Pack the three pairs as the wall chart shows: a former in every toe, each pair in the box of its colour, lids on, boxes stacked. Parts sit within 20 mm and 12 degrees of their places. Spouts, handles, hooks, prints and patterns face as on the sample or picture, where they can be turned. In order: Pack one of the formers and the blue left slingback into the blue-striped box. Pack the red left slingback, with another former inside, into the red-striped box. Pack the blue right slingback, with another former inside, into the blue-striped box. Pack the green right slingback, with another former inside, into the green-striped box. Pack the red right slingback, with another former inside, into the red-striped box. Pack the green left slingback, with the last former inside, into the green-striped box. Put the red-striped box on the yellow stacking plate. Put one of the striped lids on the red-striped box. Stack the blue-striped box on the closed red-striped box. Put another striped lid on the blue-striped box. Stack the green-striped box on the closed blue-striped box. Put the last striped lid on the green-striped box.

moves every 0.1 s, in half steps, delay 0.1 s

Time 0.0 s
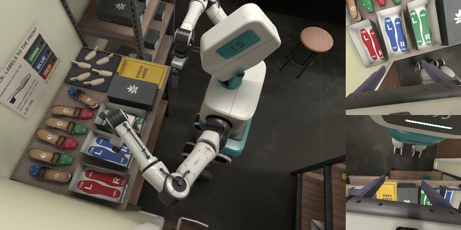C567 R516733406500600500463500407128e544677475 L458744322500600500537500593128e507681265

hold
R500494500 L500494500
R500480500e500482500 L500480500e500482500
R500464500e500464500 L500464500e500464500
R500456500e500456500 L500456500e500456500
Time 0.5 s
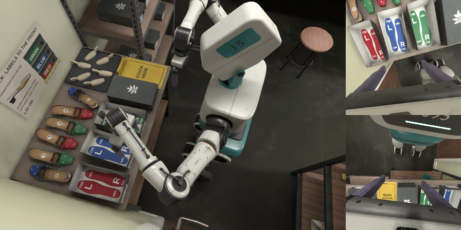C567 R516730406500600500463500407128e544676475 L458741322500600500538500593128e507679265

R500460500e500458500 L500460500e500458500
R500470500e499466502 L500470500e498466499
Le498484499
hold
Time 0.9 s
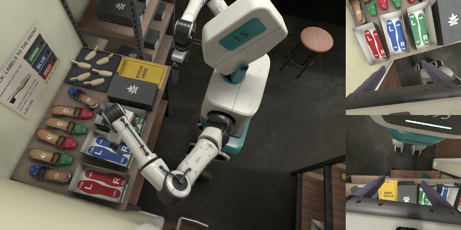C567 R516722406500600500463500407128e544667475 L458733322500600500537500593128e507670265

R500500500
hold
hold
L515498506
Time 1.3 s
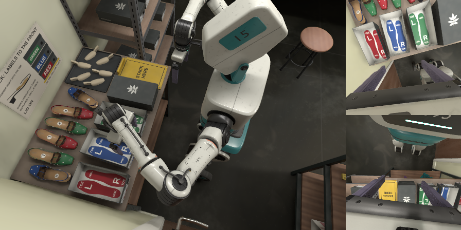C567 R516723406500600500463500407128e544666475 L458733322500600500537500593128e507670265

L535500513500500500460
L555500520500500500460
L564500525500500500460
L552500521500500500460
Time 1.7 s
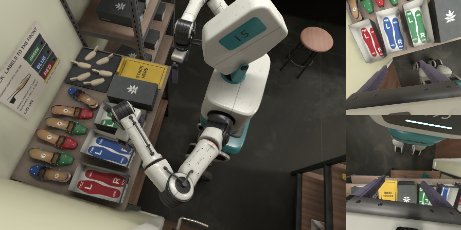C567 R516723406500600500463500407128e544666475 L467733325500600500537500593105e509670263

L533500512501500498460
L515500506501500498460
L504500501500500500460
L500500500500500500460
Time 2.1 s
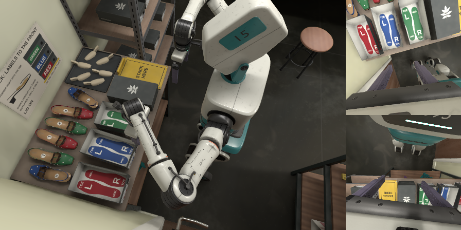C567 R516723406500600500463500407128e544666475 L473733328500600500537500593070e511670262

L500500500501500498464
hold
hold
B501500499
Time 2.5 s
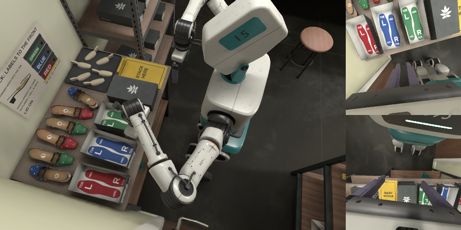C567 R516723406500600500463500407128e544666475 L473733328500600501537499593023e511670262

B510500490
B525499473
L494502505498500499500 B539498457
L492502507 B547498449
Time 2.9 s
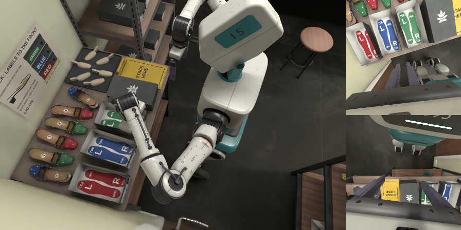C567 R512722412499600500458500409128e543666478 L465733336500600501542499591023e502670267

B547498450
B538499459
B522500476
hold
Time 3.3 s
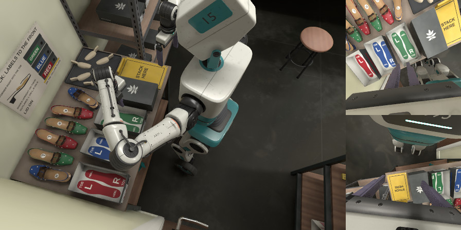C567 R501723430500600500446500416128e542666491 L444733362501600500554500584023e470669289

L505498494 B498499506
L504498495 B497499513
B499500519
B500501524
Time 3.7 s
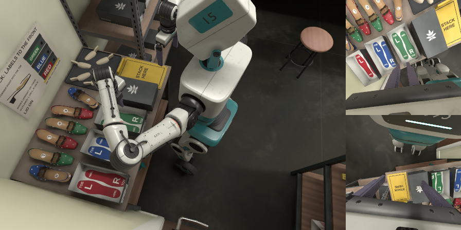C567 R501722429500600500447500415128e541666492 L445733359500600500553500585023e470669289

R498500499 B501500530
B501500536
R500500500 L501500498 B501500542
B500500547
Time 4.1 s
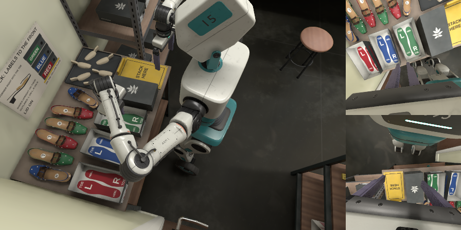C567 R496723422500600500456500410128e530666490 L448733348500600500544500590023e478670281

B500500552
B500500557
B500500562
B500500566
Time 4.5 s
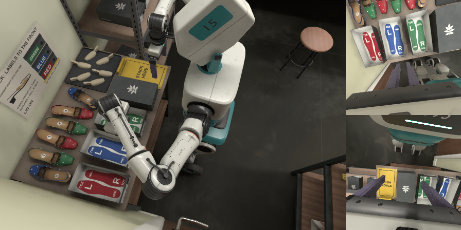C567 R490723411500600500472500404128e514666483 L455733329500600500528500596023e495670269

B500500569
B500500572
B500500576
L501500498 B500500579
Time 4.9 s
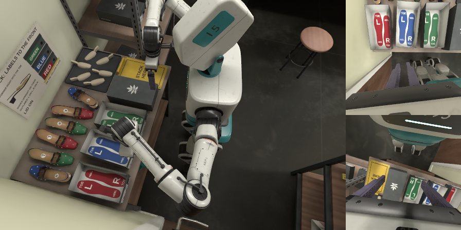C567 R486723395500600500493500400128e493666471 L469733307500600501507499600023e521670258

R500500497 B500500580
B500500581
R500500500 B500500583
B500500584
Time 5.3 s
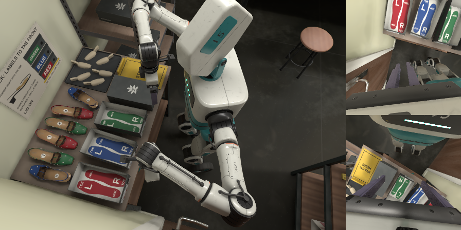C567 R485723376500600500518500402128e473666452 L490733287500600501482499598023e553670252

B500500583
B500500583
B500500582
B500500581
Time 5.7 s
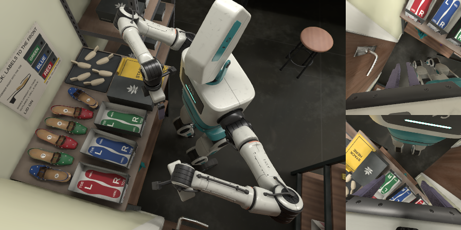C567 R489723356500600500543500410128e459666427 L517733272500600501457499591023e586670254

B500500579
B500500577
B500500574
B500500570
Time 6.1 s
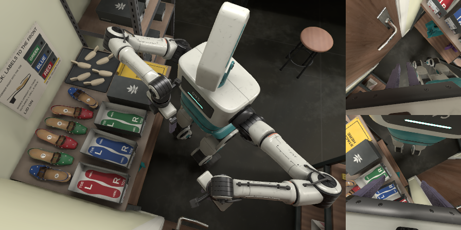C567 R497723340500600500563500423128e451666401 L545733265500600501437499578023e617670264

B500500567
B500500563
B500500559
B500500554
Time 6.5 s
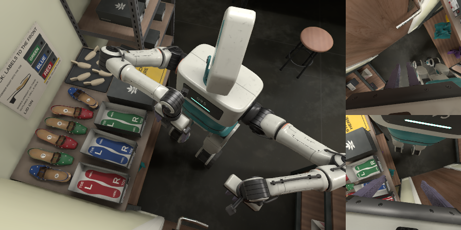C567 R507723328500600500578500437128e449666377 L569733264500600500423499563023e640670278

R499500502 B500500549
L497500500 B500500544
B500500538
B500500532
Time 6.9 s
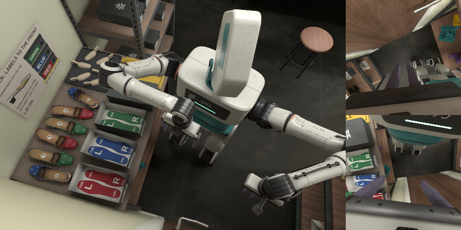C567 R515723321500600500586500449128e451666360 L586733266500600500414499551023e655670292

B500500526
B500500520
B500500514
L498500499 B500500508
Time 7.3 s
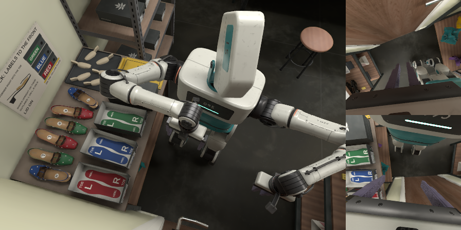C567 R520723318500600500590500455128e453666351 L594733269500600500411499545023e662670300

B503500506
B510500517
B520500535
L502502497 B527501549
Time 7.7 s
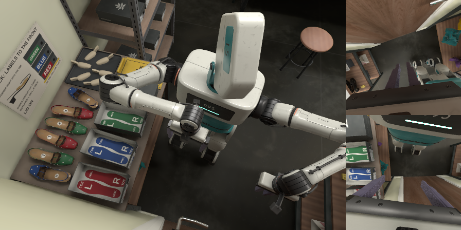C567 R521722314500600500591500459128e454666346 L598733268500600500409500541023e664670302

B529501552
B525501544
B516501528
hold
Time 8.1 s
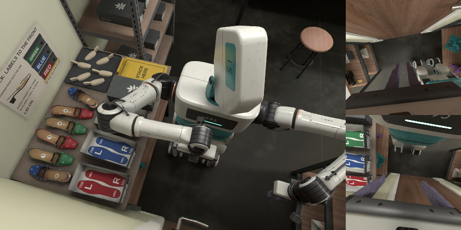C567 R527723297500600500596500473128e455666320 L610733263500600500404499527023e670670307

L498498503
hold
hold
hold
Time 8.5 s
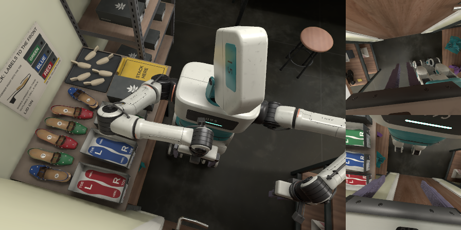C567 R528722297500600500596500473128e456666317 L610733263500600500404500527023e671670307

R500500500
hold
hold
hold
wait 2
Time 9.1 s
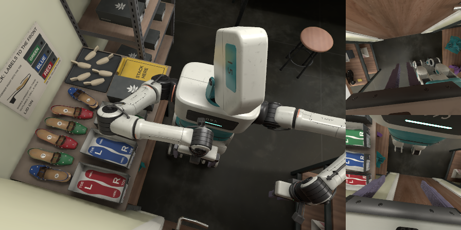C567 R528723297500600500596500473128e456666317 L610733263500600500404500527023e671670307

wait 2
L503500500
L510500500500498497500
L517500500498496496500e502494511
L523500499496494495500e503490517
L530498500498492493500e505490521
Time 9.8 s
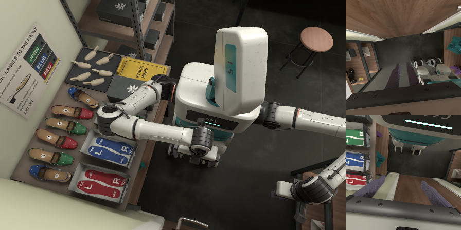C567 R528723297500600500596500473128e456666317 L613733263502600499403502525023e671669308

L536498502498492493500e505490524
L542498501496490492500e506490529
L548498503494488491500e508490533
L552500506496486489500e508490536
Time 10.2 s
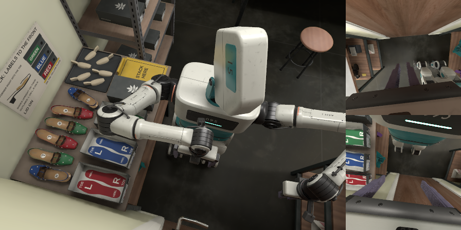C567 R528723297500600500596500473128e456666317 L621733263507600497402508518023e673667314

L557500510497486490500e508490540
L561500512496484492500e510496544
L563500516496482492500e512498548
L562504521496482492500e510500550
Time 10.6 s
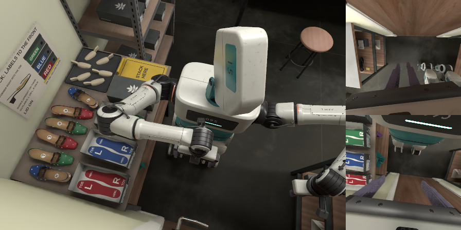C567 R528723297500600500596500473128e456666317 L634733266514599495401514506023e675666323

L561506525498482493500e512504551
L560510527498480496500e512510551
L557514530498480499500e512516551
L552518534500482500500e512522551
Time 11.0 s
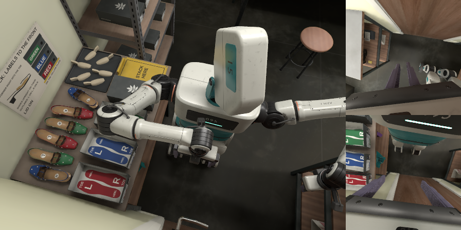C567 R528723297500600500596500473128e456666317 L647735271517598495402517491023e678668335

L545522536500482500500e512526548
L538526536500482503500e511530546
L532528534501484506500e511534543
L525532533501486506500e510536540
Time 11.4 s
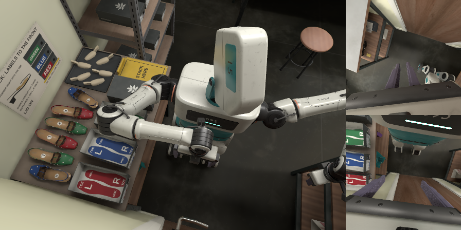C567 R528723297500600500596500473128e456666317 L657740279515599497404514477023e681674346

L519534531502488507500e509538534
L511534528501490508500e509542529
L507532525501490508500e507540525
L501530523501492508500e505536524
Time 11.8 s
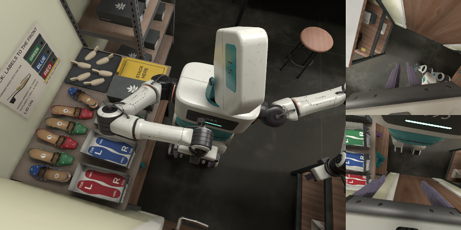C567 R528722297500600500596500473128e456666317 L660747285509600498405508469023e683683355

L496530519501494508500e504534518
L494526515502496507500e504530511
L494522511502496507500e504528511
L496518509501496506500e501524508
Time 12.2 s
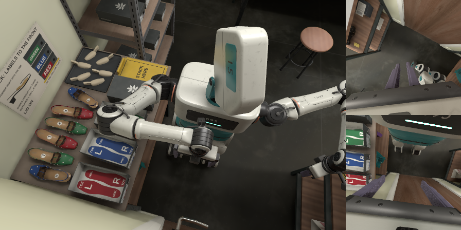C567 R528723297500600500596500473128e456666317 L659754289503600500406503465023e684690359

L495514506499498504500e500516510
L495510506500500503500e501512506
hold
hold
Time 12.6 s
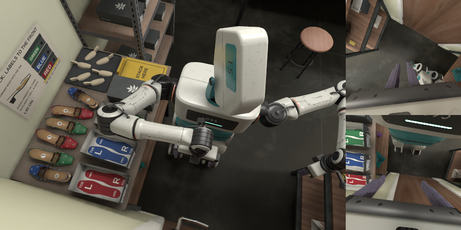C567 R528722297500600500596500473128e456666317 L659756291500600500407500464023e684694361

R482512501500516500460
R459526505499534502460
R430546508499556502460 L498500499
R407560511498576503500
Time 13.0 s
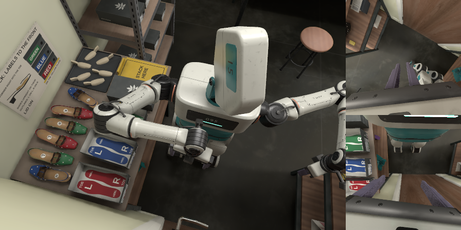C567 R522727298499600499590500457128e452667319 L659757290500600500407500464023e684695361

R398566514498586503460e424524566
R398568517498590503460e427526573
R399566520496590502460e431534576
R397566521496588502460e437542578
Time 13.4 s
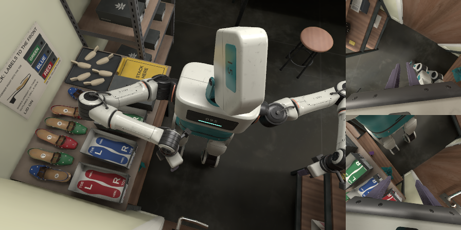C567 R499742301497600499544500410088e436673333 L659757290500600500407500464023e684695361

R398568524495588504460e442548582
R400568528495588504476e449554586
R402566532495588504500e454562593
R401564536493588502500e467560602
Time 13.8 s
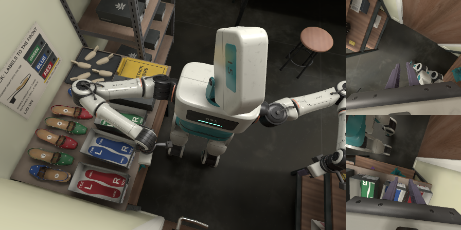C567 R477757307495600498478497402037e422684352 L658757290500600500407500464023e684695361

R402552539493588502500e477562609
R405538542493590502500e487562612
R407522548493590502500
R409508552490588503500 L500500500
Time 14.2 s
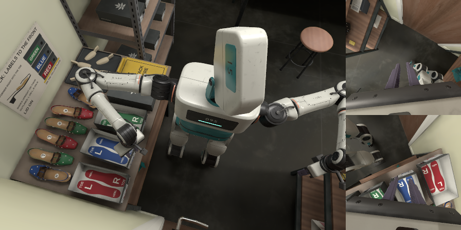C567 R456767316493600497421492439037e417698376 L658757290500600500407500464023e684695361

R411500556490588503500
R413498560490588503500
R415498564490588503500
R417498568492588501500
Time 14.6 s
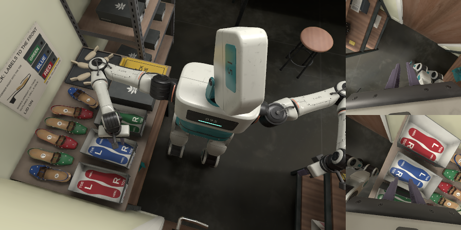C567 R437768329490599495401490502037e422713401 L658757290500600500407500464023e684695361

R421498571490590500500e551516582
R424498573489590502500e554490582
R426498577489588502500e558482580
R427498578487586501500e559492568
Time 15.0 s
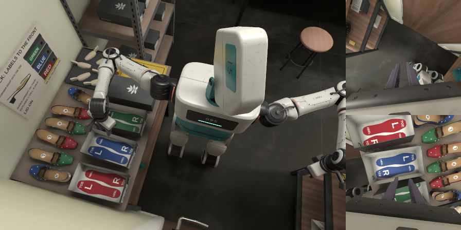C567 R420768345487599495424493565037e434718420 L658757290500600500407500464023e684695361

R431498581487588501500e557510554
R433498580486588499500e552518541
R435500581486586499500e546520532
R437500583486586499500e541520525
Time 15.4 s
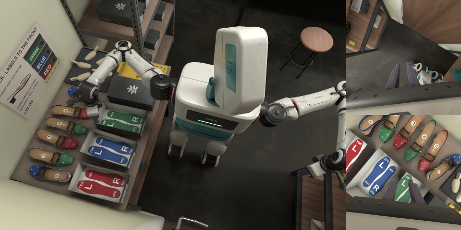C567 R405768363484598493481504598037e447720432 L658757290500600500407500464023e684695361

R437500583484586498500e536518519
R438500584484586498500e528516513
R438500584484588498500e521516508
R440500585484588498500e515518503
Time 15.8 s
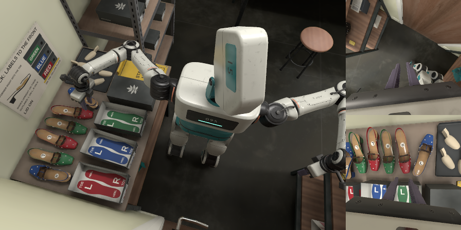C567 R392768382482598493546515587037e455724437 L658757290500600500407500464023e684695361

R440500585482586497500e509512502
R440500585481586499500e501508498
R440498585481586499500e496508495
R442500586482586497500e489506492
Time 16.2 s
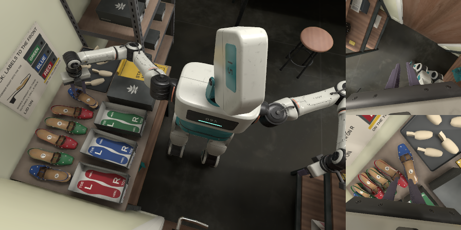C567 R378768401479597491590523537037e457727437 L658757290500600500407500464023e684695361

R442500586481586496500e483500490
R440506585480586497500e478500486
R440526585480586497500e476504482
R440548585480584497500e472508477
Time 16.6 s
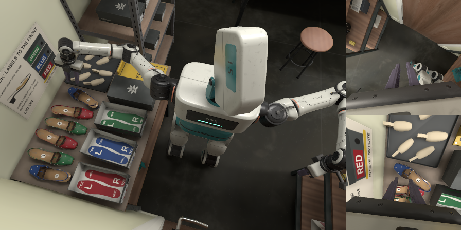C567 R366769420477597490593520470037e453727435 L659757290500600500407500464023e684695361

R445566578482578497500e467508473
R450574568484568498500e465508469
R463556550488550499500
R477534531493530500500
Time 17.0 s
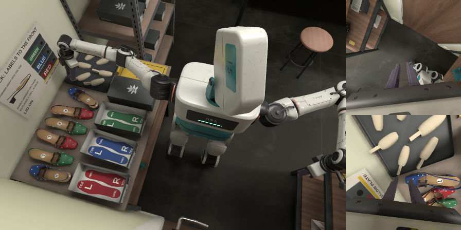C567 R355784436475596489563508423037e446729428 L658757290500600500407500464023e684695361

R488514513499514502500
R495504504
hold
hold
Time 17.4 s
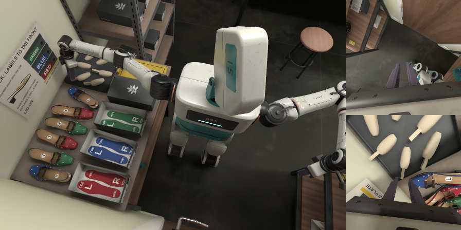C567 R353787439473596490555507417037e443728426 L658757290500600500407500464023e684695361

hold
R493520502
R489542504
R489550504
R492548504
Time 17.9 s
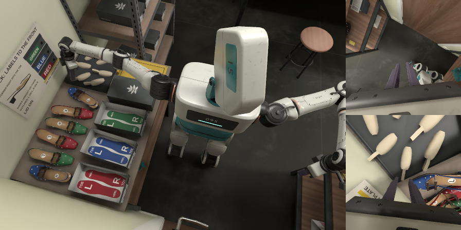C567 R352791440473596490555507417037e441729424 L659757290500600500407500464023e684695361

R498536503
R499522502
R499510502
hold
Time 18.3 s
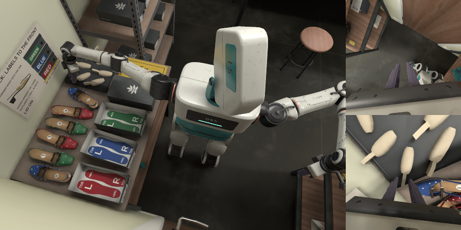C567 R351799440473596490555507417037e439730421 L658757290500600500407500464023e684695361

hold
R500500500500500500472
hold
hold
hold
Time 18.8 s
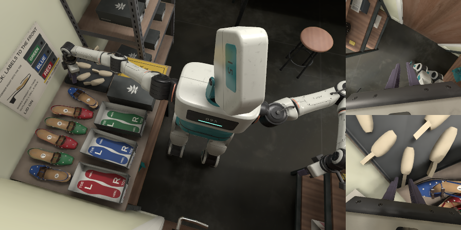C567 R350800441473596490555507417031e439730421 L658757290500600500407500464023e684695361

hold
hold
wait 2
R500480500500498500500
R502456497498494499500
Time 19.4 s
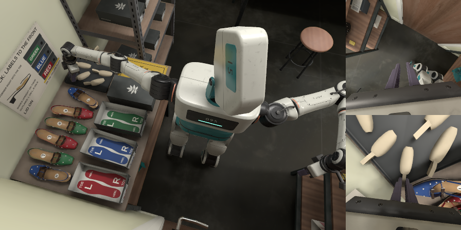C567 R350799440473596490555507417011e439730421 L658757290500600500407500464023e684695361

R509430487498476496500
R520418473498452493500
R546432457496432492500e503478512
R574456447492418491500e519500519
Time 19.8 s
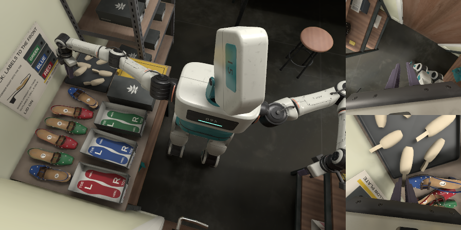C567 R354784436480596483575504434011e438723423 L658757290500600500407500464023e684695361

R589480446490412490500e525508521
R592496446489410492500e523514517
R592502446488410493500e525508521
R592502446488410493500e527488527
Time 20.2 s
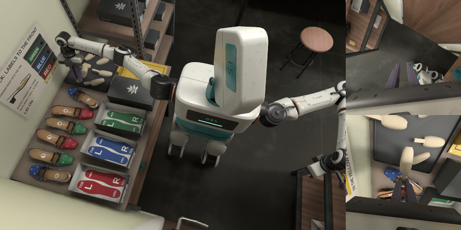C567 R373780424502595470600496494011e443725428 L658757290500600500407500464023e684695361

R594502447488412493500e529470531
R591502448486412495500e523456529
R582502446485418497500e518454523
R566502447487428498500e508454513
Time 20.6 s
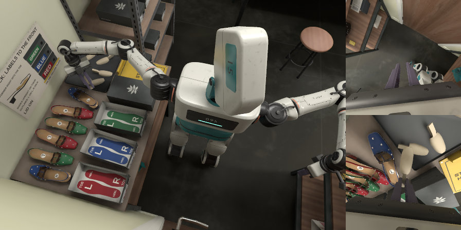C567 R392780413525592471581496558011e449719434 L659757290500600500407500464023e684695361

R532502464488448499500e485460497
R499500482491468498500e475472484
R488502493496486499500e481486486
R494502498
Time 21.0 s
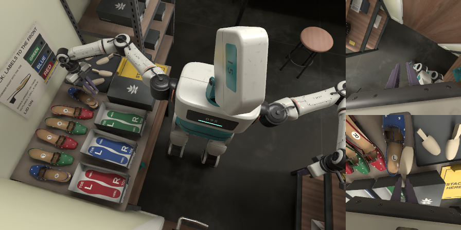C567 R397780406535590476557500582011e448711434 L658757290500600500407500464023e684694361

hold
hold
hold
R495504486498500499500e490494493
R490510473498500496500e474484481
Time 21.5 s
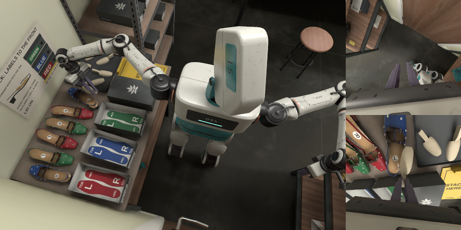C567 R397780406535590476557500582011e447710433 L658757290500600500407500464023e684695361

R484516458498500493500e467492471
R480520450496498492500e463512463
R481526461
R483532483498500499500
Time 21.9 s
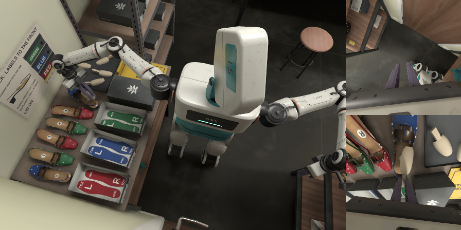C567 R393783398540588474556499583011e440710427 L659757290500600500407500464023e684695361

R480534503
R474532515
R463528523504500505500
R457524528506500509500
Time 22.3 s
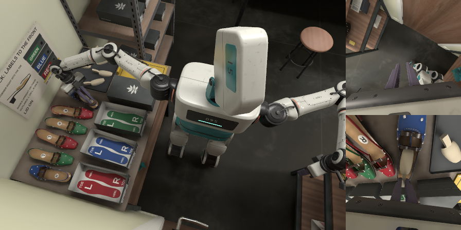C567 R389790397541587473556500583011e434713421 L659757290500600500407500464023e684695361

R457524531507500510500
R459524529509500512500
R461520526509500514500
R466516522509500514500
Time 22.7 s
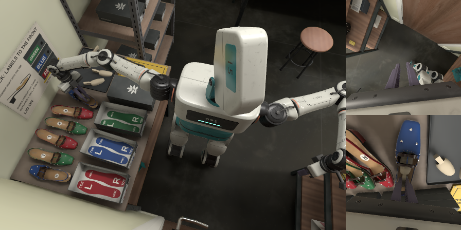C567 R380796403534591477556500583011e429715414 L658757290500600500407500464023e684695361

R474512518507500510500
R482506511505500506500
R489488504504500505500
R496466502
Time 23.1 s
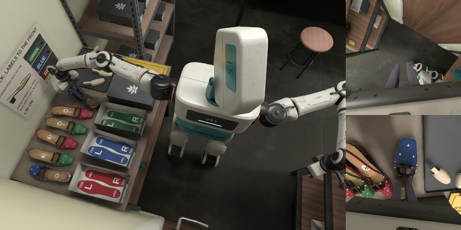C567 R374798407527594482556500583011e428715412 L658757290500600500407500464023e684695361

R500434503500498500500
R501408498e509466519
R507396488500494497500e510466517
R516402475498492496500
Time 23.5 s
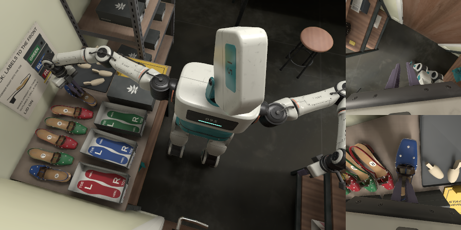C567 R373785407526595483555500583011e430709416 L658756290500600500407500464023e684695361

R533424445498492496500
R549448417498492496500
R558472398496492495500e517478520
R562490392498492493500
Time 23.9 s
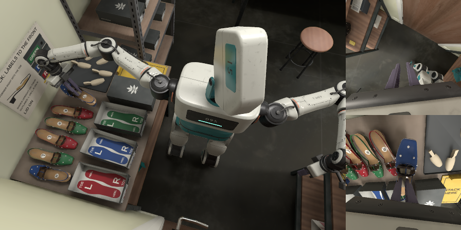C567 R380768396529594484550499587011e434702421 L658757290500600500407500464023e684695361

R565498389498494493500
R563500387496494495500
R563500387496492495500e488508486
R564498386496492495500e483514480
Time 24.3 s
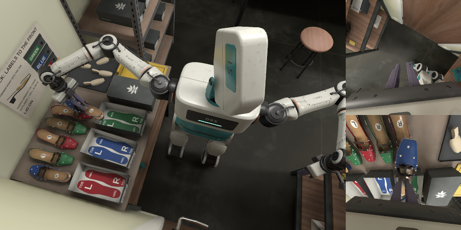C567 R393767372533593485545498589011e435700422 L658757290500600500407500464023e684695361

R563498387496492495500
R562500389496492495500
R562500389496492495500
R561498391496492495500
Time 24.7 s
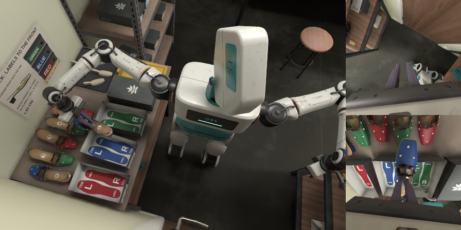C567 R407767348537592486539498592011e430701416 L658757290500600500407500464023e684694361

R555500402495494496500
R547506416497494498500
R534512441
R521516465498498499500
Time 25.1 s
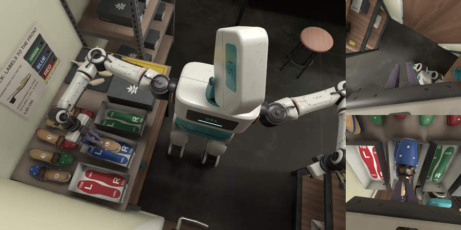C567 R419768326540591486534499594011e423703404 L658757290500600500407500464023e684694361

R508510486
hold
R500498500498500499500
hold
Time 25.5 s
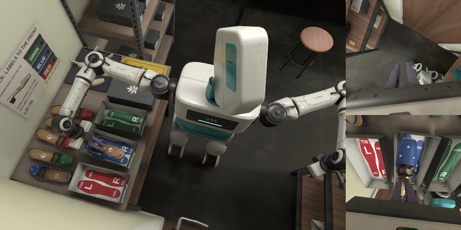C567 R422770321540590486533499594011e422703400 L658757290500600500407500464023e684694361

hold
R495524496
R494550491500498497500
R496558492
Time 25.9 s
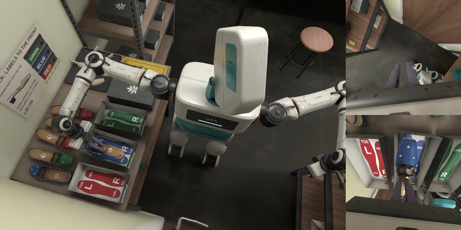C567 R422772321541590486533500594011e422703400 L659757290500600500407500464023e684694361

R496554492
R498552496
R500552500
R500550500502502504500
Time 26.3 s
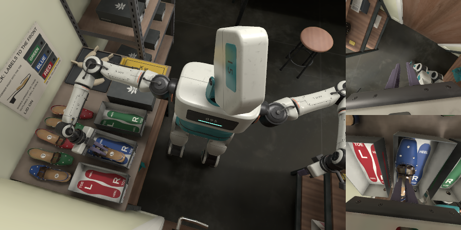C567 R421785319542590486532499595011e420704396 L658757290500600500407500464023e684694361

R501546498504500508500
R503534500503500512500
R503524500503500512509
R502512501502500507500
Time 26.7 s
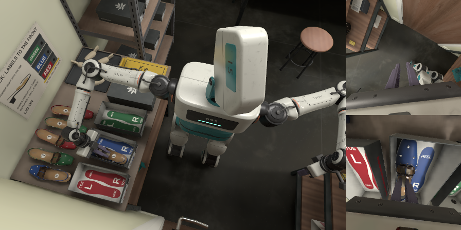C567 R421795319537592488533499595011e419705393 L658757290500600500407500464023e684694361

hold
R500500500
hold
hold
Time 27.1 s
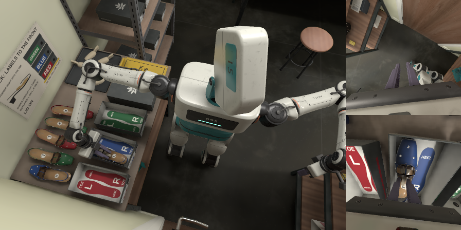C567 R421796319534593489533499595020e419705393 L658757290500600500407500464023e684694361

hold
hold
R500480500
R499458504
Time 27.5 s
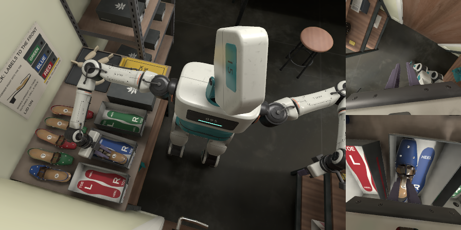C567 R421796319535593489533499595020e419705393 L658757290500600500407500464023e684694361

R492438521e509494534
R484430543500500500514e516494552
R472444579500500500500e527488567
R464470610e538484580
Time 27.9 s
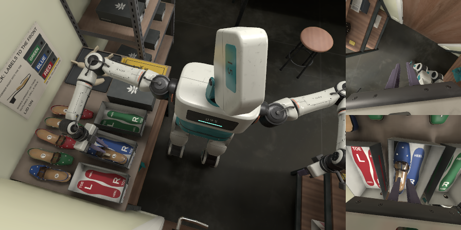C567 R419782326534593488533500595020e422704400 L659757290500600500407500464023e684695361

R463488627e545482580
R465498631e549486576
R470500632
R475500631
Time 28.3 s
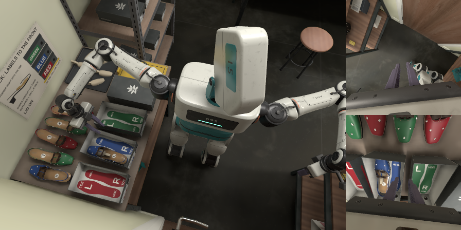C567 R411780354534593488533500594034e431700418 L658757290500600500407500464023e684695361

R481500633e551484552
R484500633e552490548
R489500633e550496544
R492500636e549494538
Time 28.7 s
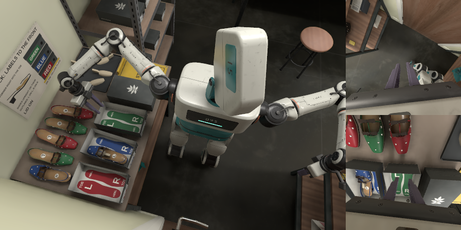C567 R407780383534593488533500594034e443697430 L659757290500600500407500464023e684695361

R495502635e546494532
R500500634e538500526
R501500633502498501500e532500521
R503502634500496503500e527500517
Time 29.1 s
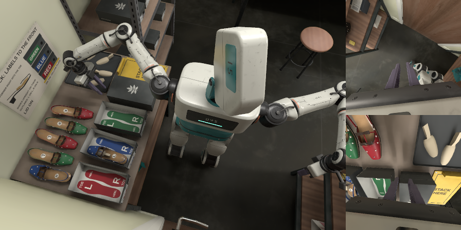C567 R407780413534593488533500594034e453697438 L659757290500600500407500464023e684695361

R503500634501484506500e527502515
R503500634500470510500
R503500634499458512500
R503500634501448513500
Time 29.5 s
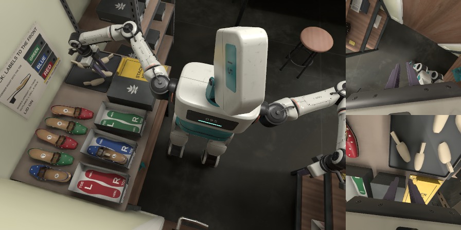C567 R408780443531595492518502598034e459698441 L658757290500600500407500464023e684695361

R500500634501444513500
R499502633502444511500
R496514624503448510500
R492526608504454508500
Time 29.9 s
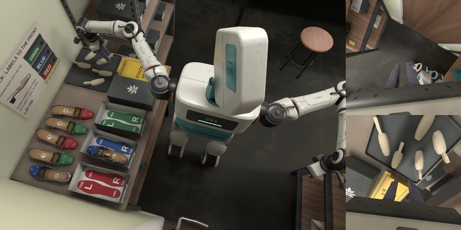C567 R408780472524597503477503597034e460699442 L659757290500600500407500464023e684695361

R490528577504466505500
R491526546502480504500
R495516521503490502500
hold
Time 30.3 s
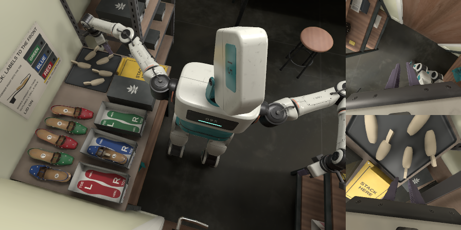C567 R407786487519598508457501590034e456706440 L658757290500600500407500464023e684695361

hold
hold
hold
hold
R494522501
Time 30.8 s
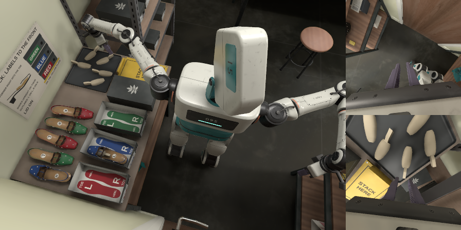C567 R407786487519598509457500590034e456706440 L658757290500600500407500464023e684695361

R492542501
R492554501
R494552501500498500500
R497540500
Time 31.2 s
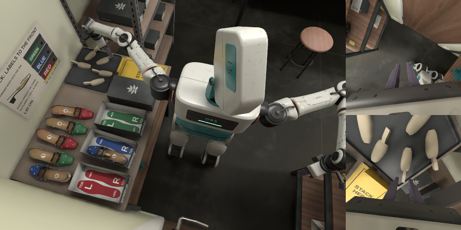C567 R406794488519598509457500590034e452712437 L658757290500600500407500464023e684695361

R500524500
R499510502
R499502502
hold
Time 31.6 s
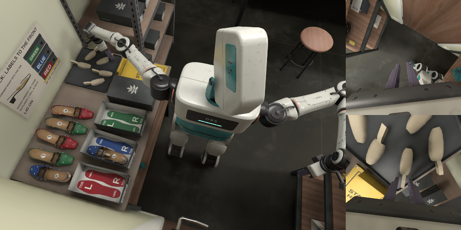C567 R406800488519598509456500590034e449717435 L659757290500600500407500464023e684695361

R502500501500500500475
R500500500
hold
hold
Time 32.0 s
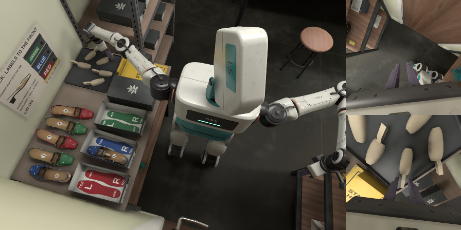C567 R406800488519598509456500590031e449717435 L658757290500600500407500464023e684695361

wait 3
R500500500500500500497
hold
hold
R500482500500490500500
R496458495500476503500
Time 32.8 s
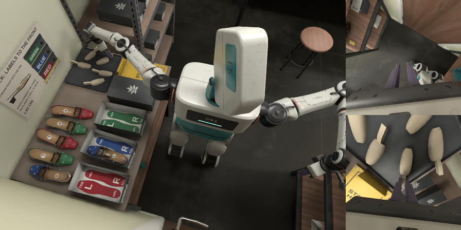C567 R406800488519598509455500589011e449717435 L658757290500600500407500464023e684695361

R483434475500462503500e553438536
R468420452500452503500e543434526 Le500498500
R450428426502444501500e524436511
R435446403502438501500e506452499
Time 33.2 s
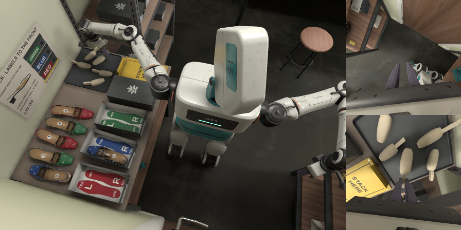C567 R400785481513598516430498571011e459704441 L659757290500600500407500464023e684694361

R426468391502436501500
R423488389502436501500
R423500389502436501500
R423502389503436502500e467500478
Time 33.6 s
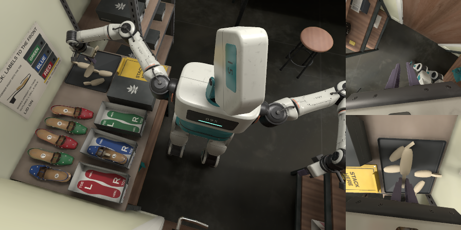C567 R384779457503598522405496529011e457696440 L659757290500600500407500464023e684695361

R425502390503436502500
R425500390503436502500
R425500390503436502500
R425500390505436504500e450514460
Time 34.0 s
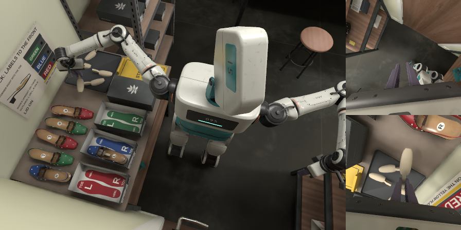C567 R367779432490597523402495480011e447696433 L658757290500600500407500464023e684695361

R425500390506436502500e447520454
R422500390506436502500
R424500391506436502500
R425500390506436502500
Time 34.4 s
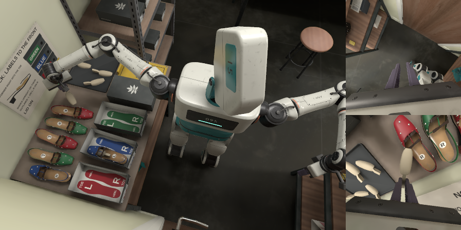C567 R350779408478596520423496436011e435699422 L658757290500600500407500464023e684695361

R430500396506440502500
R436500408506446502500
R451504432506458502500
R469508455503472502500
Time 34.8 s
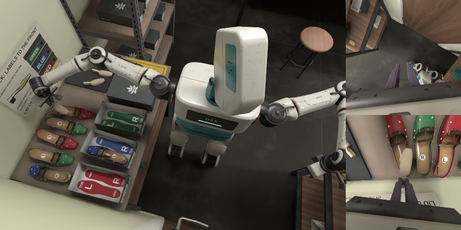C567 R336779386471595513457499410011e425702407 L658757290500600500407500464023e684695361

R484508478500486503500
R495504494
hold
hold
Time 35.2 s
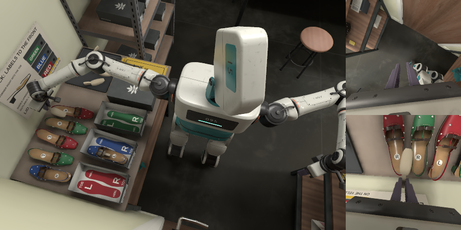C567 R333780382469594511466500406011e422703402 L658757290500600500407500464023e684695361

hold
B500500493
B500500481
B500500471
R499500504 L498500499 B500500473
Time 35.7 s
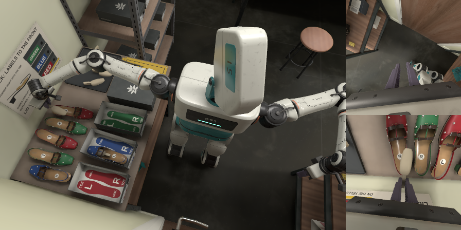C567 R333780388469594512463500407011e423703405 L657757288500600500406500466023e684695357

B501500486
R500500497 L502500501 B510500498
B525500502
R499500494501500498500 B538500501
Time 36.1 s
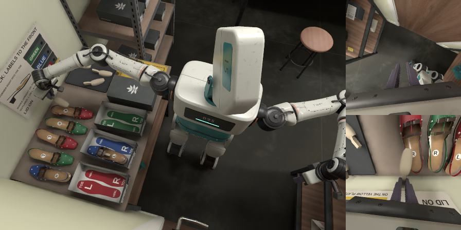C567 R334780398470594513459499409011e425703411 L652756282500600500404500471023e683695349

B541500500
B534500500
B518500500
B504500507
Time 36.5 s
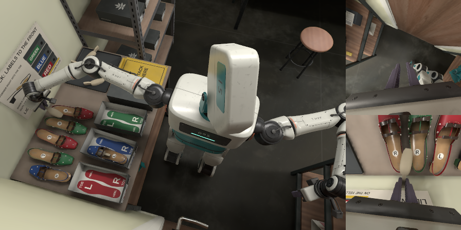C567 R328780381470595513459500409011e419703395 L646757266500600500404500471023e677695335

B497500520
R501500498 B498500531
B499500530
B500500516
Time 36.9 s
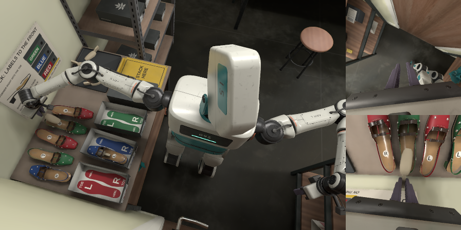C567 R327780369470595511464500407011e417703387 L651756271500600500406500466023e678695341

R499500504
hold
hold
hold
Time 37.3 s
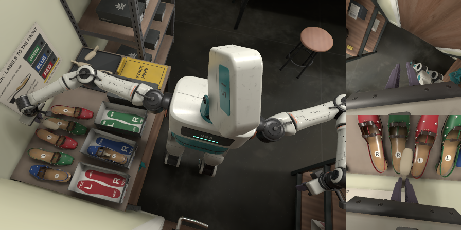C567 R326780363469595511467500406011e416703383 L653757274500600500407500463023e678695344

hold
hold
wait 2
R498504486500500503500
R493508470502500504500
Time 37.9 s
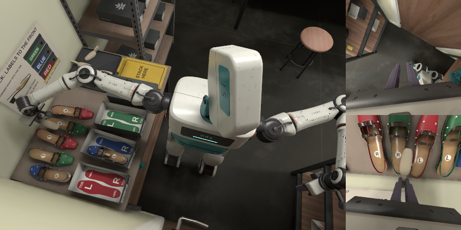C567 R326780363469595511467500406011e416703383 L653757274500600500407500463023e678695344

R488514452502502507500
R487518443503502510500
R494526454502500507500
R501532471502500504500
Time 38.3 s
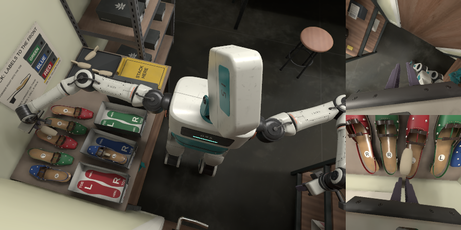C567 R324783354465593513466500406011e414705378 L653757274500600500407500463023e678695344

R513534485
R527532487498500499500
R539528487496500495500
R549524484497500490500
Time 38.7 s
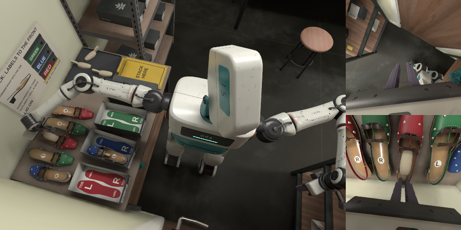C567 R327790349463592513466500406011e413705376 L653757274500600500407500463023e678695344

R550522482497500488500
R548522486495500486500
R545520486495500484500
R538516486495500484500
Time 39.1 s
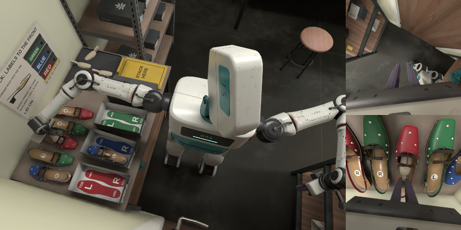C567 R337796345471595511466500406011e414704379 L653757274500600500407500463023e678695344

R529512487497500488500
R520506493496500492500
R511484496498500496500
R503458500
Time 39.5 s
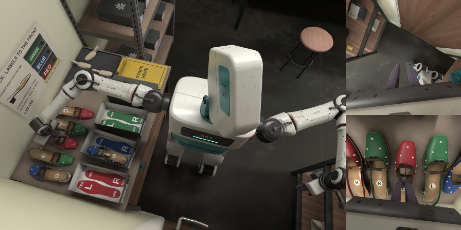C567 R344798343480598507466500406011e414704379 L653757274500600500407500463023e678695344

R500424500
R500398500500502500500e508496526
R500398500501516498500
R501416498504534498500
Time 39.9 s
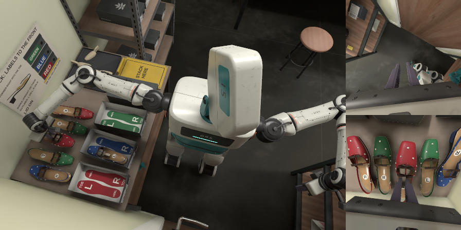C567 R345783343480598508465500406011e416703383 L653757274500600500407500463023e678695344

R514448491508556499500
R531474481510574500500
R557490467510580500500
R578496455510582500500
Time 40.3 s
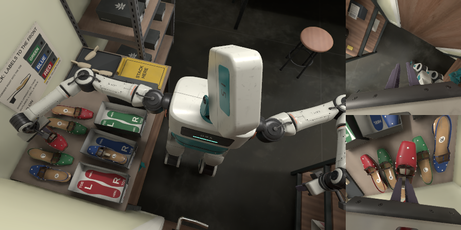C567 R348770340487597519431505427011e414704377 L653757274500600500407500463023e678695344

R588498448510584503500
R590500445509584502500
R590500442507584500500
R588500441507584500500
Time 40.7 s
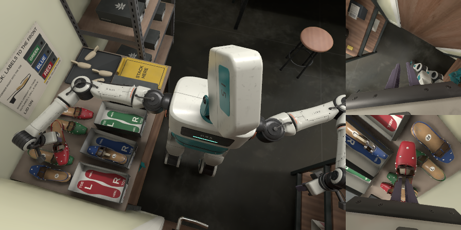C567 R366770330501595530402507482011e411706369 L653757274500600500407500463023e678695344

R587500440507584500500
R583498437506584502500
R580498432504586501500
R576500427504586501500
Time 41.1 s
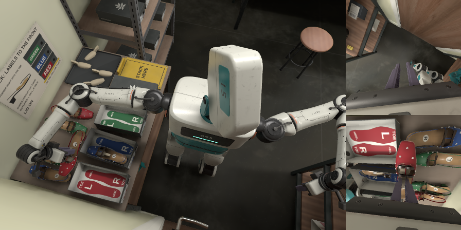C567 R385770316519594528411505545011e410708362 L653757274500600500407500463023e678695344

R567500420504584501500
R557498413504584501500e498502479
R549498407503584502500e499500477
R544498406503584502500e498498479
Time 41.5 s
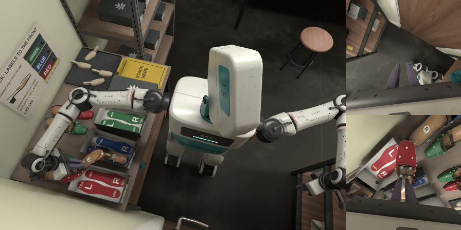C567 R400770299532594514455502589011e410709357 L653757274500600500407500463023e678695344

R546498417502578501500
R547498430500568503500
R537498453502550501500
R525498473500532500500
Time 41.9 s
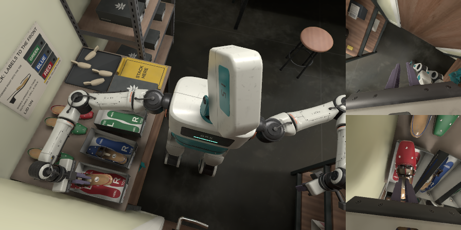C567 R410770280533594496512500599011e410709355 L653757274500600500407500463023e678695344

R511500488
hold
R500498500
hold
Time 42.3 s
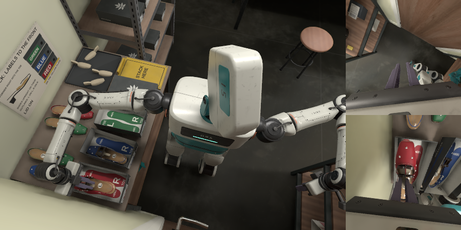C567 R414770277532594492526500597011e410709355 L653757274500600500407500463023e678695344

R500498500
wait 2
R498530493500506500500
R496558489499512502500
R496564492497508500500
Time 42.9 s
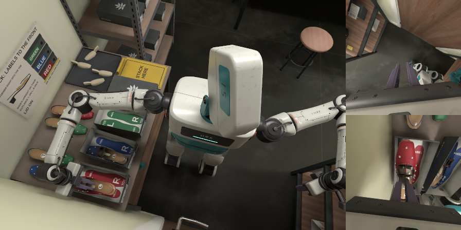C567 R414775275532594490528500596011e410709355 L653757274500600500407500463023e678695344

R498556496497502500500
R500552497497500500500
R500550497
R500550500499500504500
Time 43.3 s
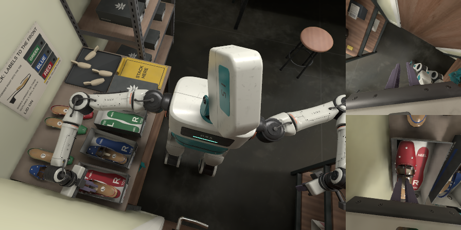C567 R413787274531594488531502595011e410712355 L653757274500600500407500463023e678695344

R501546498501502508500
R503534500503502512500
R503524500505500514509
hold
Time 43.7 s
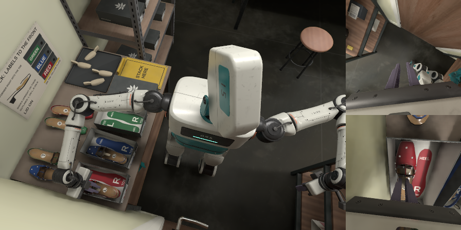C567 R413796274525596489531503595011e411714353 L653757274500600500407500463023e678695344

hold
R500500500
R500500500
hold
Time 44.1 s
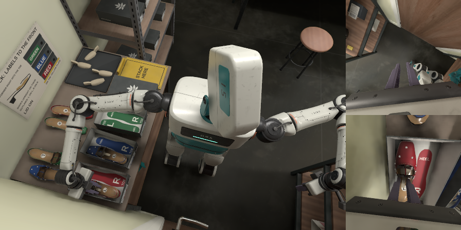C567 R414797274523597490531502595020e411714353 L653757274500600500407500463023e678695344

hold
R500482500
R498460503500502500500
R494436518503508500500
R490424540506516499514
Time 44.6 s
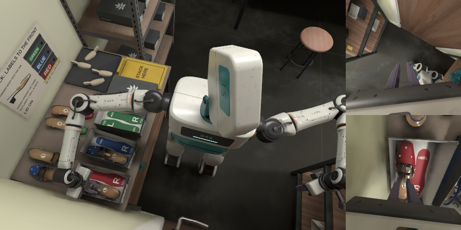C567 R413791275523597490532502595020e410713354 L653757274500600500407500463023e678695344

R481438576510532497500
R475460608514544498500
R471482623515550496500
R469496626515554496500
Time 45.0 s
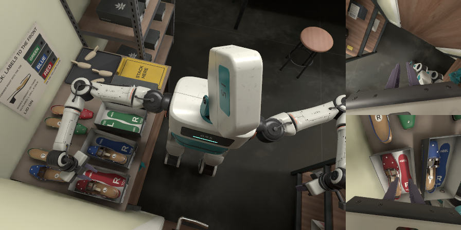C567 R409779293521597492556495583034e411706369 L653757274500600500407500463023e678695344

R469500626518554496500e532468588
R469500626517552497500e537476582
R467500625517552497500
R469500626517554497500
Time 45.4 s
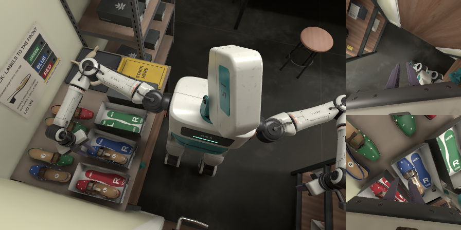C567 R402779321520598495584485552034e419699389 L653757274500600500407500463023e678695344

R468500628516554499500
R466500627514552501500
R469500626517552500500e541476542
R469500626517554500500e539486538
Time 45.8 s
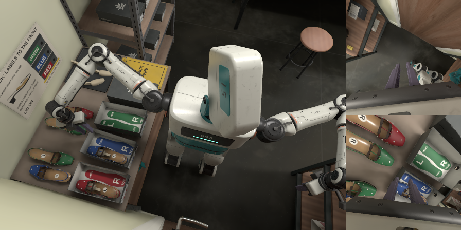C567 R395779350519598497598481511034e429692403 L653757274500600500407500463023e678695344

R469500626514554501500
R469500626514554501500
R467500625516554502500e524488518
R466500627515552503500e517498515
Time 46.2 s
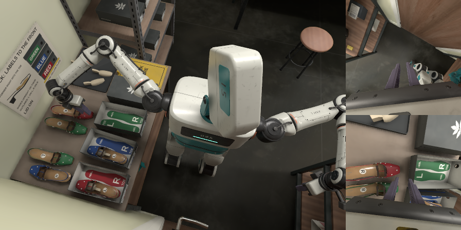C567 R388779378519598500593482468034e437688410 L653757274500600500407500463023e678695344

R469500626515552503500e513496509
R469500626515554503500e505500504
R467500625516554505500e496510499
R469504623515552503500
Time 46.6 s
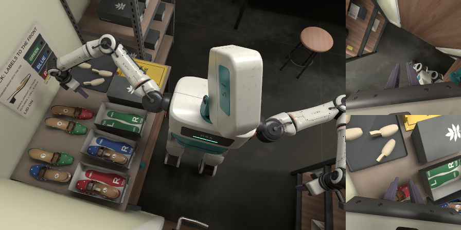C567 R381779406517598503572489432034e440688413 L653757274500600500407500463023e678695344

R470514615514548505500
R472526599512542504500
R479528569509530504500
R488526541508516503500
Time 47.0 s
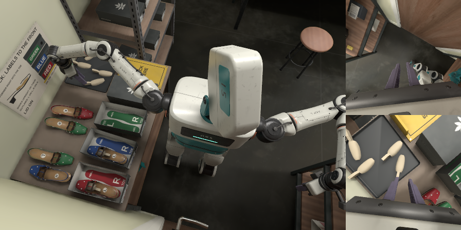C567 R375783430517598506545498410034e435694410 L653757274500600500407500463023e678695344

R494516518503506502500
R498506503502502501500
R498500499
hold
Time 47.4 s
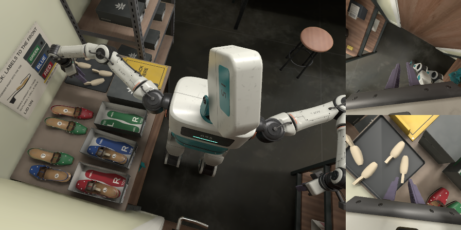C567 R374786433516598507539500408034e433698409 L653757274500600500407500463023e678695344

hold
R500500500
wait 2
R499522502
R500544503
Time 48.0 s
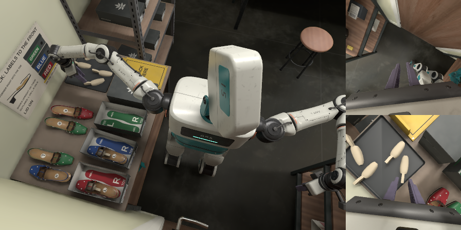C567 R374786433516598507540500408034e433698409 L653757274500600500407500463023e678695344

R499554502500498500500
R499552502
R500540500
R500524500500500500500
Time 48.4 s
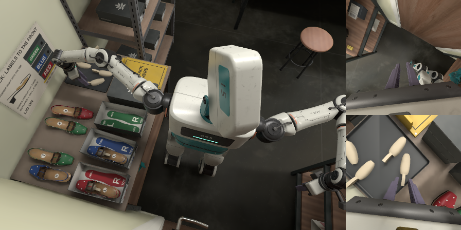C567 R374796434516598507540500409034e431705407 L653757274500600500407500463023e678695344

R500510500
hold
R500500500
R500500500500500500475
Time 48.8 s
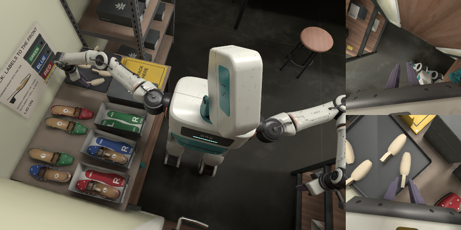C567 R374799434516598507540500409034e431707407 L653757274500600500407500463023e678695344

hold
hold
hold
hold
hold
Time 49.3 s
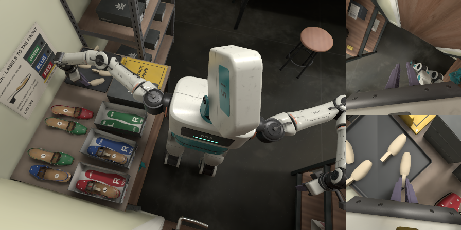C567 R374799434516598507540500409011e431707407 L653757274500600500407500463023e678695344

hold
R500500500500500500497
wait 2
R500482480500488500500e510482510 Le500498500
R499462454498474499500
R500434423498456499500
R501418391498442496500
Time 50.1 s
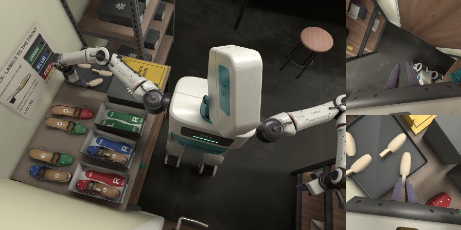C567 R374794427515598509553499415011e432703409 L653757274500600500407500463023e678695344

R503424375498434496500e511438498
R502444372498430496500e503460492
R499468373496428495500e492478484
R499488373495428496500e481494479
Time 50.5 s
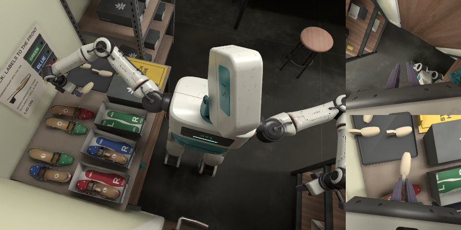C567 R374779400511598515588498452011e435688409 L653757274500600500407500463023e678695344

R499498373495430496500e475504474
R499500373495430496500e470512470
R501502371494430495500e466518465
R501502371494432495500e466522462
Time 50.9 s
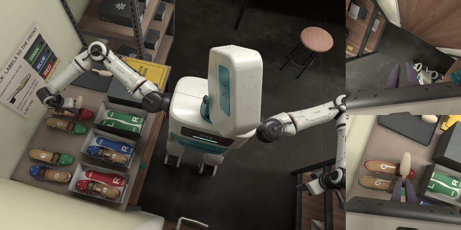C567 R374778372505598517600494505011e430688403 L653757274500600500407500463023e678695344

R501500374494432498500e465526459
R500500376494430498500
R498500374492430497500
R499500373492430497500
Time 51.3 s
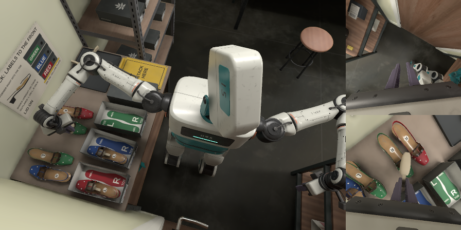C567 R374778344499599514583493556011e422694393 L653757274500600500407500463023e678695344

R499500373491430498500
R500502376491432498500
R500502388491438498500
R500502403493446500500
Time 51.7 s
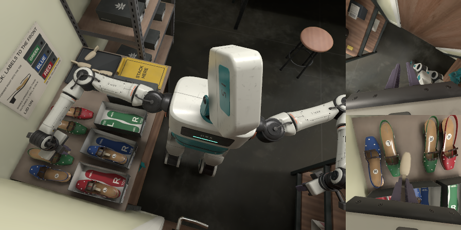C567 R374778316496600506543496590011e414701379 L653757274500600500407500463023e678695344

R499504430494462501500
R501510458496478499500
R499508482497490500500
hold
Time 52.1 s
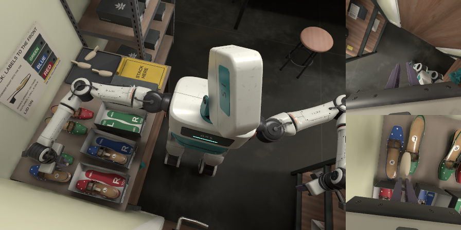C567 R374780303495600502519499598011e411707368 L653757274500600500407500463023e678695344

hold
hold
hold
R497504488500500497500
R491508471499500494500
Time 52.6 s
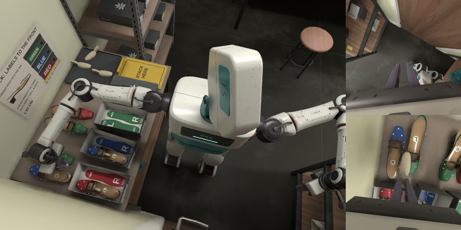C567 R374780302495600501519499598011e411707368 L653757274500600500407500463023e678695344

R484514454498500493500
R480518446498500493500
R482526457499500494500
R485532477500500497500
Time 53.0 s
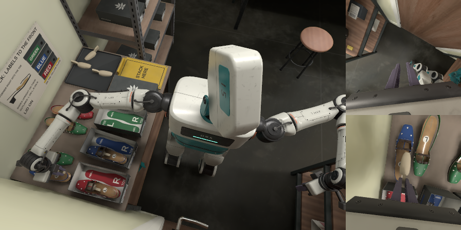C567 R370783292501600500519500598011e410712357 L653757274500600500407500463023e678695344

R478532493
R469532505500500503500
R460530508501500506500
R451526509501500508500
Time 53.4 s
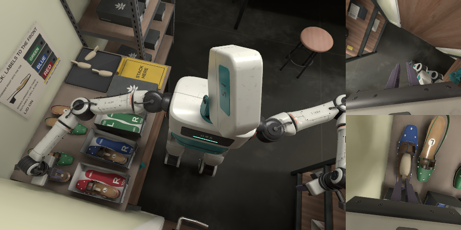C567 R365791291501600500519499598011e411715350 L653757274500600500407500463023e678695344

R447522511502500514500
R448520509503500517500
R454518508503500517500
R461516506502500514500
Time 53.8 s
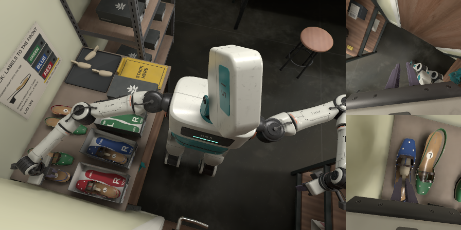C567 R354795293491600502519500598011e412718345 L653757274500600500407500463023e678695344

R469512505502500514500
R478504503
R489484502501500506500
R496458499500498503500
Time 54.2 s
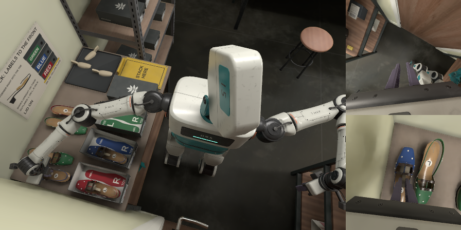C567 R348797294484599503519500598011e412719344 L653757274500600500407500463023e678695344

R500422500502490501500
R503396502501478498500
R515394506505456496500
R528408513508434496500
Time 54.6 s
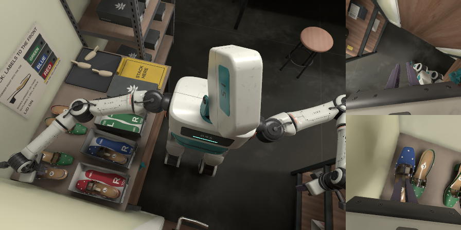C567 R348779295483599503506499600011e411714347 L653757274500600500407500463023e678695344

R551440525509422494500
R572468538509418494500
R581486542506416495500
R584496542508416493500
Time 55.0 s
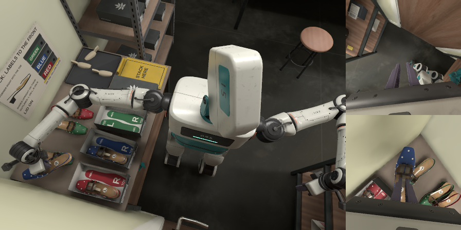C567 R360768301485599500449493586011e410708361 L653757274500600500407500463023e678695344

R586500541508416493500
R586502541506416492500e519480571
R585502543506416492500e523486567
R584500542505416494500e525486561
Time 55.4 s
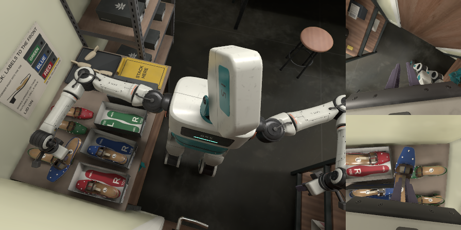C567 R379768310490599497407492537011e414702379 L653757274500600500407500463023e678695344

R585500540505416494500
R586500541505418494500
R585500543504418495500
R584500542502416494500
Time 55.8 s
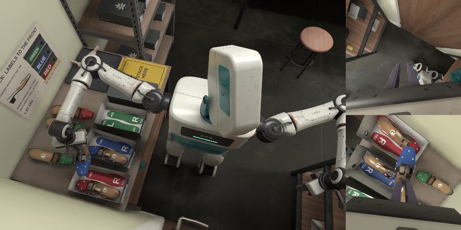C567 R397768319496600496404495474011e420698392 L653757274500600500407500463023e678695344

R585500540502416494500e533494547
R585500540502418494500e532500541
R579500538502422494500e530500537
R567500534502432497500
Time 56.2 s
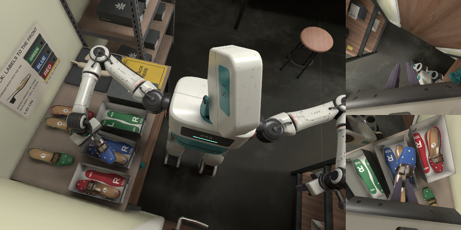C567 R416768328501600497438498422011e428696403 L653757274500600500407500463023e678695344

R548504523501452498500
R529510514500470497500
R514508508501486496500
hold
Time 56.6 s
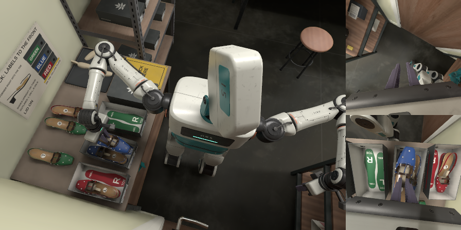C567 R425769333504600498467499406011e433695408 L653757274500600500407500463023e678695344

hold
hold
hold
R503530502500496500500
R504558505500492500500
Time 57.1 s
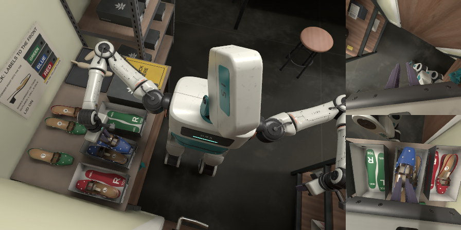C567 R425769333504600498467500406011e433695408 L653757274500600500407500463023e678695344

R504562508500494500500
R502554507e497504498
R502552504
R500550500
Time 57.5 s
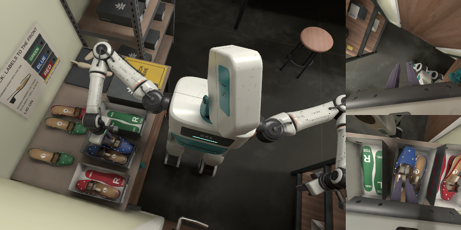C567 R426782334505600498471500404011e432695407 L653757274500600500407500463023e678695344

R499548502500500497500
R499546502498500493500
R499536502497500490500
R497524500497500488509
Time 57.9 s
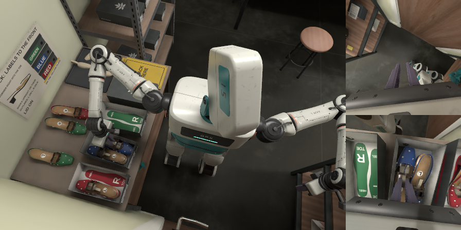C567 R426793335507600498471500404011e429696404 L653757274500600500407500463023e678695344

R497512500497500490500
R500504500
hold
hold
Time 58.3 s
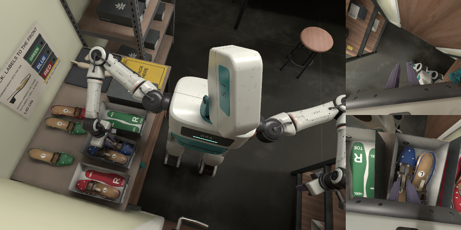C567 R425797335513599496471500404020e429696404 L653757274500600500407500463023e678695344

hold
hold
R500480500
R500458500500502500500e514500515
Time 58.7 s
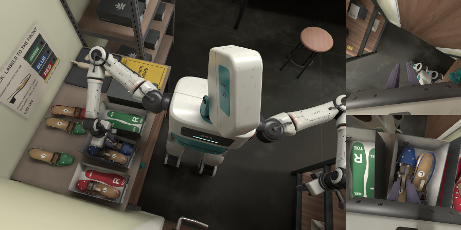C567 R426797335513599496471500404020e429696404 L653757274500600500407500463023e678695344

R500438500502514501500e521498523
R498428503504530501518e522496524
R488444513508552499500e521496523
R477468525510574497500
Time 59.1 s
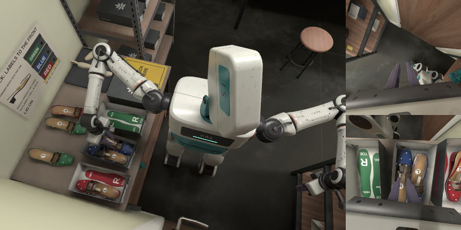C567 R425784335512599496460501408020e433696408 L653757274500600500407500463023e678695344

R467486538511586496500
R460496548511588498500
R456500552511586498500e526488519
R456500552511586498500e523494517
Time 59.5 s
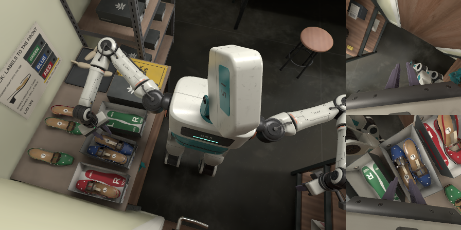C567 R418780343512599496415508448038e438692412 L653757274500600500407500463023e678694344

R458500554510588500500e524490515
R460500555510588500500e524486515
R461500556510586500500e518484509
R463500557510586500500e517484507
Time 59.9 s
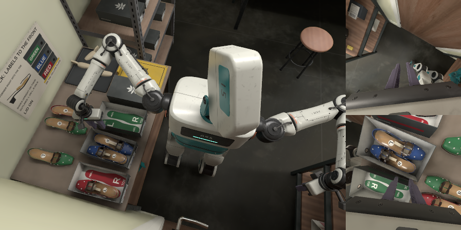C567 R409780355510599496401511513038e443690416 L653757274500600500407500463023e678695344

R464500558510586500500e517488507
R467500558510588500500e515488506
R469500559508588499500e515486506
R469500562507586500500e514488505
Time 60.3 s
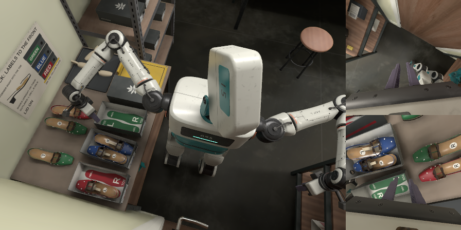C567 R401780367509600497431508572038e447687418 L653757274500600500407500463023e678695344

R472500561507586500500e514488505
R475500561510588500500e510488503
R477500562508588499500
R480502565507586500500
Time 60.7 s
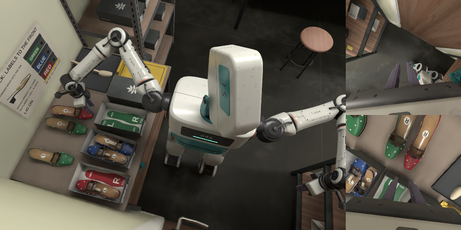C567 R395780381508600497491503600038e450685419 L653757274500600500407500463023e678694344

R481500566507586500500
R481500566507588500500e509490502
R484500565507588500500e509494502
R486500567507588500500e506492499
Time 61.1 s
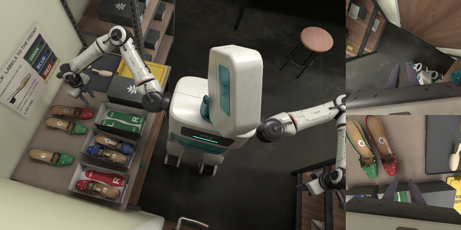C567 R391780396506600498555498583038e452682419 L653757274500600500407500463023e678694344

R487500568506586502500e504488498
R490500567506586502500e503492500
R491500566504588501500e501494498
R491500566504588501500e497498498
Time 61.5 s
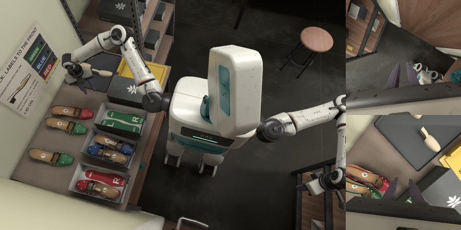C567 R388780410504600498595496531038e453680419 L653757274500600500407500463023e678695344

R493500567504588501500e497498498
R495500568504588501500e495498496
R495500568504586501500e492504497
R493500567504586501500e490508497
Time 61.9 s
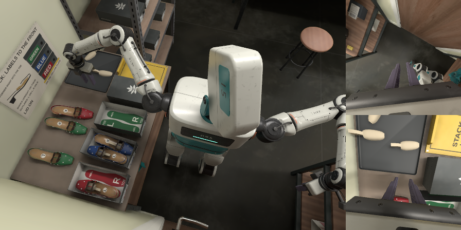C567 R387780425503600498593497464038e452680418 L653757274500600500407500463023e678695344

R494500565503588500500
R493500567502588501500
R493500567503586502500
R496502566503586502500
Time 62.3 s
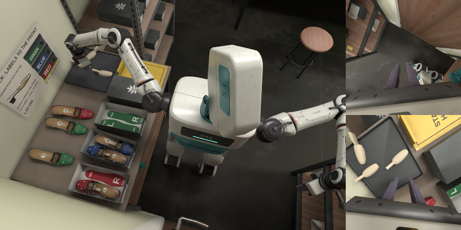C567 R385780440502600499551498414038e449683418 L653757274500600500407500463023e678695344

R495512561502580501500
R492524554502570501500
R494530538502550501500
R498526523503530500500
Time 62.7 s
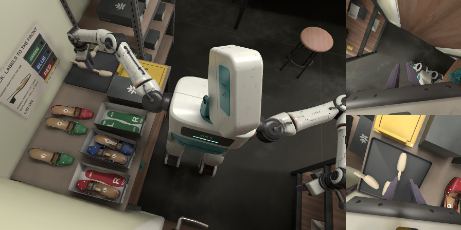C567 R384783454500600499492499400038e444690417 L653757274500600500407500463023e678695344

R499514512503514500500
hold
hold
hold
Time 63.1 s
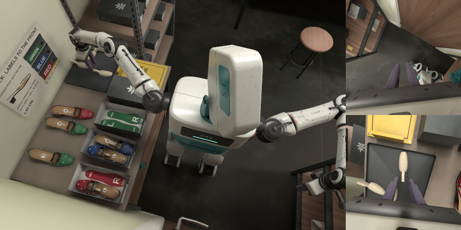C567 R384786457500600500478500402038e443694416 L653757274500600500407500463023e678695344

hold
R500522503
R500544503
R499554502
R499550502
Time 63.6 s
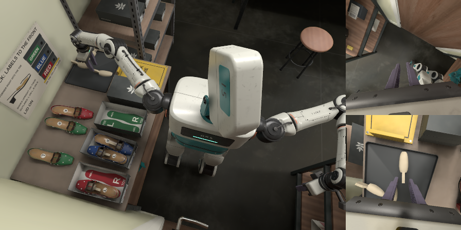C567 R384791457500600500478500402038e442698417 L653757274500600500407500463023e678695344

R500538500e499540502 Le500500500
R500524500500500500500
R502512501
hold
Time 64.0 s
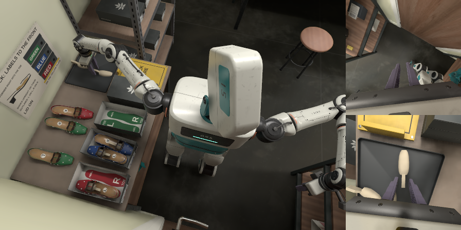C567 R384800457500600500478500402038e442706417 L653757274500600500407500463023e678695344

hold
R500498500500500500471
hold
R500500500
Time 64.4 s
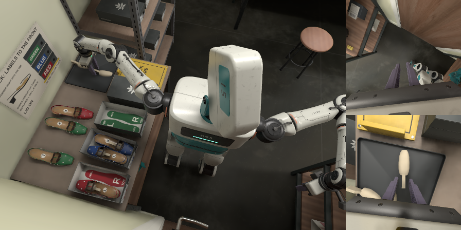C567 R384800457500600500478500402038e442706417 L653757274500600500407500463023e678695344

hold
hold
hold
hold
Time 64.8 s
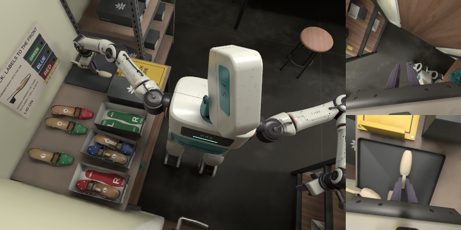C567 R384800457500600500478500402011e442706417 L653757274500600500407500463023e678695344

hold
R496480492500484500497
R491456486500466500500
R485430477500444500500
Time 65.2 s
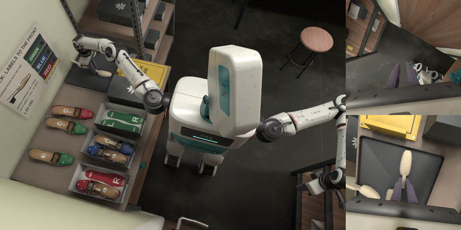C567 R383797456500600500487500401012e442704417 L653757274500600500407500463023e678695344

R479414467499426502500
R477424463500416503500
R477448461500414503500
R475474459502412501500
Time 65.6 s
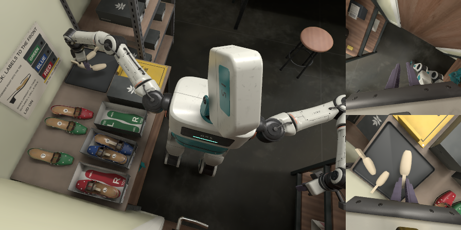C567 R379781449499600500542501409011e443692416 L653757274500600500407500463023e678695344

R476492462502412501500e497502500
R474500461500412500500
R476500462502414501500
R477500461502414501500
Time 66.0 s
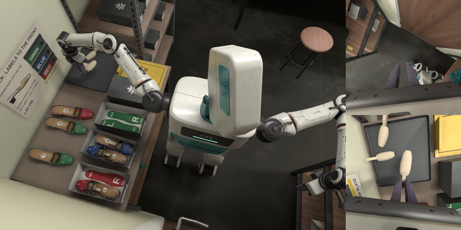C567 R373779441498600500590502455011e443690416 L653757274500600500407500463023e678695344

R477500461502412501500
R477502461503412502500
R476502462503414502500
R476500462503414502500
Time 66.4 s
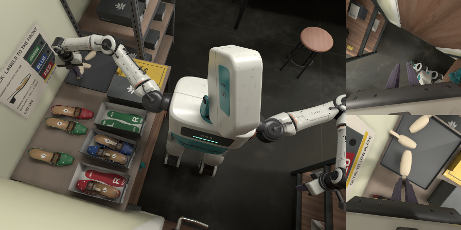C567 R368779432497600501598503521011e441690414 L653757274500600500407500463023e678695344

R476500462503412502500e490514497
R476500462504412501500e488514493
R476500462504414501500e487510491
R477500461504412501500e486508489
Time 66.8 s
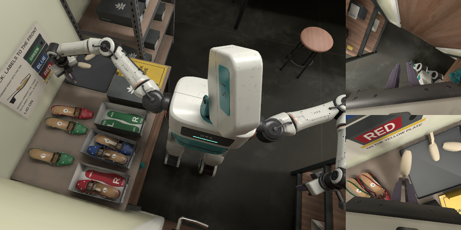C567 R363779424495600501564502577011e438693413 L653757274500600500407500463023e678695344

R477500461504412501500e486510489
R476500462506414502500e487510491
R476500462506414502500
R476500462506412502500
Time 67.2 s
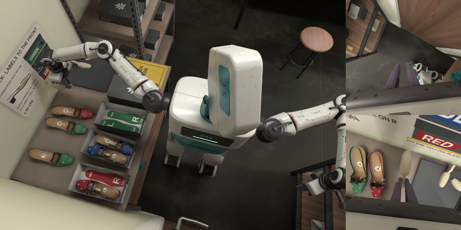C567 R357779415494600502503499600011e435695410 L653757274500600500407500463023e678695344

R476500462507412500500
R476500462507412500500
R476500462507412500500
R476500462507414500500
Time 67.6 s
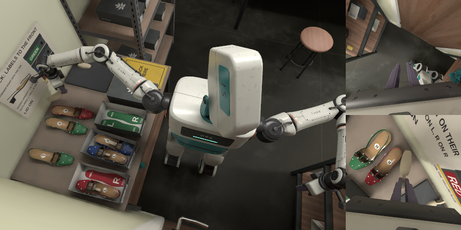C567 R352779407492600502440494580011e431696407 L653757274500600500407500463023e678695344

R477500461507414500500e483514483
R477500461507412500500e483516483
R476500462507412500500e481512479
R476500462507414500500e482510477
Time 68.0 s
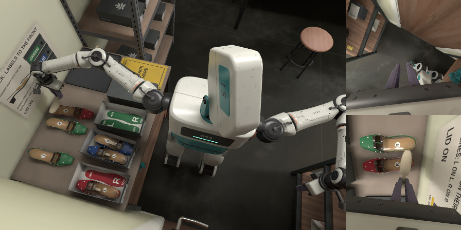C567 R347779398491600502404491525011e427699403 L653757274500600500407500463023e678695344

R477500461509414502500
R476500462510412500500
R476500462510412500500
R476500462510412500500
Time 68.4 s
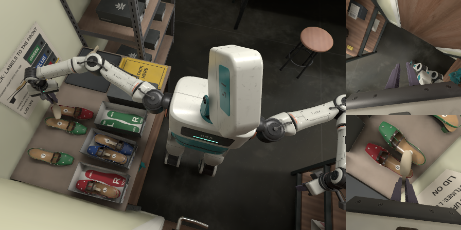C567 R341779389490599502409491459011e423701397 L653757274500600500407500463023e678694344

R476500462510414500500
R477500463510422500500
R481502469509430502500
R488506479506450502500
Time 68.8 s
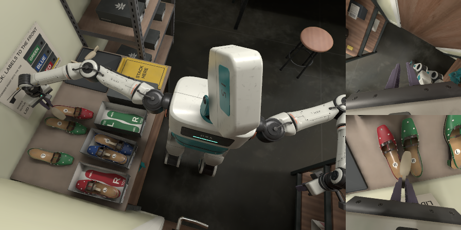C567 R336779381488599503450496414011e419702389 L653757274500600500407500463023e678694344

R491510488503470500500
R495508494501486498500
R498502496500496500500
R500500500
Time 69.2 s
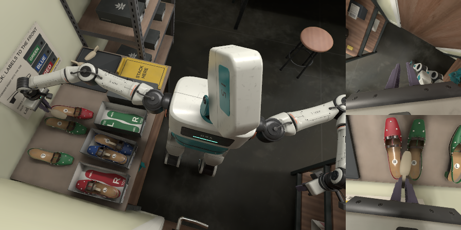C567 R335780379488599502468498405011e417703386 L653757274500600500407500463023e678694344

hold
hold
hold
R499502487502496504500e503504510
R497506470502492507500
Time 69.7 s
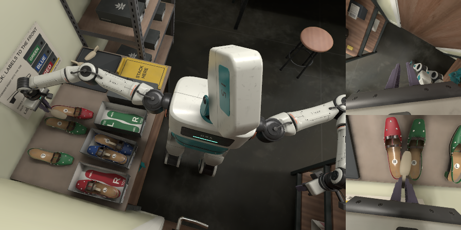C567 R335780379488599502468498405011e417703386 L653757274500600500407500463023e678694344

R494512454504488511500
R494518444505486514500
R500526456504488511500
R507530478504494505500
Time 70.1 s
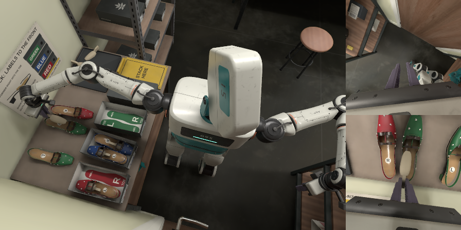C567 R334783369480598504477499403011e418703388 L653757274500600500407500463023e678695344

R517532487
R529532491498500499500
R543526492498500496500
R552524491497500490500e510498520
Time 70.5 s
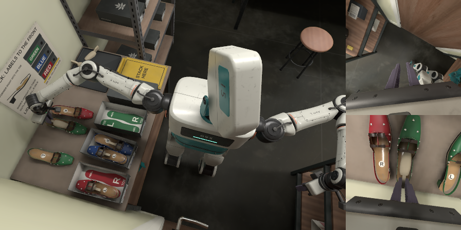C567 R337790366477597505479500402011e419702390 L653757274500600500407500463023e678695344

R552522491498500486500e508502513
R547522490496500485500e501506506
R544518490496500485500
R540514492496498485500
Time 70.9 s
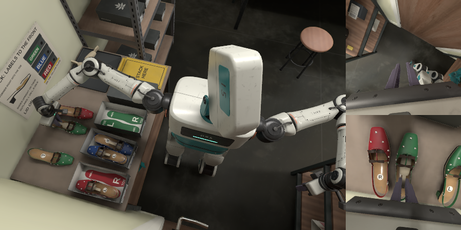C567 R348795363486599503479500402011e421702393 L653757274500600500407500463023e678695344

R531512495498498486500
R519508494497500490500
R511504496499500494500
hold
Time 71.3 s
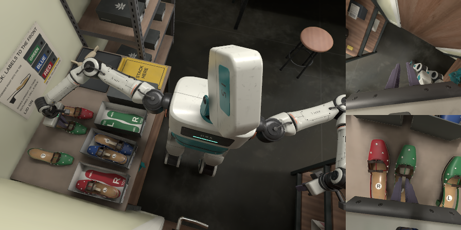C567 R355798362495600501480500402011e421702393 L653757274500600500407500463023e678695344

hold
hold
R503500500
R506498499
R506482499
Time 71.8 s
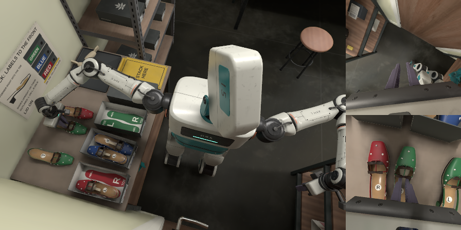C567 R356798362496600501480500402011e421702393 L653757274500600500407500463023e678695344

R503462500
R501430498
R506406495e518484523
R530392480e523486532
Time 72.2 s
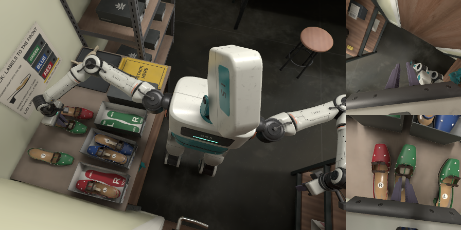C567 R356789362496600501480500402011e422700396 L653757274500600500407500463023e678695344

R556390462
R579400444499502502500
R597416432500502503500
R605438428502502504500
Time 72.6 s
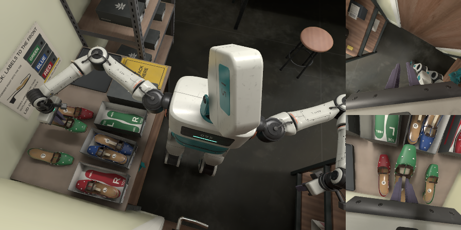C567 R367766354495600501479500402011e428696403 L653757274500600500407500463023e678694344

R606462427502502504500e503500502
R607484425502502504500
R607498425501502506500
R607512425499504504500
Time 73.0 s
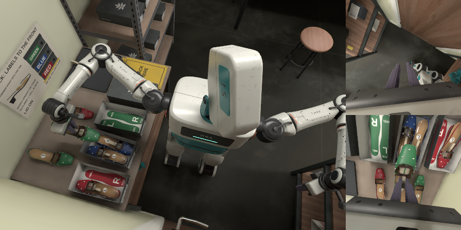C567 R390756338490599503478501402011e429694404 L653757274500600500407500463023e678695344

R606524427499504504500
R597544432500502503500
R584556440500502503500
R561548458
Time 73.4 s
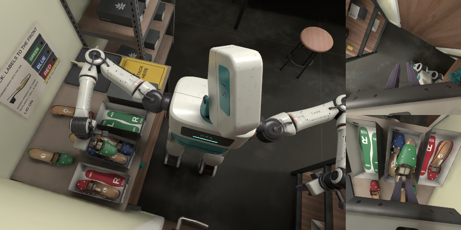C567 R412761323484599504475500403011e423695395 L653757274500600500407500463023e678695344

R538530476500500500500
R517514490
R507504498
hold
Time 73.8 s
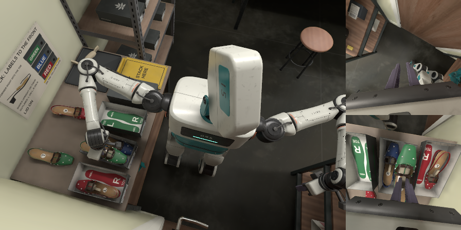C567 R421769317483598505475500403011e418698387 L653757274500600500407500463023e678695344

hold
B499500500
B493500500
B482500500
B468500500
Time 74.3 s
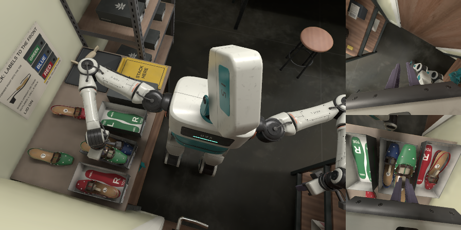C567 R422769317483599505475500403011e418697388 L653757274500600500407500463023e678695345

B456500501
B448500501
B442500501
B438500500
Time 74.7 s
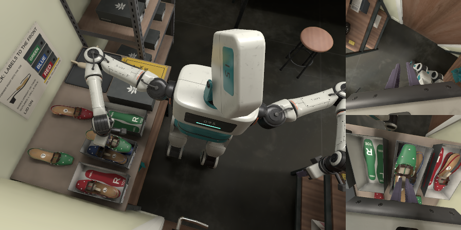C567 R426769334483599504475500403011e423697405 L658757292500600500407500463023e683695363

B438500500
B441500501
B447500501
B456500501
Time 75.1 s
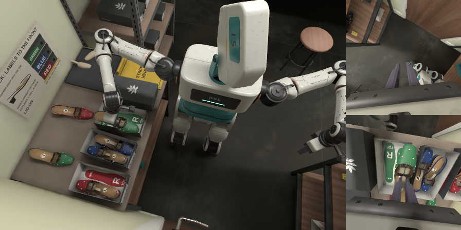C567 R433769361483599504475500403011e430697431 L665756319500600500407500463023e690695389

B466500500
B478500500
B491500500
hold
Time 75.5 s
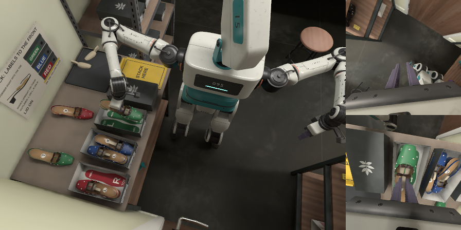C567 R438769376483599504475500403011e434697447 L669756334500600500407500463023e694695405

hold
hold
hold
hold
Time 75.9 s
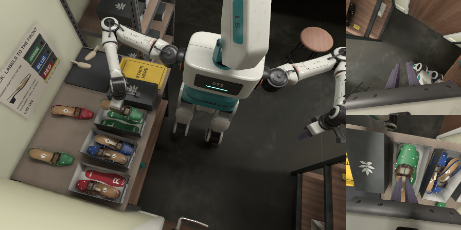C567 R437769376483599504475500403011e434697446 L669757334500600500407500463023e694695405

hold
hold
hold
hold
R497528508494498491500
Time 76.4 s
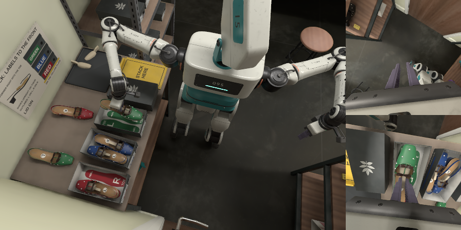C567 R437769376483599504475500403011e434697447 L669757334500600500407500463023e694695405

R495556514489494484500
R497560515493496490500
R500554510498498496500
R502552504
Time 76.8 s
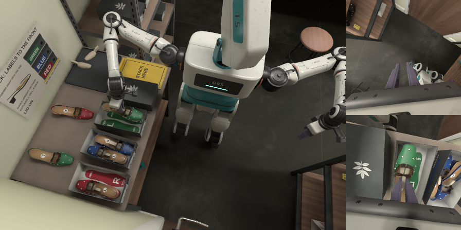C567 R437780378491600499478497403011e437695452 L669757334500600500407500463023e694695405

R500550503
R502548501
R501546498
R501538498503500500500
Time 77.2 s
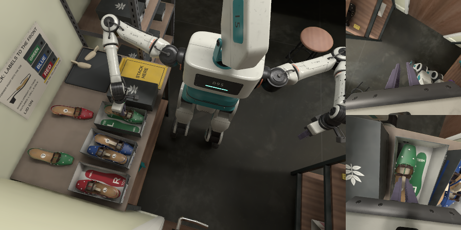C567 R437792379491600499478497402011e435695449 L669757334500600500407500463023e694695405

R503528500506500499509
R503514500
hold
hold
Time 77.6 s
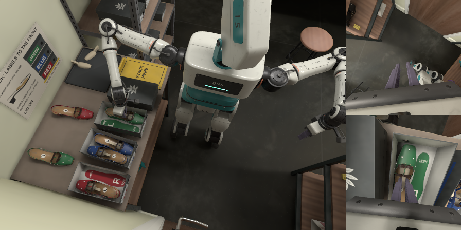C567 R437797379492600502478500402011e433697445 L669757334500600500407500463023e694695405

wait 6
R498500499
hold
hold
hold
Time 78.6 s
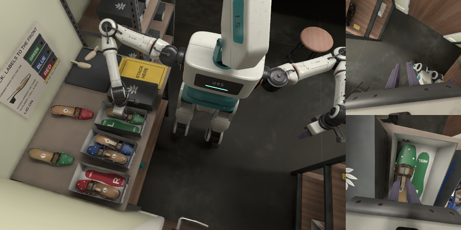C567 R437797378492600502478500402020e433697445 L669757334500600500407500463023e694695405

R500480500
R500460500
R500440500e511496523
R495430504501500498521
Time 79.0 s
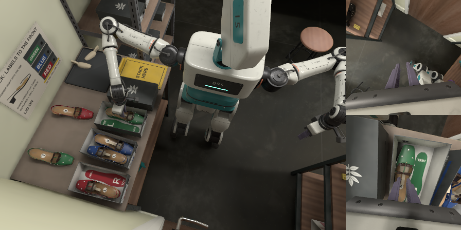C567 R437791378492600502478500402020e434696446 L669757334500600500407500463023e694695405

R474444515
R447468531
R418486547
R397496558
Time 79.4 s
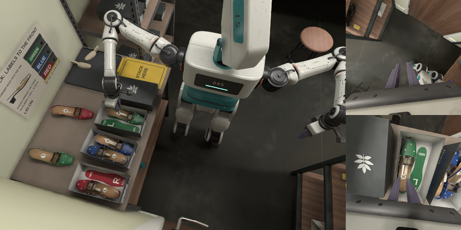C567 R429780383492600502478500402031e438694453 L669757334500600500407500463023e694694405

R390500565e523490529
R389500567500502503500e518498523
R389500570501504506500e513500517
R389500573504504508500
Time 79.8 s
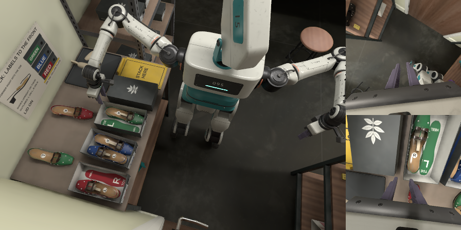C567 R405780397492600502477500403041e443691460 L669757334500600500407500463023e694695405

R393500575506506509500
R394500576504506511500
R397500578503506512500e497506498
R401500584504506511500e494514495
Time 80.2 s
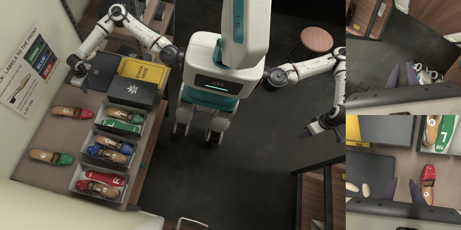C567 R381780414486599505473501404041e443691460 L669757334500600500407500463023e694695405

R406500590504508511500e492516494
R416502597504508511500
R433500607505506514500
R452500616505506514500
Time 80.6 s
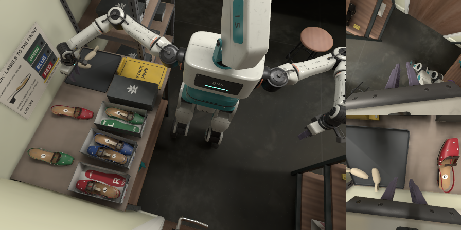C567 R362780435480598508467501406041e442694459 L669757334500600500407500463023e694695405

R463500624504506511500
R464502623503506510500e513516517
R458514608503506510500e496534502
R452526586503506510500
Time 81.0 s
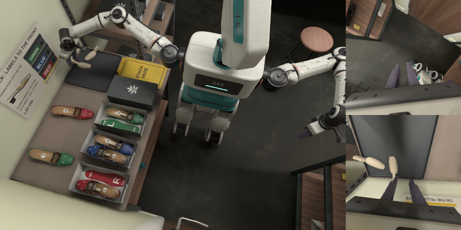C567 R353780462472595511463500407041e444696463 L669757334500600500407500463023e694695405

R457530555502504507500
R469524532502502504500
R485512514
R495504504
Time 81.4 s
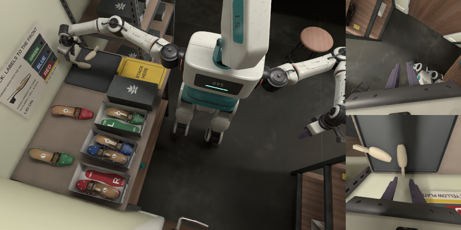C567 R345786474469594513461500408041e439705458 L669757334500600500407500463023e694695405

hold
hold
hold
R500522500502502501500
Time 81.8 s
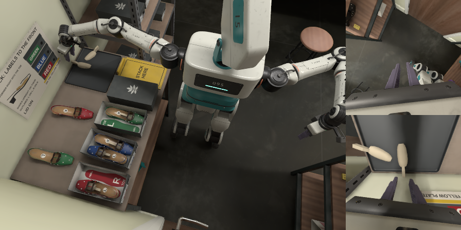C567 R345786474469594513461500408041e439705457 L669757334500600500407500463023e694695405

R500544500
R500554500500502500500
R499550502
R500538500
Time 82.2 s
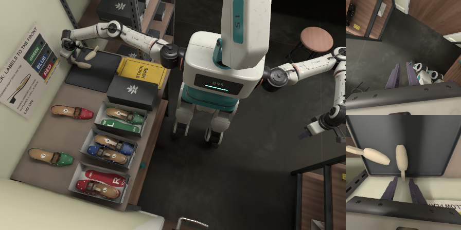C567 R345796474469594514459500409041e438709455 L669757334500600500407500463023e694695405

R500522500
R500510500
hold
hold
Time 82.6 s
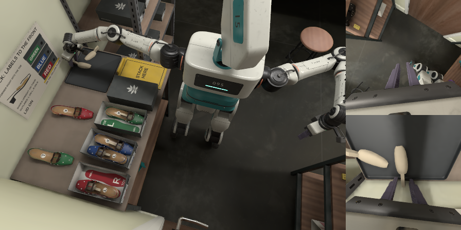C567 R345800474469594514459500409041e437713452 L669757334500600500407500463023e694695405

R502500501500500500468
hold
hold
hold
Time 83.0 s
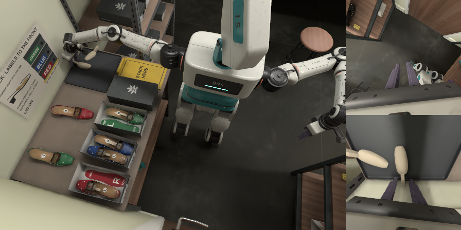C567 R345800474469594514459500409041e437713453 L669757334500600500407500463023e694695405

hold
hold
hold
hold
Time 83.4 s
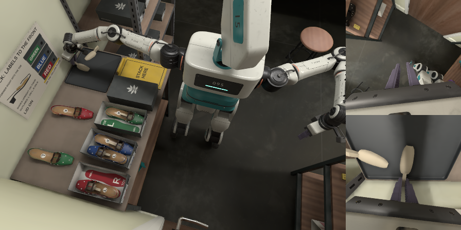C567 R345800474469594514459500409011e437713453 L669757334500600500407500463023e694695405

R501482478502500501497
R501462451500498503500
R503440422499496504500e515442526 Le500500500
R501424401500496507500e516442522
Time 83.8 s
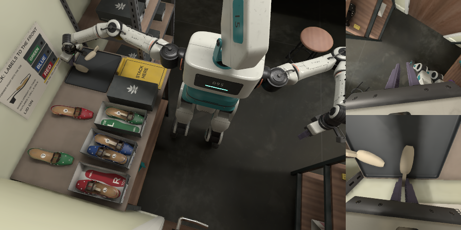C567 R345794467467593514460500408011e438707455 L669757334500600500407500463023e694695405

R500428386501496508500e507454508
R500446376500496507500e496468489
R497470369500496507500e486486475
R495490369501496508500e477502463
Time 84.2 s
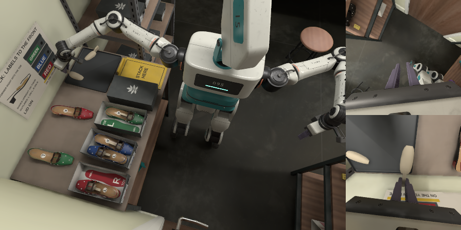C567 R345780441461591514463498407011e439697457 L669757334500600500407500463023e694695405

R485498369501494508500e470516450
R474500374501494508500e465528437
R471502384500496507500
R472502397500496507500
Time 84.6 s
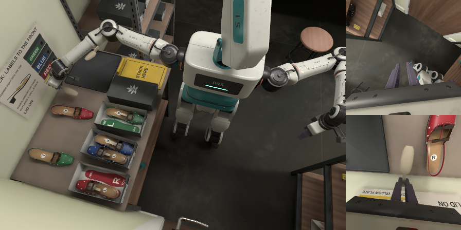C567 R341780413455588514467498406011e433700446 L669757334500600500407500463023e694695405

R478500422501496506500
R490500450
R495498476
R498498493499500502500
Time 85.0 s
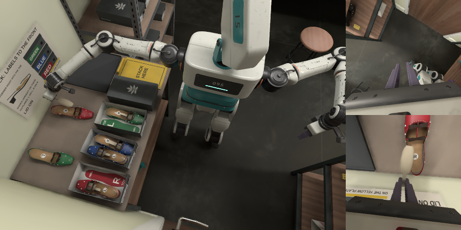C567 R338780398453587513468497405011e429705434 L669757334500600500407500463023e694695405

hold
hold
hold
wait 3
R500502500
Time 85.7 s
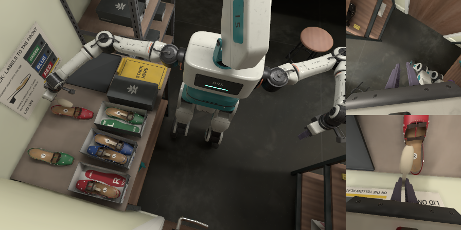C567 R337780398452587513468496405011e428705433 L669757334500600500407500463023e694695405

hold
hold
R498504486502492501500
R495508469503482502500
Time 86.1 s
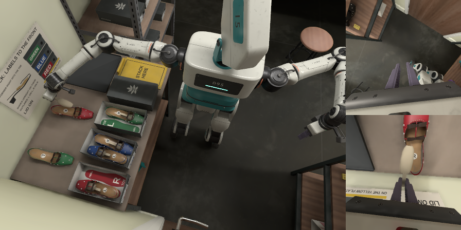C567 R337780398452587513469497405011e428705433 L669757334500600500407500463023e694695405

R493514452505472504500
R490518446505468506500
R496526458504474505500
R505532476503486502500
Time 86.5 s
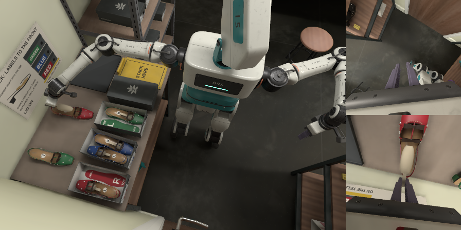C567 R336784387447585505489499401011e428707430 L669757334500600500407500463023e694695405

R518534489
R531532495500498497500
R543528499499500494500
R551524498499500492500
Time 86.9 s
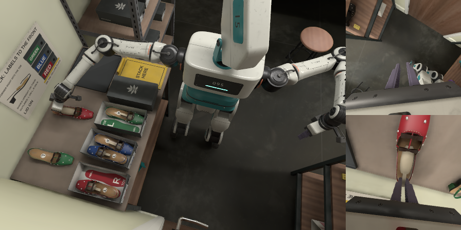C567 R341791385448585504493500400011e428707430 L669757334500600500407500463023e694695405

R551522498499500487500
R550522497499500484500
R545520496499500484500
R540518497499500484500
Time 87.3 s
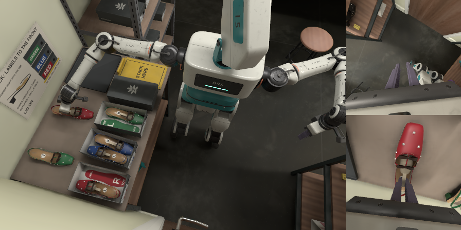C567 R352796384456590503493500400011e428706433 L669757334500600500407500463023e694695405

R531512498499500487500
R521506498500500490500
R510488500499500494500
R504464498
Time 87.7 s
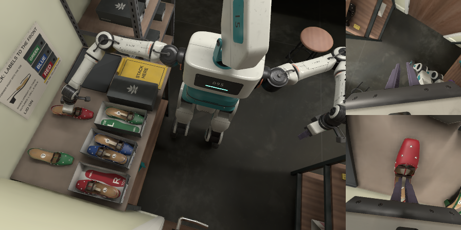C567 R358798384463593503493500400011e429705433 L669757334500600500407500463023e694695405

R505430494500502500500
R509406484
R526400457500504503500
R543408428502506504500
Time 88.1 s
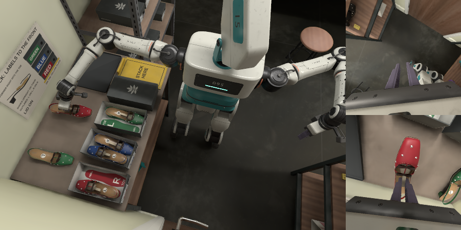C567 R360782381463593503492500400011e430703437 L669757334500600500407500463023e694695405

R557430406502506504500
R564454393500506503500
R566478390499506504500
R567494393501506506500e488522414
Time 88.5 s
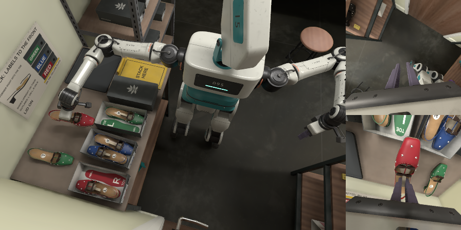C567 R372768360461592505488500401011e427706428 L669757334500600500407500463023e694695405

R567500393502506504500e496518408
R566498390500504503500
R567500393500504503500
R567500393499504504500
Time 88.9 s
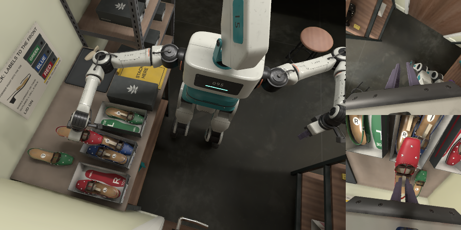C567 R387768336458591508484501401011e426711408 L669757334500600500407500463023e694695405

R567498393499506504500
R567498393499506504500
R568500391499504504500
R566500394499504504500
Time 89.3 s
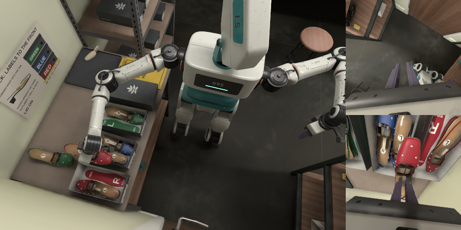C567 R402768312456589510479501402011e433713384 L669757334500600500407500463023e694695405

R560498402499504504500
R552498416500504503500
R537506440
R522510464499500502500
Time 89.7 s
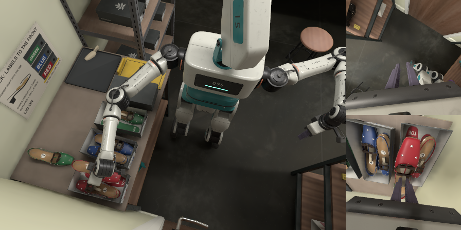C567 R414768292455588513475501403011e448713361 L669757334500600500407500463023e694695405

R508506486
R502502497
R500500500
hold
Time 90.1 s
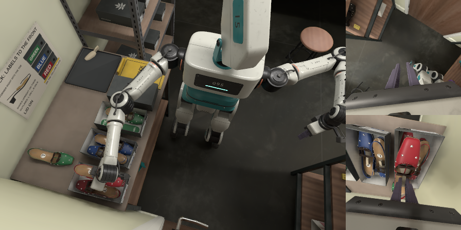C567 R416770289454588512475500403011e453713356 L669757334500600500407500463023e694695405

hold
R500530500
R500558503499498502500
R501566506
R501556506
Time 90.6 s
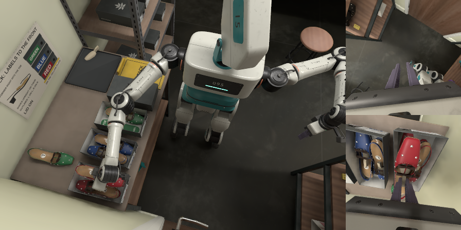C567 R416776289453588511476500403011e452716357 L669757334500600500407500463023e694695405

R502552504
R502550501498500499500
R499552502498500496500
R500548500499500492500
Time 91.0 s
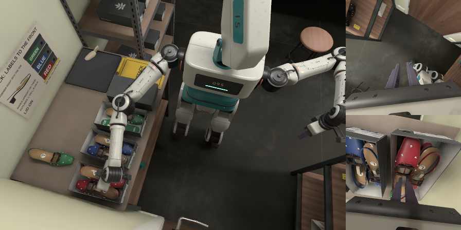C567 R416788290453588511476499403011e453721358 L669757334500600500407500463023e694695405

R500536500498500489500
R498522499497500488509
R499512502
R499504502500500497500
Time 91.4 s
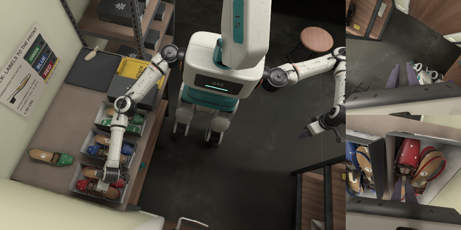C567 R416797290460591510476500403011e454724357 L669757334500600500407500463023e694695405

R500500500
hold
hold
hold
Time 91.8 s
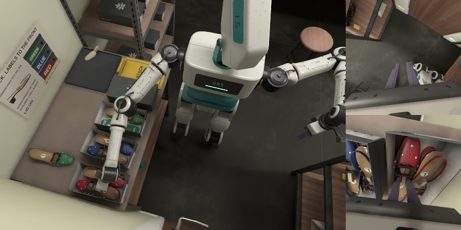C567 R416797290461592509476500403020e454724357 L669757334500600500407500463023e694695405

R500480500
R500458500
R500438500498504499500
R500428500497510498524
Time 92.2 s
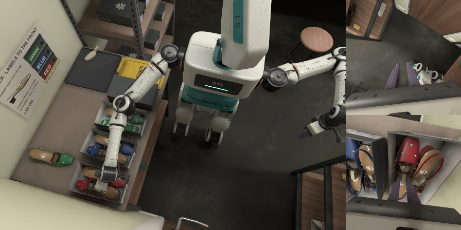C567 R416793290461592509476500403020e453722358 L669757334500600500407500463023e694695405

R502440501495518496500
R500464507495524496500
R495484531496528495500
R489496562495528494500
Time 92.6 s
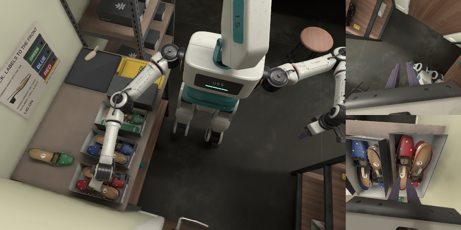C567 R416780291465593511464497407023e451717358 L669757334500600500407500463023e694695405

R483502597494528495500
R478502621495530496500
R477500632496530495500
R479500633496530495500
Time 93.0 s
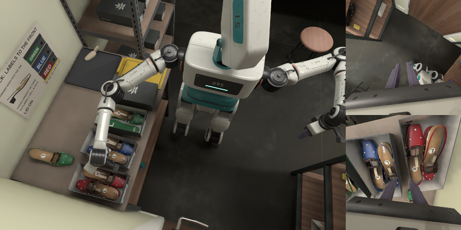C567 R412780310470594514444494417044e437718376 L669757334500600500407500463023e694695405

R479502633498530496500
R479502633498530496500
R479500633499530494500
R479500633499530494500
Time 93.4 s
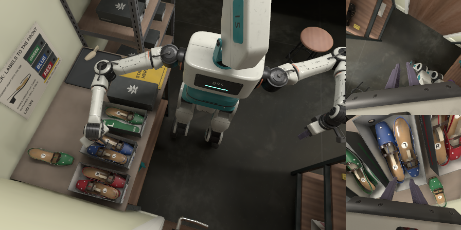C567 R408780339476596516427493432044e428716403 L669757334500600500407500463023e694695405

R480500632498528496500
R480500632500528497500
R479500633501530496500
R478500631501530496500
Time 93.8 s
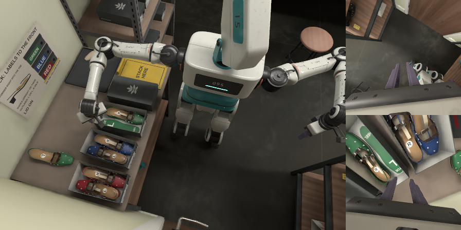C567 R403780369482596520414494449044e428706429 L669757334500600500407500463023e694695405

R478500631501530498500
R478500631501530498500
R478500631501530498500
R478500631501530498500e544462562
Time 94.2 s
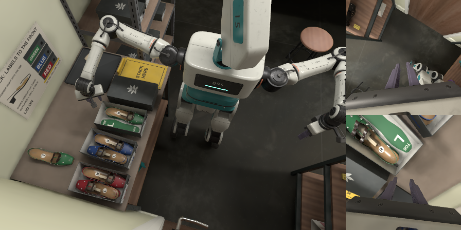C567 R398780398489597523405496471044e435693448 L669757334500600500407500463023e694695405

R478500631503530500500e541472552
R478500631503528500500e538476543
R477500632503528500500e535478536
R478498631503530500500e529488531
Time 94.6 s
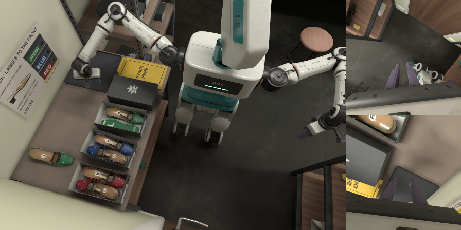C567 R394780427495596526400497493044e444686460 L669757334500600500407500463023e694695405

R478500631504530501500e522494524
R478500631504528501500e517498517
R478500631507528500500e511506513
R478500631506528502500e503514510
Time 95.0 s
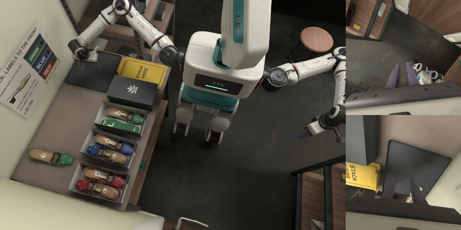C567 R389780456502596528401497515044e450684466 L669757334500600500407500463023e694695405

R478500631506528502500e496522505
R477500629506528502500e487532498
R479512619506526502500e478540489
R483526604507522500500e471556481
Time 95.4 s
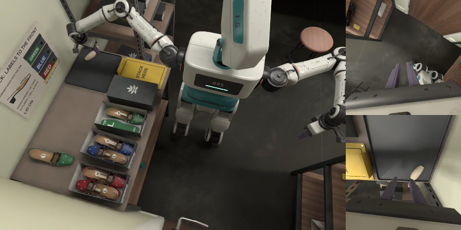C567 R384780485508595531407496537044e449689467 L669757334500600500407500463023e694695405

R487530572506516502500
R489524542506510502500
R494514518
hold
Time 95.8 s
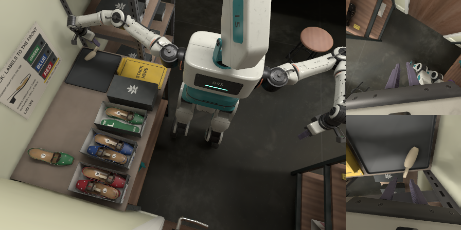C567 R382786502511594533413494549044e444700463 L669757334500600500407500463023e694695405

hold
hold
hold
R498522503499498502500
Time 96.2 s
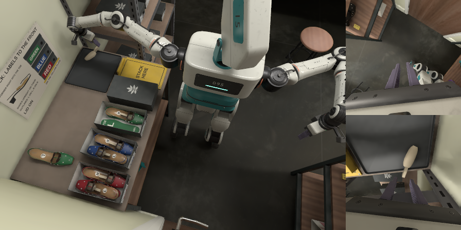C567 R381786503511593534413493549044e443701462 L669757334500600500407500463023e694695405

R496544505
R495554504498498499500
R493550502500498500500
R496538502
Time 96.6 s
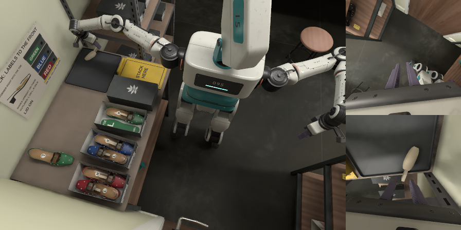C567 R381794504511594533412493548044e442707461 L669757334500600500407500463023e694695405

R499522502e500528497
R498510499
R500504500
hold
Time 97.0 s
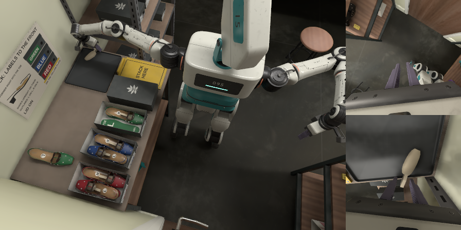C567 R380800504510594533412493547044e441713459 L669757334500600500407500463023e694694405

R502500501500500500465
hold
R500500500
hold
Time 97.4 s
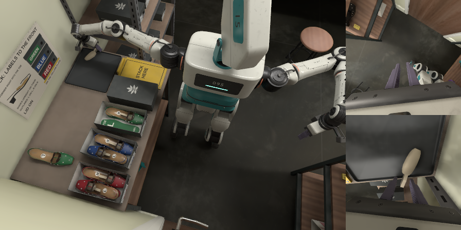C567 R380800504510594533412493547044e441713459 L669757334500600500407500463023e694694405

hold
hold
hold
hold
R491482481500492500500
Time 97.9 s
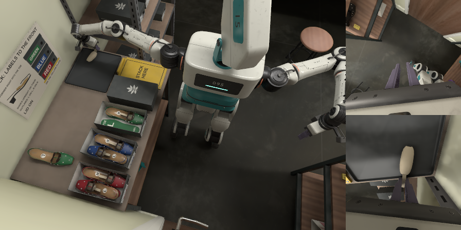C567 R380800504510594533412493547011e441713459 L669757334500600500407500463023e694694405

R484462458501482498497
R477440431503470500500
R468426409503460502500
R463430396504454501500e514440505
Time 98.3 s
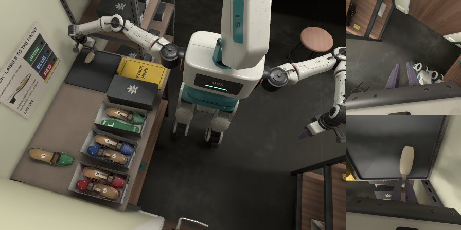C567 R377792495506593535407492535011e443702462 L669757334500600500407500463023e694694405

R458446385504450501500e502464494
R455468380504450501500e490482483
R456486381504450501500e481498476
R456498381504448501500
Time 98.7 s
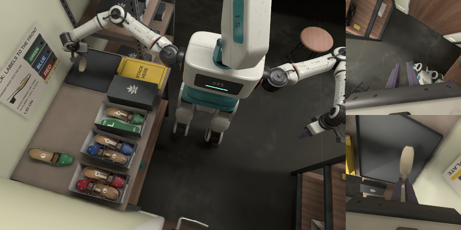C567 R368780470491592539400491499011e443693461 L669757334500600500407500463023e694695405

R456502381506448499500
R456502381506448499500
R456500381504448501500
R456500381506448502500e477524461
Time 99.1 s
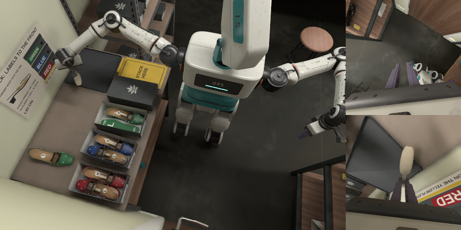C567 R358780444476590536409492460011e437694452 L669757334500600500407500463023e694695405

R456500381506448502500e475532457
R456500381504448501500
R456500381504448501500
R456500381506448502500
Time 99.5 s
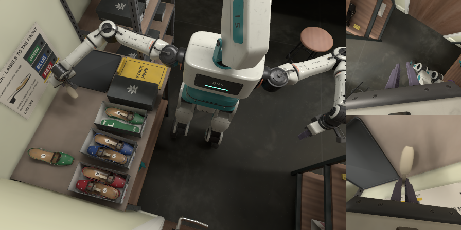C567 R348780417463589527432494427011e432700442 L669757334500600500407500463023e694695405

R456500381506450502500
R459500390506452502500
R462500403504456501500
R472500427504468501500
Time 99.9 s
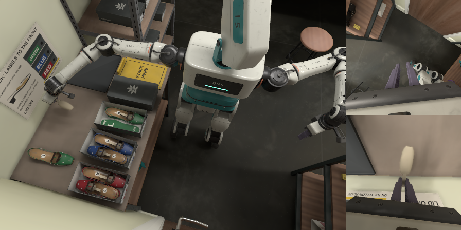C567 R339780392455588516464498407011e427707428 L669757334500600500407500463023e694695405

R483500453502480501500
R492498477500490503500
R498498493
hold
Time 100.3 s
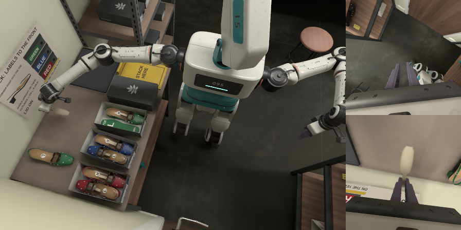C567 R335780380452587509481500402011e426711419 L669757334500600500407500463023e694695405

R499500502500500500500
hold
hold
B505500500
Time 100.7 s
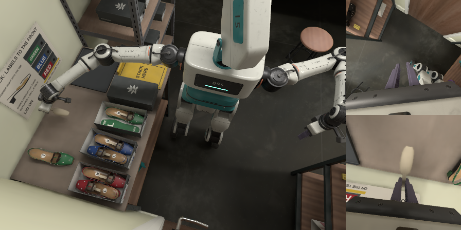C567 R335780380452587509481500402011e426711419 L669757334500600500407500463023e694695405

B517500500
R500502497 B531500499
B543500498
B552500498
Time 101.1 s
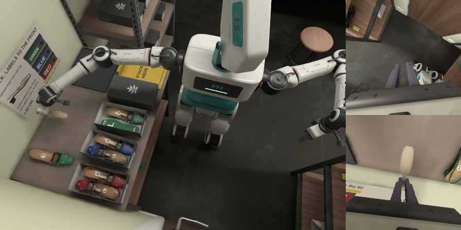C567 R333779374452587509481500402011e425711413 L667756328500600500407500463023e692695398

B558500498
B559500498
B556500499
B549500499
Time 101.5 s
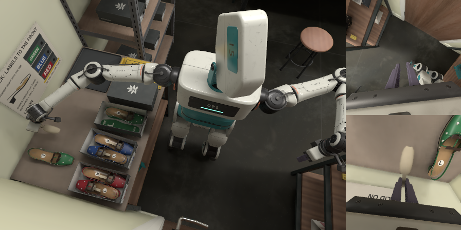C567 R326780351452587510481500402011e418711390 L660757303500600500407500463023e686695374

B539500499
B527500499
B513500499
hold
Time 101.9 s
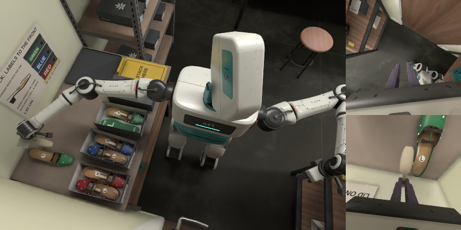C567 R321780334452587510480500402011e414711372 L655757285500600500407500464023e681695355

hold
hold
hold
hold
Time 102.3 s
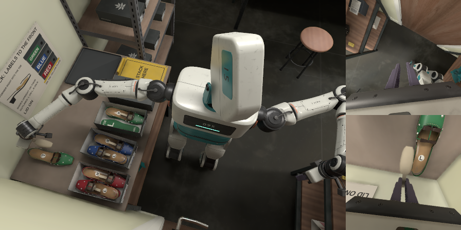C567 R321780335452587510480500402011e414711372 L655757285500600500407500464023e681695355

hold
hold
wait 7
R497504488500500503500
R494508471501502508500
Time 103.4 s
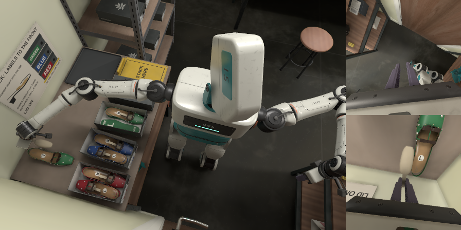C567 R321780334452587510480500402011e414711372 L655757285500600500407500464023e681695355

R493514452503502512500
R490520446504502515500
R496528458503502512500
R505532476
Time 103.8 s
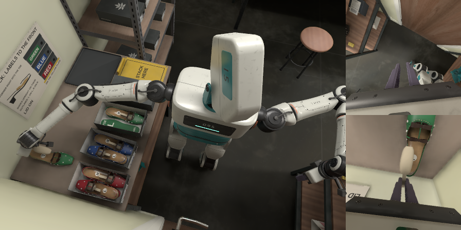C567 R320783325445583512479500402011e414714365 L655757285500600500407500464023e681695355

R518532489
R530532490
R542528491498500496500
R550524490497500490500
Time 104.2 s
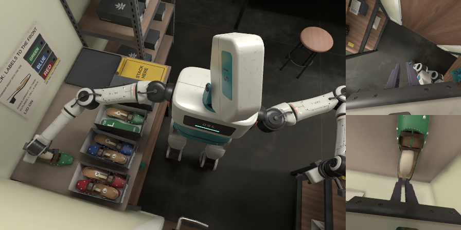C567 R323790321443581513478500402011e414717363 L655757285500600500407500464023e681695355

R550522492497500488500
R547522490496500485500
R544520490497500483500
R540518490496500485500
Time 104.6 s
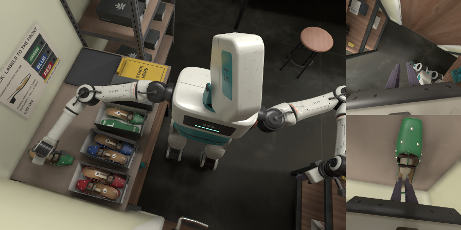C567 R334795319450586511478500402011e414716367 L655757285500600500407500464023e681695355

R529514494497500488500
R520508497499500492500
R511504498499500494500
R504502498
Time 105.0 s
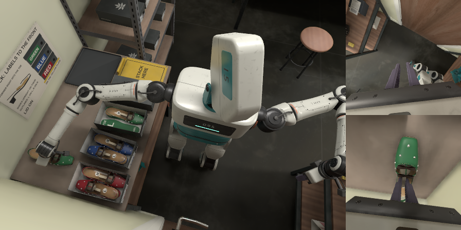C567 R341798318458590509478500402011e414716368 L655757285500600500407500464023e681695355

hold
hold
R503500500500498500500
R506496499
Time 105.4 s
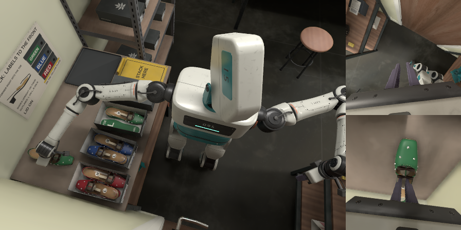C567 R341798318459591509478500402011e414716368 L655757285500600500407500464023e681695355

R504482501
R502460504500502500500
R513430522503516500500
R528404546504534501500
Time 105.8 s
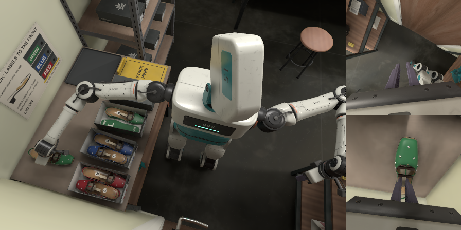C567 R342792318459591510477500403011e414714370 L655757285500600500407500464023e681695355

R546400576506554502500
R560412601509570502500
R565438610510578500500
R568462610510580500500
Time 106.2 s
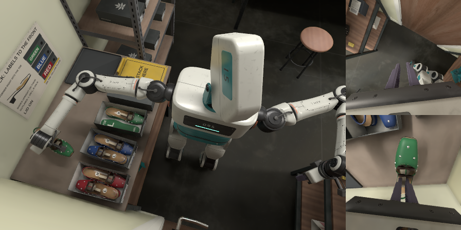C567 R353772336467589531438504421011e414708379 L655757285500600500407500464023e681695355

R574484609510582500500
R579496605510582500500
R589500595510580500500
R600500584509580502500e514482548
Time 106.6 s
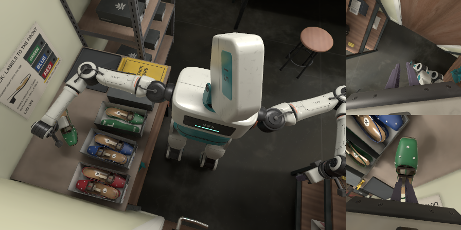C567 R370769359491587549405507471011e416704387 L655757285500600500407500464023e681695355

R612498560507582500500
R622500537506582499500
R629500518507582500500e522460538
R632498500507582500500e523446532
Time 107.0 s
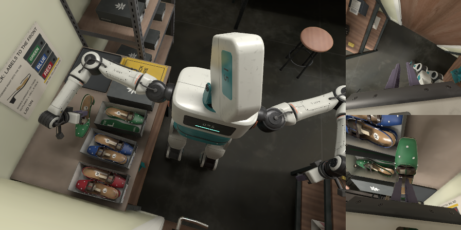C567 R394770370521584549405506530011e420699397 L655757285500600500407500464023e681694355

R631498487504582501500e527452535
R627498479504582501500
R614498477504582501500
R594498477503582500500
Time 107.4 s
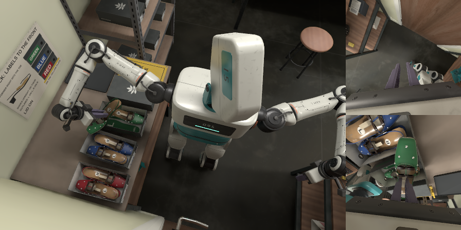C567 R422769367545584532439502579011e426689406 L655757285500600500407500464023e681695355

R566498481503582500500
R538500488502580501500e552476551
R516500495502574501500
R504498498500564500500
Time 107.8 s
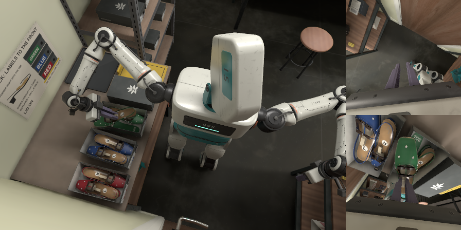C567 R434769364554584503495500600011e436682416 L655757285500600500407500464023e681695355

R501498498500544500500
R500500500502526501500
R500500500502512501500
hold
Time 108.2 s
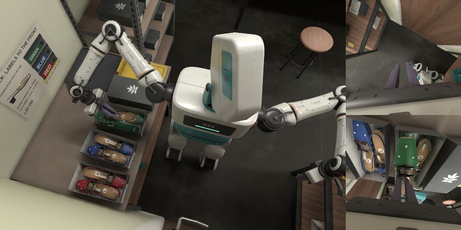C567 R434769364552584487525500597011e444678422 L655757285500600500407500464023e681695355

hold
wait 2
R500530493499510504500
R501560486500518510500
R499564487501512508500e488516499
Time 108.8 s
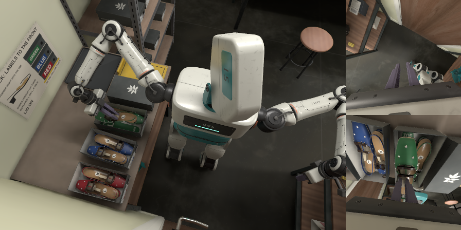C567 R435772364550585485528500596011e445678422 L655757285500600500407500464023e681695355

R499556492500504503500
R498552496
R498550499
R498548499500500503500
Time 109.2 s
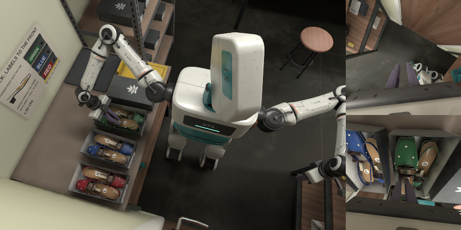C567 R435785361547587483533501594011e440682421 L655757285500600500407500464023e681694355

R500546500502500504500
R501536498504500505500
R501526498502500507509
R502514501
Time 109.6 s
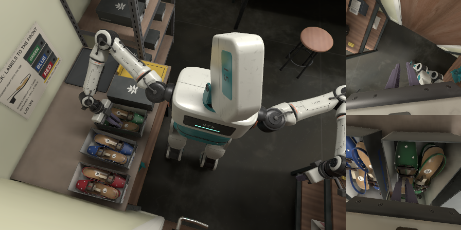C567 R434795361545588484533500594011e436685417 L655757285500600500407500464023e681694355

hold
hold
hold
hold
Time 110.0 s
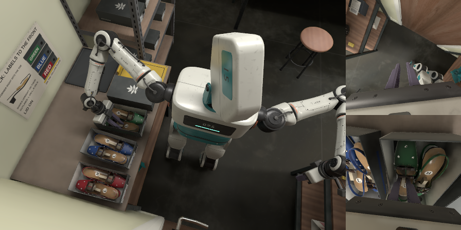C567 R435797361543589484533501594020e436685417 L655757285500600500407500464023e681694355

hold
R500480500502500501500e510496507
R500458500e521486515
R500428500e533474522
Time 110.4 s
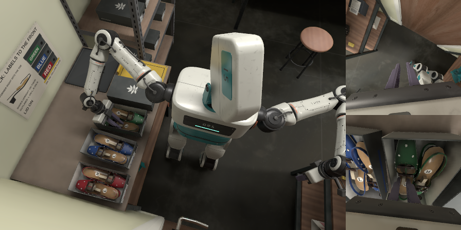C567 R435794361543589485533500594020e437684418 L655757285500600500407500464023e681695355

R501408498499498502510e542468524
R504414491494486505500e539474521
R512432477488472509500e525488513
R529460444485460514500e497502498
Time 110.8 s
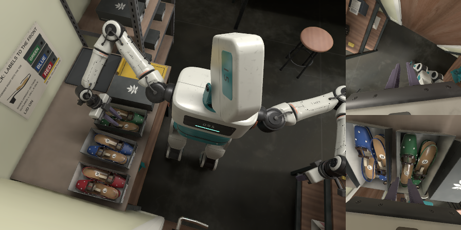C567 R435776360541590485526504596030e445678423 L655757285500600500407500464023e681695355

R547484413484452518500e468514479
R560496395484448518500e442524457
R566498387485448517500e423536439
R569500387485448517500e413550419
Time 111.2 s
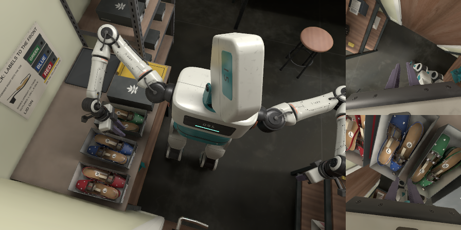C567 R446772340533594489488516598030e439681418 L655757285500600500407500464023e681695355

R573500390485448517500e413568396
R576500397488448516500e416588378
R577500405488450516500
R586500414489452514500
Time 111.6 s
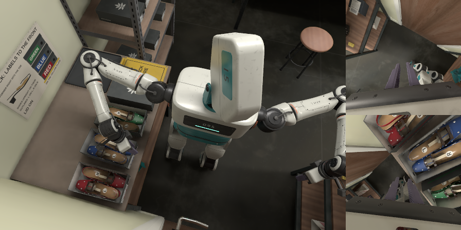C567 R462772317524597492449520583030e420696396 L655757285500600500407500464023e681695355

R596500424491452513500e479602330
R607500440493450512500e504574319
R620500462494446515500e532552312
R629500486494444515500e558538317
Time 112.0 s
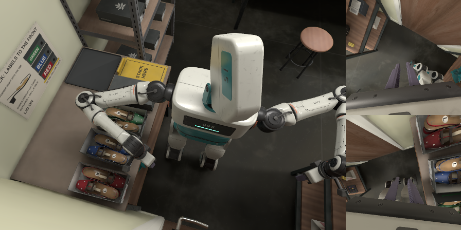C567 R483772302516599494420517557030e414717358 L655757285500600500407500464023e681695355

R634500507498444513500e582530325
R633500519499444512500e607518335
R632500523499444512500e622486349
R625500523500446510500e627454372
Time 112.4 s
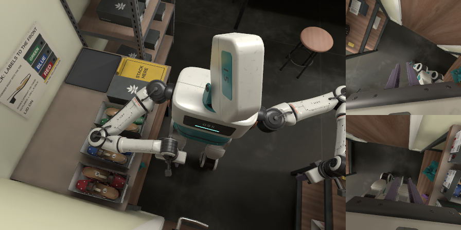C567 R512773303507600497402507518030e432723319 L655757285500600500407500464023e681695355

R613498519503452510500e631450400
R588500512502462507500e605472436
R560500507502476501500
R532500504501488498500
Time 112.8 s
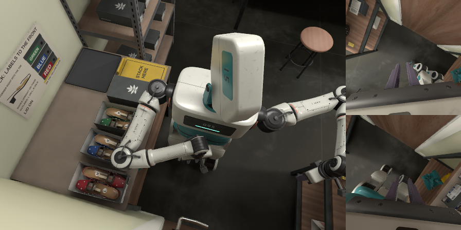C567 R534773307499600499401499485030e459715296 L655757285500600500407500464023e681695355

R513500502
R503500500501498498500
hold
hold
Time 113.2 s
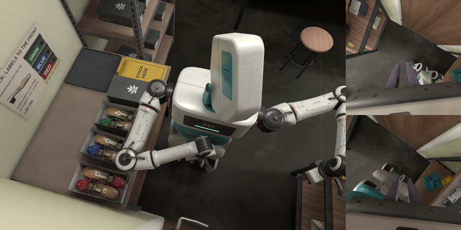C567 R537772307499600500402499482030e464714294 L655757285500600500407500464023e681695355

hold
B494500501
B481500502
B466500504
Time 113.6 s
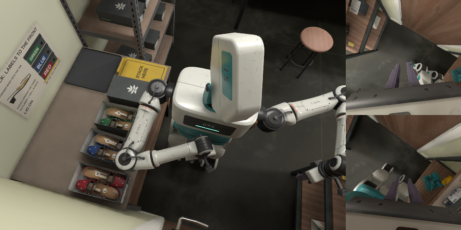C567 R537773308500600500402500482030e464715295 L656757286500600500407500464023e681695356

R502498507 B456500506
B452500507
R500500500 B457500506
B470500504
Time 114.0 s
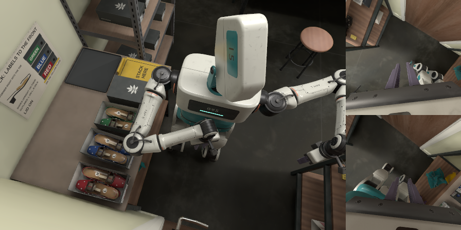C567 R543772327500600500402500480030e469715310 L662757307500600500408500462023e686695375

B487500501
B499499497
B503499493
B502500488
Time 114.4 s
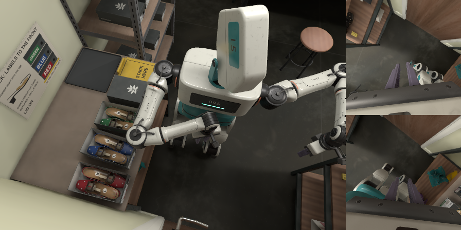C567 R544772332500600500402500480030e472715318 L663757312500600500407500462023e688695384

B500501482
B499500476
L498500499 B499500471
B500500467
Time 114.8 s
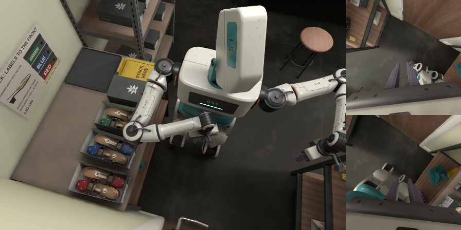C567 R541772333500600500401500486030e468715322 L659757305500600500405500468023e687695376

B500500462
R500500500 B500500457
B500500452
L498500499 B500500448
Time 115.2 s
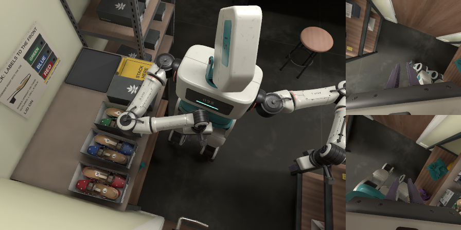C567 R534772336500600500400500498030e461715333 L648757294500600500402500480023e685695361

B500500443
B500500439
B500500436
B500500433
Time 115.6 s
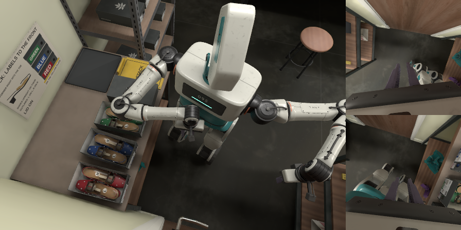C567 R525772341500600500401500516030e453715351 L629757279500600500400500498023e679695339

B500500430
B500500427
B500500424
R499500502 B500500421
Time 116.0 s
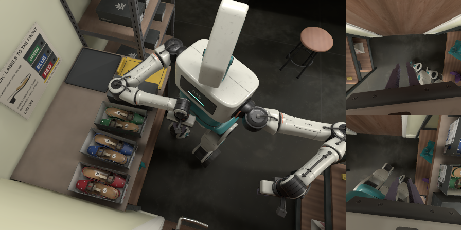C567 R516772349500600500407500537030e448715374 L604757267500600500402500519023e666695315

R499500502500502500500 B500500420
B500500418
B500500417
B500500416
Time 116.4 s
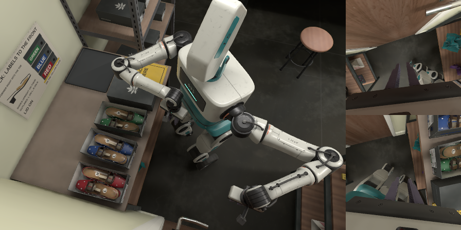C567 R508772361500600500420500560030e448715402 L572757259500600500410500543023e644695291

B500500416
B500500415
B500500415
B500500416
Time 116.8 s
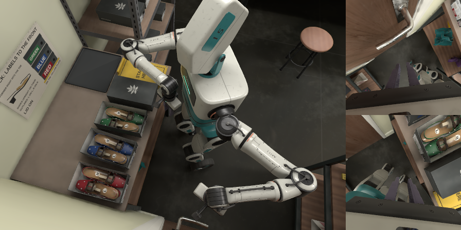C567 R503772375500600500438500579030e455715431 L538757260500600500424500565023e616695272

B500500417
B500500418
B500500420
B500500422
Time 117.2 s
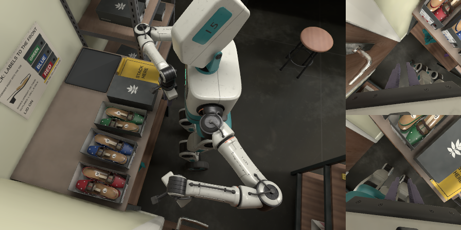C567 R501772390500600500460500592030e470715456 L507757270500600500443500582023e585695261

B500500424
B500500426
B500500429
B500500432
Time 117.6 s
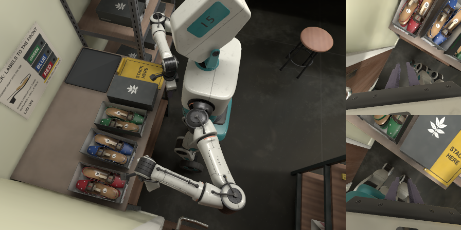C567 R504772403500600500483500598030e488715475 L481757285500600500464500593023e554695258

B500500435
B500500439
B500500443
B500500447
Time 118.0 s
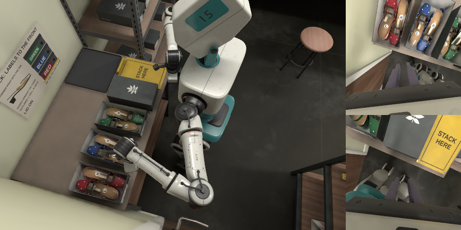C567 R508772414500600500502500600030e507715487 L462757302500600500483500598023e529695262

B500500452
R498500499 B500500456
B500500461
B500500466
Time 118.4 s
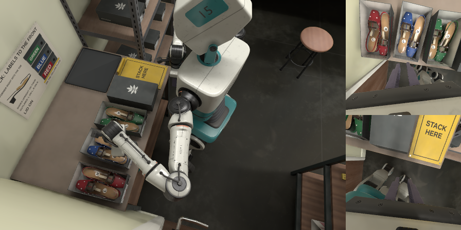C567 R512772421500600500517500599030e523715494 L451757317500600500497500600023e510695268

L501500498 B500500471
B500500476
B500500481
B500500486
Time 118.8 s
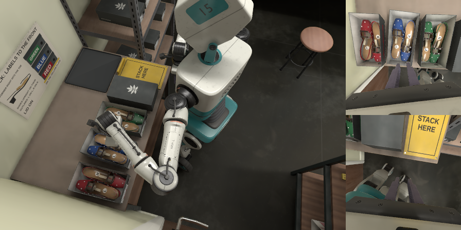C567 R515772425500600500525500597030e533715497 L446757326500600500506500600023e499695273

R500500500500498500500 L500500497 B500500492
hold
hold
hold
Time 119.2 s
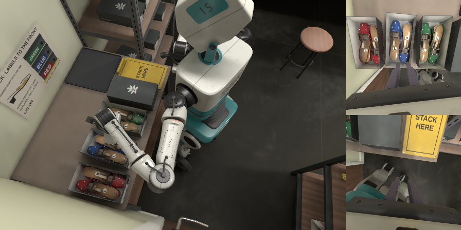C567 R516772426500600500526500597030e536715497 L444757328500600500508500600023e496695275

hold
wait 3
R499500524 L483528483500502503500
R501500556 L464554461502506507500
R501500593 L441554434502512511500
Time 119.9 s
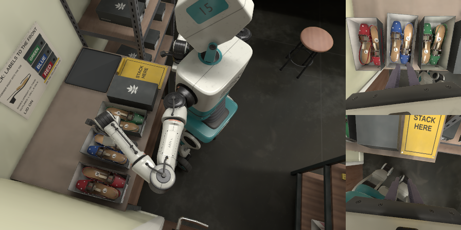C567 R516772429500600500526500597030e538715499 L442761325499600500509500600023e497695274

R503500621 L422544413503514517500e526512495
R502500636 L419548408503514517500e512518497
R502500638 L427552417501512516500e501516498
R501500640 L445544440501510513500e498512499
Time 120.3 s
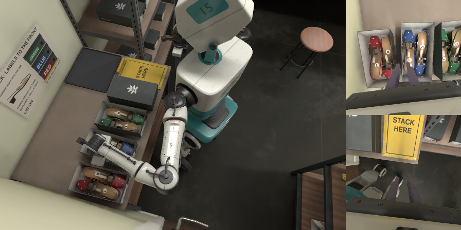C567 R516772456500600499526501597030e560714513 L426772308488599504519499598023e501697274

R501500640 L466530462498506509500e498510499
R503500631 L485514484
R502500616 L495504496
R499500582
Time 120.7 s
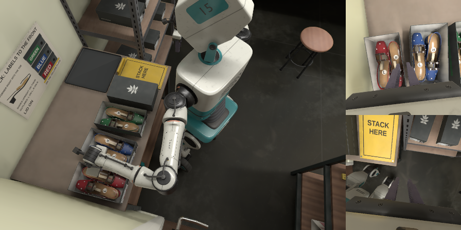C567 R517772486500600499526501596030e583713518 L419778300484599504523500597023e500699274

R499502549
R499502522
R500500507
hold
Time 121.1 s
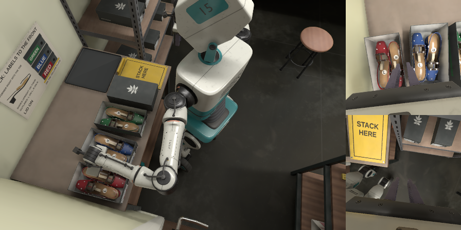C567 R517773495500600500526500597030e588712519 L419778301483599504522500597023e500699274

R500500500
R500500500500498500500
hold
hold
L500520500502502501500
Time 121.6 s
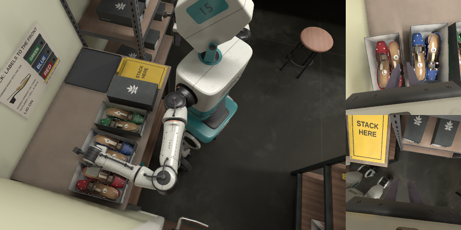C567 R517773495500600500525500597030e588712519 L419778301483599503522500597023e500699274

L500542497
L500552497
L500552500
L500542500
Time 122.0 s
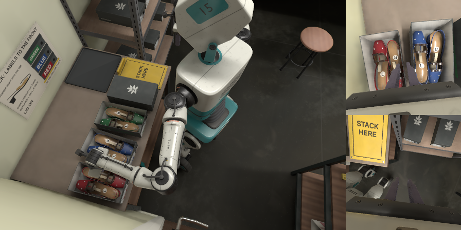C567 R517773495500600500525500597030e588712519 L419785300483598505523500597023e499700274

L501530498
L501516498
hold
hold
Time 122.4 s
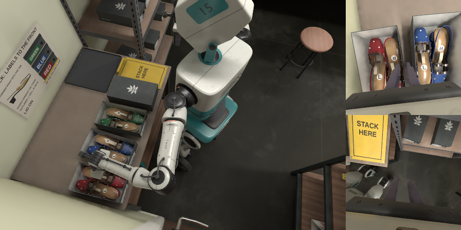C567 R517773495500600500525500597030e588712519 L419792300483598504523500597023e498700274

L500500500500502500478
hold
hold
hold
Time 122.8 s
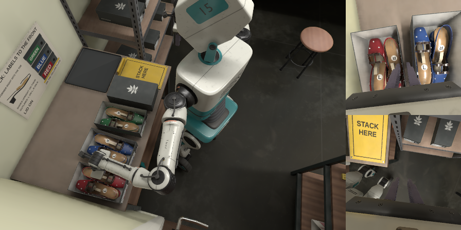C567 R517773495500600500525500597030e588712519 L419792300483598504524500597017e498700274

hold
hold
hold
L499498502500500500500
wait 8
L500482500
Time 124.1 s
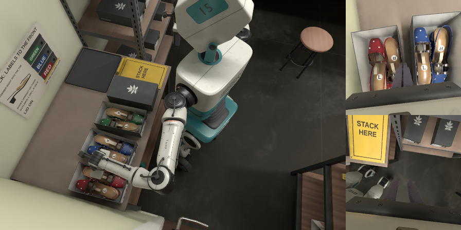C567 R517773495500600500525500597030e588712519 L419792300483598504524500597002e497700274

L500462500e511500498
L501436498e520498497
L500412500
L500402500
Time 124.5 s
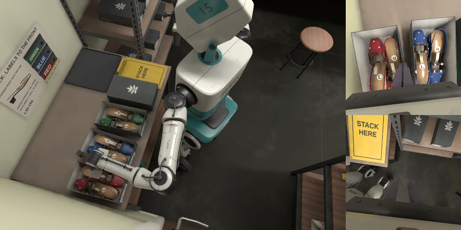C567 R517773495500600500525500597030e588712519 L419785300484598505524499597002e500700273

L499404504
L499412524
L500422550e486494502
L507440578e472500504
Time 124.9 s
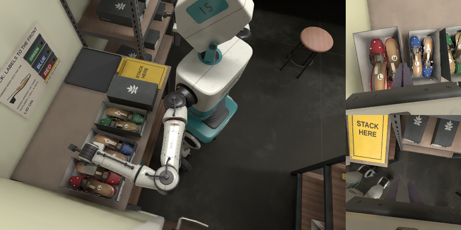C567 R517773495500600500525500597030e588712519 L419764303483598505524499597002e501697274

R500500500 L515464598
L519486606
L522498605
L523500604
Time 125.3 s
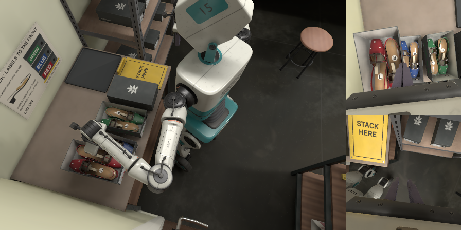C567 R517773495500600500525500597030e588712519 L422756322483599504524500597002e494696275

L524498605e430512521
L526498606e421520526
L526498603
L526496603
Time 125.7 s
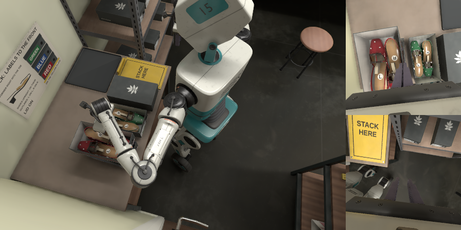C567 R517773495500600500525500597030e588712519 L428756346483599504524500597002e479698280

L527498605
L527498605
L530498604
L530498604
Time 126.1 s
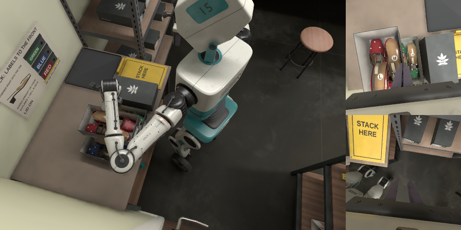C567 R517773495500600500525500597030e588712519 L434756369484599504524500597002e457704293

L528498603
L528496603502502501500e435520616
L530496604e446512617
L530498604e457496620
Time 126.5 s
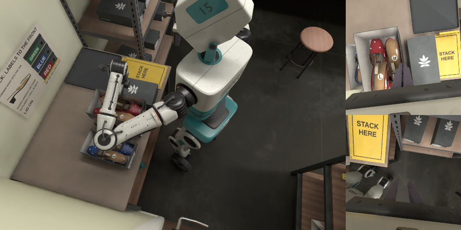C567 R517773495500600500525500597030e588712519 L440756392483599505524499597002e440710317

Re498504499 L531498603e468476618
L531496603499502502500e479462613
Re500498500 L531496603e490464612
L530498604e498480610
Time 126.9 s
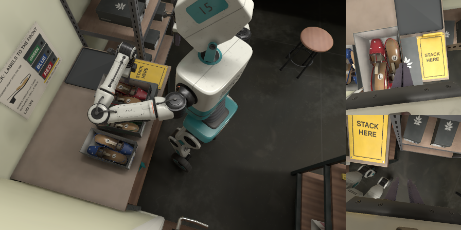C567 R517773495500600500525500597030e588712519 L447756415483598505524499597002e433707343

L530498604e508484610
L531496603e516474603
L530496601e524474599
L528496603e532480601
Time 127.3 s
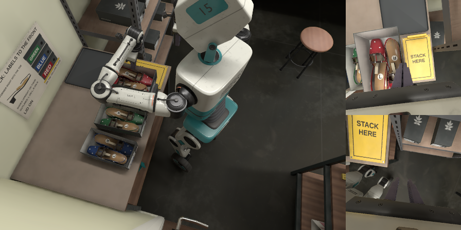C567 R517773495500600500525500597030e588712519 L454756438483598505524500597002e434702367

L528498603e539490598
L530496601500502500500e546492593
L529500596e550494587
L522514581
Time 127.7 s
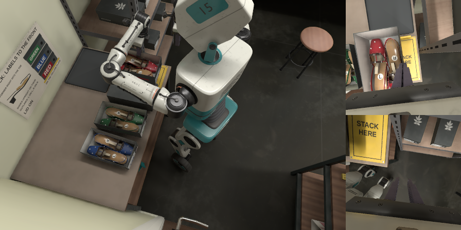C567 R517773495500600500525500597030e588712519 L460756460483598505525500597002e443699388

L516532559
L508560533
L503582512
L499586502
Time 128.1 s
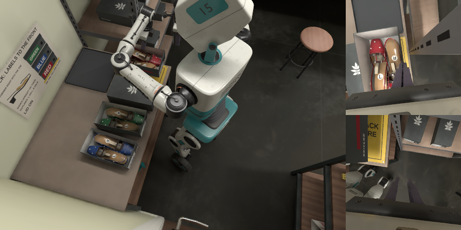C567 R517773495500600500525500597030e588712519 L464764474483598505525499597002e450703400

L500576497
L500554497
L501532498
L501512498
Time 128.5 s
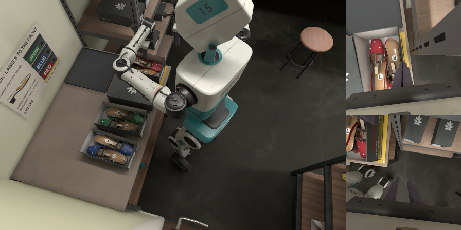C567 R517773495500600500525500597030e588712519 L464781474483598506525498597002e450712400

hold
hold
hold
L500496500496502502500
hold
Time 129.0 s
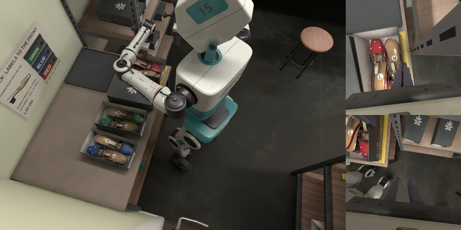C567 R517773495500600500525500597030e588712519 L464783474483598506525499597002e450713400

L500496497497500500500
hold
L500498497
L500502500
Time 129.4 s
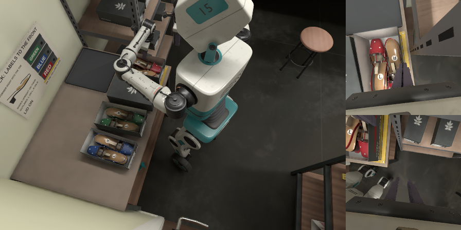C567 R517773495500600500525500597030e588712519 L464783474483598505526499597002e451713400

L497506500
L496514499
L494520498499498502500
L496516499
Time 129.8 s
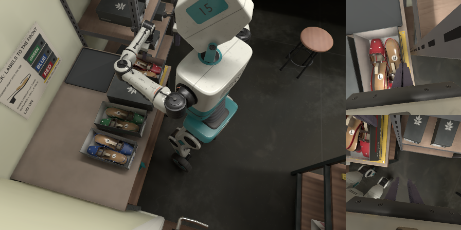C567 R517773495500600500525500597030e588712519 L463786474483598505526500597002e451714400

L497512500500500500516
hold
L500500497
hold
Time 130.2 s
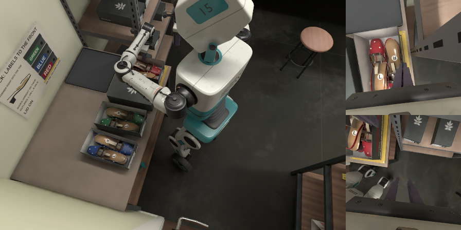C567 R517773495500600500525500597030e588712519 L462788474483598506525499597002e451716399

hold
hold
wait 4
L500502500
hold
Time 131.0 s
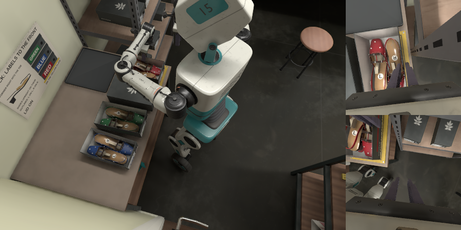C567 R517773495500600500525500597030e588712519 L463788474483598505525499597018e451716400

hold
hold
R500484500 L500480500
R501470496497500500500 L500460497
R496470472494500501500 L493448492
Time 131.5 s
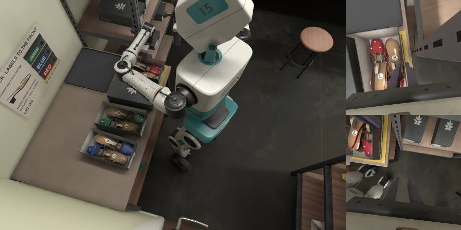C567 R517771495500600500525500597030e588712519 L463787474483598505525499597018e451715400

R486478445493500500500 L481448481501500498540
R472488413492498501500 L454464454502500497540
R463496388492498501500e429500492 L429484428503498492540
R460500379492498501500e416502485 L414498412503498490540
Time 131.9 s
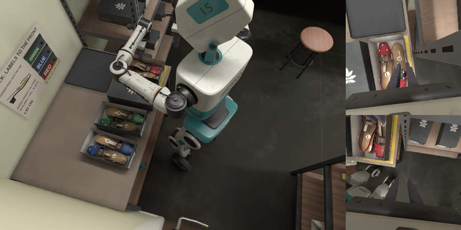C567 R514766484499600495525505597030e582711518 L458776469484598506525498597018e445711393

R459500380492500501500e408504477 L408500405503500490540
R459502380492500501500e405508470 L408500402504500491528
R458500382492498501500e407504464 L407500404504498491500
R458498382492498501500 L405502403503498490500
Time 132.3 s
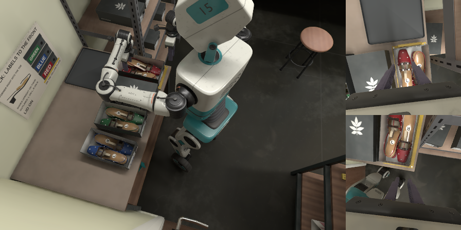C567 R505767457498599489524511596030e561712513 L438776449491599510524493597058e434712368

R458500382490500503500 L407502404503500490500e494496401
R457506379490500503500 L414500412504500491500
R459512383490498503500 L425498423503498492500
R462528393492498501500 L446500445502498494500
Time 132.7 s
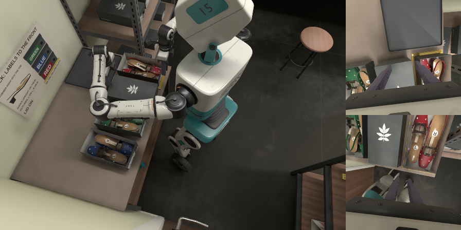C567 R495767431498599483523517596030e541713502 L418776428499599513523487596086e433712346

R468546409493500502500 L468502466
R477542436495500504500 L486500485
R487528463
R493514485
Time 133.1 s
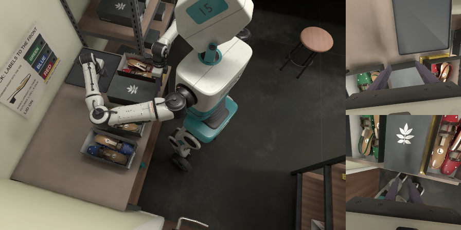C567 R488775411497598479522521595030e529718489 L409776419502599514522486597086e433712339

R498506496497500500500
hold
hold
hold
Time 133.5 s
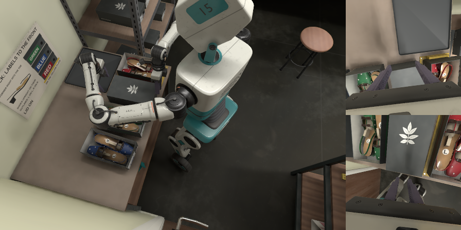C567 R488777408497597478522523595030e528719488 L410776420501599514522486597086e433712339

R500516500 L502518501
R501534498502500501500 L504536501498502499500
R500542500 L504544501
R498540499 L503540500
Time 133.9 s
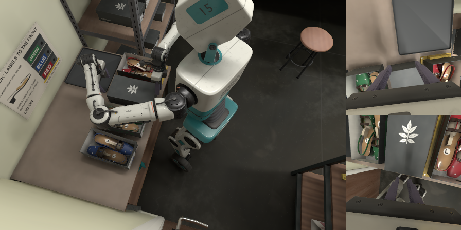C567 R488780408496598478522522595030e528721488 L410780420502599514522486597086e433714340

R497532500 L503530500
R497522500 L504522498
R493510502 L507510498
R488502503 L512502497
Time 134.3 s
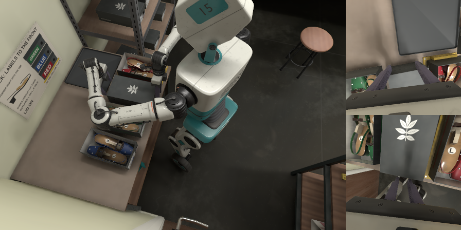C567 R487787408496598478522522595030e529724487 L411787420502599513523487596086e434716340

R486500502 L514500498
R488500503 L510500497
L510500500501500498500
hold
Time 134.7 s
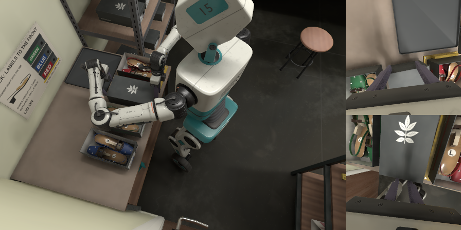C567 R486788409497598478522522595030e529724486 L412787419501599513523487597086e434716338

L510502500
hold
R490496503 L510498500
R490482503 L510484500
R492462504 L510466503e498484503
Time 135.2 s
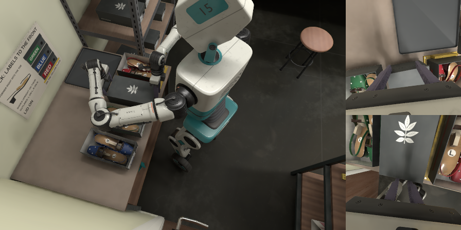C567 R485787409497598478522522595030e529724486 L412786419501599514522486596086e434716338

R494446515500502503500 L512450514500502497500e496478512
R496440529 L515442533e494478528
R500454554499504502500 L519456559500504497500e492484554
R503474570 L523476577e494490572
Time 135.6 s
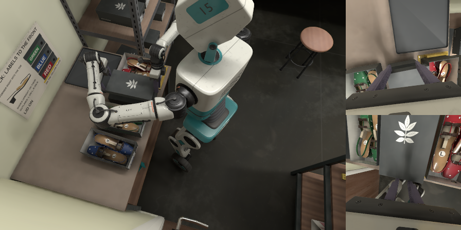C567 R486776413497598478523522595030e529719489 L413776424500599514523486596086e433712341

R501488563500504503500 L520492567
R496494542 L517498545500502497500
R493496520 L513500519
hold
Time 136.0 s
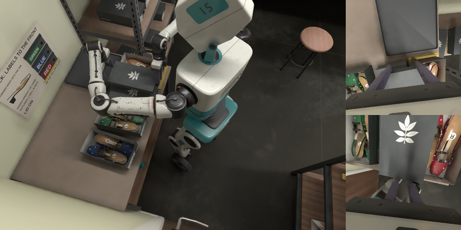C567 R488774424497597478524522594030e536717497 L415774436501599514525486596086e432711353

R492498504
hold
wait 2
R494496518 L514502518501502496500
R500496537502502501500 L517504537
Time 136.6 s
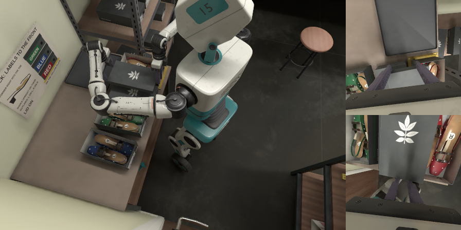C567 R488774424497598478524522595030e537717497 L415774436501599514525486596086e432711354

R505494561503502500500 L522504561502502494500
R507494578503502500500 L527504577503502492500
R510496584504502498500 L529506586503502492500
R510496584504502498500 L528510583503502492500
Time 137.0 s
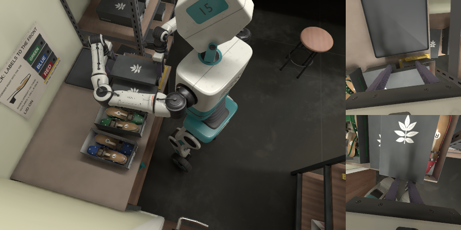C567 R491774438499598480525520595030e543717503 L418775450504599516525484595086e434712365

R505498564504502498500 L525512563505502494500
R500502540506502499500 L519514541505502494500
R493506520506502499500 L515516521
R491508508 L511516508504502495500
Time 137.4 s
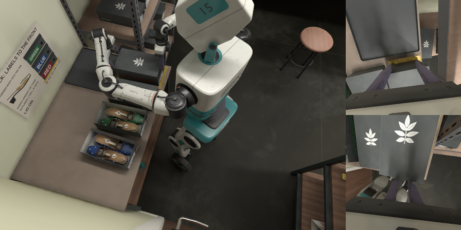C567 R494774449502598482526516595030e550716508 L421777462507598518525480595086e437714377

R490508503502502501500 L510512503
R492506501502502501500 L510508503
R494502505 L511506506
R493500510 L513504509
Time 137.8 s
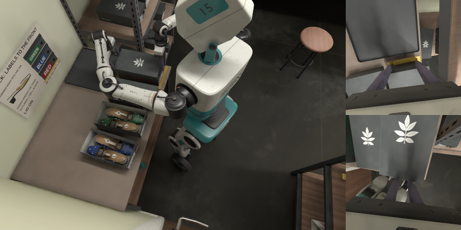C567 R493776449504599483527515595030e550716507 L421780462508598520525479595086e438715377

R494500511 L513502509498502496500
R494500511498502503500 L513502509497502498500
R494502511496502505500 L512502507494502498500
R496504509494500505500 L512504507491502498500
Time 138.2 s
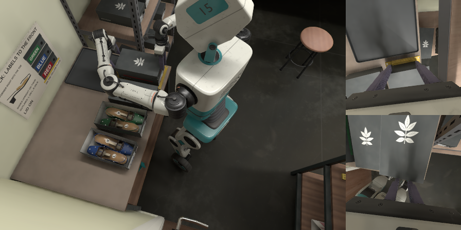C567 R494776451503598482527517595030e551716508 L421780464508598518525480595086e439716380

R500504507492500504500 L514504505491502498500
R502504504 L515504503494502498500
R503500502498502503500 L514504501
R506500499 L514502498498500499500
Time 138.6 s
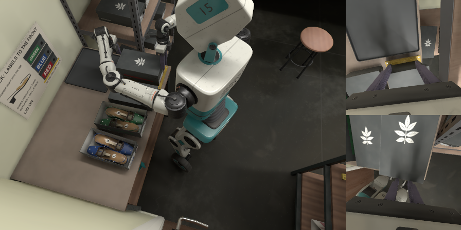C567 R495778452502597478527521594030e555718510 L422781465508599513525485596086e441715384

R506502499 L514500498499500502500
R503504500500500503500 L511498498
R503508500501500506500 L508498499502502501500e495490494
R500512500502500507500 L507498500500502503500e497492490
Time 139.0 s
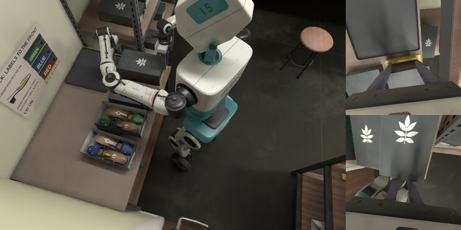C567 R497778452501597477526522594030e557719511 L424781464506599513525486596086e440715383

R500514500501500506500 L507500500502500504500
R500516500501500506500 L507506500500500503500
R499520502 L506514499
R497522500 L503520500500502500500
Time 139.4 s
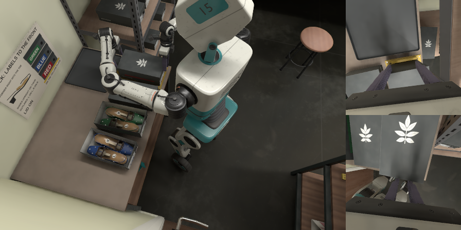C567 R497782451497598478525522594030e559720511 L424782464503599514525486596086e439714382

R497520500 L503522500
R497516500 L501520498
R506510499 L496512502
R512502497500502500500 L489504504
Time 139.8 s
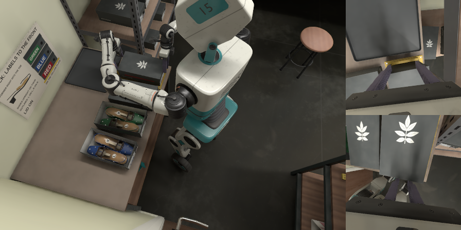C567 R497786451497598478525522594030e559723511 L424786464503599514526486596086e440716382

R512500497 L490500503
hold
hold
hold
R513482517503500500500 L487480481
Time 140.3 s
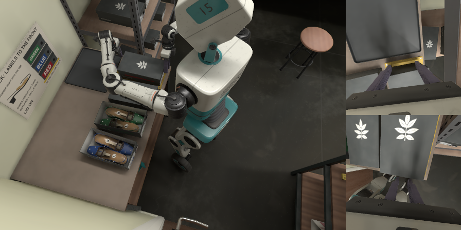C567 R499786451497598478526522594030e561723511 L423787465504599514526486595086e440717383

R526462539506500499500 L473462455498500499460
R539446568511500498500 L461458422497500500460
R548442597514498498500 L454466394497500500460e470480403
R546458613517498497500 L457480376497500500500e473482388
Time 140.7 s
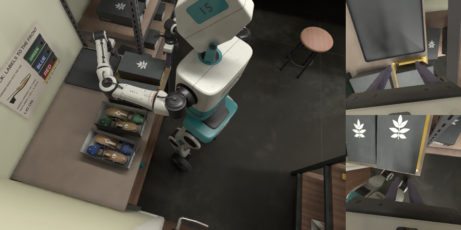C567 R504779460497598483526517595030e567718515 L418780455503599513526487596086e436714374

R539478618518500496500 L469494367496502499460
R531492613515500496500 L480500366494502501471
R528498597514500498500 L487500366
R522500568511500498500 L495502365496500499500
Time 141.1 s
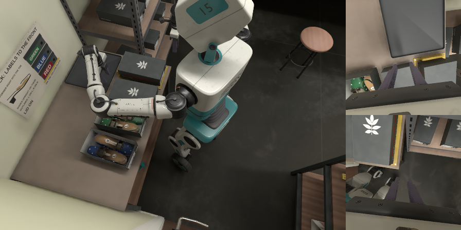C567 R513772484498600494526506596030e583712518 L410778427502599511527489596033e432712348

R515500541507500498500 L501502364494502498500
R507500518504500498500 L505500365493502500500
R501502506 L510502366
L514500366496500499500
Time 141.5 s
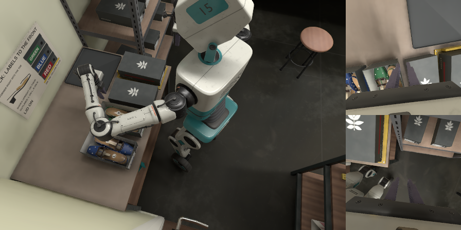C567 R517772495500600500526500597030e588711519 L410778397502600508528492596023e438711322

L514500366496502499500
L516500367494502501500
L517500366
L517500366496500499500
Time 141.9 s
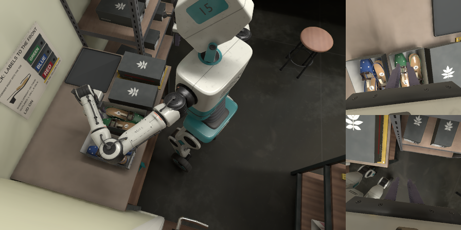C567 R516773495500600500526500597030e588711519 L413778367501600505529495596023e451707299

L517500366496500499500
L514502366496500499500e582482443
L511500367494502501500e579490454
L507500376
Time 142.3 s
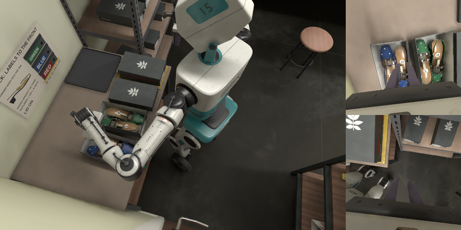C567 R516773495500600500526500597030e588711519 L416778337501600503529497596023e470702284

L505500392496500499500
L500500423496500499500
L498500452
L499500477
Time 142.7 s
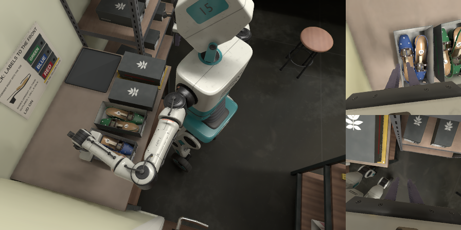C567 R516773495500600500526500597030e588711519 L417778314500600501530499595023e482700278

hold
hold
hold
hold
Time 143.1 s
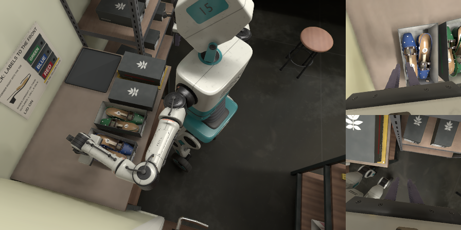C567 R516773495500600500526500597030e588711519 L417778311500600500530500595023e483700278

L501522498
L501542496
L498552496
L498552499
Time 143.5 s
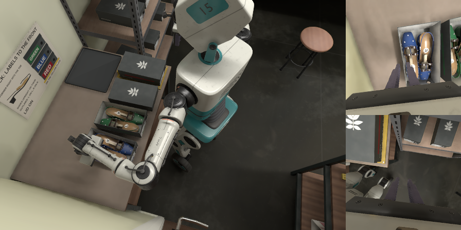C567 R516773495500600500526500597030e588711519 L418782311501600500530500595023e483700278

L500542500e494510501
L500530500
L500516500499502502500
hold
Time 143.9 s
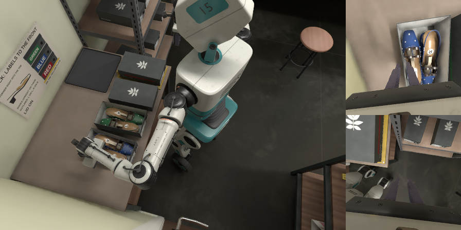C567 R516773495500600500526500597030e588711519 L417792311501600500530500595023e481701278

hold
L500498500500500500478
hold
L500500500
hold
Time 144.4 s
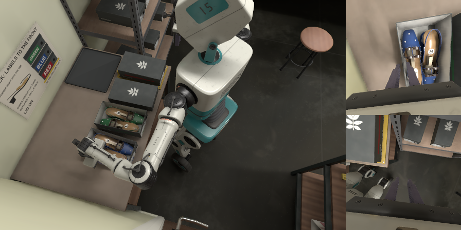C567 R516773495500600500526500597030e588711519 L417792311500600499531501595023e481701278

hold
hold
hold
hold
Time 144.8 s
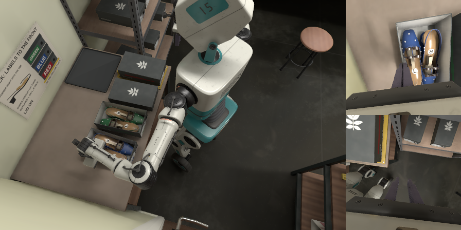C567 R516773495500600500526500597030e588711519 L417792311500600500531500595002e481701278

L500484500500500500500
L500464500
L500436503
L500412503503498500500
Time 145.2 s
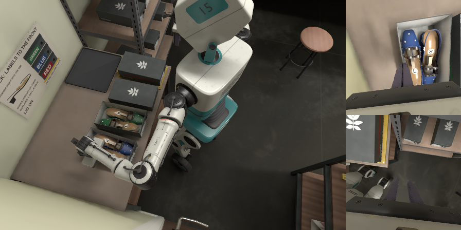C567 R516773495500600500526500597030e588711519 L417787311500600499531501595002e482700278

L500404503
L500408503
L504424515
L509444534e494510501
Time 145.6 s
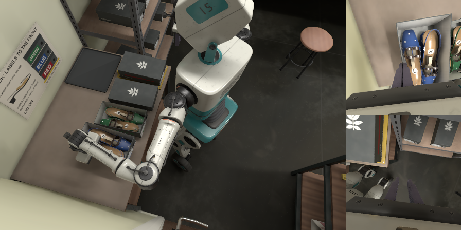C567 R516773495500600500526500597030e588711519 L418768311500600499530501595002e484699277

L518468563
L523484587503498500500
R502500501 L528494600
L529496606
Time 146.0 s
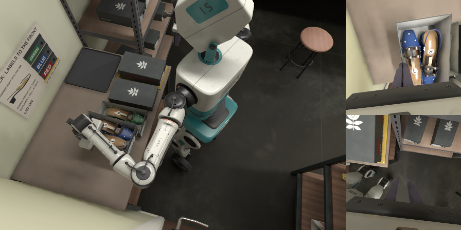C567 R516773495500600500526500597030e588711519 L422762326499600499529502596002e481700279

L529496606
L530498604
L527498605503498500500
L527496605
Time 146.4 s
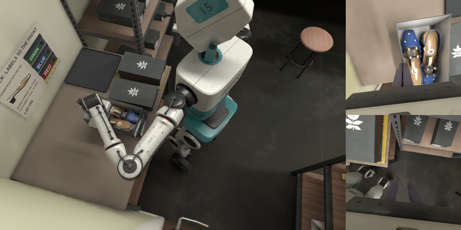C567 R516773495500600500526500597030e588711519 L428762349500600498528502596002e469701285

L529496606
L530498604
L528496603504500498500
L527496605
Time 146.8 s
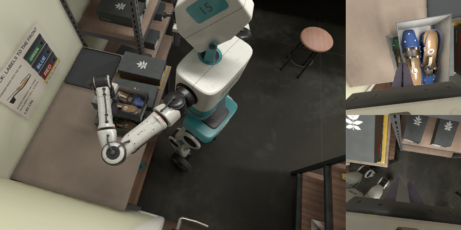C567 R516773495500600500526500597030e588711519 L434762372499600498528502596002e452706298

L529496606e442510589
L530496604
L528496603504498501500
L530496604
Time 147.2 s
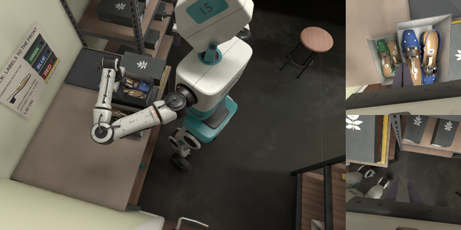C567 R516773495500600500526500597030e588711519 L441762395500600498527502596002e439709320

L529496606504500498500
L529496606
L528496603
L530496601504500501500
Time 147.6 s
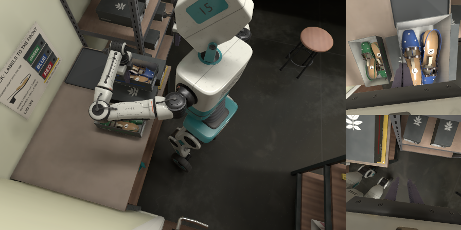C567 R516773495500600500526500597030e588711519 L447762418500600498526502596002e433711344

L527496595e506496589
L523496584e510492577
L515496561e509494552
L508498536e505500524
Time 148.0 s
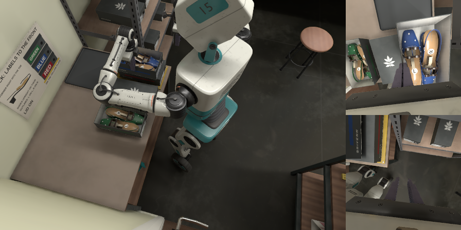C567 R517773495500600500526500597030e588711519 L453762437500600498526502597002e434710366

L504496515e500500503
L502496504
L500494500504498498500
hold
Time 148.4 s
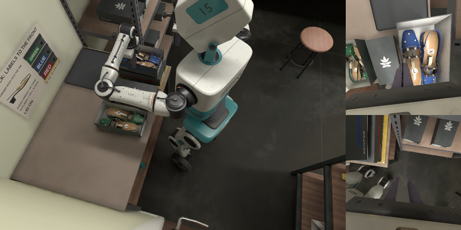C567 R516773495500600500526500597030e588711519 L454762440500600499526501597002e435710370

hold
hold
L500502503
L499510502
L500518500506502499500
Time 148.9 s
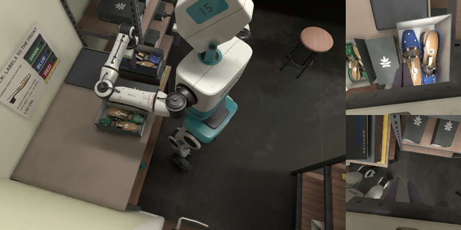C567 R517773495500600500526500597030e588711519 L453762440500600499525501597002e435710370

L500524500
L500520500
L500516500500500500516
hold
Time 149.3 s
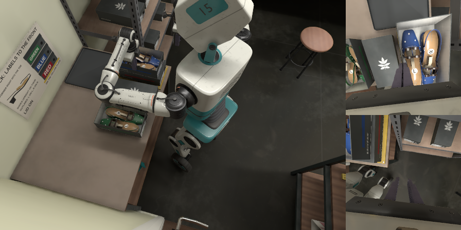C567 R516773495500600500526500597030e588711519 L453768440500600501526499597002e435713368

L502500501
hold
hold
hold
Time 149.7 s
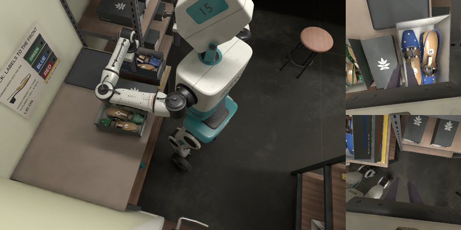C567 R517773495500600500526500597030e588711519 L453768441500600501526499597018e435713368

hold
hold
R494500481 L500484500
R486500455497500500500 L498462499
R477500421494498501500 L492436497e497462498
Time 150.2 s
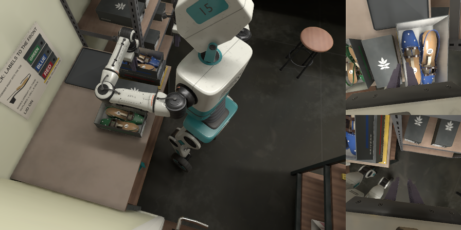C567 R516773492500600500526500597030e587711519 L453766441500600501526499597018e435713368

R471500394492498501500e436502493 L483420493501500498540e497438490
R467498379489498502500 L463428480503498500540e494448471
R465498375489498502500 L443450470506498499540e492474454
R465502375492498501500 L429492465506498499540e492500447
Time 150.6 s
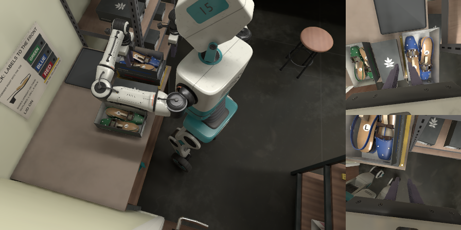C567 R509772469499600493524507597030e573712517 L447751438500600503525497597043e434703365

R464500377490498503500 L423530463506498499531
R464500377489498502500 L423562463507498500500
R464500377489498502500 L423580463507498500500
R467506376490498503500 L423590463507498500500
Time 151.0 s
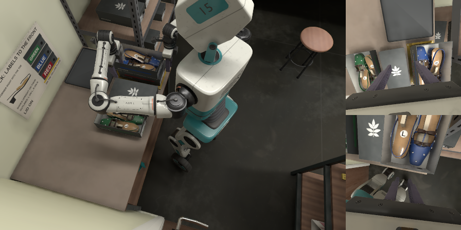C567 R501773441498599487523513596030e552715509 L431759430501600508524492597085e432706352

R465516379490498503500 L423590463507498500500
R469536390490500503500 L431582466507498500500
R473550405490500503500 L441568472
R480544433 L460548480504498501500
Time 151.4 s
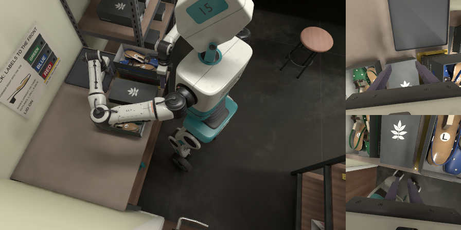C567 R494778416497598481522520596030e535719495 L414778422502599513522487597085e433714342

R488530462496500502500 L476528489e502502487
R496516482 L488512496
hold
hold
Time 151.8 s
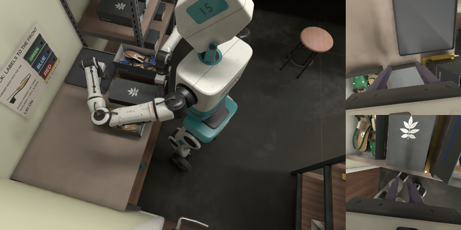C567 R492784408496598478521522595030e530724488 L410783420502599515522485597085e434716339

hold
hold
hold
R500518500 L501518498
R500536500 L504536498
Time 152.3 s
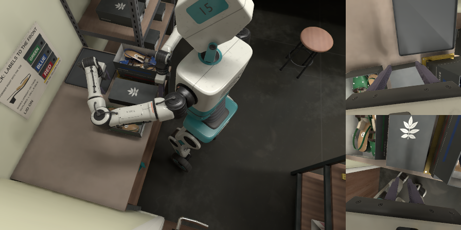C567 R492784408496597478521522595030e530724488 L410784420501599515522486597085e434716339

R497542500 L504544498
R497540500 L503540500
R497532500 L503530500
R497520500 L504520498
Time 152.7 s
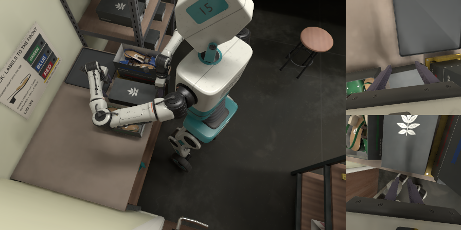C567 R492793408496597478521522595030e531728488 L411793419502599514522486597085e434719339

R492510501500498500500 L512510497
R488502503 L521504495
L524500495
R496500502 L524498495
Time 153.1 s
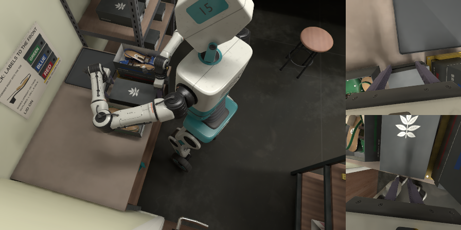C567 R490795408497597478521522595030e531729487 L414795419501599514522486597085e435721338

R494500501 L519500494
R492500501 L512500497
R489500502
L512502501
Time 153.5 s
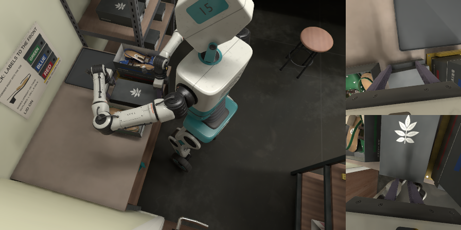C567 R490795408498598478521522595030e531729487 L416794418500599515521486597085e435720335

hold
L512502501
R490496503 L512498501
R490482503 L512486501
R490462503 L510466500
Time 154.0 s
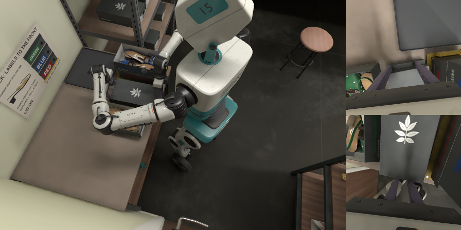C567 R490795408498598478521522595030e531729487 L416794418500599515522486597085e435720335

R490436500500502503500 L512438501
R490412500 L512414501498502496500
R493400500 L513404502e495464504
R503398500499502502500 L522402504500504497500e494458508
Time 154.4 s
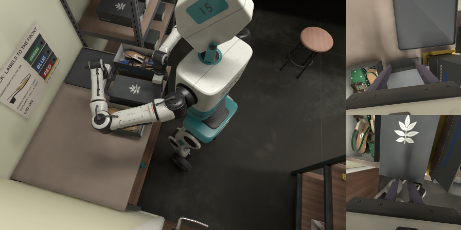C567 R489782408498598478521522595030e529723487 L416781418500599514522486597085e434716335

R524396501499504502500 L545400506
R538398508 L559402514
R511410536500502503500 L530412540499504494500
R470426560 L493428564
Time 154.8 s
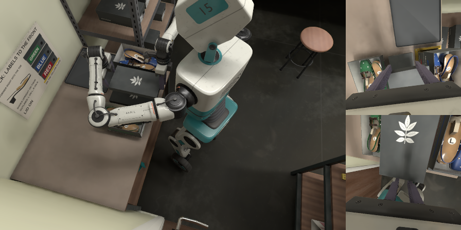C567 R496760408498598478523522595030e529712489 L423760419500599514523486596085e433708337

R450458568499504502500 L471460570
R447486558 L468488561500504497500
R459506542 L481508543
R474516528 L494518528
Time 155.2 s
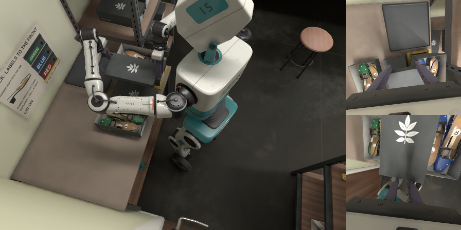C567 R489751421497597477524522594030e532707494 L416750433501599514525486596085e432704353

R484512515 L504516515
hold
R490500503
hold
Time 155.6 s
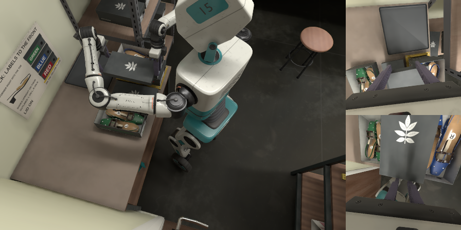C567 R487753424497597478524522594030e534709495 L414753436501599514525486596085e432705357

hold
hold
R494496518 L514502518
R497496538502502501500 L518502536501502496500
R505496561503502500500 L525504561502502494500e508494550
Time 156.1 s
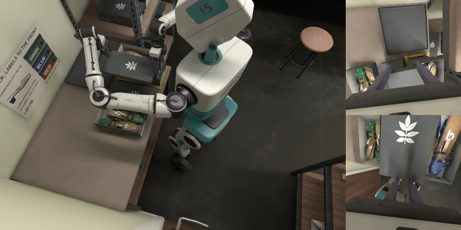C567 R487753426497598478524522594030e534709496 L415753439501599514525486596085e433705358

R507494578503502500500 L528506580503504492500e512490571
R507494585504504498500 L529506589503504492500e518496583
R507498582504504498500 L530508584503504492500
R504500562504502498500 L525512563504502491500
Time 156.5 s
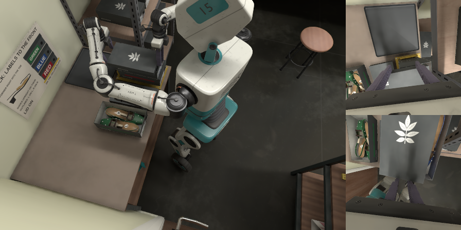C567 R491753442501598480526519595030e542709503 L418754455504599516525483595085e435704371

R500502540506502499500e518480513 L520514540506502492500
R494506518506502499500e506478505 L515514521505504494500
R491508506e500486500 L512514507
R490508503502502501500e497494500 L512512504
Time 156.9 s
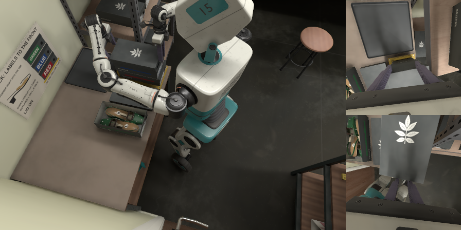C567 R492754449503598483527516595030e547706506 L420757462507598519525480595085e438705379

R492506504e498496499 L512510504501502496500
R492502507 L514506505
R494500508 L514504508
R494500511 L514502511
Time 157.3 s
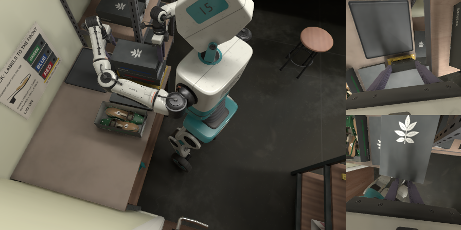C567 R492755450504598483527515595030e547706506 L420759463508598520525479594085e438706379

R494502511498502503500 L514502511497502498500
R494502508495502504500 L514502508494502498500
R496504509494502505500 L515504506491502498500
R500504507494500505500 L514506505491502498500
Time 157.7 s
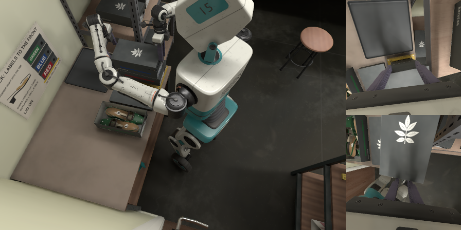C567 R493756451503598480527518594030e549707508 L420759464508598517525482595085e439706383

R501504506495500504500 L516504505494502498500
R503502502496502502500 L516502502497502498500
R504500498 L516500499
R504502498 L514500498500502500500
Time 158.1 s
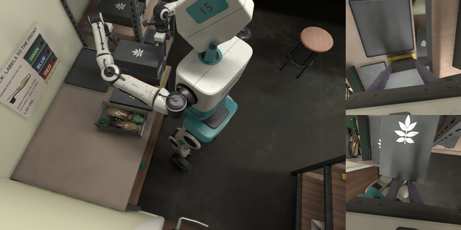C567 R494756452502597476527522594030e552709510 L422760465507599513525486596085e441705386

R503504500501500506500 L511498498
R503508500 L510498500500502503500
R503510500501500506500 L510498500500502503500
R500514500502500507500 L508502499500502503500
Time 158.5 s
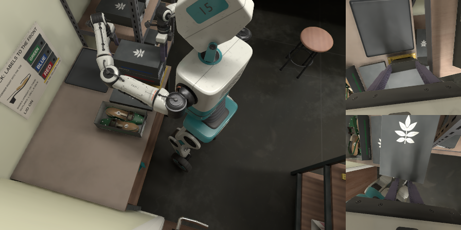C567 R496758451500597477526522594030e554710510 L423760465505599513526486596085e440705384

R500518500 L508506499500502503500
R497520500500502503500 L506514499
R496522502 L504520501
R496520502 L504522501
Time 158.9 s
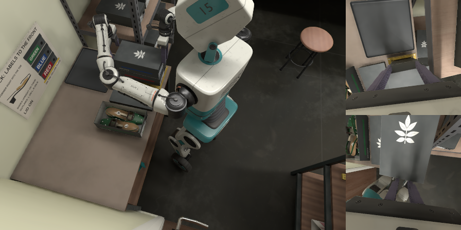C567 R496762451497597478526522594030e556712511 L423762464503599514526486595085e439706383

R497516500 L503520500
R504510498 L496512502
R511504498 L490504503
R511500498 L490500503
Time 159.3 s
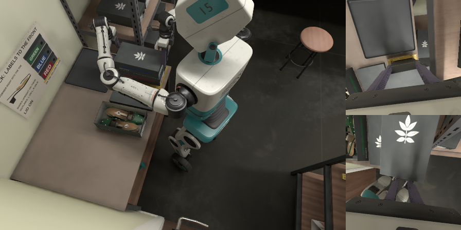C567 R497765451497597478526522594030e557713511 L423766465503599514527486595085e440708383

hold
hold
hold
R511500518503500500500 L500482500
R524500542506498499500 L500464500500498500460
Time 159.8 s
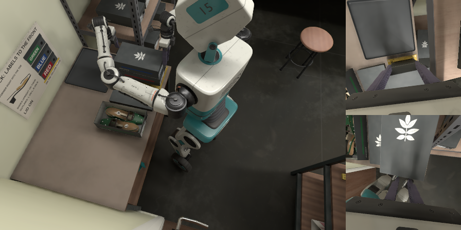C567 R498765451497597478526522594030e557714512 L422765465504599513527486595085e440708384

R539500571511498498500 L502456501497498500460
R552500598514500498500 L502462494496498502460
R553500614517500497500 L504476468496498502500
R549504616518498496500 L505492436496500499460e474496441
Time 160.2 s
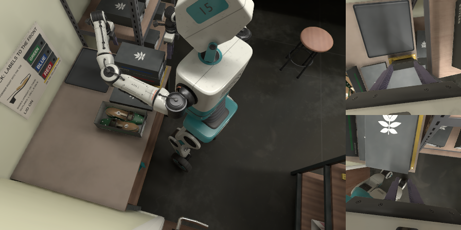C567 R506765466498599485526515595030e569712516 L422757465503599512526488596064e441704385

R536520609518498496500 L505500402496500499477
R526534596514500498500 L510500378
R519536569511500498500 L513500368496498499500
R514528542 L511500367496498499500
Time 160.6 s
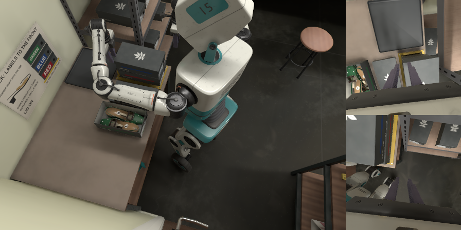C567 R514769489499600496526504597030e584712518 L423756445502600510526490596022e434705366

R506514519 L511500367496498499500
R502504504503500500500 L512502365494498498500e508498382
L513500368494500498500
L513500368494500498500
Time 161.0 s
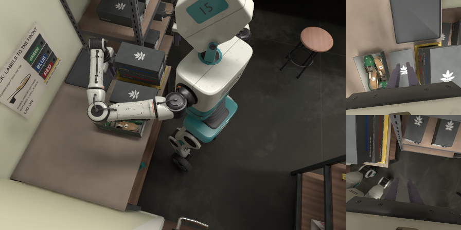C567 R516773495500600500525500597030e587713518 L426756416501600507524493597022e433706338

L511508367493498500500
L511518367
L511542367496500499500
L512566369494500501500
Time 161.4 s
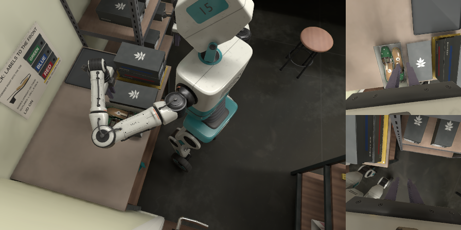C567 R516773495500600500525500597030e587713518 L428758387500600504523496597022e442706312

L512578379494498501500
L510574396496498499500
L506552425
L503532455497500500500
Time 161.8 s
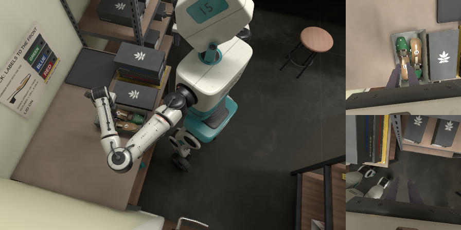C567 R516773495500600500525500597030e587713519 L431773360500600501522499597022e460704290

L501516481
hold
hold
hold
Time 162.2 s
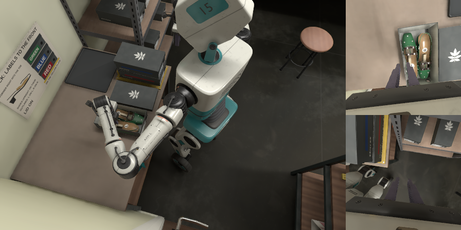C567 R516773495500600500525500597030e587713519 L431778354500600500522500597022e465703287

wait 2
L500520497
L500542497
L500552497
L500552500
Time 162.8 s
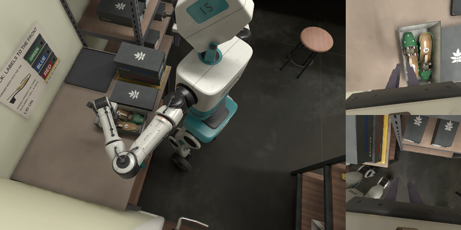C567 R516773495500600500525500597030e587713519 L431782354500600500522500598022e464703288

L500542500
L500530500
L500516500
hold
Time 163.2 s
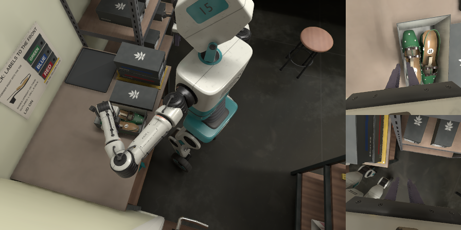C567 R516773495500600500525500597030e587713519 L431792354500600500522500598022e462703289

hold
L500498500500500500478
hold
hold
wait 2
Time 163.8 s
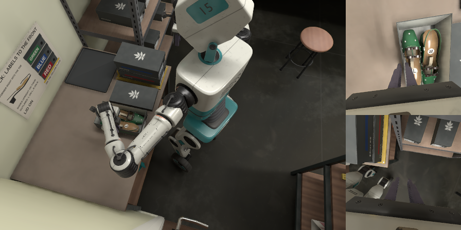C567 R516773495500600500525500597030e587713519 L431792354500600500522500598004e462703289

hold
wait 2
L500486500
L499468502
L501442508e507504490
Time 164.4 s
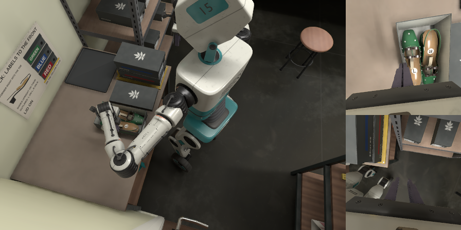C567 R516773495500600500525500597030e587713519 L431791354500600499522501598002e463703289

L505418516
L511408543503502500500
L518410570
L522412591
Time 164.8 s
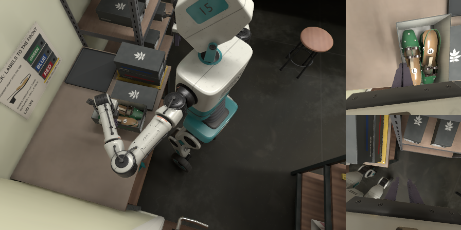C567 R516773495500600500525500597030e587713519 L432776358500600499523501597002e461704290

L525410598
L526410599
L526412599
L525418601504502498500e444478603
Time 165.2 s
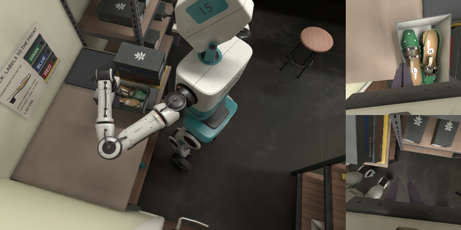C567 R516773495500600500525500597030e587713519 L438756378500600498523502597002e446706307

L525428601e456464600
R500500500 L526448599504502501500e471450593
L526468599e482450589
L525482598e488464591
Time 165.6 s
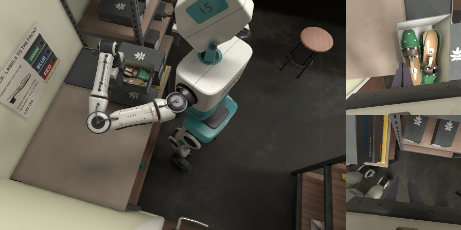C567 R516773495500600500525500597030e587713518 L443741400500600499524501597002e435698330

L525494601503502500500e495464588
L525498601e502466586
L525498598
L522498588
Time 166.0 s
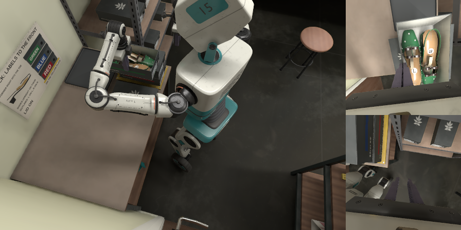C567 R516773495500600500525500597030e587713519 L449739422500600498525502597002e434689352

L519500576
L514504552504502498500
L509508532
L502506514
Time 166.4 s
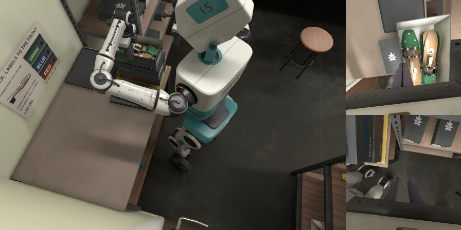C567 R516773495500600500525500597030e587713519 L453740438500600498525502597002e436688368

hold
L500496500504500501500
hold
hold
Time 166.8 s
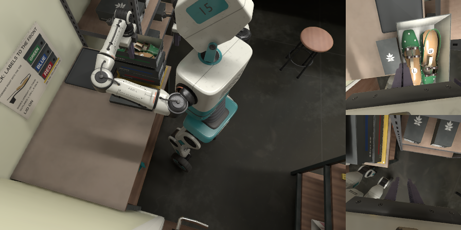C567 R516773495500600500525500597030e587713519 L453741440500600499526501597002e436689369

hold
L500502500
L500510500
L500520500504500498500
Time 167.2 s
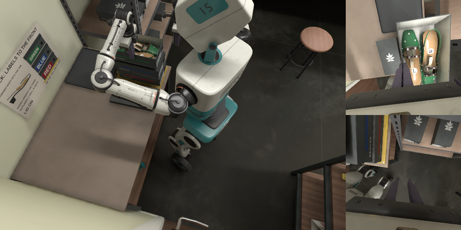C567 R516773495500600500525500597030e587713519 L453742440500600500526500597002e436689369

L500524503
L500520500
L502514501500502500516
L502506501
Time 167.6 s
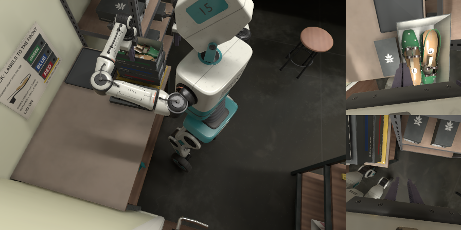C567 R516773495500600500525500597030e587713519 L453747440500600500526500597002e436692368

hold
hold
hold
hold
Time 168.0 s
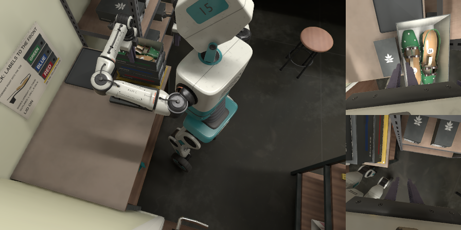C567 R516773495500600500525500597030e587713519 L453747440500600500526499596018e436692368

hold
hold
R495500476497500500500 L500482500
R489500447 L500460500
R482500413494498501500 L497430498e509462502
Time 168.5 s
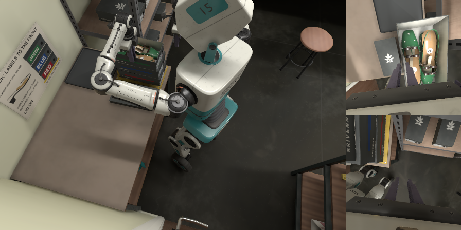C567 R515773491500600499525501597030e586713518 L453744440501600501526499596018e436691368

R477500383492498501500 L489406494500498500540e515440496
R473500368492498501500 L480394490502498501540e521424488
R472500365492498501500 L471398486503500500540e524424478
R472498365489500502500e408506470 L464418481503500500540e519442477
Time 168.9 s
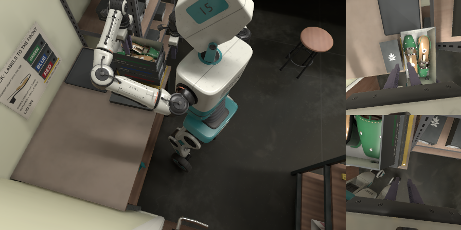C567 R510773466499600494524506597030e572715516 L450724439500600502526498597039e439679367

R474500367489500502500 L461446482503498500536e510470480
R472500365490498503500 L460486483503498500500
R472506365490498503500 L459526482503500500500
R473526368489500502500 L460562480504500501500
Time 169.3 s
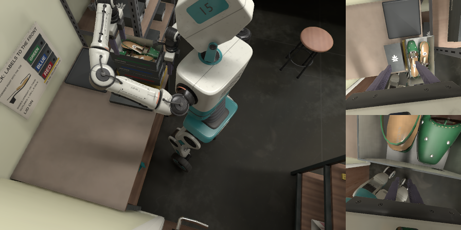C567 R504773436498599487523513596030e550717507 L442716435501600504525496597086e441672362

R474548374489500502500 L461584482504498501500
R477566393490498503500 L463594483503498500500
R482574420492498504500 L463596483503500500500e485544464
R490560456493500502500 L461594482503500500500e487542463
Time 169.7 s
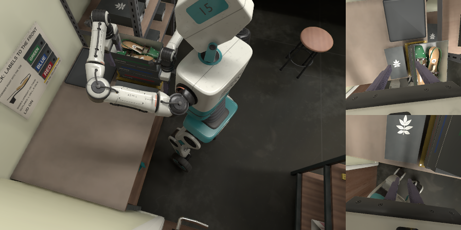C567 R499784410497598481522519596030e534725492 L433734431501600507524493597086e436682354

R496538482 L461592482504498501500e488550466
R497518498496500502500 L460594483504498501500
L460594483504500498500
L463594483504500498500
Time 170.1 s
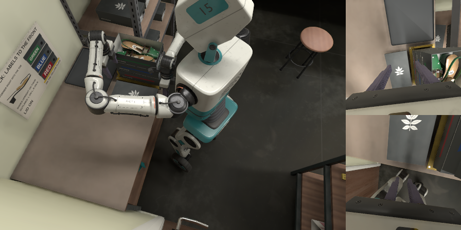C567 R498791406497597478522523595030e533731488 L425755427502600509524490597086e433692347

L461594482504498501500
R500500500 L461592482
L461592482504500501500e499532487
L465584484
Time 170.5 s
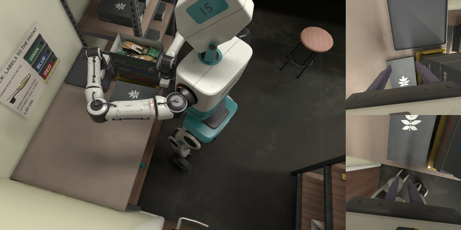C567 R498791406496597477522523595030e533731489 L416776423502599512523488597086e433702342

L469572485503498500500
L480552490
L489530494502500501500
L494512498
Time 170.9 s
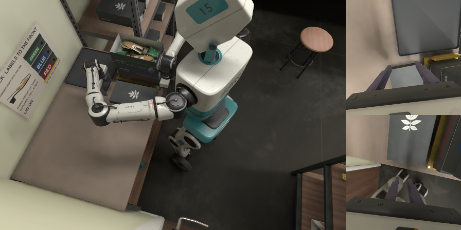C567 R498791406496597477522523595030e533731489 L410790420503599514522486596086e433708341

hold
L500500500
hold
hold
R500518500 L501516498
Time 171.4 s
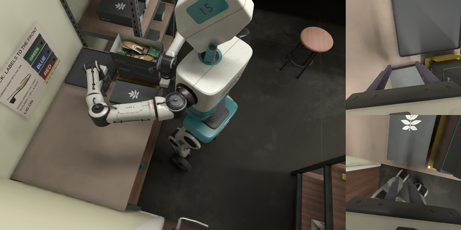C567 R498791406496597477522523595030e533731489 L410791420502599514523486596086e433709341

R498536499503500500500 L501534498500498500500
R497542500 L501544498
R497540500 L503542500
R499532502 L503532500
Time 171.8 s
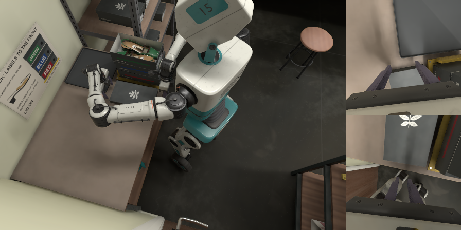C567 R497799406497598479522522595030e533733488 L410798419502599514522486597086e433712341

R497522500 L506520499
R492512501 L517510497
R488502503 L529502494
R492498501 L534498491e501488486
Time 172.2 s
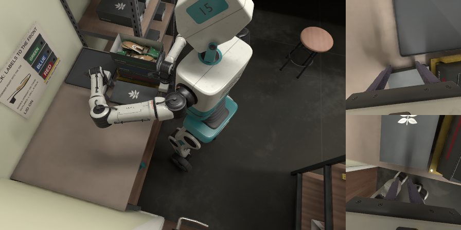C567 R496803406497598479522522595030e534736487 L413802419502599514522486597086e433714341

L534500491e502492484
L535500493e503498482
L533500492e502500487
R496500502 L525500493e502500491
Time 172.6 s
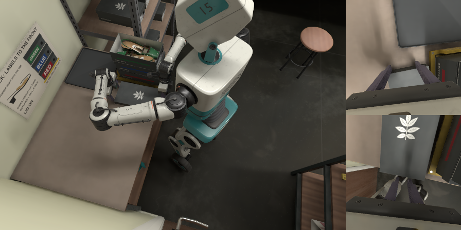C567 R495803406497598479522522595030e534735487 L421802417502599514522486597086e434712338

R492500501 L515500496e501500496
R490500503 Le501500496
hold
hold
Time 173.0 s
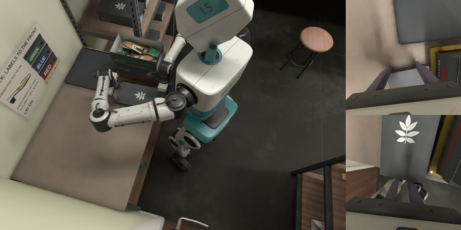C567 R495803406498598478521522595030e534735487 L422802417501599514522486597086e434712336

R490482503 L510484500
R490460503 L510462500
R490428503 L510432500
R492406501 L510410500500502497500e499462487
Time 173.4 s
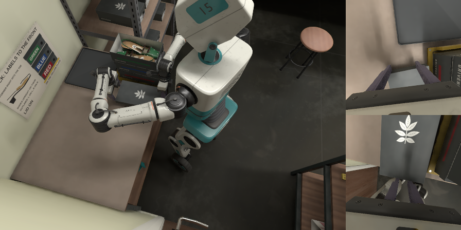C567 R496797406498598478522522595030e533734487 L422796417501599514522486597086e434711335

R493394500 L513400499
R500392497499502502500 L520396497
R515392493 L534396495
R529394491 L548396493500502497500
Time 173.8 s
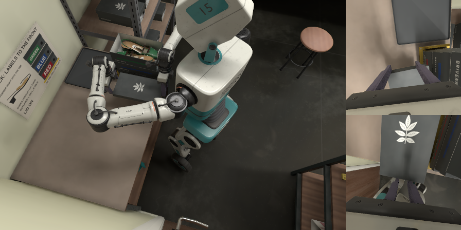C567 R497775406498598478522522595030e529723488 L424774416500599514522486596086e434703333

R537392490500502503500 L556394492
R538392493 L558394493e506456495
R525394506499502502500 L545396506499502494500
R509394522e509424514 L527396520e499476514
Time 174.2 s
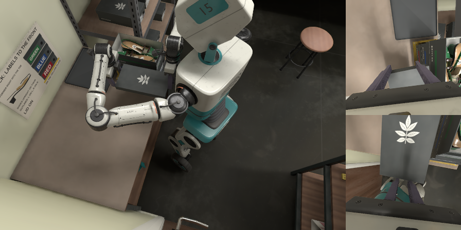C567 R506752404497598479523522595030e527711487 L433751415500599515523486596086e436695330

R482394531e517412515 L502396531e498458546
R461392533e518408509 L481394533498504496500e502446554
R452396532500504503500e519414501 L471396533
R449404532e521420495 L469406532
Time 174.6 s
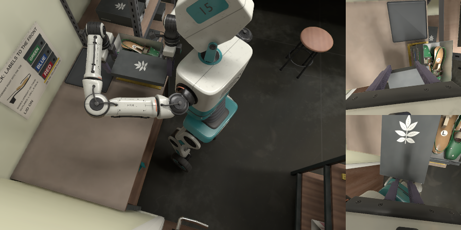C567 R503729410498598478523522595030e530694490 L430728421501599514523486596086e436686339

R447422531e521432495 L466424532
R447450531e520448497 L466450532
R446496532e515474503 L466496532
R448536534499504504500 L468538533500504497500
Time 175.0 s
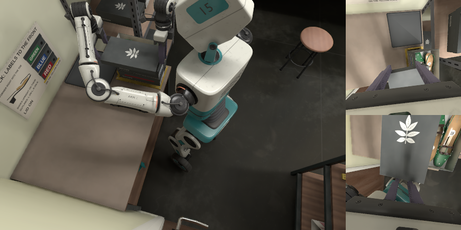C567 R494715416498598478524521595030e533679488 L421714428501599514524486596086e437678351

R451564533 L472566534
R459574532500504503500 L479574532
R475558524 L495558524
R491536516 L509536514
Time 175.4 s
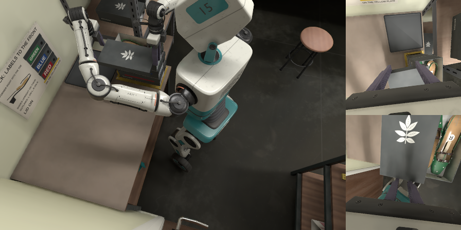C567 R486729422498598478525522594030e534685492 L414728435502599514525486596086e436683357

R496516509 L514516508
L512506504
R490500503
hold
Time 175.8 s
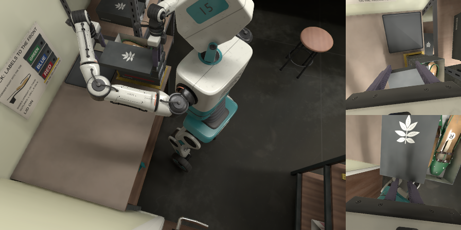C567 R487732424497598478525522594030e535688494 L414732436501599514525486596086e435685358

hold
R494498518 L513500517
R498498536502502501500 L518502536501502496500
R505496561 L525504561
R509496576503504500500 L527504577502504494500e516494569
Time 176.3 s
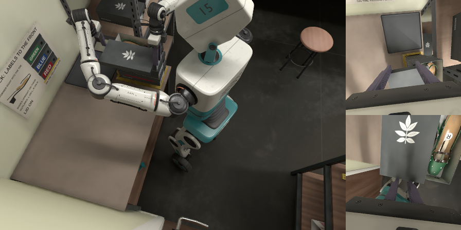C567 R488732427498598479525521594030e537688496 L415732440502599515525485596086e436685361

R510496584504504498500 L530506587503504492500e522496578
R509498582504504498500 L529508581505504494500e521502575
R505500561504504498500 L524512562505504494500e517508555
R499504539507502498500 L520514540505504494500
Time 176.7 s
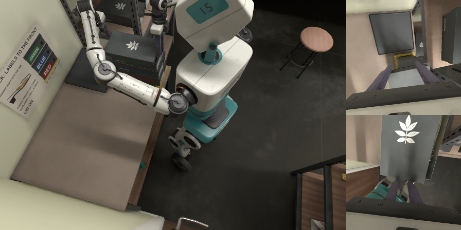C567 R491732443500598480526519595030e545690503 L419733457504599517525483595086e440685377

R494508518506502499500 L516514519505504494500
R491510506 L512514507
R490510503502504501500 L512512504501504496500
R492506504 L512508504
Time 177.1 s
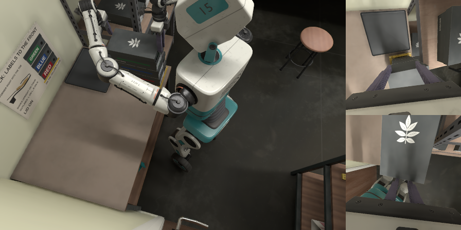C567 R492733448503598483527516595030e546690504 L420736462507598519525480595086e441687380

R492502507502502501500 L514504505501502496500
R493502510 L514502508
R494502511 L514500511498504496500
R494502511499502504500 L514500511
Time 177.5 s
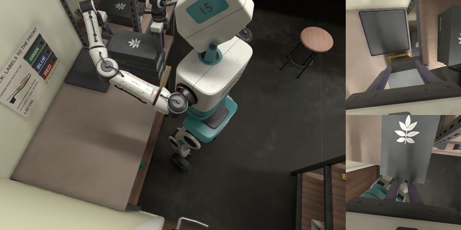C567 R492734449504598483528515595030e546690504 L420738463507598520525479594086e441688381

R496502509496502505500 L514502508494502498500
R497502508492502504500 L514504505491502498500
R500504507492502504500 L514504505493502500500
R501504506495502504500 L515504503494502498500
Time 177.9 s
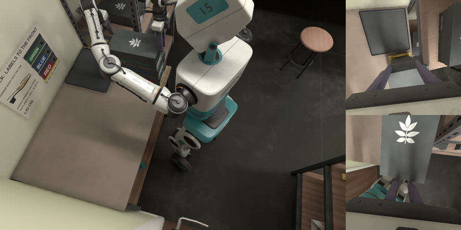C567 R493735450503598480528519594030e549692506 L420738464507598516525483595086e443688385

R503502502496502502500 L516502499
R506500499 L516502499498502499500
R506502499499500504500 L513500499
R503504500501500506500 L511496498500502500500
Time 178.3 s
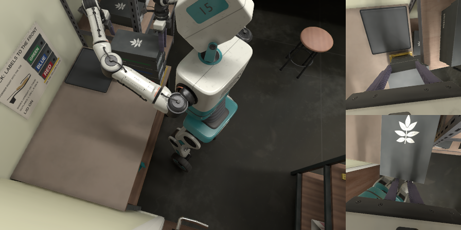C567 R495736451502597477528522594030e551694508 L422739464507599513525486596086e444688387

R503508500501502506500 L510496500500502503500
R501512498502502507500 L508498499502502504500
R500514500 L508502499
R500516500502500504500 L507504500500502503500
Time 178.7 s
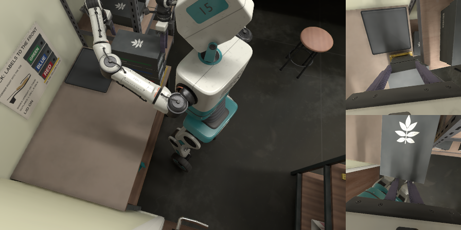C567 R496738450498597477527522594030e553695509 L423739464504599513526486596086e443687385

R499520502 L506512502
R497522500 L504518501
R496520499 L503522500
R497518500 L503520500
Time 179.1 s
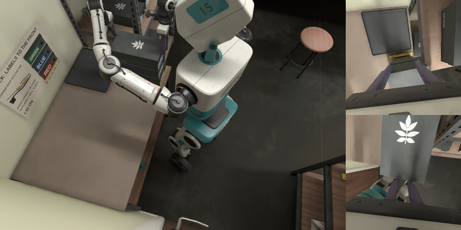C567 R496742450497598478526522594030e554697510 L423741464502599514526486595086e442688384

R506510499 L498512503
R513504499 L489504504
R511500498
hold
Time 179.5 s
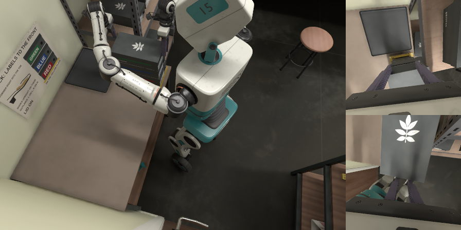C567 R497744450496598478526522594030e555698511 L422744464503599514527486595086e442690384

hold
hold
R516500519 L478482493
R532500544 L455468480
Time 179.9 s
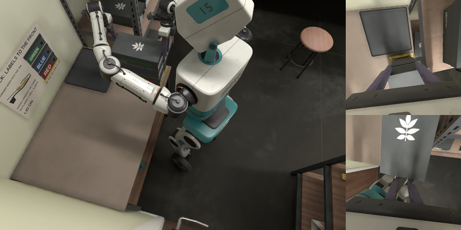C567 R498744450496598478526522594030e556698511 L421744464503599513527486595086e442690384

R543500579 L451468442e485484457
R548500607 L460480403e466488408
R540500611 L490490386e461496377
R531500603 L520498385e471502371
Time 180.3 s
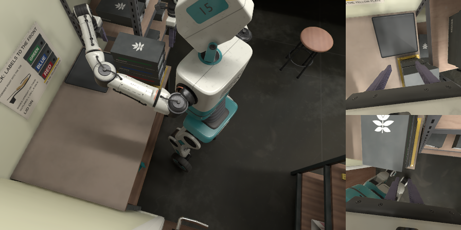C567 R507744469496597478526522594030e571701517 L412738449502599514527486595086e439687375

R523500579 L528510399
R516500552 L521524418
R507500528 L511528448
R503502510 L503528475
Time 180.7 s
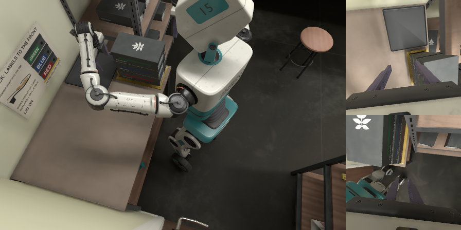C567 R512744484496597478526522594030e583703519 L417741429502599514527486595086e434689350

L500518493
hold
L500502500
hold
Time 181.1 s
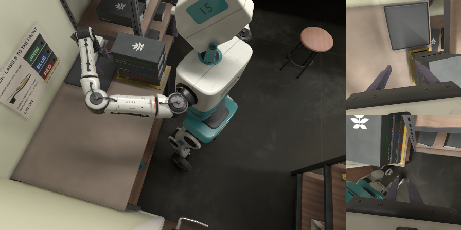C567 R512744485496598478526522594030e583703519 L417744427503599514527486595086e434691346

hold
hold
hold
hold
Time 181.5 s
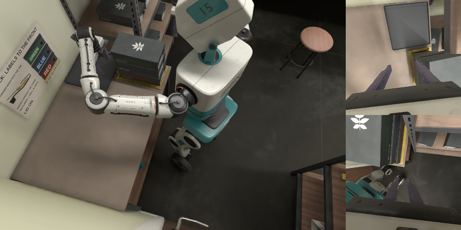C567 R512744485496598478526522594030e583703519 L417744427503599514527486595086e434691346

hold
hold
hold
hold
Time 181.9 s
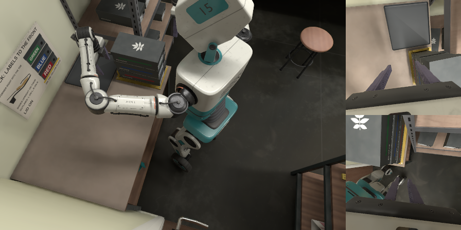C567 R512744484496598478526522594030e583703519 L417744427503599514527486595086e434691346

done
